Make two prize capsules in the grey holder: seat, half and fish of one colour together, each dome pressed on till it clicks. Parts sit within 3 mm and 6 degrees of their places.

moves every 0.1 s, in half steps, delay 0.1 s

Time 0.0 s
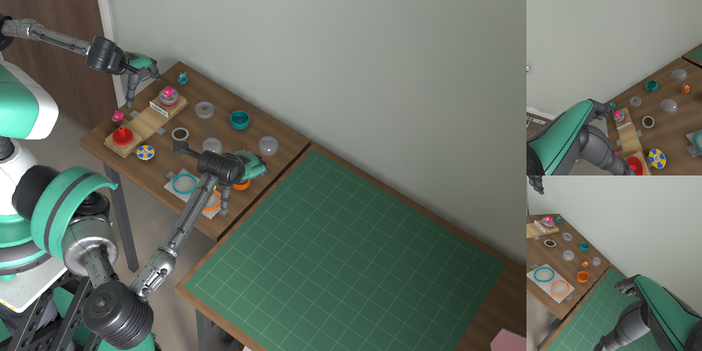C554 R501803466500600500548500588096t515488623i521606624m504606625r487607622l472604602e451771371 L436809542500600500451500413096t515512623i521394624m504394625r487393622l472396602e346773554

hold
B500500496
B500500486
B500500472
B500500458
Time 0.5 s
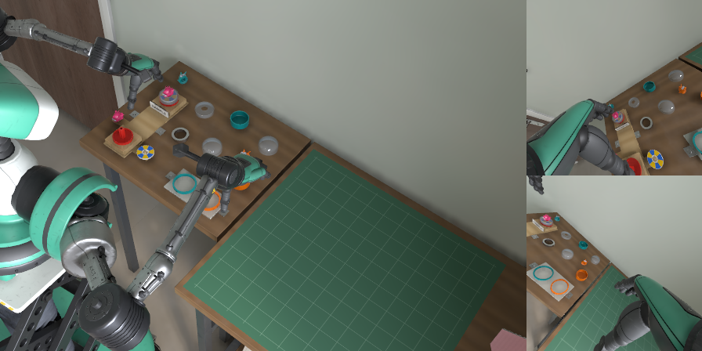C554 R501803461500600500552500586096t515488623i521606624m504606625r487607622l472604602e448771367 L440809539500600500448500415096t515512623i521394624m504394625r487393622l472396602e350773555

B500500446
B500500436
B500500429
B500500424
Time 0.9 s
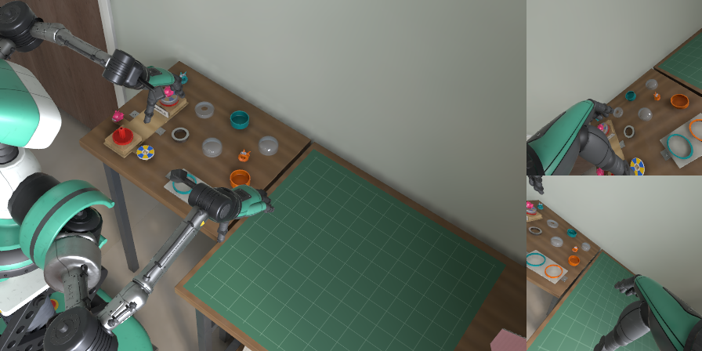C554 R502803436500600500566500575096t515488623i521606624m504606625r487607622l472604602e433771354 L456809524500600500434500425096t515512623i521394624m504394625r487393622l472396602e370773556

B500500423
B500500425
B500500429
B500500437
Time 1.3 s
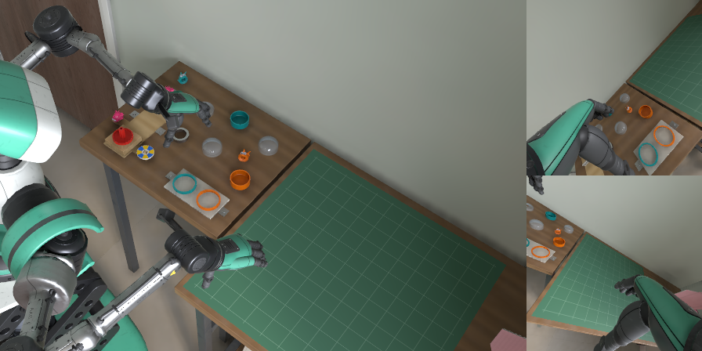C554 R497803407500600500581500559096t515488623i521606624m504606625r487607622l472604602e412771341 L470809503500600500419500441096t515512623i521394624m504394625r487393622l472396602e394773552

B500500447
B500500459
B500500473
B500500487
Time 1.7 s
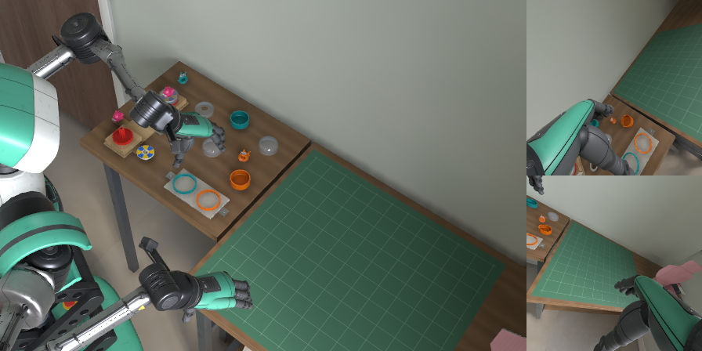C554 R491803391500600500587500549096t515488623i521606624m504606625r487607622l472604602e398771336 L477809489500600500412500452096t515512623i521394624m504394625r487393622l472396602e407773548

hold
hold
hold
hold
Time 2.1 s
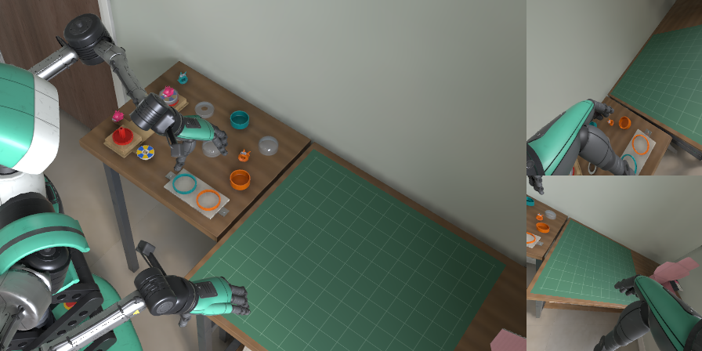C554 R490803390500600500588500548096t515488623i521606624m504606625r487607622l472604602e397771336 L477809489500600500412500452096t515512623i521394624m504394625r487393622l472396602e407773548

hold
Lr500501500
Li501500500m501500500r500518501l500506503
Li502500500r501548490l503533507
Li502500500m502500500r502562461l507560489
Lr502543450l507556460
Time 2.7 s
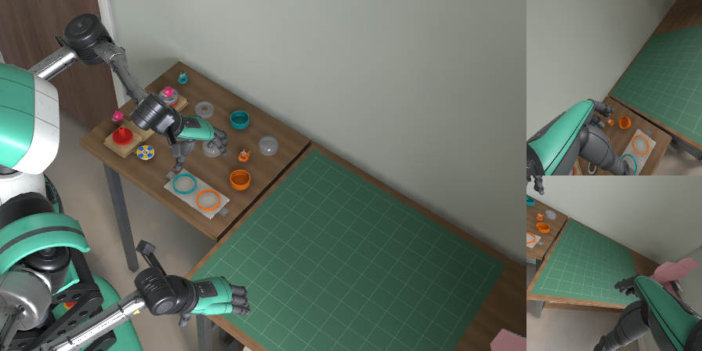C554 R490803390500600500588500548096t515488623i521606624m504606625r487607622l472604602e397771336 L477809489500600500412500452096t515512623i523394624m505394625r488443609l476432608e407773548

Lr501517461l502529454
Ll501505473
Lr500500496l501499492
L501500502t500498501i501505501m500502500r501500495l501499495
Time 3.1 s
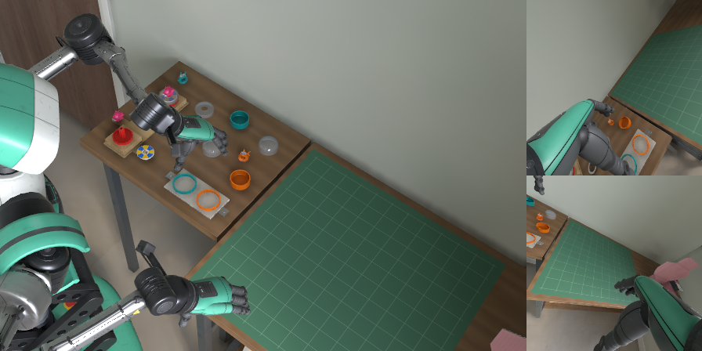C554 R490803390500600500588500548096t515488623i521606624m504606625r487607622l472604602e397771336 L477809489500600500412500452096t515512623i523394624m506394625r489460570l479462564e407773548

L507506510t500493501i501511501m500508500l500499496
L517516522t500489501i500514501m500512500r500500497
L530532539t500487501i500511500m500512500
L541546554500502500500t500495500i500504500m500505500
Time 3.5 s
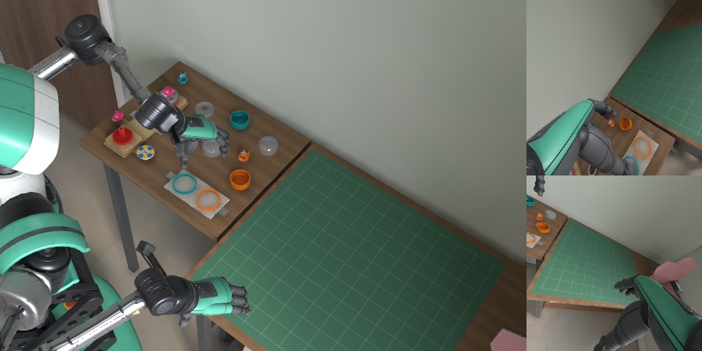C554 R490803390500600500588500548096t515488623i521606624m504606625r487607622l472604602e398771336 L480812493500600500412500452079t515501624i524409626m506405625r490460566l478461560e407776549

L548560561500506500500t500495500i500502500m500505500
L547572559499508498500t500497500i500501500m500502500
L544580556499508498500t500486500i499507500m500507499r500499498l501500498e489538520
L541582554500508500500t500498500i500501500m500501500r500499500l501500500e490534516
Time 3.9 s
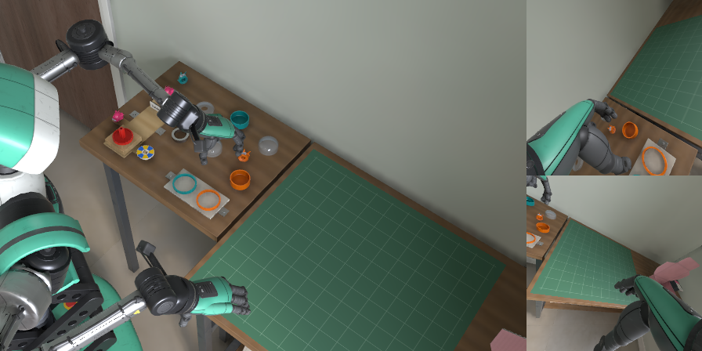C554 R490803390500600500588500548096t515488623i521606624m504606625r487607622l472604602e398771336 L490827505500600500410500457067t515494625i524413626m506410625r490460566l479461559e405784553

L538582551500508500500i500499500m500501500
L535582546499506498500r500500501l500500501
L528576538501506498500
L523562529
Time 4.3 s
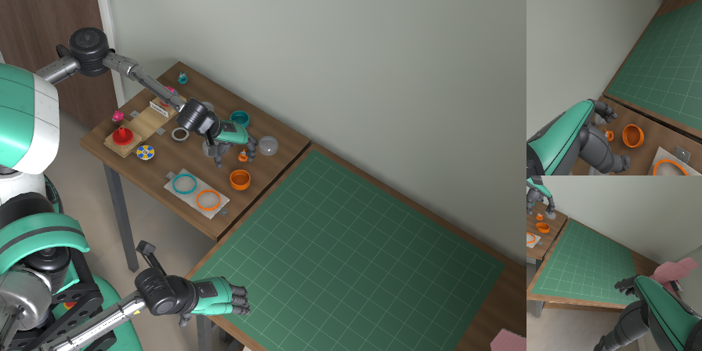C554 R490803390500600500588500548096t515488623i521606624m504606625r487607622l472604602e398771336 L497843515499600500408499461068t515495624i524412626m506411625r490459566l479461560e404792555

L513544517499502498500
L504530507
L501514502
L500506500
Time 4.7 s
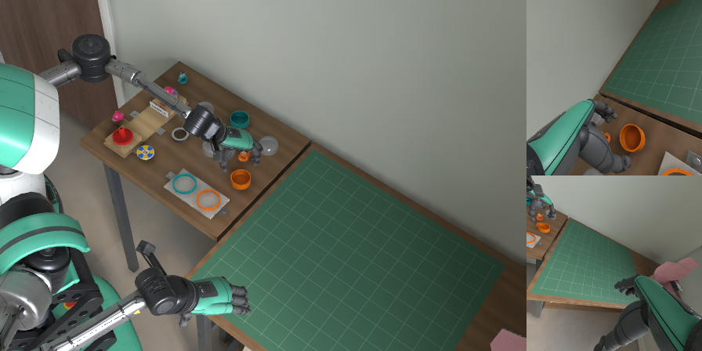C554 R490803390500600500588500548096t515488623i521606624m504606625r487607622l472604602e398771336 L499851517500600500407500462068t515495624i524412626m506411625r490459566l479461560e404796555

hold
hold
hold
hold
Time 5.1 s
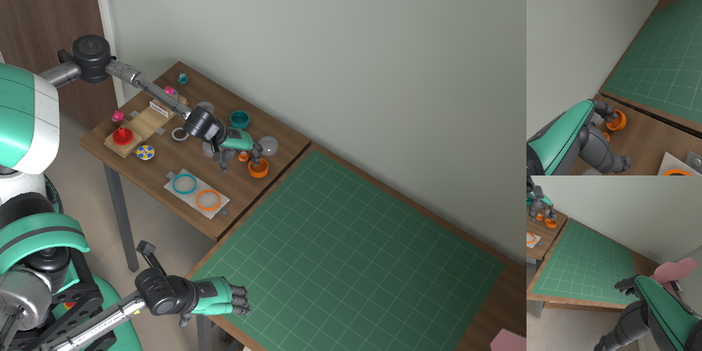C554 R491803390500600500588500548096t515488623i521606624m504606625r487607622l472604602e398771336 L499851517500600500407500462068t515495624i524412626m506411625r490459566l479461560e404796555

hold
hold
L514502511500496500500e507494494
L530508522500490500500
L550514535500482500500
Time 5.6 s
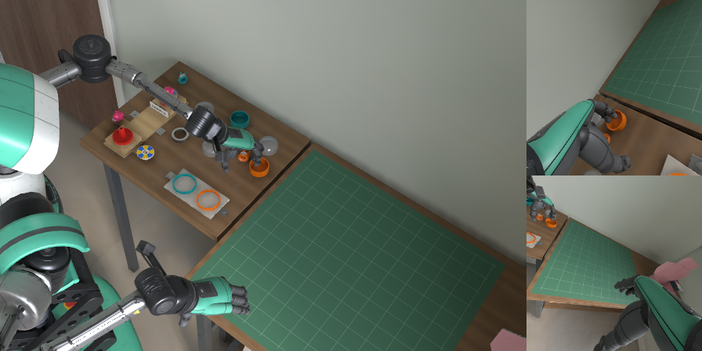C554 R490803390500600500588500548096t515488623i521606624m504606625r487607622l472604602e398771336 L502851519500600500409500459068t515495624i524412626m506411625r490459566l479461560e405795553

L560520540500478500500
L550528535502480499500
L530534522502488499500
L514534511501494498500
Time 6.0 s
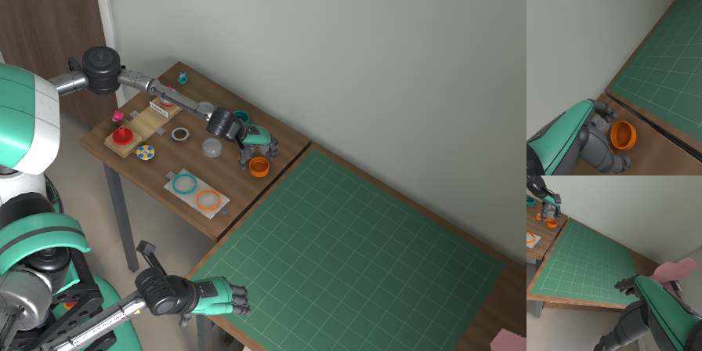C554 R491803390500600500588500548096t515488623i521606624m504606625r487607622l472604602e398771336 L512857526499600500415499448068t515495624i524412626m506411625r490459566l479461560e412799546

R498498501 L504526505
L501514502
L500504500500500500500
L499500498
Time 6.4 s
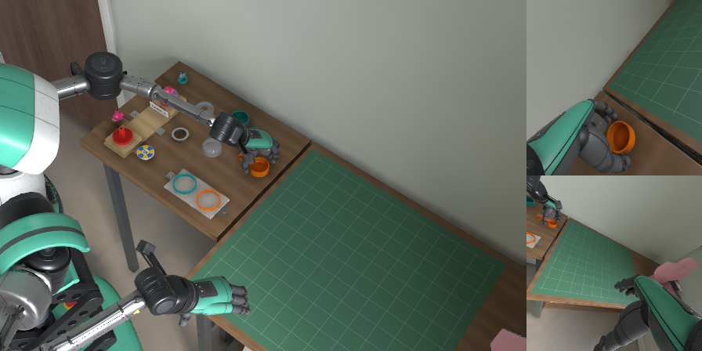C554 R490803390500600500588500548096t515488623i521606624m504606625r487607622l472604602e398771336 L513861527500600500415500447068t515495624i524412626m506411625r490459566l479461560e412801545

hold
hold
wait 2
Lt500494500i500505500m500506500
Lt500489500i500510500m500511500
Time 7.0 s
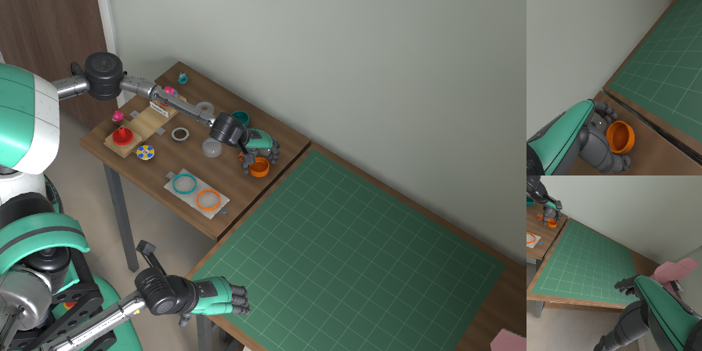C554 R490803390500600500588500548096t515488623i521606624m504606625r487607622l472604602e398771336 L513861527500600500415500447066t515494624i524413626m506413625r490459566l479461560e412801545

Lt500488500i500511500m500512500
Lt500497500i500501500m500501500
Lt500494499i500502499m500501499r500500498l500500498
Lt500489498i500504499m500503499r500500497
Lt500489498i499506499m500505499r500500497l501500497
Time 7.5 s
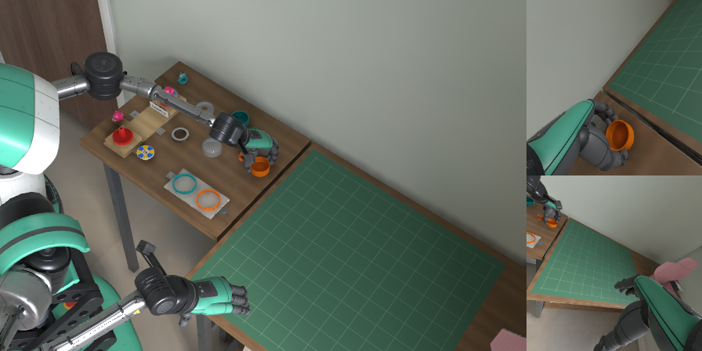C554 R490803390500600500588500548096t515488623i521606624m504606625r487607622l472604602e398771336 L513861527500600500415500447049t515484624i524420625m506420625r490460564l478461558e412801545

Lt501488499i499508500m500507499r500500497
Li499509500m500508499r500500497l501499498
Lm500507499r500500497l501500498
Lt501487498i500507499r500500497l500500498
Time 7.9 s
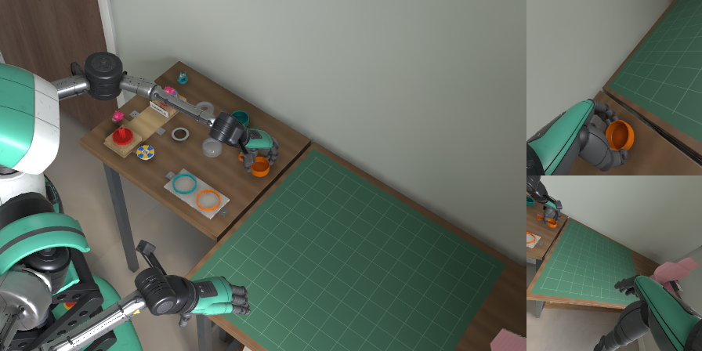C554 R490803390500600500588500548096t515488623i521606624m504606625r487607622l472604602e398771336 L513861527500600500415500447048t515485624i523421626m506422625r490460561l479460555e412801545

hold
L500496500m500505499r500499497l500500498
L499484498
L494468495l500499498e498478507
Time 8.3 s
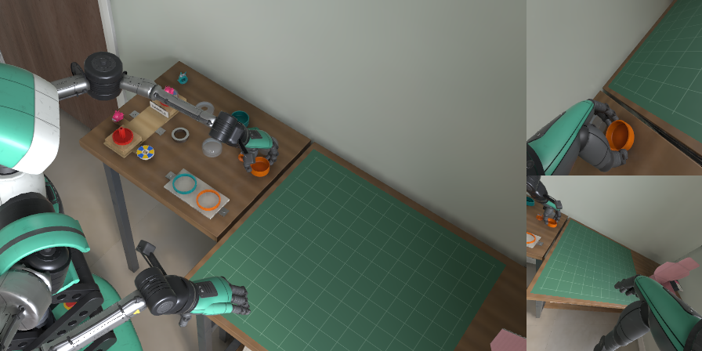C554 R490803390500600500588500548096t515488623i521606624m504606625r487607622l472604602e398771336 L513860527500600500415500447048t515485624i524421625m506422625r490459558l479460553e412801545

L479450485500504500500
L462440472500506500500r500499499
L440452453500510500500
L426472443501512502500i499507499l500499499
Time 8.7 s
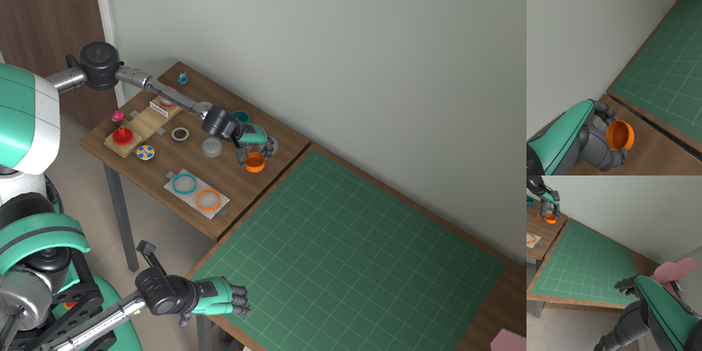C554 R490803390500600500588500548096t515488623i521606624m504606625r487607622l472604602e398771336 L505849521501600500413501451048t515485624i524421625m506422625r490458557l478459552e408795551

L418486437501512502500r499499499e471486529
L418492435499510502500e476486524
L418498437499510502500e480492518
L424506441501510502500e486502515
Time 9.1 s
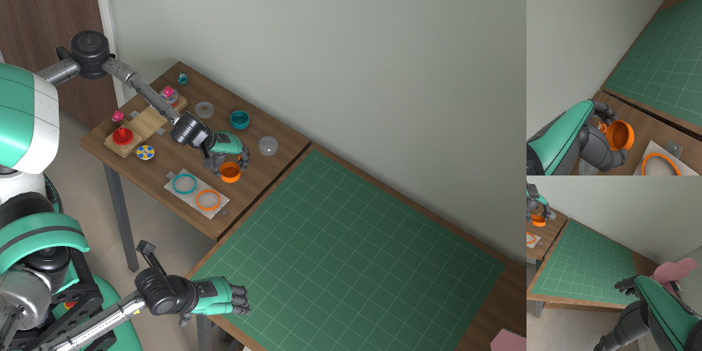C554 R490803390500600500588500548096t515488623i521606624m504606625r487607622l472604602e398771336 L489848508500600500409500458048t515485624i524421625m506422625r490457556l478458551e403793556

L439516451500510500500e490506509
L459530466
L478532482499504502500
L491528492
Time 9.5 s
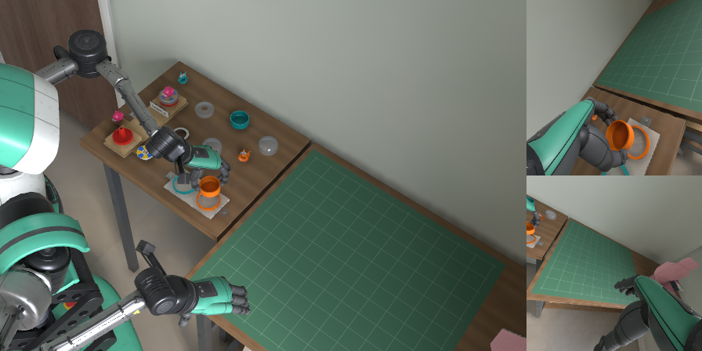C554 R490803390500600500588500548096t515488623i521606624m504606625r487607622l472604602e398771336 L479852500500600500407501462048t515485624i524421625m506422625r490457556l478458551e401795557

L498516499
hold
hold
hold
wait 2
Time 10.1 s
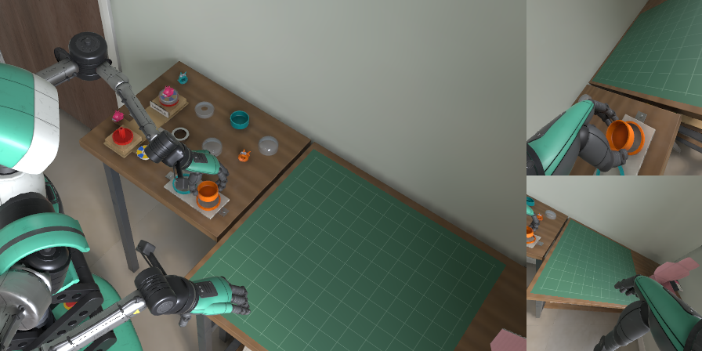C554 R490803390500600500588500548096t515488623i521606624m504606625r487607622l472604602e398771336 L479855500500600500407500462048t515485624i524421625m506422625r490457556l478458551e401796557

hold
L502504493
L502510487
L503510489
L501508496
L499508498
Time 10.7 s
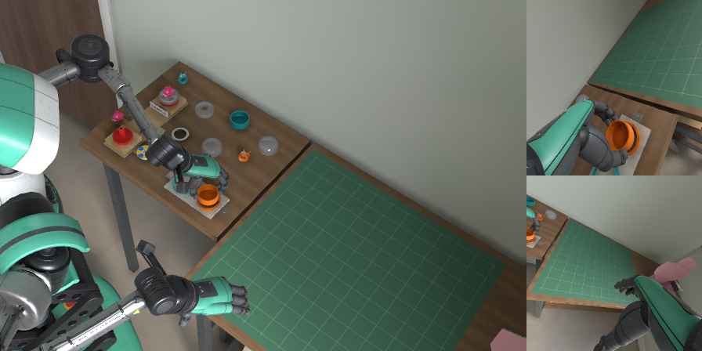C554 R490803390500600500588500548096t515488623i521606624m504606625r487607622l472604602e398771336 L479856498500600500407500462048t515485624i524421625m506422625r490457556l478458551e403797556

L500508500
L500508500t502487499r500499500
L500508500
L499510498
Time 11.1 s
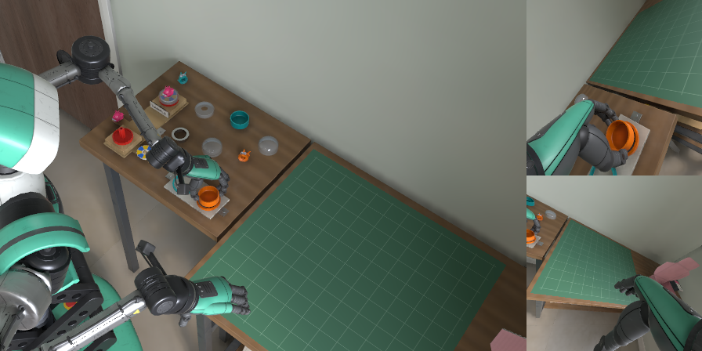C554 R490803390500600500588500548096t515488623i521606624m504606625r487607622l472604602e398771336 L479858498500600500407500462048t516485624i524421625m506422625r490457556l478458551e403798556

L500508500
hold
L498504501
hold
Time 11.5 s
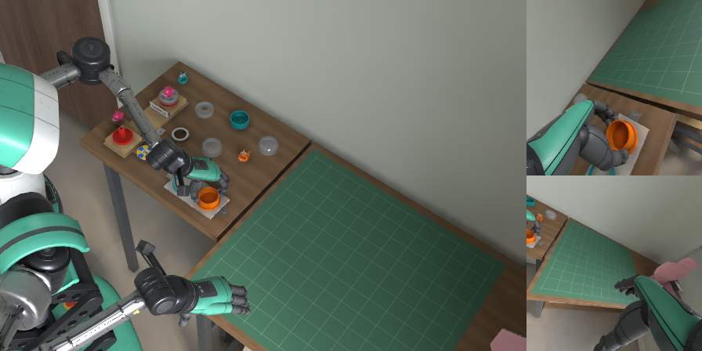C554 R490803390500600500588500548096t515488623i521606624m504606625r487607622l472604602e398771336 L480859498500600500407500462048t516485625i524421625m506422625r490457556l478458551e403799556

L498504501501500502500
hold
hold
L498500501
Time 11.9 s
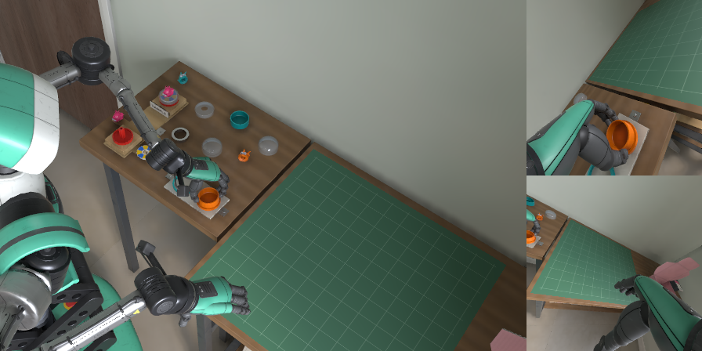C554 R490803390500600500588500548096t515488623i521606624m504606625r487607622l472604602e398771336 L479859498500600500407500462048t516485625i524421625m506422625r490457556l478458551e403799556

hold
L498498501
L498498501
Lt500487498
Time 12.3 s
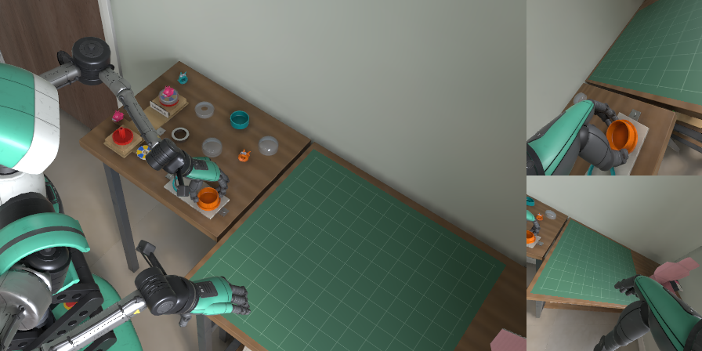C554 R490803390500600500588500548096t515488623i521606624m504606625r487607622l472604602e398771336 L479859498500600500407500462048t516485625i524421625m506422625r490457556l478458551e403799556

L498502501
hold
L500502500
hold
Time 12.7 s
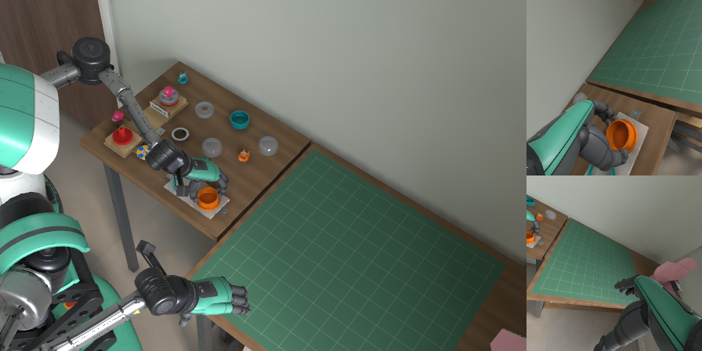C554 R490803390500600500588500548096t515488623i521606624m504606625r487607622l472604602e398771336 L479859498500600500407500462048t516485625i524421625m506422625r490457556l478458551e403799556

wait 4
L500502500t500493499i500503500m500503499
Lt501500500i500501500m500501500
Lt500501500i500499500m500499500
Lt500501500i500498500m500498500
L498498501t500502500i500497500m500497500
L500490500t500503500i500497500m500497500
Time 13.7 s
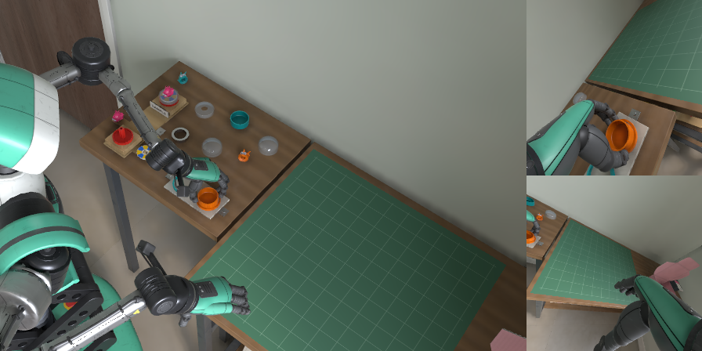C554 R490803390500600500588500548096t515488623i521606624m504606625r487607622l472604602e398771336 L479860498499600500407499463053t516487624i524419625m506420625r490457556l478458551e403799556

L500478500t500508500i500492500m500492500r500502503l501502502
L501466504t499507500i500494500r500501503l501503503e499478502
L503450518m500494500r500502507l500502505e491470511
L509440537l500501504e480470518
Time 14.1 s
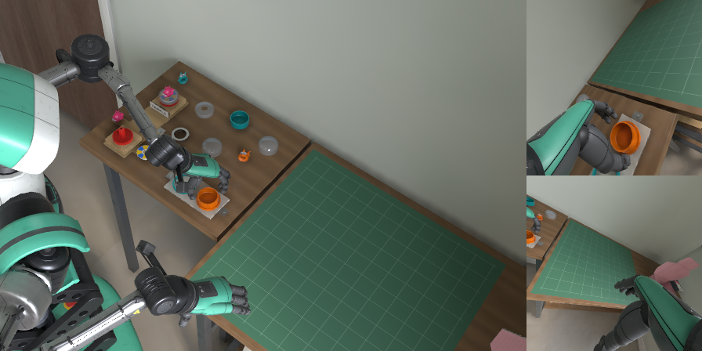C554 R490803390500600500588500548096t515488623i521606624m504606625r487607622l472604602e398771336 L479853499500600500407500463067t516494625i524412625m506412625r490459560l478461554e402795557

L515456564r500500504e470480526
L522474587r500500502l501500502e461488530
L523488598r500500502l501500502e459496531
L525488599499500498500e464498525
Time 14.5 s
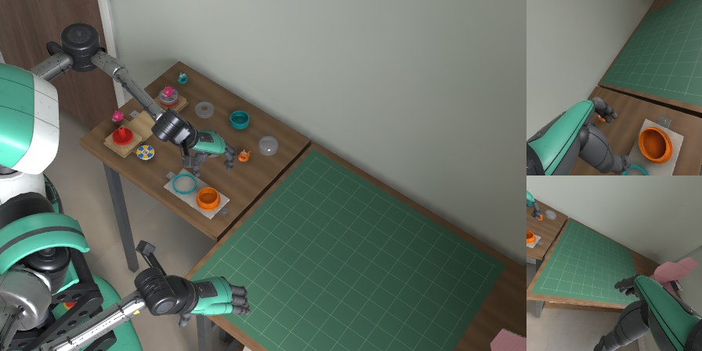C554 R490803390500600500588500548096t515488623i521606624m504606625r487607622l472604602e398771336 L483846516499600500407500463068t515495624i524412625m506411625r490459564l479461558e395792562

L524492599l500500502e465500523
L524494599r500501501e468500520
L524498599e477502513
L525500599e482502510
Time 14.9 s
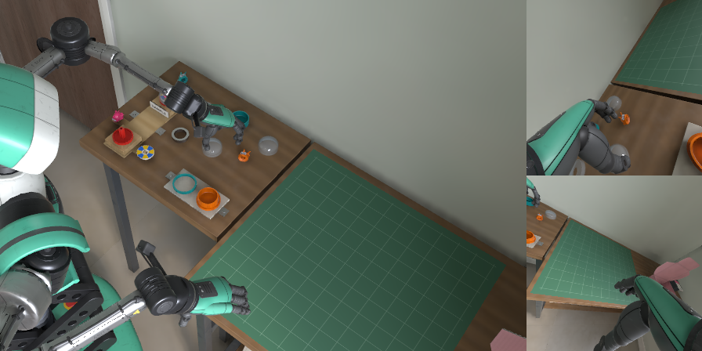C554 R490803390500600500588500548096t515488623i521606624m504606625r487607622l472604602e398771336 L488845537500600500407500463068t515495624i524412625m506411625r490460566l478461560e389792566

L525500599
L523504598
L522504596
L521506590
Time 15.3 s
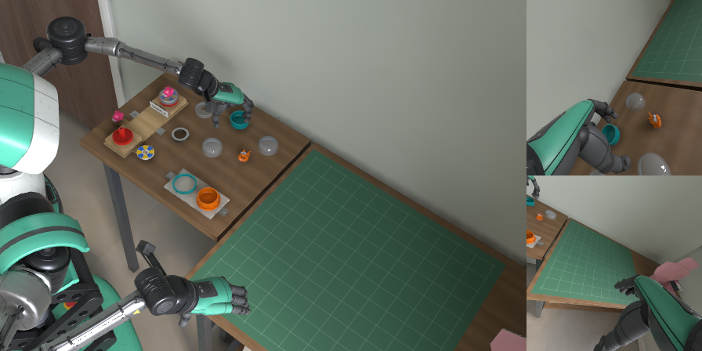C554 R490803390500600500588500548096t515488623i521606624m504606625r487607622l472604602e398771336 L493846557500600500407500463068t515495624i524412625m506411625r490460566l478461560e387793567

L518510574
L513512557
L508516533
L504518513
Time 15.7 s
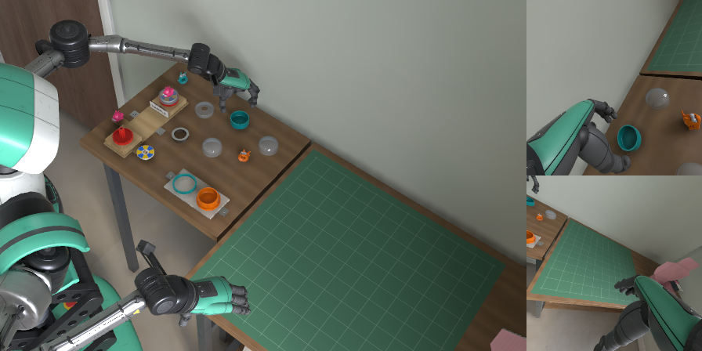C554 R490803390500600500588500548096t515488623i521606624m504606625r487607622l472604602e398771336 L496849570500600500407500463068t515495624i524412625m506411625r490460566l478461560e388796566

L501512502
L500504500
hold
L500500500
hold
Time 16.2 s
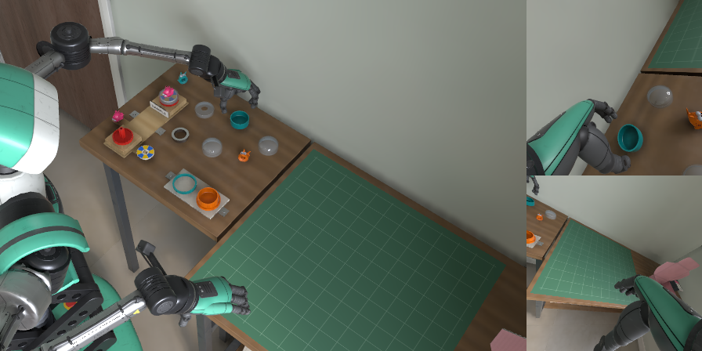C554 R490803390500600500588500548096t515488623i521606624m504606625r487607622l472604602e398771336 L497850570500600500407500463068t515495624i524412625m506411625r490460566l478461560e388796566

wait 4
L499498498
hold
L500498500
hold
hold
L504512499
L506528498e507504496
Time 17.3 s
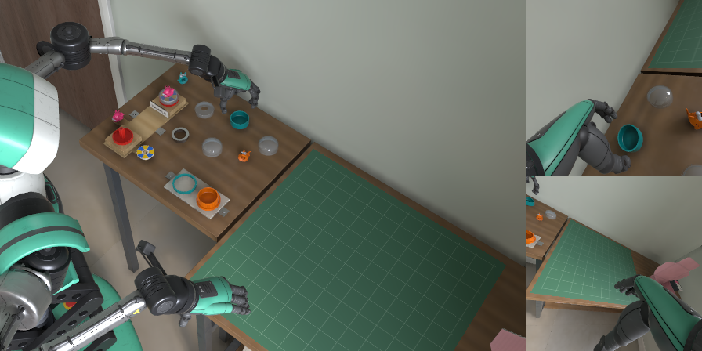C554 R490803390500600500588500548096t515488623i521606624m504606625r487607622l472604602e398771336 L497850570500600500407500463068t515495624i524412625m506411625r490460566l478461560e389797566

L506540498
L504542499
L502536499
L502524499
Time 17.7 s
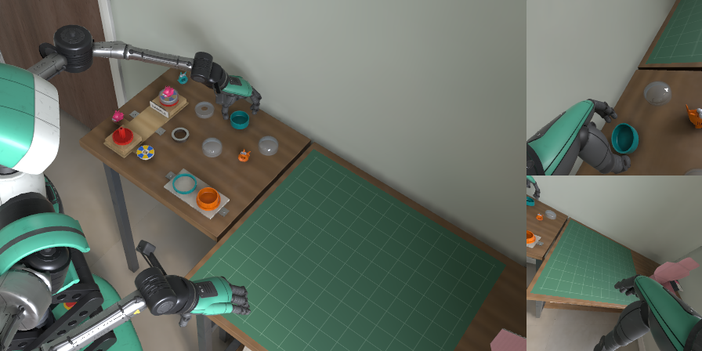C554 R491803390500600500588500548096t515488623i521606624m504606625r487607622l472604602e398771336 L498859570500600500407500463068t515495624i524412625m506411625r490460566l478461560e390799565

hold
hold
hold
L498500501
hold
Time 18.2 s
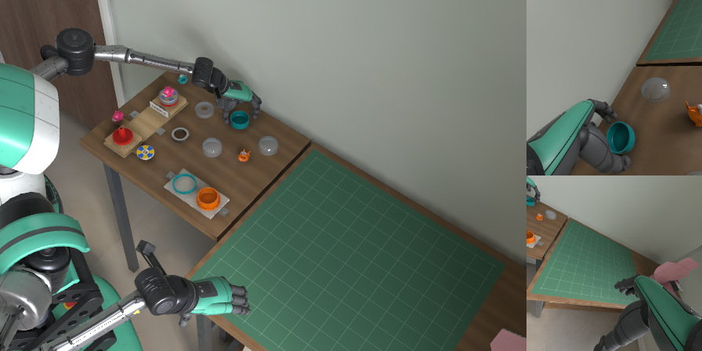C554 R490803390500600500588500548096t515488623i521606624m504606625r487607622l472604602e398771336 L498861569500600500407500463068t515495624i524412625m506411625r490460566l478461560e391800565

hold
hold
L499500498t500495500i500506500m500506500
L499502498t500489500i500512500m500511500
Lt500488500i500512500m500512500
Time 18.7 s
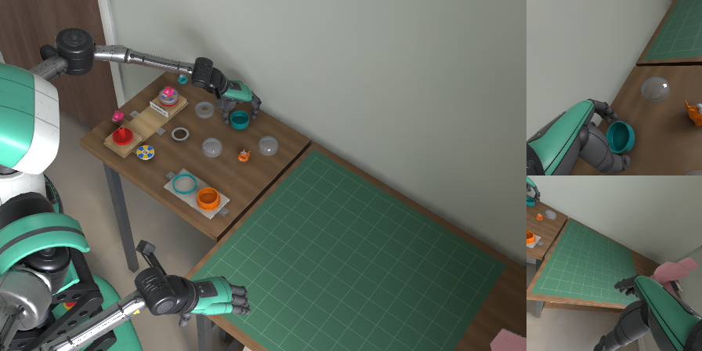C554 R490803390500600500588500548096t515488623i521606624m504606625r487607622l472604602e398771336 L498861569500600500407500462058t515490625i524418625m506417625r490460566l478461560e390800565

Lt500496500i500505500m500505500
Lt500502500i499500500
Lt500496500i499502500m500501500r500500499l501499499
Lt501490499i499505500m500503500r500500497l501499498
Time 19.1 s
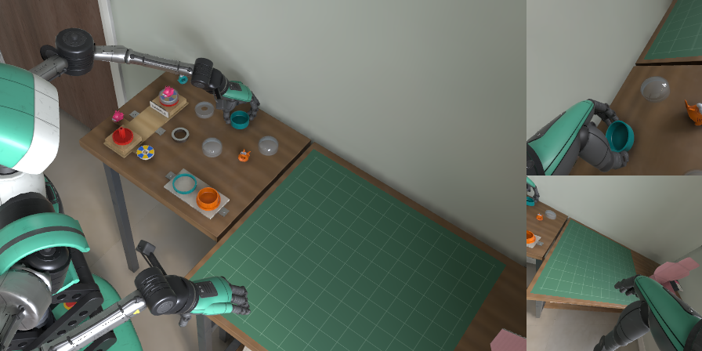C554 R490803390500600500588500548096t515488623i521606624m504606625r487607622l472604602e398771336 L498861569500600500407500463052t515488625i523421625m506421625r490460566l479461560e390800565

Lt501486498i500506499m500505499l501500497
Li500506499r500500497l501500497
Lt500487498i500509499m500508498r500500497
Lr500500497l500500498
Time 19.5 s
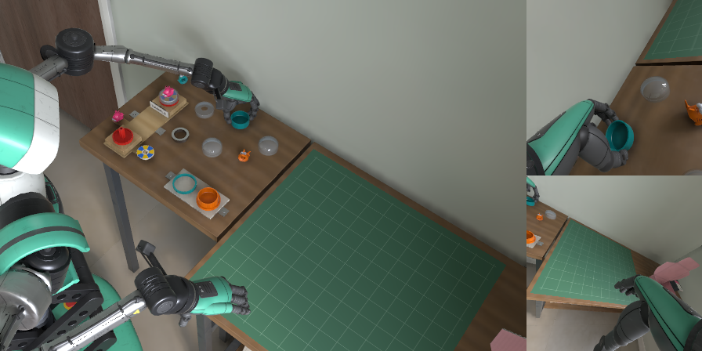C554 R490803390500600500588500548096t515488623i521606624m504606625r487607622l472604602e398771336 L498861569500600500407500463049t515486624i524422625m506422625r490460562l479461556e390800565

Lr500500497l500500498
Lr500500497l500500498
hold
L500496500t501486499i499507499m500506499r500499498l500499498
L498484501
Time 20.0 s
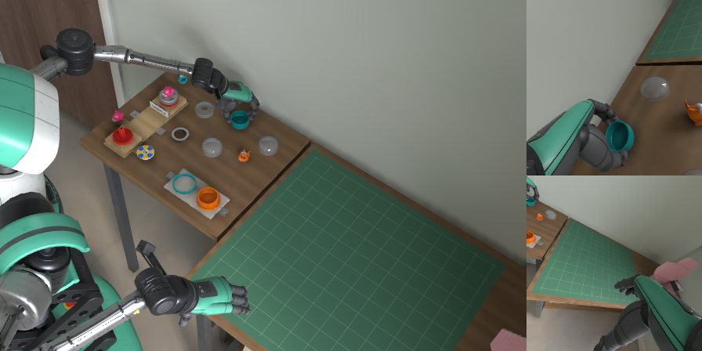C554 R490803390500600500588500548096t515488623i521606624m504606625r487607622l472604602e398771336 L498861569500600500407500463048t515486624i524423625m506423625r490460559l479461553e390800565

L497468497
L492448486r500499499l500499499
L483438470
L467446447e474470516
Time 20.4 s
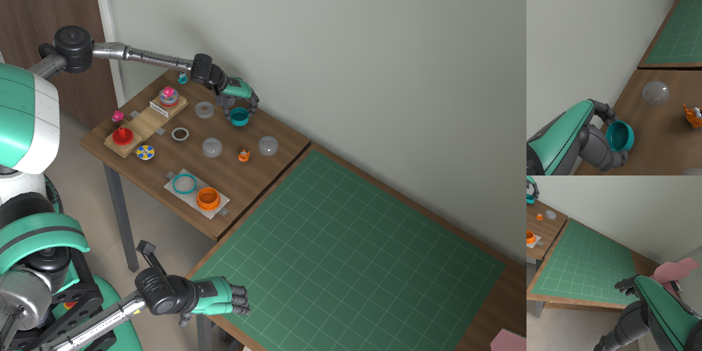C554 R491803390500600500588500548096t515488623i521606624m504606625r487607622l472604602e398771336 L497853567500600500407500463049t515486624i524423625m506423625r490459557l478459552e388797567

L455466426t502486498r499499499l500499499
L449482415
L449488413
L447492414
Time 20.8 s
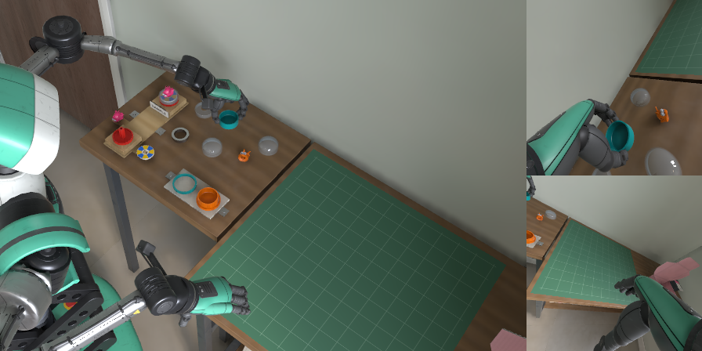C554 R490803390500600500588500548096t515488623i521606624m504606625r487607622l472604602e398771336 L488847552501600501407501462048t516486624i524423625m506423625r490458556l478458551e382793570

L446494412e490492503
L448496411e496490501
L448500411e502494499
L446504412e508500498
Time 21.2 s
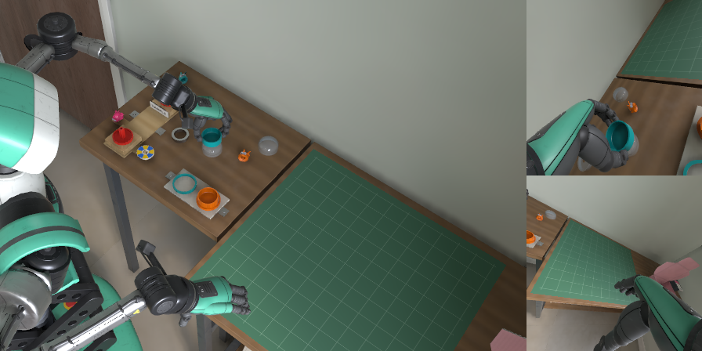C554 R490803390500600500588500548096t515488623i521606624m504606625r487607622l472604602e398771336 L477845534501600501407501462048t516486624i524423625m506423625r490458556l478458551e380792570

L449506413e513502494
L452512416e522504489
L456518423e524506489
L467532445
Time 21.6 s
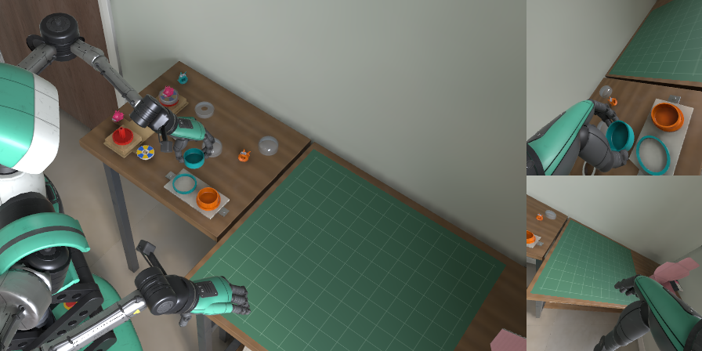C554 R490803390500600500588500548096t515488623i521606624m504606625r487607622l472604602e398771336 L466847516501600500407501462048t516486624i524423625m506423625r490458556l478458551e384793569

L480540468
L490540486
L496528495
L499514498
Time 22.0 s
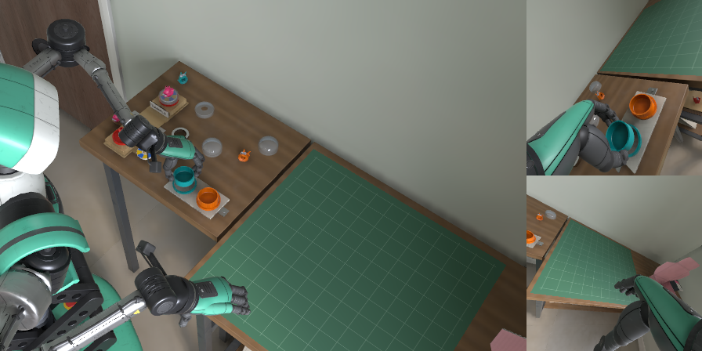C554 R490803390500600500588500548096t515488623i521606624m504606625r487607622l472604602e398771336 L463855510500600500407500462048t516486624i524423625m506423625r490458556l478458551e386797568

hold
hold
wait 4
L501504504
L500508506
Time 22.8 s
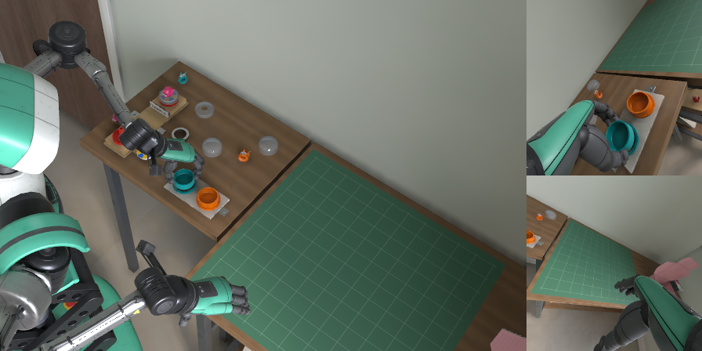C554 R490803390500600500588500548096t515488623i521606624m504606625r487607622l472604602e398771336 L463856510500600500407500463048t516486624i524423625m506423625r490458556l478458551e386797568

L499510504t500486498r500499500
L500508500
L500508500
L500508500
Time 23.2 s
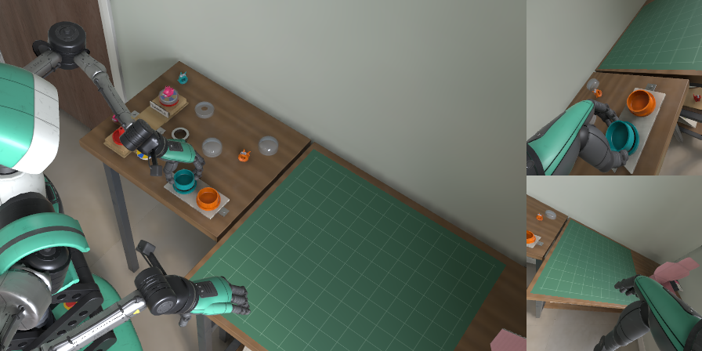C554 R490803390500600500588500548096t515488623i521606624m504606625r487607622l472604602e398771336 L463858511500600500407500463048t515486624i524423625m506423625r490457556l478458551e385798568

L500508500
L500508500
hold
hold
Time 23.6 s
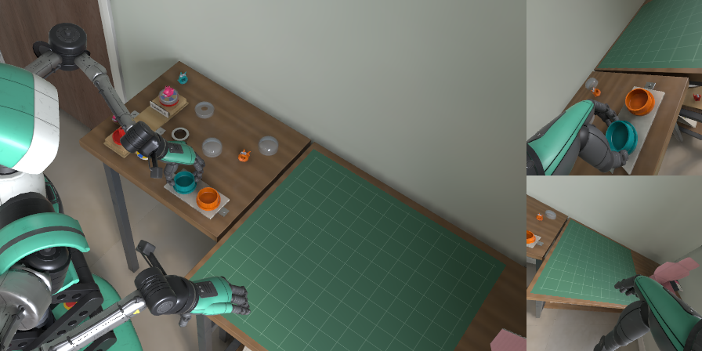C554 R490803390500600500588500548096t515488623i521606624m504606625r487607622l472604602e398771336 L463860511500600500407500463048t515486624i524423625m506423625r490457556l478458551e385799568

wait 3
L500502500t500493500i499504500m500503500
Lt500499500i500501500m500501500
Lt500501500i500499500m500499500
L500500500t500501500i500498500m500498500
L500496500t500502500i500498500m500497500
L500490500t500503500i500497500m500497500
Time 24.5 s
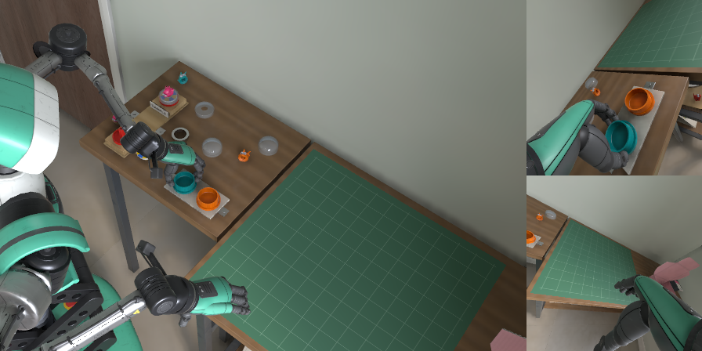C554 R490803390500600500588500548096t515488623i521606624m504606625r487607622l472604602e398771336 L463860511500600500407500463053t515489624i524420626m506420625r490457556l478458551e386799568

L500478500t500506500i500493500m500493500r500501502l501502502
L498462501t500504500r500502506l500501503e497478503
L498436507t500502500r500500505l501502506e492466507
L498418520m500499500r500501503l500501504e482460510
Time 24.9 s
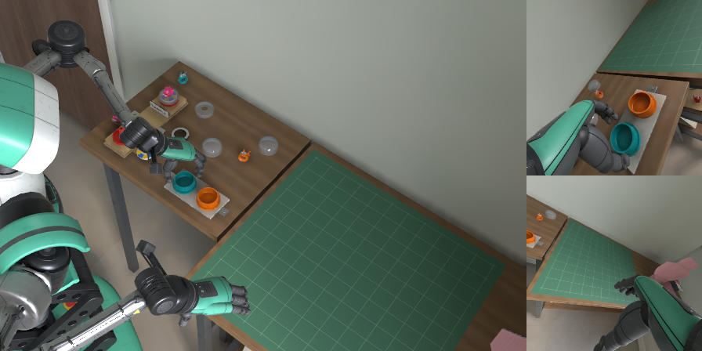C554 R490803390500600500588500548096t515488623i521606624m504606625r487607622l472604602e398771336 L463852511500600500407500463064t515493624i524414626m506414625r490459561l478460554e385795568

L495428552r500500502e456468520
L491450582r500500502l500500502
L489472602r500500502
L488484608t500499500r500500502
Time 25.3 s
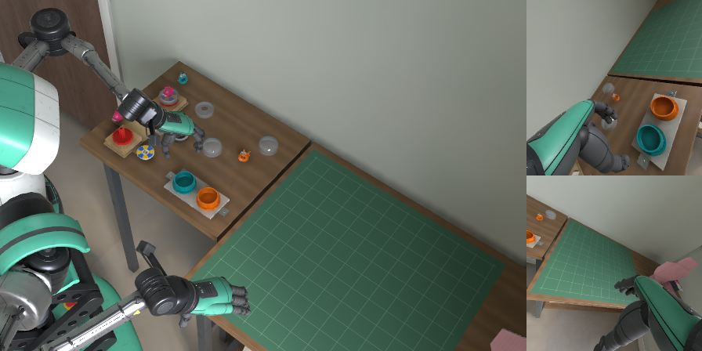C554 R490803390500600500588500548096t515488623i521606624m504606625r487607622l472604602e398771336 L461840526500600500407500463065t515493624i524414626m506414625r490459563l478460558e372790573

L489490610r500500502l501500501
L489492610r500500502
L489492610r500501501l501500501e437496506
L489494610r500501501e445496504
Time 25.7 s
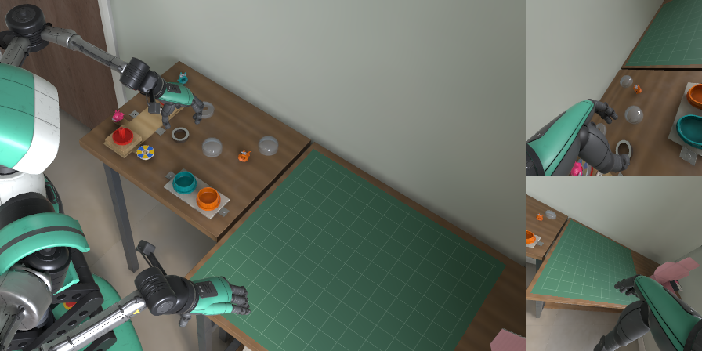C554 R490803390500600500588500548096t515488623i521606624m504606625r487607622l472604602e398771336 L459839549500600500407500463064t515493624i524414626m506414625r490459566l479460559e357791575

L489494610e454502501
L489498610e460502499
L489498610
L489500610
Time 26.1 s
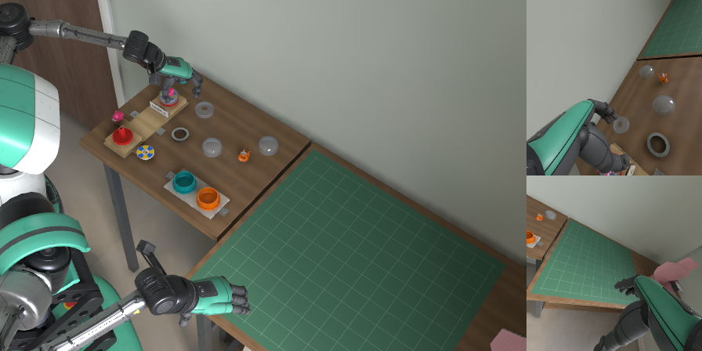C554 R490803390500600500588500548096t515488623i521606624m504606625r487607622l472604602e397771336 L457838572500600500407500463064t515493624i524414626m506414625r490460566l479460559e349791575

L489502610
L489502610
L488506608
L489510602
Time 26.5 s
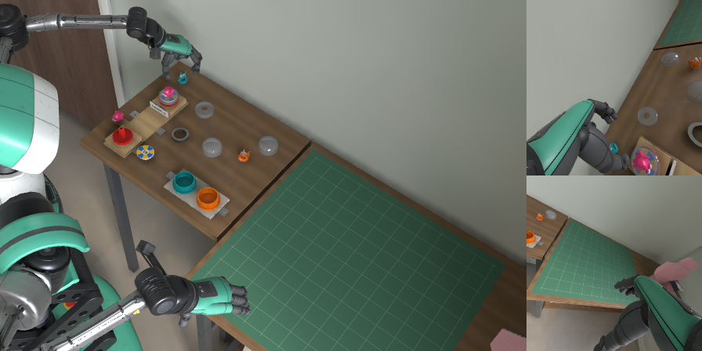C554 R490803390500600500588500548096t515488623i521606624m504606625r487607622l472604602e398771336 L454839595500600500407500463064t515493624i524414626m506414625r490460566l479460559e347792575

L492524578
L495538552
L497540526
L498530509
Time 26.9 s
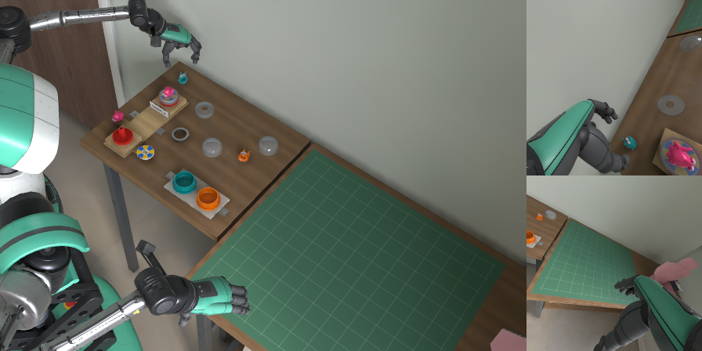C554 R490803390500600500588500548096t515488623i521606624m504606625r487607622l472604602e398771336 L453845607500600500407500463064t515493624i524414626m506414625r490460566l479460559e349794575

L500516500
hold
hold
hold
hold
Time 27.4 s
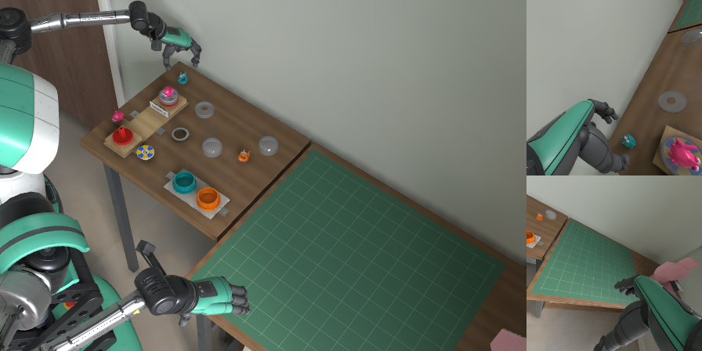C554 R490803390500600500588500548096t515488623i521606624m504606625r487607622l472604602e398771336 L453847607500600500407500463064t515493624i524414626m506414625r490460566l479460559e349795575

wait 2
L502514501t500495500i500505500m500506500e504496501
L502530501t500489500i500511500m500511500
L502542501t500488500i500512500m500512500
L502546501t500489500i500512500m500512500
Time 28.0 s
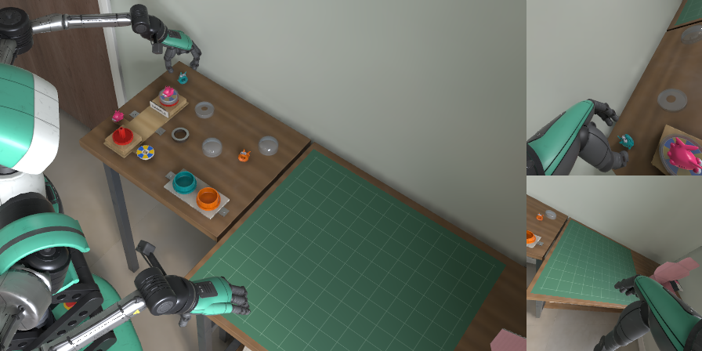C554 R490803390500600500588500548096t515488623i521606624m504606625r487607622l472604602e398771336 L453853608500600500407500463045t515484625i524423626m506424625r490460566l479460559e350795575

L502538501t500492500i500506500m500505500
L501526502t500498500i500505500m500504500
L500512500t500497500
Lt500497499i499504499m500503499r500500499
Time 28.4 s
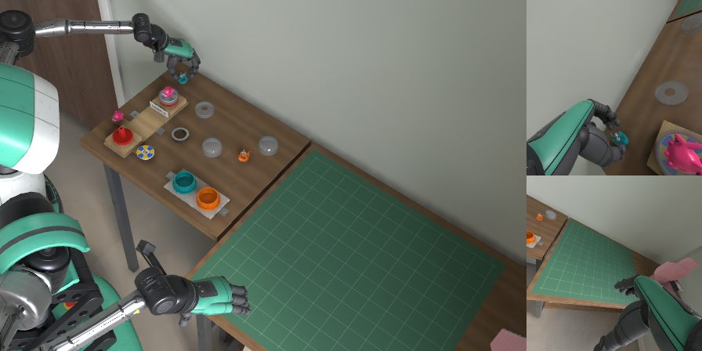C554 R490803390500600500588500548096t515488623i521606624m504606625r487607622l472604602e398771336 L454859608500600500407500462031t515477625i524431626m506430625r490460566l479460559e351797575

Lt500498500i499500500m500501500r500499500
Lr500500501
Li500499500r500500501
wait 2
Lt500494500i500504500m500505500
hold
Lt500494500i500504500m500505500
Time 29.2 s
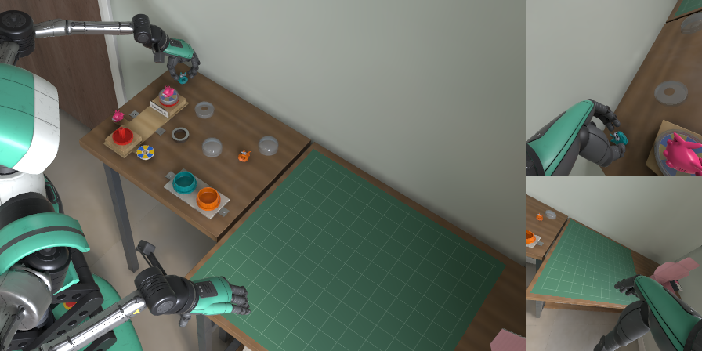C554 R490803390500600500588500548096t515488623i521606624m504606625r487607622l472604602e398771336 L454859608500600500407500463024t515473625i523433625m506434626r490460567l479460559e351797575

Lt500495500i500504500m500505500
Lt500495500i500504500m500505500
Lt500495500i500504500m500505500
Lt500500499i500505500m500501500
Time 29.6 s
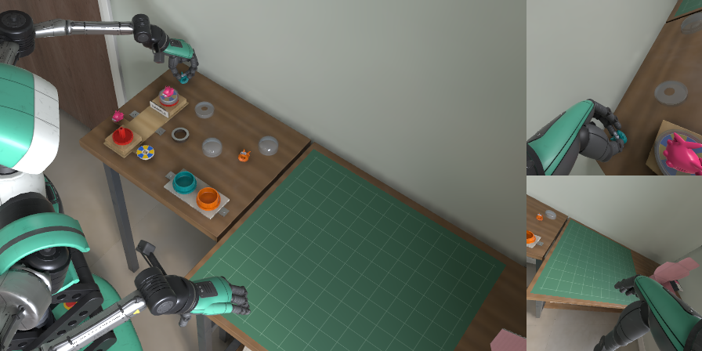C554 R490803390500600500588500548096t515488623i521606624m504606625r487607622l472604602e398771336 L454859608500600500407500463013t515467625i523438625m506439626r490460567l479460559e351797575

L500500500t500500499i500505500
Lt500495499i500501500m500503499r500500499
Lt501491498i500500499m500504498r500500497l500500498
Lt501492499m500503499
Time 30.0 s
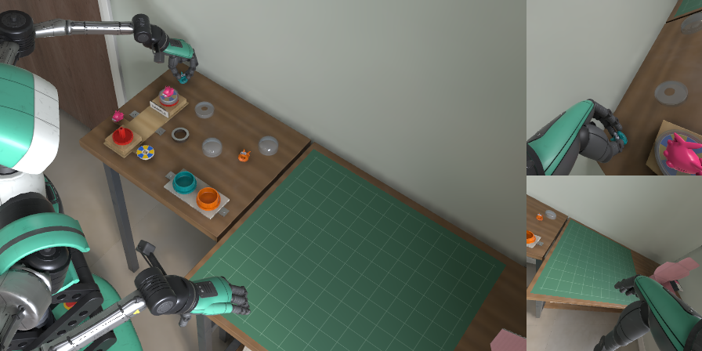C554 R490803390500600500588500548096t515488623i521606624m504606625r487607622l472604602e398771336 L454859608500600500407500462012t515467625i524440626m506440626r490460566l479460559e351797575

Lr500500497l500500497
Lt500495499i499502499m500504498r500500497
Ll500500498
hold
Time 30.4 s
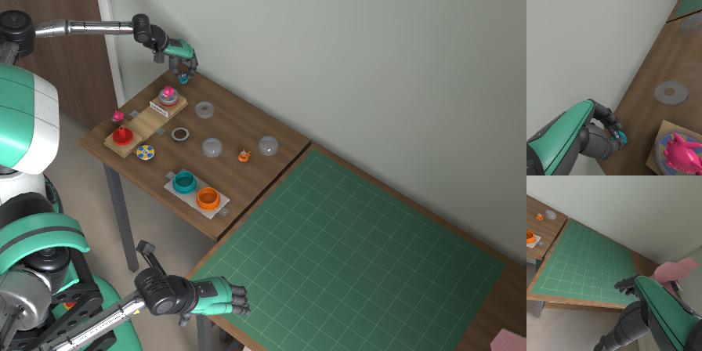C554 R490803390500600500588500548096t515488623i521606624m504606625r487607622l472604602e398771336 L454859608500600500407500462011t515466625i524440625m507440626r490460562l479460556e351797575

hold
hold
Li500501500r500499499
hold
hold
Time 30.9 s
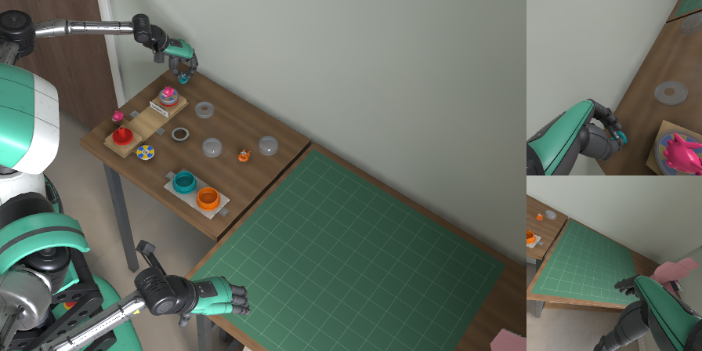C554 R490803390500600500588500548096t515488623i521606624m504606625r487607622l472604602e398771336 L454859608500600500407500462011t515466625i523440625m507440626r490459561l478460555e351797575

L502486499t501494498m499505498l500499499
L502466499
L500440500i500502499r500499499
L499420496
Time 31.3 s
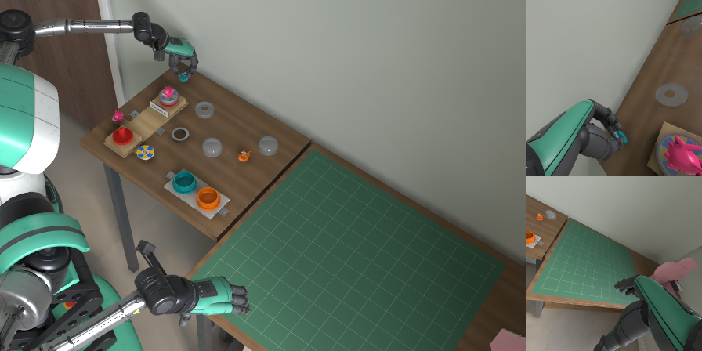C554 R490803390500600500588500548096t515488623i521606624m504606625r487607622l472604602e398771336 L454854608500600500407500463011t516466624i524439625m506440626r490459560l478459554e350795576

L501414477
L507422452500502500500
L509446426m500505498e494480500
L512470407498504501500r500500499
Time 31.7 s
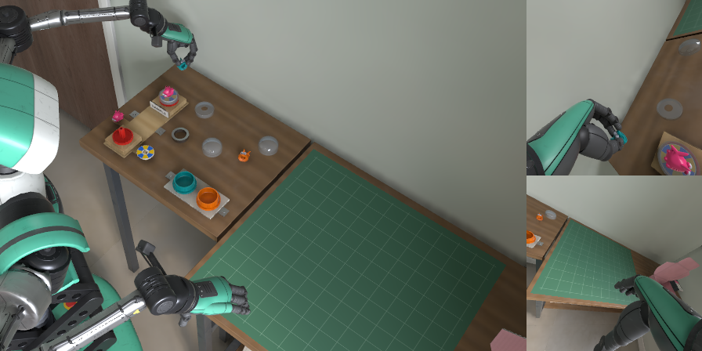C554 R490803390500600500588500548096t515488623i521606624m504606625r487607622l472604602e398771336 L455838601501600500407501463011t516466624i524440625m506440626r490458560l478459554e348792575

L513484398
L513488398501502502500
L513490396501502502500
L515492395500504500500
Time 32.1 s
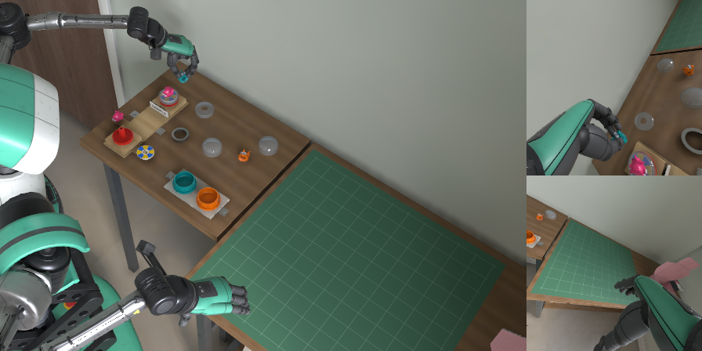C554 R490803390500600500588500548096t515488623i521606624m504606625r487607622l472604602e398771336 L457834580500600501406500465011t516466624i524440625m506440626r490458559l478459554e350791575

L513494396
L513494398498504501500e529486500
L513496398e539486499
L513496396t499494499l501500499
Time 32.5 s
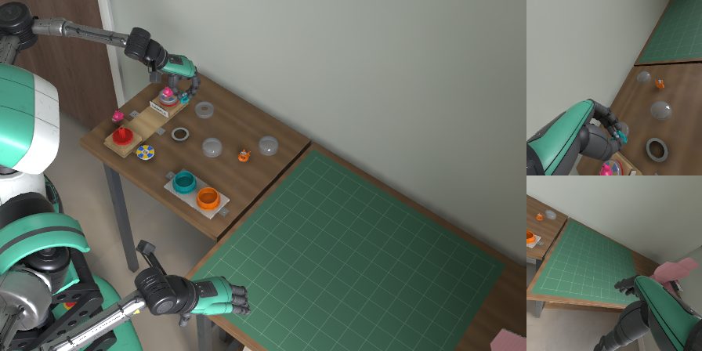C554 R490803390500600500588500548096t515488623i521606624m504606625r487607622l472604602e398771336 L460833559500600500406500467011t516466624i524440625m506440626r490458559l478459554e356789575

L513500396500502500500
L515498395500504500500
L513500396
L513504398498504501500e566490484
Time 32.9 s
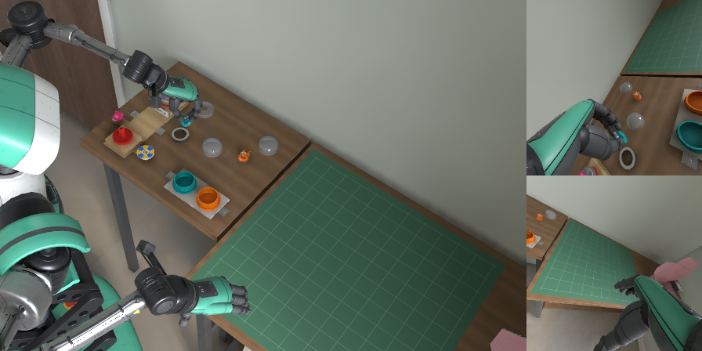C554 R490803390500600500588500548096t515488623i521606624m504606625r487607622l472604602e398771336 L463833537500600500405500469011t515466625i524440625m506440626r490458559l479459553e368788574

L513514404
L510526416500504500500
L507542439
L504548465
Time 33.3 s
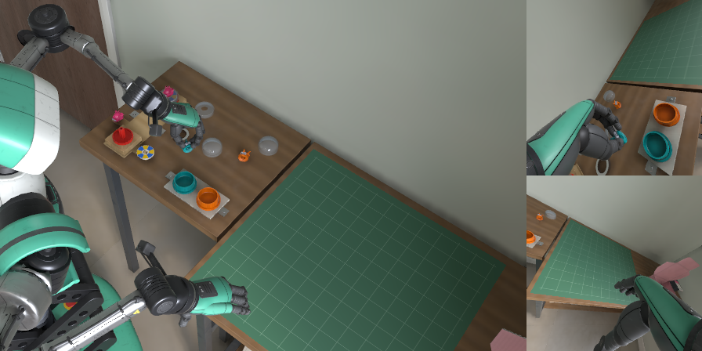C554 R490803390500600500588500548096t515488623i521606624m504606625r487607622l472604602e398771336 L465837518500600500404500471011t515466625i524440625m506440626r490458559l479459553e380789570

L500542485
L499528496
L500516500
hold
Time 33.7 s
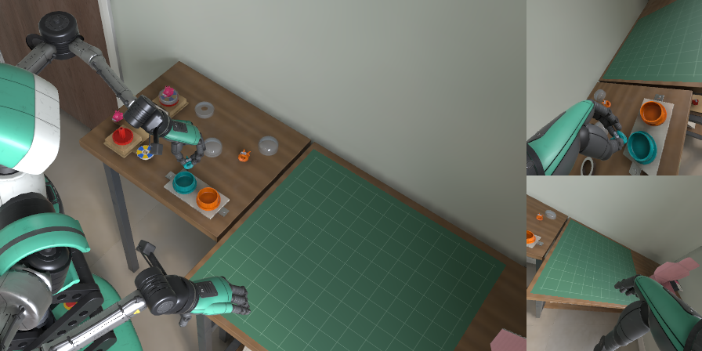C554 R490803390500600500588500548096t515488623i521606624m504606625r487607622l472604602e398771336 L466845515500600500404500471011t515466625i524440625m506440626r490458559l479459553e382792570

L500500500
hold
hold
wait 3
L494506493501500498500
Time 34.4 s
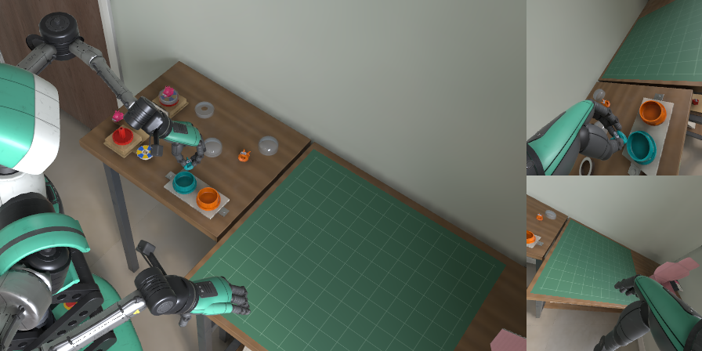C554 R490803390500600500588500548096t515488623i521606624m504606625r487607622l472604602e398771336 L466845515500600500404500471011t515466625i524440625m506440626r490458559l479459553e382792570

L489514484502500493500e500500500
L482524474503500491500
L481530470505500488500
L485536477
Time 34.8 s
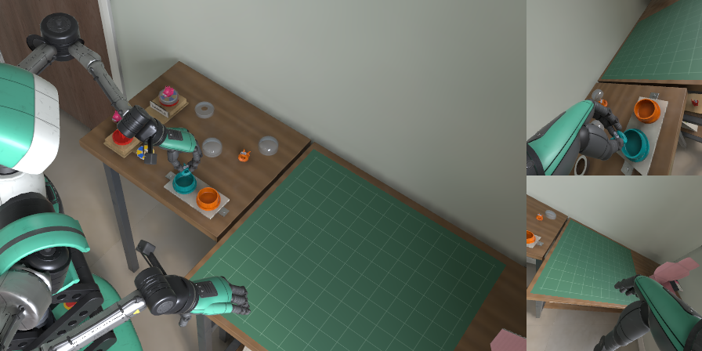C554 R490803390500600500588500548096t515488623i521606624m504606625r487607622l472604602e398771336 L463850510506600502405507471011t515466625i524440625m506440626r490458559l479459553e383794569

L492534488501500496500
L497528497
L500518500
L500510500
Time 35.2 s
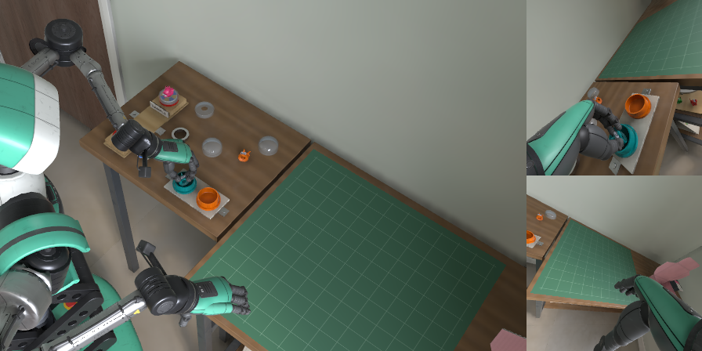C554 R490803390500600500588500548096t515488623i521606624m504606625r487607622l472604602e398771336 L462855509508600503405509471011t515466625i524440625m506440626r490458559l479459553e383797569

L500502500t501493498m500506497
hold
hold
hold
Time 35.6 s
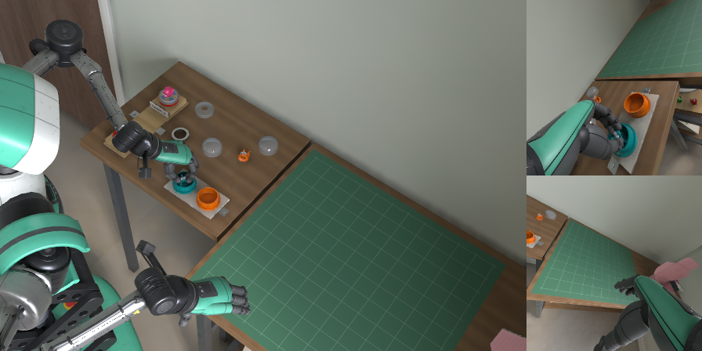C554 R490803390500600500588500548096t515488623i521606624m504606625r487607622l472604602e398771336 L462856509508600503405509471011t515466625i524440625m506440626r490458559l479459553e383797569

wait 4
L498498501
hold
hold
hold
Lt500497499i500501500m500503499
L500500500t499500500i500501500m500501500
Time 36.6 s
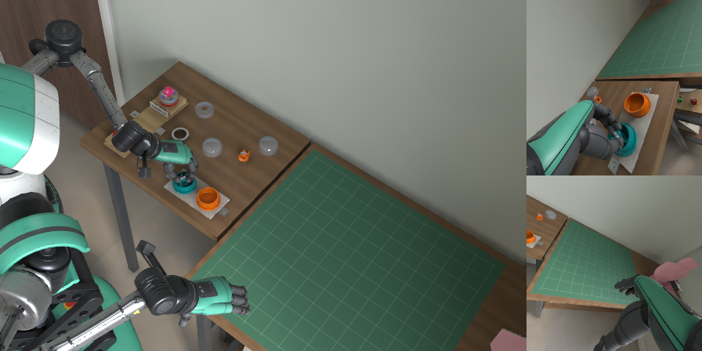C554 R490803390500600500588500548096t515488623i521606624m504606625r487607622l472604602e398771336 L462856509508600503405509471011t515466625i524440625m506440626r490458559l479459553e383797569

Lt500501500i500499500m500499500
Lt500502500i500498500m500498500
Lt500502500i500497500m500497500
Lt500502500
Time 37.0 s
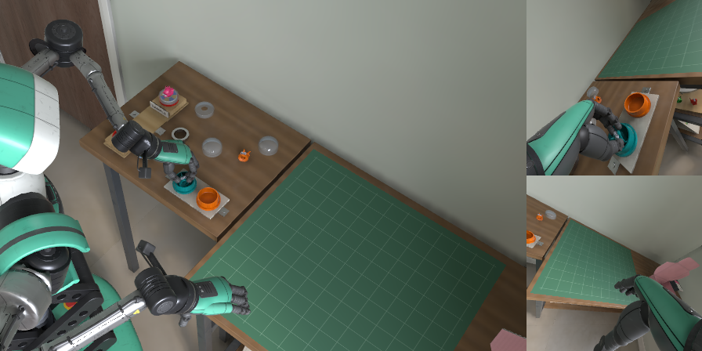C554 R490803390500600500588500548096t515488623i521606624m504606625r487607622l472604602e398771336 L462856509508600503405509471015t515468625i524438625m506438626r490458559l479459553e383797569

Lt500502500r500500502l500500502
Li500501500m500500499r500501505l500502503
L500498500i500501500
L499496498r500501503l500501502
L499490498l500500502
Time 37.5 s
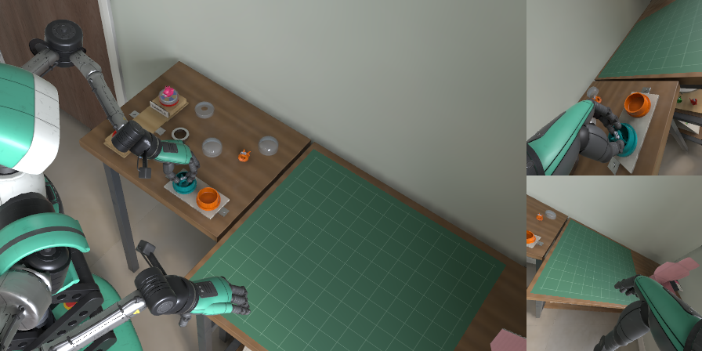C554 R490803390500600500588500548096t515488623i521606624m504606625r487607622l472604602e398771336 L462856509508600503405509471017t515470625i524438625m506437625r490459563l479461556e383797569

L499486498r500500502
L500488500l501500502
L500494500i500499500
Ll500500501
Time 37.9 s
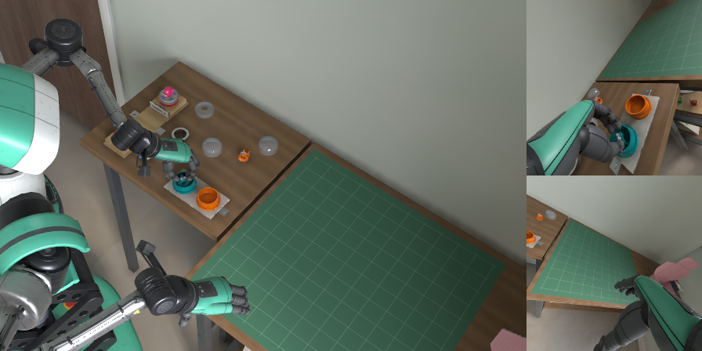C554 R490803390500600500588500548096t515488623i521606624m504606625r487607622l472604602e398771336 L462853508508600503405509471017t515470625i524438625m506437625r490459565l479461559e383796569

hold
hold
L500494500t500505499i500495500m500495500
L500486500m500494500
L500476500499500504500
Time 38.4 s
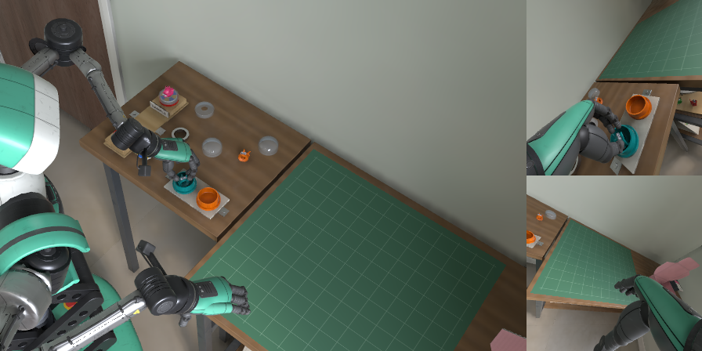C554 R490803390500600500588500548096t515488623i521606624m504606625r487607622l472604602e398771336 L462853508508600503405509471022t515472624i524434625m506434625r490459566l478461559e383796569

L504468501498502509500t500502500e504476499
L517460509497508511500i500499500e500470500
L531458520497516511500
L552468534498524507500
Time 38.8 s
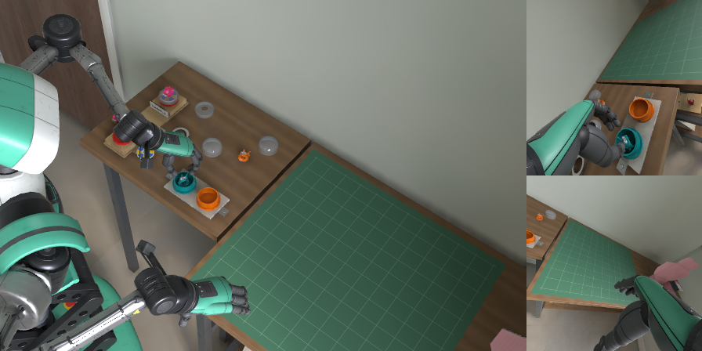C554 R490803390500600500588500548096t515488623i521606624m504606625r487607622l472604602e398770336 L464846510502600501403502475028t515475624i524432625m506431625r490459566l478461559e383791569

L572482545499530502500
L583490552498534501500
L583496554499534498500e517500493
L583500554499534498500
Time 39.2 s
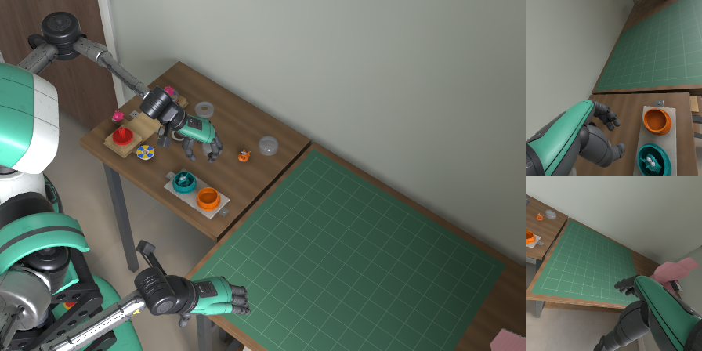C554 R490803390500600500588500548096t515488623i521606624m504606625r487607622l472604602e398771336 L479842519499600500400499496029t515475624i524431625m506431625r490459566l478461559e385791568

L583502554499534498500
L580504551499532498500
L575510547501528498500
L557514537501522498500
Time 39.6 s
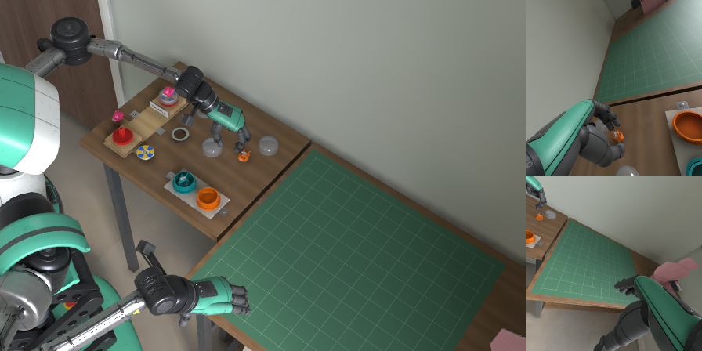C554 R490803390500600500588500548096t515488623i521606624m504606625r487607622l472604602e398771336 L496843530499600500402499520029t515475624i524431625m506431625r490459566l478461559e394794563

L539518526499518498500
L521518515
L508520506502506499500
L502512501502502499500
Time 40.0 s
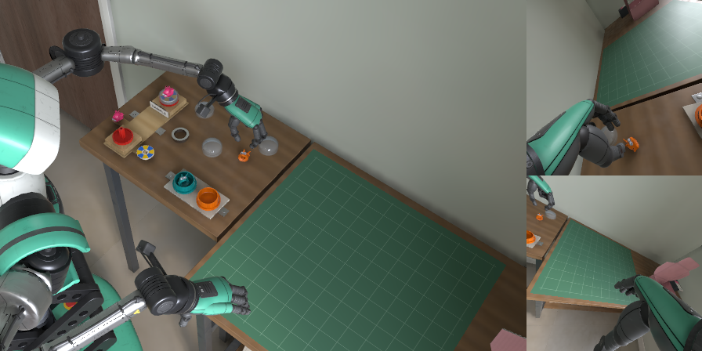C554 R491803390500600500588500548096t515488623i521606624m504606625r487607622l472604602e398771336 L503846535500600499405500530029t515475624i524431625m506431625r490459566l478461559e398797560

hold
hold
hold
hold
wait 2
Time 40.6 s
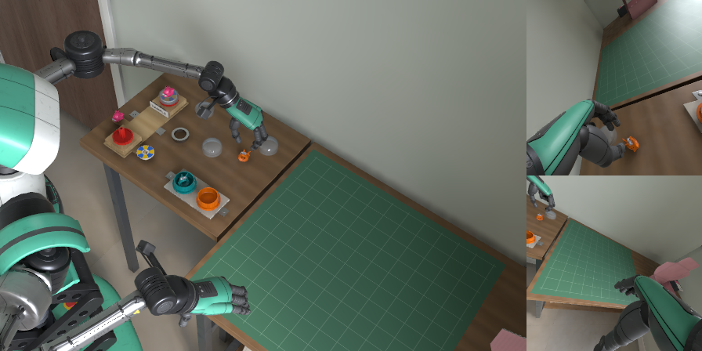C554 R490803390500600500588500548096t515488623i521606624m504606625r487607622l472604602e398771336 L503847535500600500405500531029t515475624i524431625m506431625r490459566l478461559e398797560

L498514499
L495530497e496506501
L493544496500502500500e496510501
L493544498
L495538497
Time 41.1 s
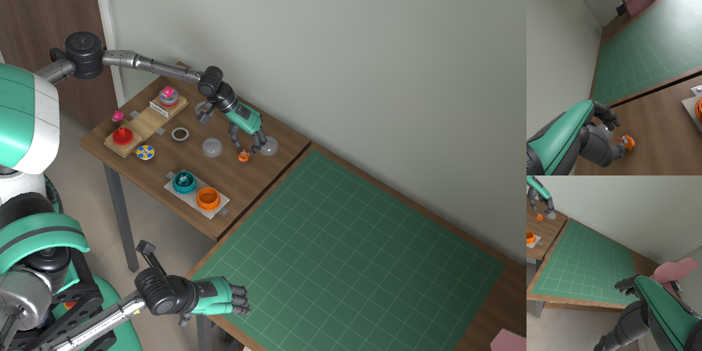C554 R490803390500600500588500548096t515488623i521606624m504606625r487607622l472604602e398771336 L502854534500600500405500531029t515475624i524431625m506431625r490459566l478461559e397800560

L498526499
L500512500
hold
hold
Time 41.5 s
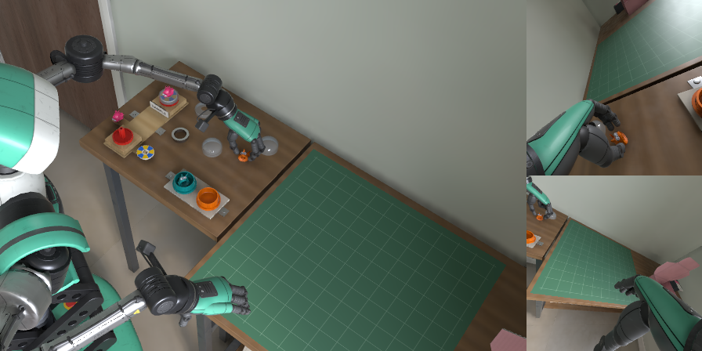C554 R490803390500600500588500548096t515488623i521606624m504606625r487607622l472604602e398771336 L502859534500600500405500532029t515475624i524431625m506431625r490459566l478461559e397801560

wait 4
L500500500t500496500i500504500m500505500
L499502498
Lt500496500i500504500m500505500
Lt500496500i500504500m500505500
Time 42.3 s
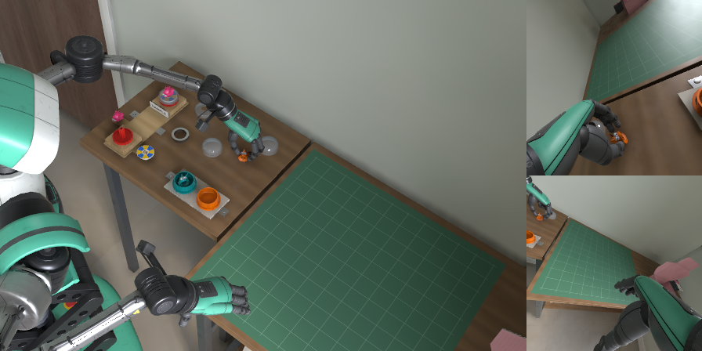C554 R490803390500600500588500548096t515488623i521606624m504606625r487607622l472604602e398771336 L502859534500600500405500532021t515471624i524435625m506436625r490459566l478461559e397801560

Li500504500m500505500
Lt500497500i500504500m500505500
Lt500496500i500504500m500505500
Lt500501500i500504500m500500499
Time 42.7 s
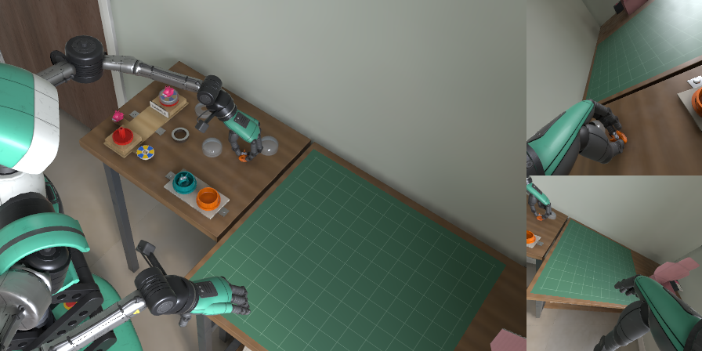C554 R490803390500600500588500548096t515488623i521606624m504606625r487607622l472604602e398771336 L502859534500600500405500532013t515469624i524440625m506440626r490459566l478461559e397801560

Li500504500m500499499
Lt500495499i499500500m500503499
Lr500500498l501499498
Li499499499m500504499r500500497
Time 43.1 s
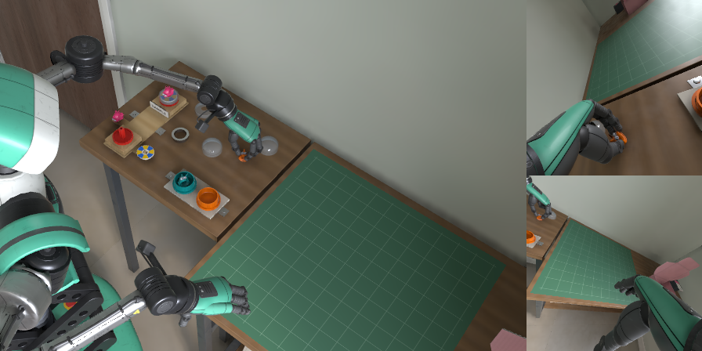C554 R490803390500600500588500548096t515488623i521606624m504606625r487607622l472604602e398771336 L502859534500600500405500532012t515468624i524441625m506440626r490459565l479461559e397801560

L500500500i500501499l501500497
Lr499500497l500500498
L500498500
L500486500500498500500
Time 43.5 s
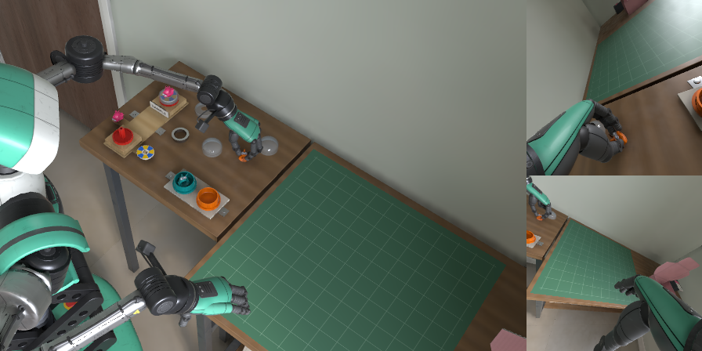C554 R490803390500600500588500548096t515488623i521606624m504606625r487607622l472604602e398771336 L502859534500600500405500532012t515468625i524441625m506440626r490459561l479460556e397801560

L499468498500496500500
L492448488500494500500
L484438475500490500500
L473446458500478500500
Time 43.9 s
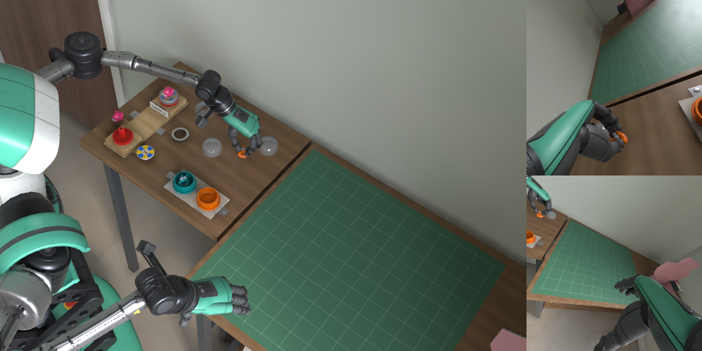C554 R491803390500600500588500548096t515488623i521606624m504606625r487607622l472604602e398771336 L500850532500600500404500527012t515468625i524441625m506441625r490460561l479460556e396797561

L466462441500470500500m500504499r500499499l500499499e486462510
L458476429500466500500t500495499i500502500m500505498
L456484421500464500500r500499498
L453492420498464501500l501500499
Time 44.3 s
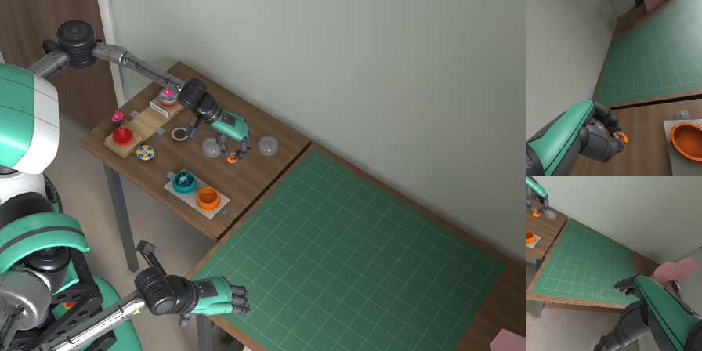C554 R490803390500600500588500548096t515488623i521606624m504606625r487607622l472604602e398771336 L492844518501600501400501504011t515468625i524442625m507441626r490459560l478459555e394791563

L454494424498468501500t500494498
L462496436500472500500e519486486
L471498452501478502500
L482506468499484502500
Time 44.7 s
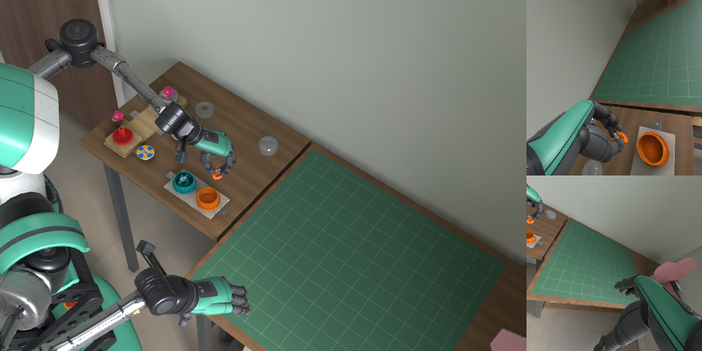C554 R490803390500600500588500548096t515488623i521606624m504606625r487607622l472604602e398771336 L484843504501600500401501484011t515468624i524442625m507441626r490459559l479460554e398789560

L491510484501490502500
Lt500496499i499500500
hold
L500500500r500500501l500500501
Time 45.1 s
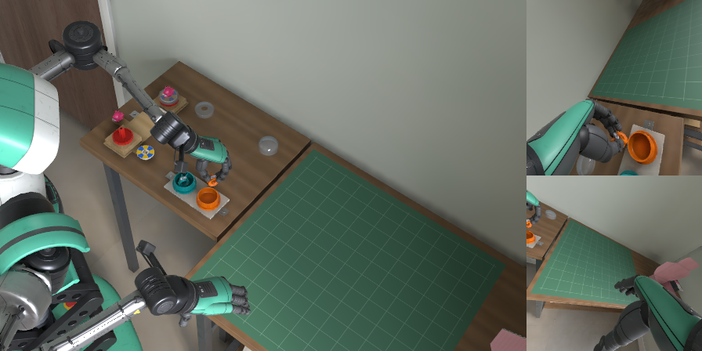C554 R490803390500600500588500548096t515488623i521606624m504606625r487607622l472604602e398771336 L483845502500600501402500479012t515468624i523441625m507441626r490459559l479460554e399789559

hold
hold
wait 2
L495506491501500498500
L489514483507500496500
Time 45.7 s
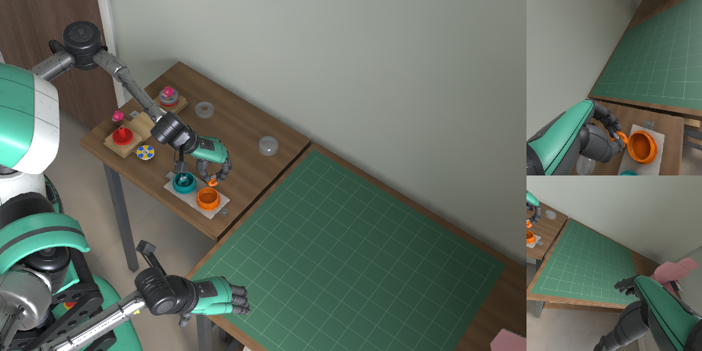C554 R490803390500600500588500548096t515488623i521606624m504606625r487607622l472604602e398771336 L483845502501600501402501479012t515468624i523441625m507441626r490459560l478460555e399789559

L482526474513500494500
L480534468515500493500
L484538475509500495500
L492536488
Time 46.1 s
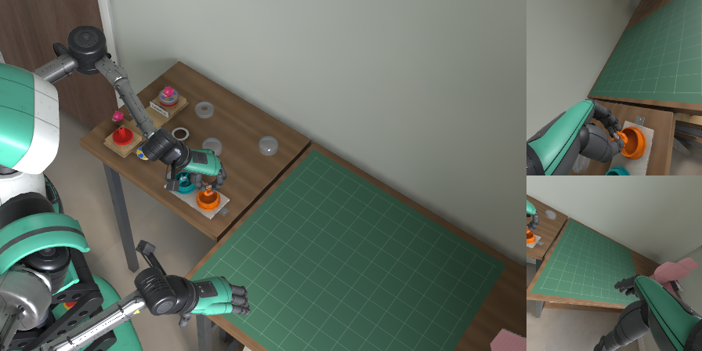C554 R490803390500600500588500548096t515488623i521606624m504606625r487607622l472604602e398771336 L480852496505599509402506480012t515468624i523441625m507441626r490459560l478460555e403792556

L497528497e503508497
L498520499e503502497
L500508500
hold
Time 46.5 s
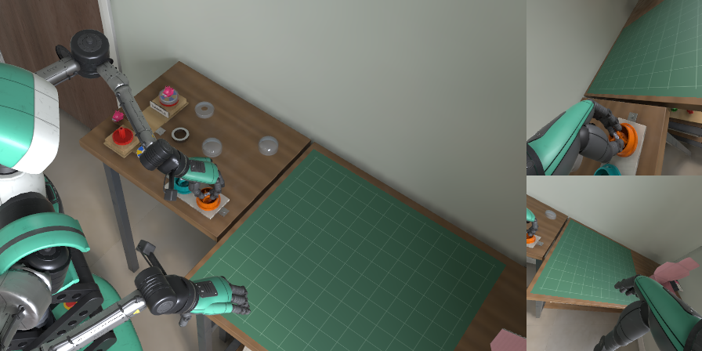C554 R490803390500600500588500548096t515488623i521606624m504606625r487607622l472604602e398771336 L479856496505599509402506480012t515468624i523441625m507441626r490459560l478460555e403793556

hold
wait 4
Lt499498500m500502499
Lt499500500m500501500
Lt500501500i500499500m500499500
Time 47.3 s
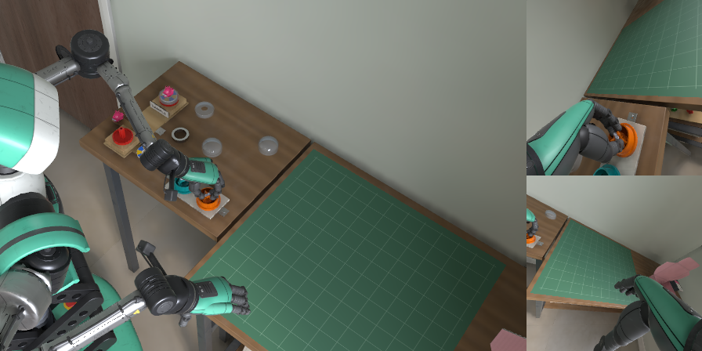C554 R490803390500600500588500548096t515488623i521606624m504606625r487607622l472604602e398771336 L479856496505599509402506480012t515469625i523441625m507441626r490459560l478460555e403793556

Lt501501500i500498500m500498500
L500500500t501502500i500497500m500497500
Lt500502500i500497500
Lt500501500i500497500m500497500r500500502l500500502
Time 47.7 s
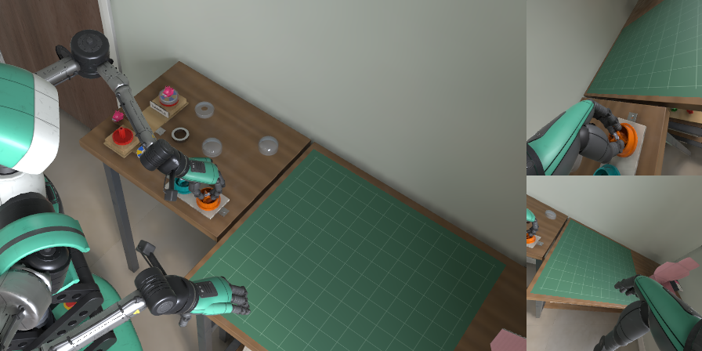C554 R490803390500600500588500548096t515488623i521606624m504606625r487607622l472604602e398771336 L479856496505599509402506479016t515470625i523439625m507439626r490459560l478460555e403793556

Lr500502503l501501503
Lt500499500r500501503
L499496498r500500502l500500501
L499490498r500500502l500500501
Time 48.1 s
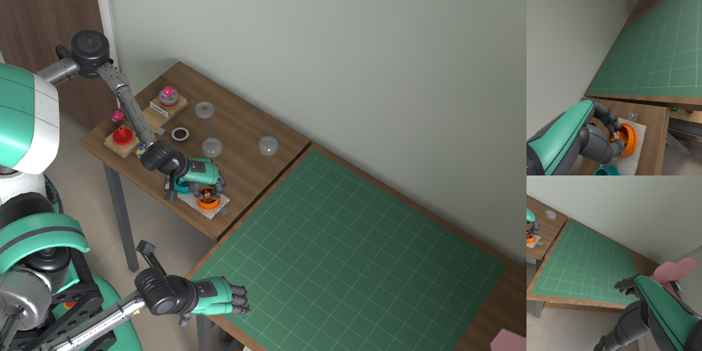C554 R490803390500600500588500548096t515488623i521606624m504606625r487607622l472604602e398771336 L479856496505599509402506479019t515471625i523437625m507436626r490460563l479460558e403793556

L499484498l500500501
L500486500
Lr500500501l500500501
hold
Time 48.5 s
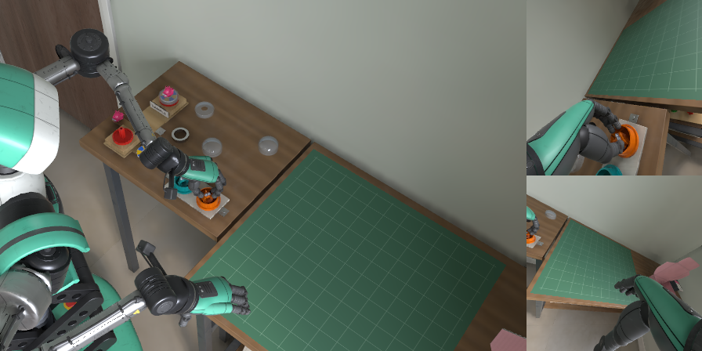C554 R490803390500600500588500548096t515488623i521606624m504606625r487607622l472604602e398771336 L479854496505599509402506479018t515470625i523437625m507436626r490460565l478460559e403792556

hold
L500494500t500505500i500495500m499495500
L500486500t500511500i500489500m499489500
L500476500496500501500t500515500i501485501m500485500
L503468503491500505500t500517500i500483501m500483500
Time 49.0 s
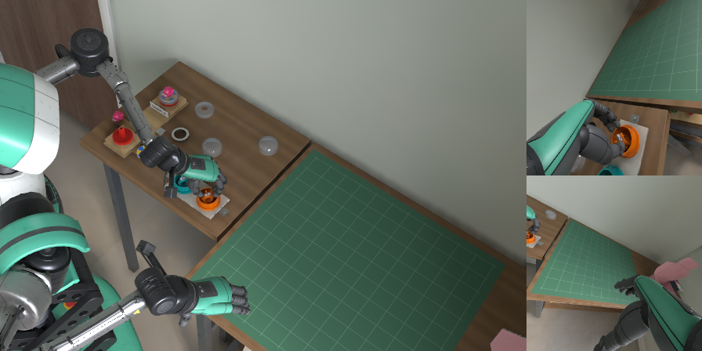C554 R490803390500600500588500548096t515488623i521606624m504606625r487607622l472604602e398771336 L479852496505599509402506480033t515477625i523429625m506429626r490460566l478460559e403791556

L517460522487500506500t500518500i500483500m500483500
L532460543487500506500
L546470561491500505500e485490513
L558484575e492494507
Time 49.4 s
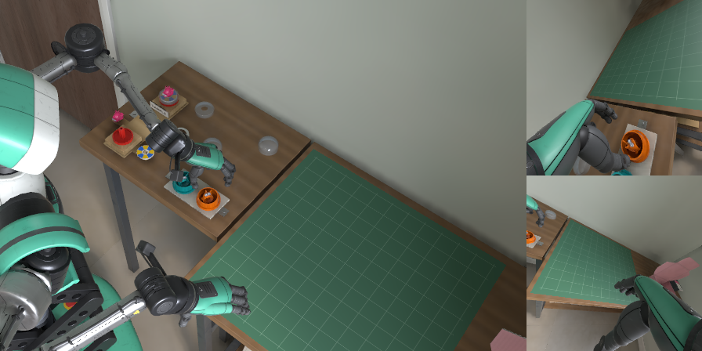C554 R490803390500600500588500548096t515488623i521606624m504606625r487607622l472604602e398771336 L484844501501600501402501479071t515496625i523410626m506410626r490460566l478460559e400789559

L563494579e497500503
L564496581e500504500
L562500582e508508493
L561502580e512508490
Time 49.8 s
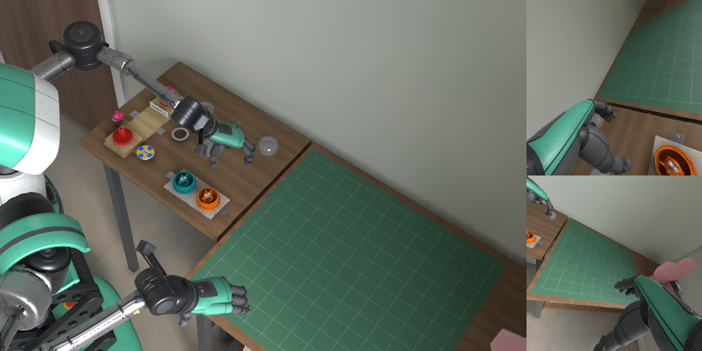C554 R490803390500600500588500548096t515488623i521606624m504606625r487607622l472604602e397771336 L497843518500600500402499479073t515498625i523409626m506409626r490460566l478460559e400790558

L561508580e518512484
L561510580e523516480
L560508576e528514475
L557514571e532516467
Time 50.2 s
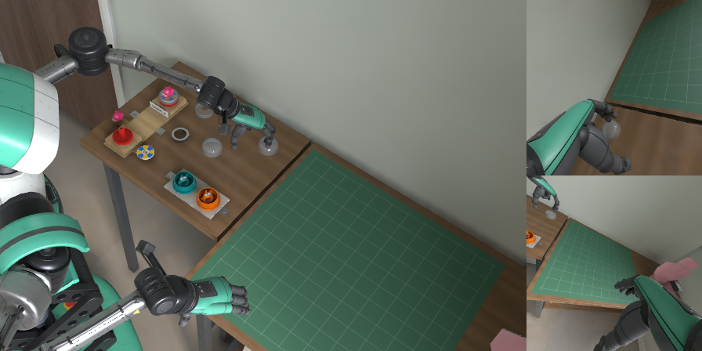C554 R490803390500600500588500548096t515488623i521606624m504606625r487607622l472604602e398771336 L510844535499600500402499479073t515498625i523409626m506409626r490460566l478460559e405792554

L547514559
L537516545
L520522525
L510520512
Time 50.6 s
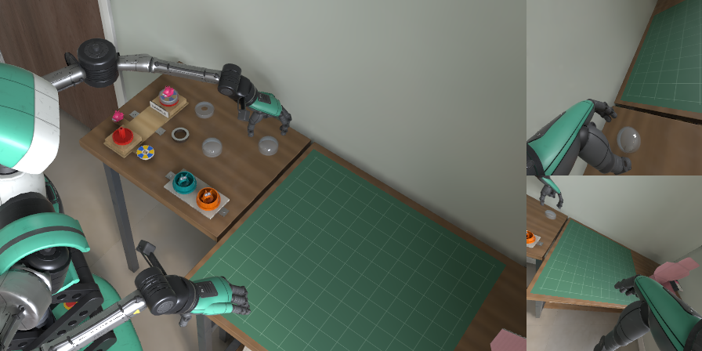C554 R490803390500600500588500548096t515488623i521606624m504606625r487607622l472604602e398771336 L519848546500600500402499479073t515498625i523409626m506409626r490460566l478460559e410795548

L502514501
hold
hold
hold
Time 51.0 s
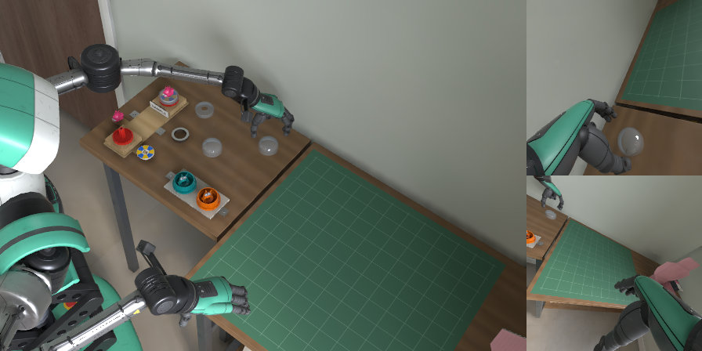C554 R490803390500600500588500548096t515488623i521606624m504606625r487607622l472604602e398771336 L519850547500600500402500479073t515498625i523409626m506409626r490460566l478460559e411796547

hold
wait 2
L498514501
L498530501
L498544501
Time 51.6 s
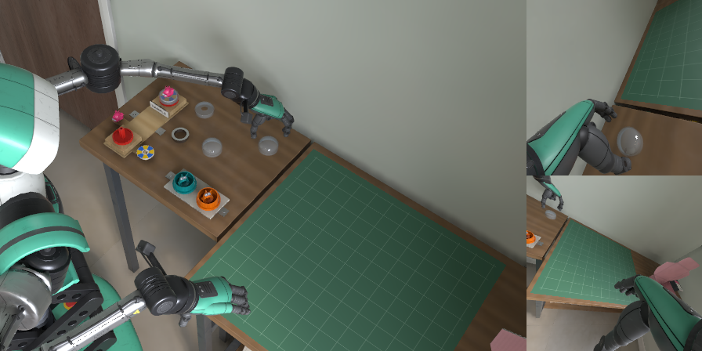C554 R490803390500600500588500548096t515488623i521606624m504606625r487607622l472604602e398771336 L519853547500600500402500479073t515498625i523409626m506409626r490460566l478460559e411798547

L498546499
L498540499
L499526498
L500512500
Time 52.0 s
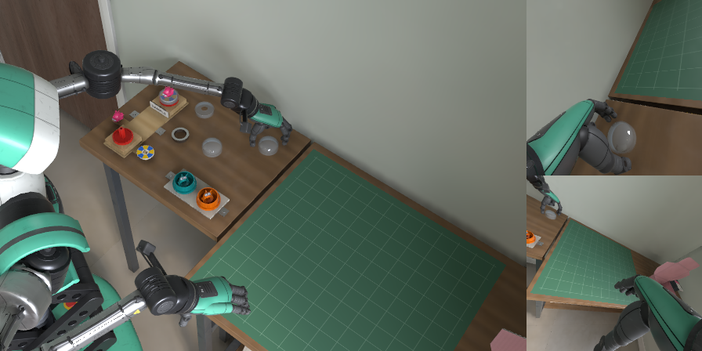C554 R490803390500600500588500548096t515488623i521606624m504606625r487607622l472604602e398771336 L519861547500600500402500479073t515498625i523409626m506409626r490460566l478460559e411802546

hold
hold
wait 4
L500500500t500496500i500505500m500505500
L500502500t500490500i500511500m500511500
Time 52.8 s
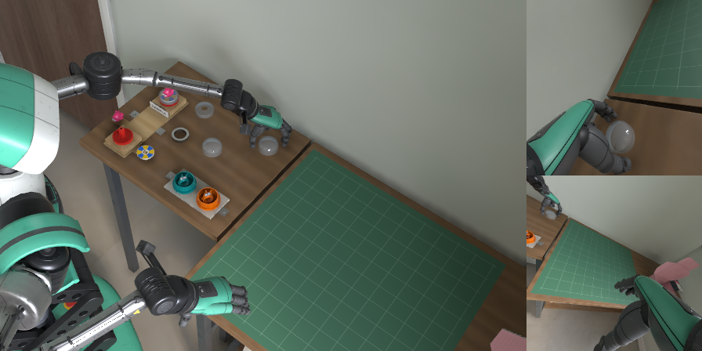C554 R490803390500600500588500548096t515488623i521606624m504606625r487607622l472604602e398771336 L519862547500600500402500479072t515497625i523410626m506410626r490460566l478460559e411802546

Lt500490500i500511500m500512500
Lt500490500i500504500m500505500
Lt500502500i500501500m500504500
Lt500495500i500504500m500503499
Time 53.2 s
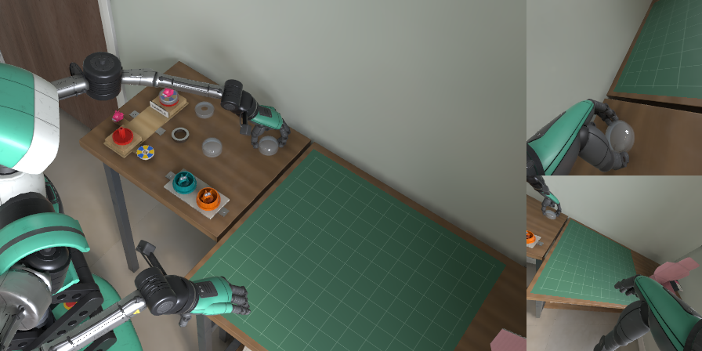C554 R490803390500600500588500548096t515488623i521606624m504606625r487607622l472604602e398771336 L519862547500600500402500479055t515489625i524419626m506419626r490460566l478460559e411802546

Lt501487499i499508499m500508498r500500497l501500498
Lt501479497i499510498m500509497
Li499508499m500508498r500500497l501500497
Lt501479497i500511499m500511498r500500497
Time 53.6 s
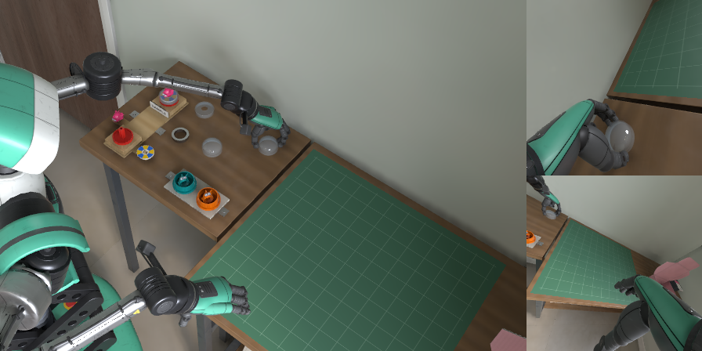C554 R490803390500600500588500548096t515488623i521606624m504606625r487607622l472604602e398771336 L519862547500600500402500479051t515487625i523421625m506422625r490460563l479460557e411802546

Ll501500498
Lr500500497l500500498
Ll500500498
Lt501481497r500499497l500500498
L499496498t501483498i499509499m500509498l500499498
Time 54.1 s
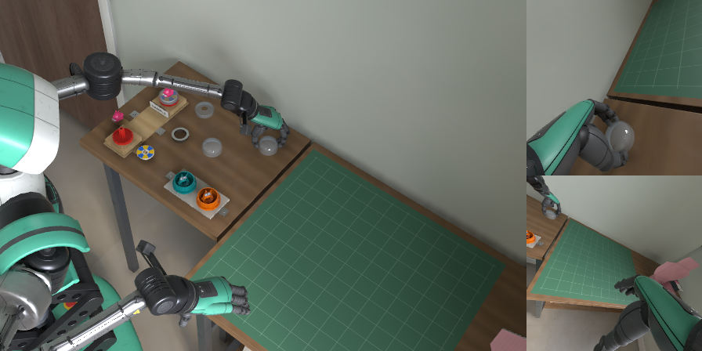C554 R490803390500600500588500548096t515488623i521606624m504606625r487607622l472604602e398771336 L519862547500600500402500479049t515487625i524422625m506423625r490460559l479460554e411802546

L499484498m500508498r500499498l500499498
L497468497t502484498i499508499
L490448488t502485498r500499499l500499499e489468518
L479434473m500507499l500499499
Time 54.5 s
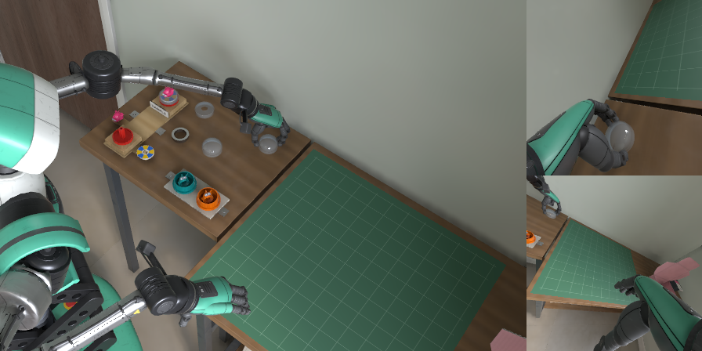C554 R491803390500600500588500548096t515488623i521606624m504606625r487607622l472604602e398771336 L519858546500600500402500479049t515487625i524422625m507423625r490459557l478459552e410799548

L461444453t501485498i499507499r499499499
L445462435r499499499
L436476425
L435482421e471478528
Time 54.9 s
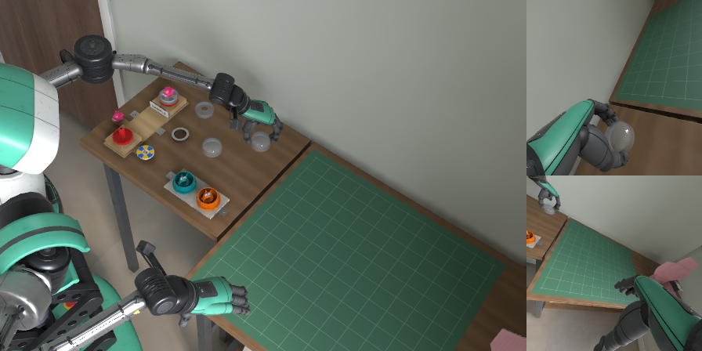C554 R490803390500600500588500548096t515488623i521606624m504606625r487607622l472604602e398771336 L510847535501600500402501479050t515487625i524422625m507422626r490458556l478458551e403793556

L434490420e479480519
L434492420e485486513
L435494421e488490510
L435498421e492492507
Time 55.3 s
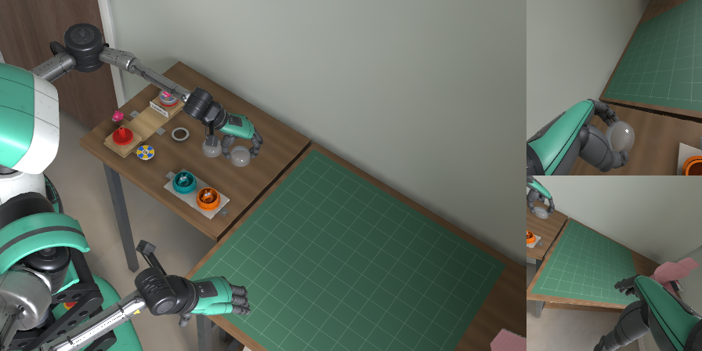C554 R490803390500600500588500548096t515488623i521606624m504606625r487607622l472604602e398771336 L496845519501600500402501479050t515487625i524422625m507422626r490458556l478458551e399790560

L437500423
L440502426
L450504438
L460508451
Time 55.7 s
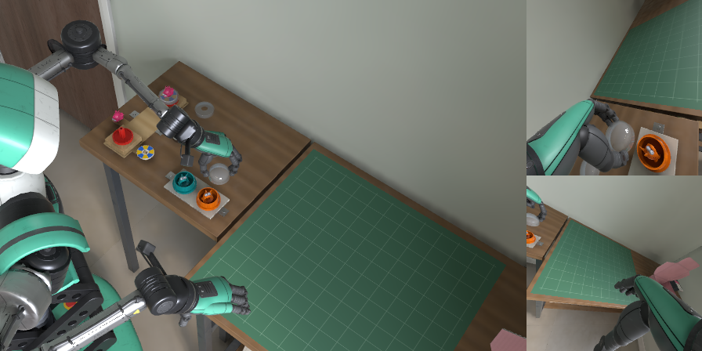C554 R490803390500600500588500548096t515488623i521606624m504606625r487607622l472604602e398771336 L484845503501600500402501479050t515487625i524422625m507422626r490458556l478458551e399790560

L476514470
L490518486
L497512497
hold
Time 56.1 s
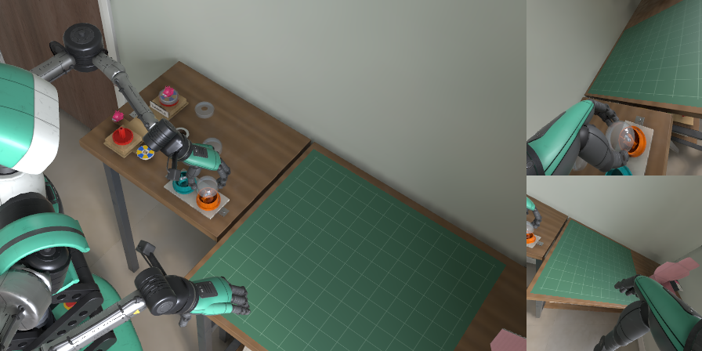C554 R490803390500600500588500548096t515488623i521606624m504606625r487607622l472604602e398771336 L479848498500600500402500479050t515487625i524422625m507422626r490458556l478458551e399791559

L500500500
hold
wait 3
L504510501500500506500e507496494
L511522501497500511500e512500490
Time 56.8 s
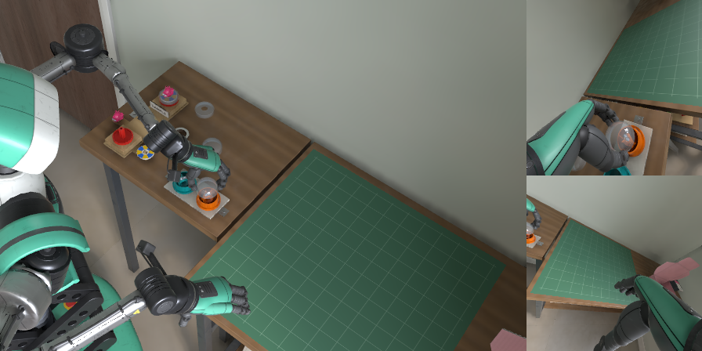C554 R490803390500600500588500548096t515488623i521606624m504606625r487607622l472604602e398771336 L479849498498600500402498479050t515487625i524422625m507422626r490458556l478458551e400791558

L513526500498500513500
L509524502498500513500t501483498i499509499m499508498r500499500
L504516501497500509500t502481498m499509498
L500510500497500505500t502479497i499510498m499510497
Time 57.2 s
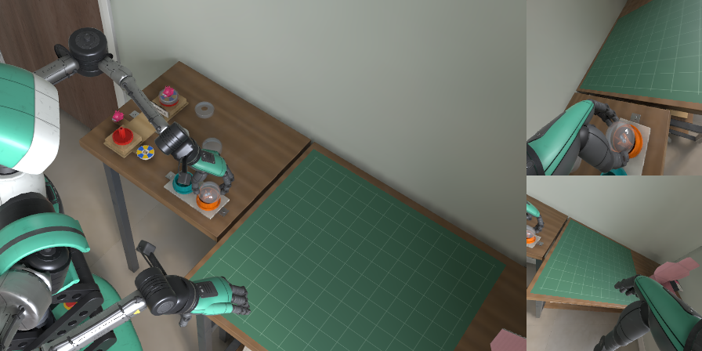C554 R491803390500600500588500548096t515488623i521606624m504606625r487607622l472604602e398771336 L481854498490599498403489479051t515488625i524422626m506422626r490457556l478458551e403792556

L496506499
L491502498t501478497
L489504499502500493500
L494504500503500489500m501510498
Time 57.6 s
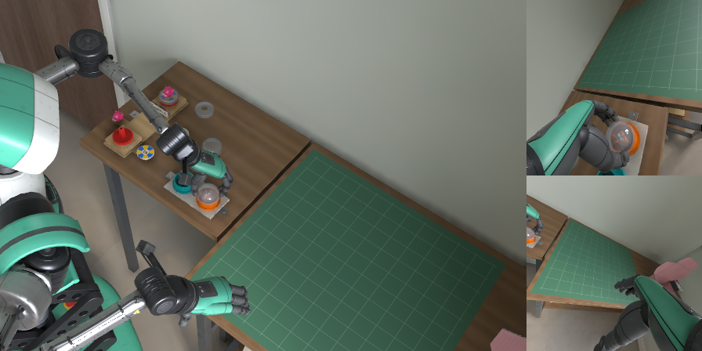C554 R490803390500600500588500548096t515488623i521606624m504606625r487607622l472604602e398771336 L480855498491600498403490479051t516488625i524421625m505422625r490457556l478458551e402793557

L496504499504500484500
L499502498504500484500
L500504500
L502504501
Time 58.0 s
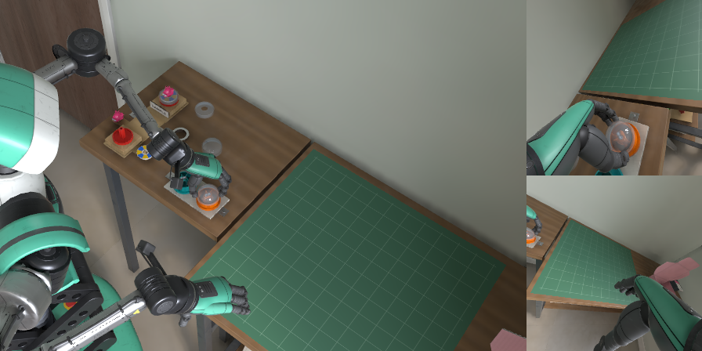C554 R490803390500600500588500548096t515488623i521606624m504606625r487607622l472604602e398771336 L480856498500600500402500479052t516488625i524421625m506422626r490457556l478458551e400794558

hold
hold
L500500500499500498500
hold
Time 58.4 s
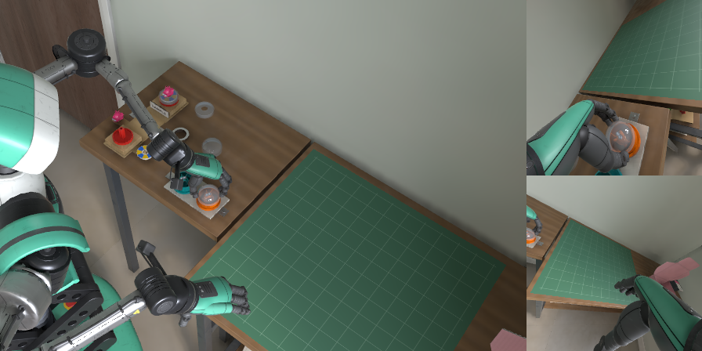C554 R490803390500600500588500548096t515488623i521606624m504606625r487607622l472604602e398771336 L480856498500600500402500479052t516488625i524421625m506422626r490457556l478458551e400794558

hold
L500504500t501474495i498513498m500513496
L500510500t502461490i497520497m499519495
L500514500t503459489i497521496m499520494
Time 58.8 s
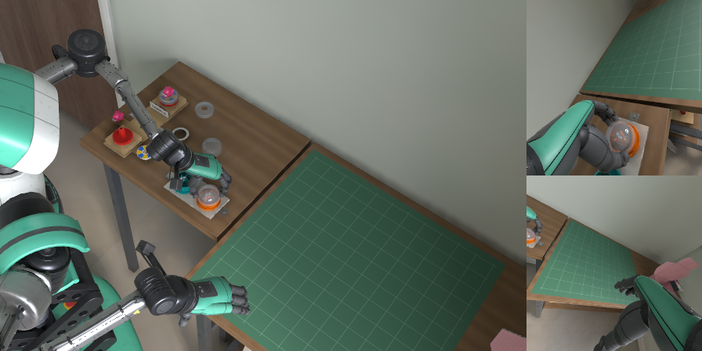C554 R490803390500600500588500548096t515488623i521606624m504606625r487607622l472604602e398771336 L480857498501600500402501479051t516488624i524422625m506422625r490457556l478458551e400795558

L500518500t503458488i498521496m500520494
L501522502
L501528502501500502500
L500530500
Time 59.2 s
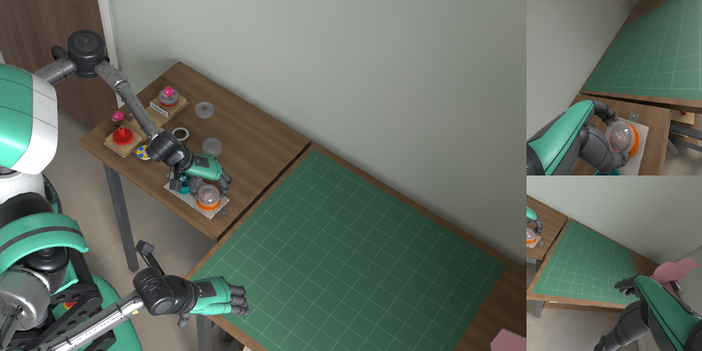C554 R490803390500600500588500548096t515488623i521606624m504606625r487607622l472604602e398771336 L480857498501600500402501479050t515489624i524423625m506423625r490457556l478458551e400795558

L498530501
hold
hold
L499514502t501478497i499510499m500510498e502496499
L499500502t500499500i500500501m500501500
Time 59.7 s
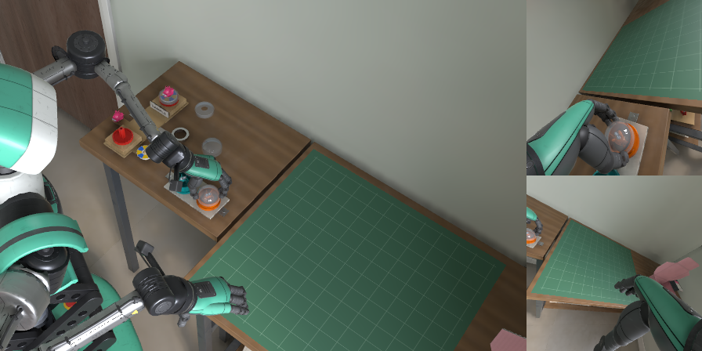C554 R490803390500600500588500548096t515488623i521606624m504606625r487607622l472604602e398771336 L480857498502600500402502479050t515489624i524423625m506423625r490457556l478458551e401795558

L500498500t500501500i500499500m500499500
L500496500t500501500i500499500m500499500
L498494501t500501500i500498500m500498500
L498492501t500502500i500497500m500498500
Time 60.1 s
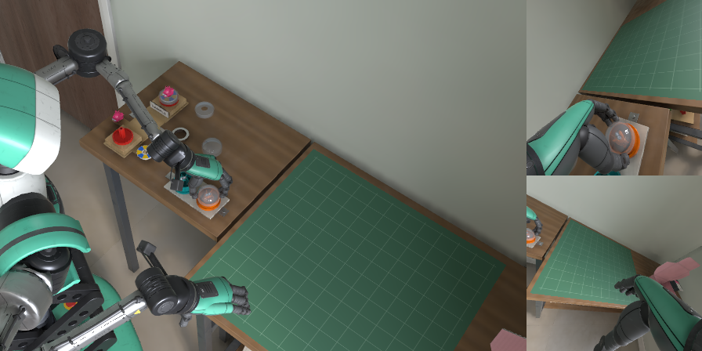C554 R491803390500600500588500548096t515488623i521606624m504606625r487607622l472604602e398771336 L480857498500600500402500479056t515492624i525421625m506421625r490457556l478458551e401794558

L500480500t500506500i499492500m500491500r500502503l501502502
L501466502t500507500i499489500m500489500r500503504l501503503
L499448519500498500500t500504500i499492500r500502506l500502505
L498442540r500500504
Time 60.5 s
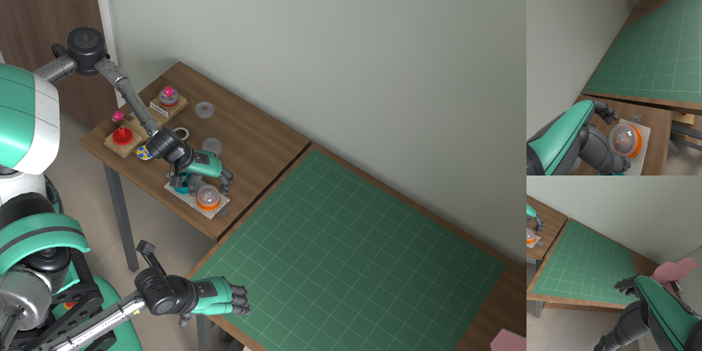C554 R491803390500600500588500548096t515488623i521606624m504606625r487607622l472604602e398771336 L480852499500600500402500479071t515498624i524411626m506412625r490460559l479461554e399791559

L498456570500496500500t500499500r500500503l500500503e459476529
L497480595501494502500r500500502e450486534
L499496607501494502500r500500502l501500502e444496536
L499502607500494500500r500500502e447504531
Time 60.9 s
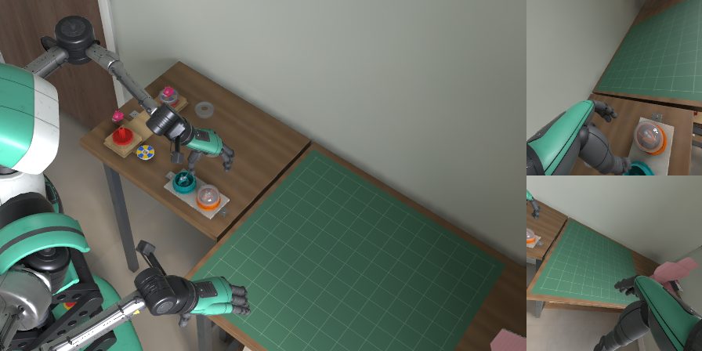C554 R490803390500600500588500548096t515488623i521606624m504606625r487607622l472604602e398771336 L480844515500600500403500476073t515497624i524410626m506409625r490460563l478461557e389788566

L497506603500494500500r500500502l501500502e446506529
L498510597e454508522
L497516582500496500500l500500501e467510514
L499516565e474508510
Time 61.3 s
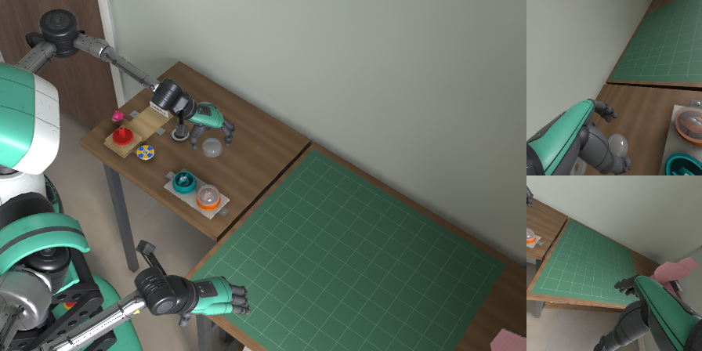C554 R490803390500600500588500548096t515488623i521606624m504606625r487607622l472604602e397771336 L480846535500600500404500473073t515497624i524410626m506409625r490460566l479461559e380790570

L499520538
L499522517500498500500
L501512504
L500504500
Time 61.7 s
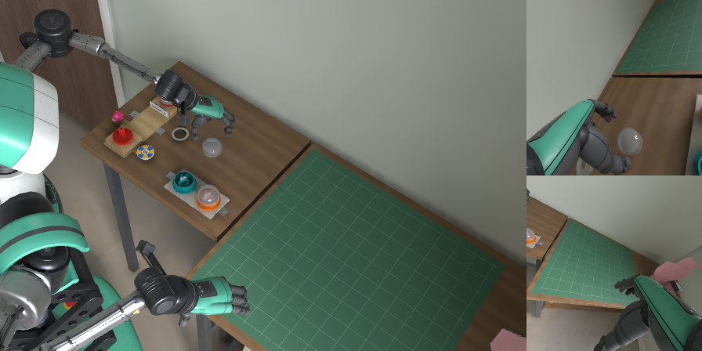C554 R490803390500600500588500548096t515488623i521606624m504606625r487607622l472604602e398771336 L479850543500600500404500471073t515497624i524410626m506409625r490460566l479461560e378792571

hold
hold
hold
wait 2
L501514502
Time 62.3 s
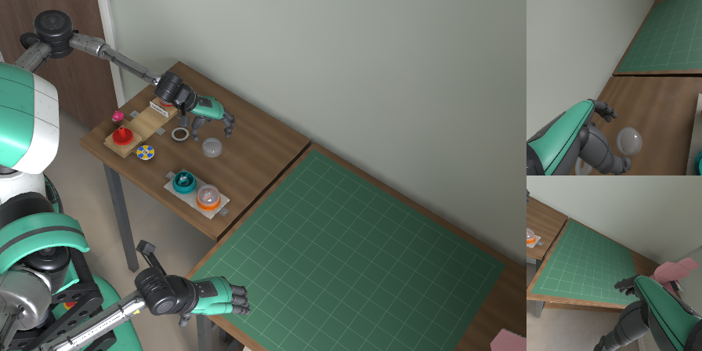C554 R490803390500600500588500548096t515488623i521606624m504606625r487607622l472604602e398771336 L479850542500600500404500471073t515497624i524410626m506409625r490460566l479461560e378792571

L501532502
L499546502
L499548504
L501540502
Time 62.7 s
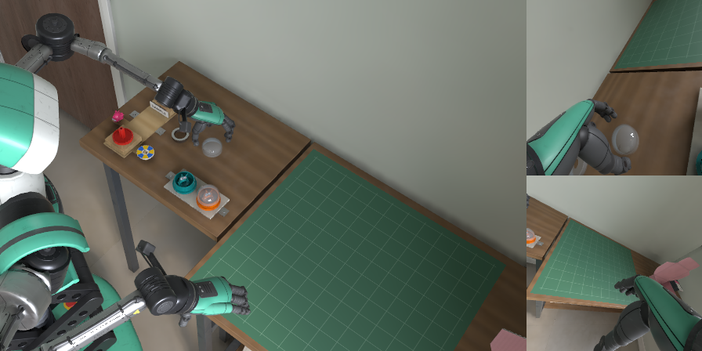C554 R490803390500600500588500548096t515488623i521606624m504606625r487607622l472604602e398771336 L479858543500600500404500471073t515497624i524410626m506409625r490460566l479461560e378795571

L500528500
hold
hold
hold
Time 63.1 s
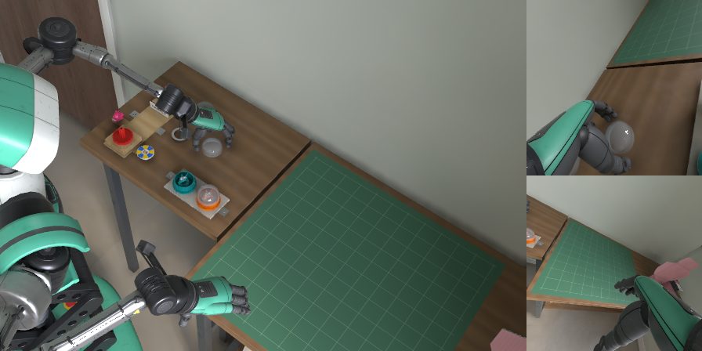C554 R490803390500600500588500548096t515488623i521606624m504606625r487607622l472604602e398771336 L479862543500600500404500471073t515497624i524410626m506409625r490460566l479461560e379797571

hold
hold
L500500500
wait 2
Lt500494500i500505500m500506500
Lt500488500i500510500m500511500
Lt500488500i500511500m500512500
Lt500498500i500500499m500501500
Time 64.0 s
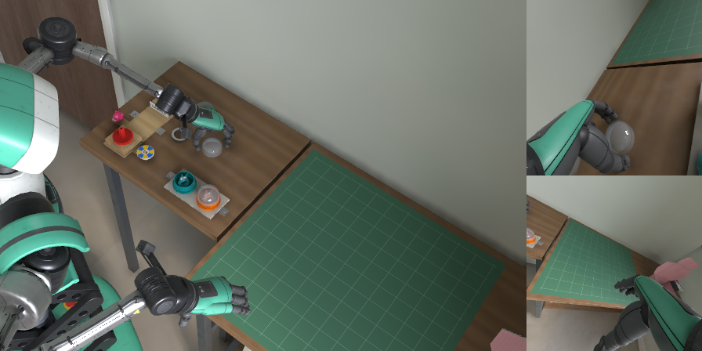C554 R490803390500600500588500548096t515488623i521606624m504606625r487607622l472604602e398771336 L479862543500600500404500471057t515489624i524417626m506417625r490460566l479461560e379797571

Lt500493500i500502500m500502500r500500499l500500499
Lt501484498i499506499m500506499r500500497l501500497
Lt501479497i499510499m500510498
Lt501482497i499510499m500510498r500500497l501499497
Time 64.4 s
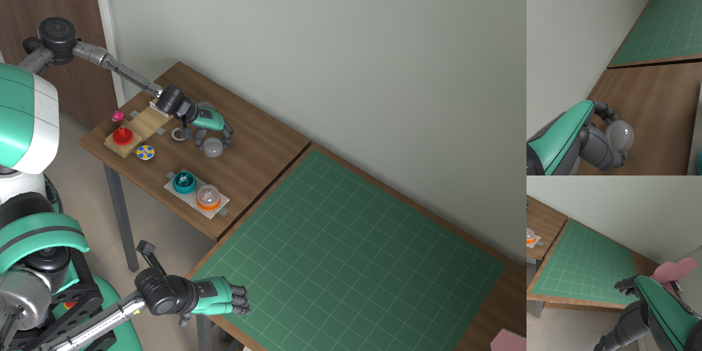C554 R490803390500600500588500548096t515488623i521606624m504606625r487607622l472604602e398771336 L479862543500600500404500471051t515485624i523418625m506419625r490460563l479461557e379797571

Lt501480497i499512499m500512498r500500497l501499497
hold
Lr500500497l500500498
Ll500500498
Lr500499497l500500498
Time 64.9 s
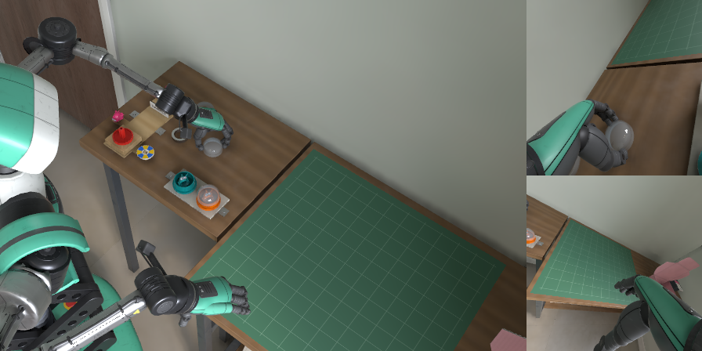C554 R490803390500600500588500548096t515488623i521606624m504606625r487607622l472604602e398771336 L479862543500600500404500471048t515485624i523421625m506421625r490460559l479460553e379797571

L500490500
L500474500t501481497i500509499m500509498r500499498l500499499e499482502
L495452489
L484434469t501483497i500508499m500508498r500499499l500499499
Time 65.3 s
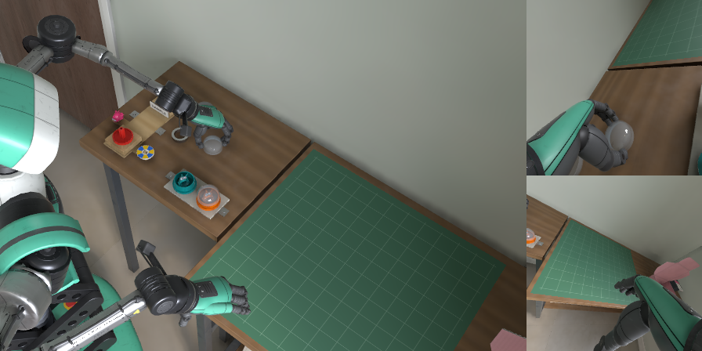C554 R490803390500600500588500548096t515488623i521606624m504606625r487607622l472604602e398771336 L479857542500600500404500471048t515485624i524421625m507421625r490459557l479459552e378794571

L471434444l500499499
L459452420r499499499
L453472406r499499499e511484495
L452486402e519486492
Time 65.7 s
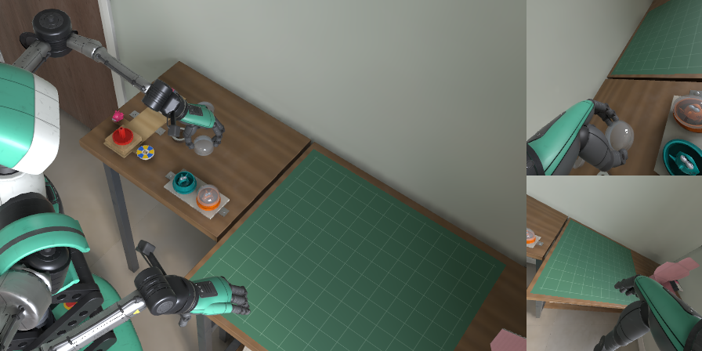C554 R490803390500600500588500548096t515488623i521606624m504606625r487607622l472604602e398771336 L472846528501600500404501471049t515485624i524421625m507421625r490458556l478458551e378790571

L454494409
L461500424
L473506445
L484516469
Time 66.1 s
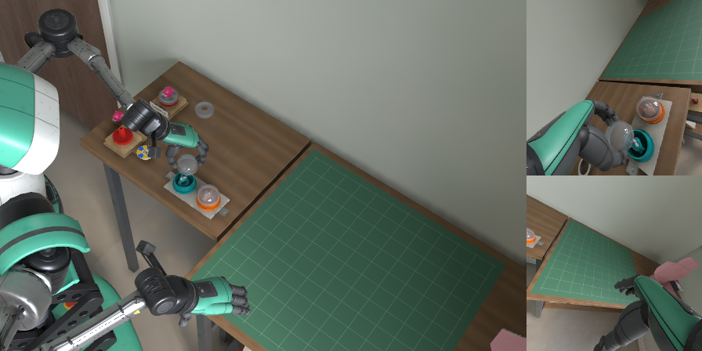C554 R490803390500600500588500548096t515488623i521606624m504606625r487607622l472604602e398771336 L464846512501600500404501471049t515485624i524421625m507421625r490457556l478458551e383790569

L492518488
L497510497
hold
hold
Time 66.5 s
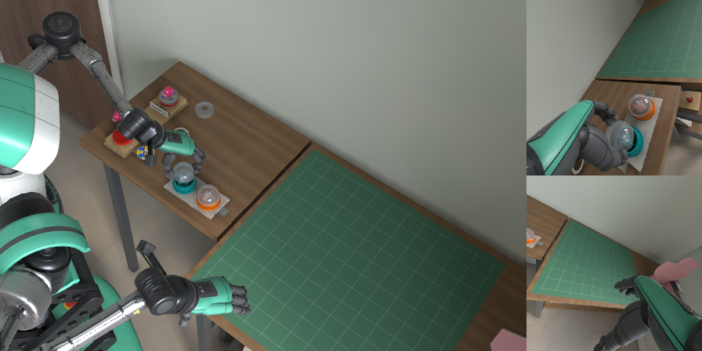C554 R490803390500600500588500548096t515488623i521606624m504606625r487607622l472604602e398771336 L463849510500600500404500471049t515485624i524421625m507421625r490457556l478458551e384791569

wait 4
L503510503498500507500t502483497i499508499
L506520505497500511500
L507526504496500514500
L507524502495500512500t502481497i499509499m499509498
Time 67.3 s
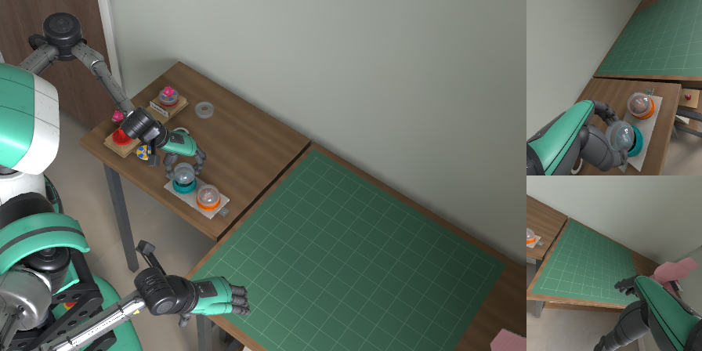C554 R490803390500600500588500548096t515488623i521606624m504606625r487607622l472604602e398771336 L463851511495600499404495471050t516486624i524420625m507421625r490457556l478458551e385792568

L505516503497500509500t502479497
L502510501498500507500e507496496
L498504499i499510499m500510498
L491502497500500500500t501478496
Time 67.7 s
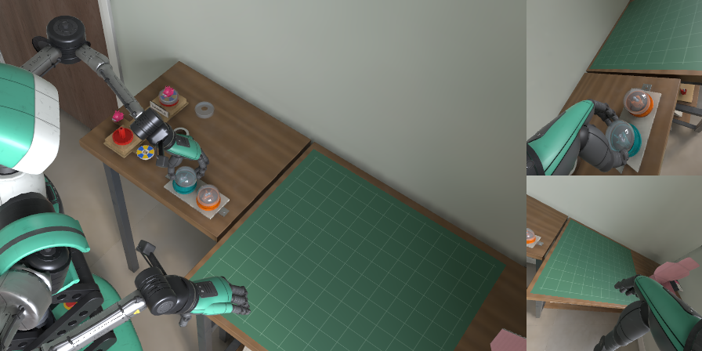C554 R490803390500600500588500548096t515488623i521606624m504606625r487607622l472604602e398771336 L464855511488599496405488471051t516486624i524420625m506421625r490457556l478458551e387792567

L489504497502500493500
L493506498504500486500
L496506499506500484500
L498504501504500486500
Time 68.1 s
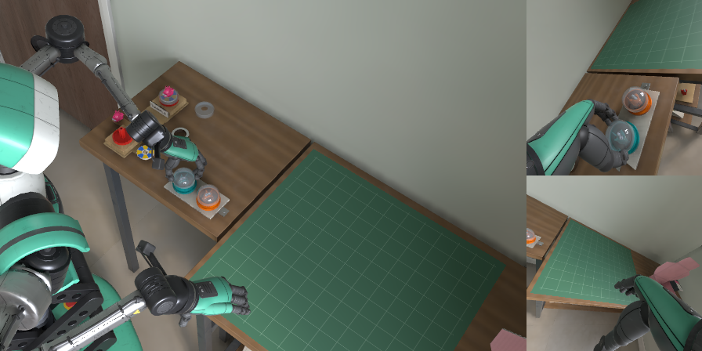C554 R490803390500600500588500548096t515488623i521606624m504606625r487607622l472604602e398771336 L463856510494600498405494471051t516486624i524420625m506421625r490457556l478458551e385793568

L502502499503500491500
L502504499
L502502499
hold
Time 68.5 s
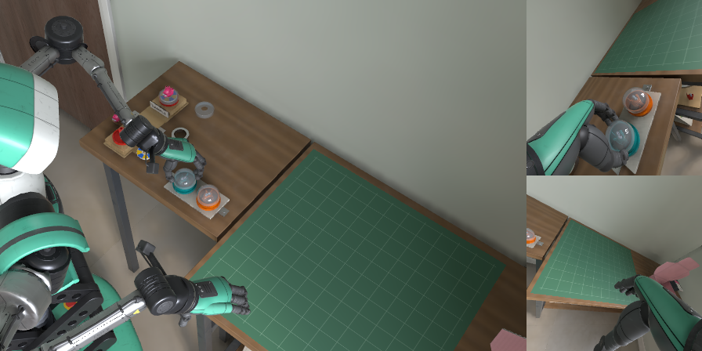C554 R490803390500600500588500548096t515488623i521606624m504606625r487607622l472604602e398771336 L463856510500600500404500471051t516486624i524420625m506421625r490457556l478458551e384794569

hold
L500506500t501474495i499513499m500512497
L500510500t502461489i498519497m500518495
L501514502t502459488i498520497m500519495
L501518502t503458487i498521496m500520494
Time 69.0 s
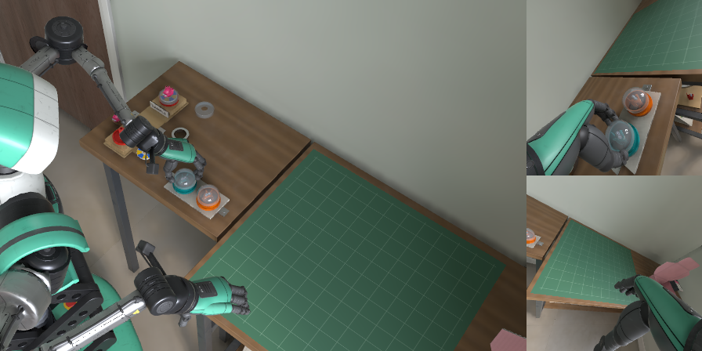C554 R490803390500600500588500548096t515488623i521606624m504606625r487607622l472604602e398771336 L463857510500600500404501471050t515486624i524420625m506421625r490457556l478458551e384794568

L501524502
L501528502
L501528502
L501528502
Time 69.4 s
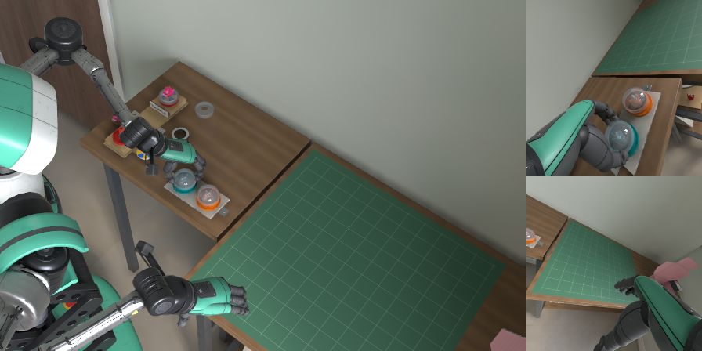C554 R490803390500600500588500548096t515488623i521606624m504606625r487607622l472604602e398771336 L463857510501600500404501471050t515487624i524421625m506422624r490457556l478458551e384795568

hold
L499528502
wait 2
L498514501t502477496i499510499m500509498
L498502501t501500500i500501500m500501500e502492499
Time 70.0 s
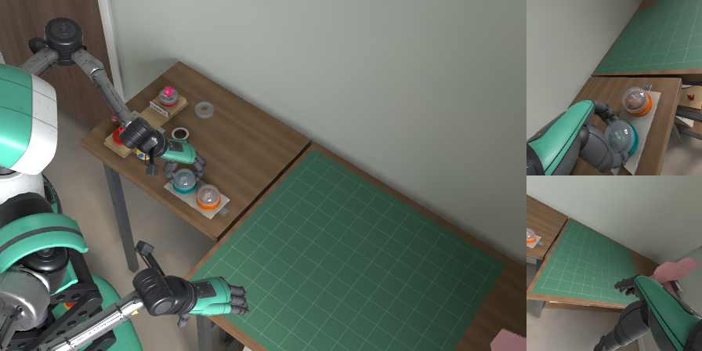C554 R490803390500600500588500548096t515488623i521606624m504606625r487607622l472604602e398771336 L463857510501600500404501471050t515487624i524421625m506422624r490457556l478458551e384795569

L500498500t500501500i500499500m500499500
L500498500t500501500i500499500m500499500
L498496501t500501500i500498500m500498500
L498492501t500501500i500497500m500498500
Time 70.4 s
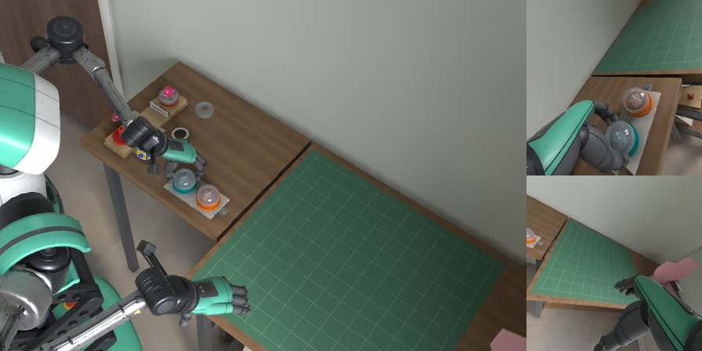C554 R490803390500600500588500548096t515488623i521606624m504606625r487607622l472604602e398771336 L463857511500600500404500471056t515491624i524419625m506420624r490457556l478458551e384794569

L500480500t500507499i500492500m500491500r500500503l500501503
L500466500t500510500i500487500m500486501r500501504
L499442498t500512500i500486500m500485501r500502507l501502506
L495422497t500507500i500492500m500492500
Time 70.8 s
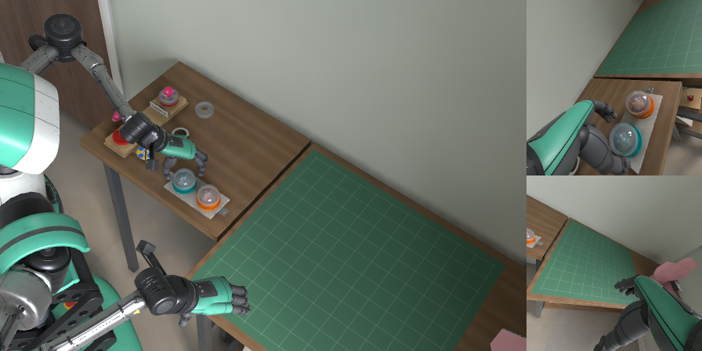C554 R491803390500600500588500548096t515488623i521606624m504606625r487607622l472604602e398771336 L463850510500600500404500471079t515500624i524406625m506407625r490459560l478460555e384791569

L490410495t500503500m500497500r500499503l500500503e494458500
L483410491r500500502l500500502e490454501
L480422489r500500502e493462498
L482438489e494474500
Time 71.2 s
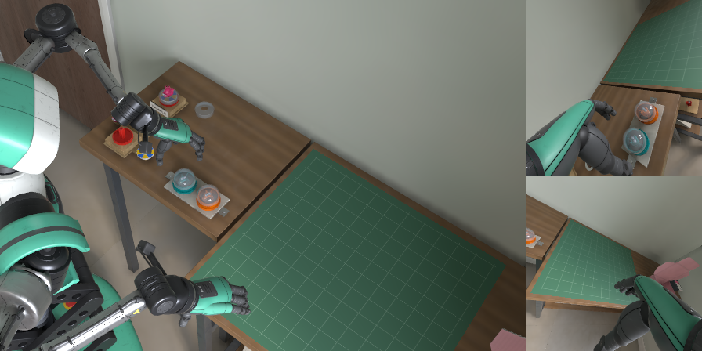C554 R490803390500600500588500548096t515488623i521606624m504606625r487607622l472604602e398771336 L460832509500600500404500471085t515504624i524403625m507403625r490459564l478461558e382783569

L484458490l501500501e498484499
L490472495r500501501e498486499
L495486497
hold
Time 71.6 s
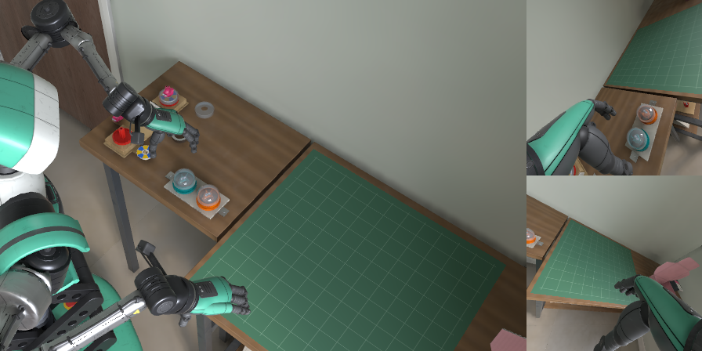C554 R490803390500600500588500548096t515488623i521606624m504606625r487607622l472604602e398771336 L458825507500600500404500471085t515504624i524403625m507403625r490460566l479461559e381780569

hold
hold
hold
hold
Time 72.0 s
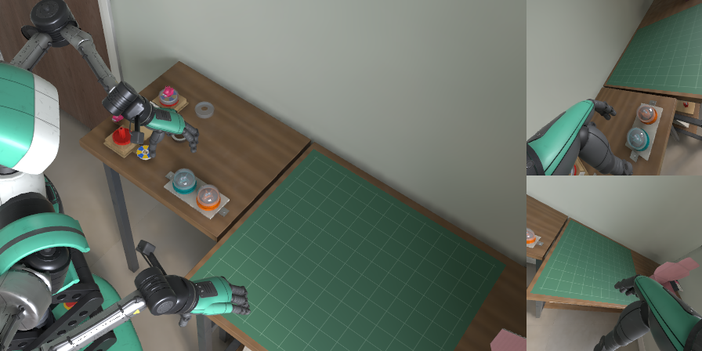C554 R490803390500600500588500548096t515488623i521606624m504606625r487607622l472604602e398771336 L458825507500600500404500471085t515504624i524403625m507403625r490460566l479461559e381780569

hold
hold
hold
hold
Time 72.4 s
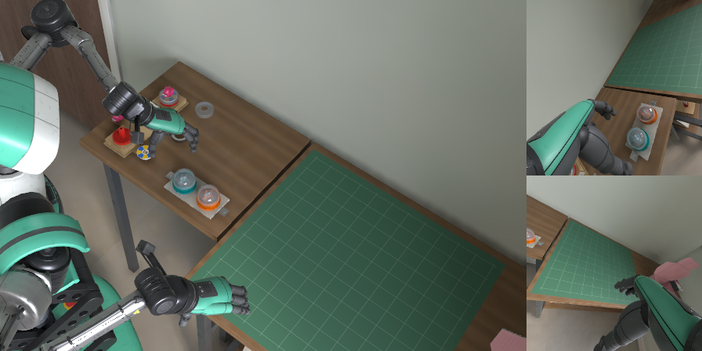C554 R490803390500600500588500548096t515488623i521606624m504606625r487607622l472604602e398771336 L458825507500600500404500471085t515504624i524403625m507403625r490460566l479461559e381780569

done
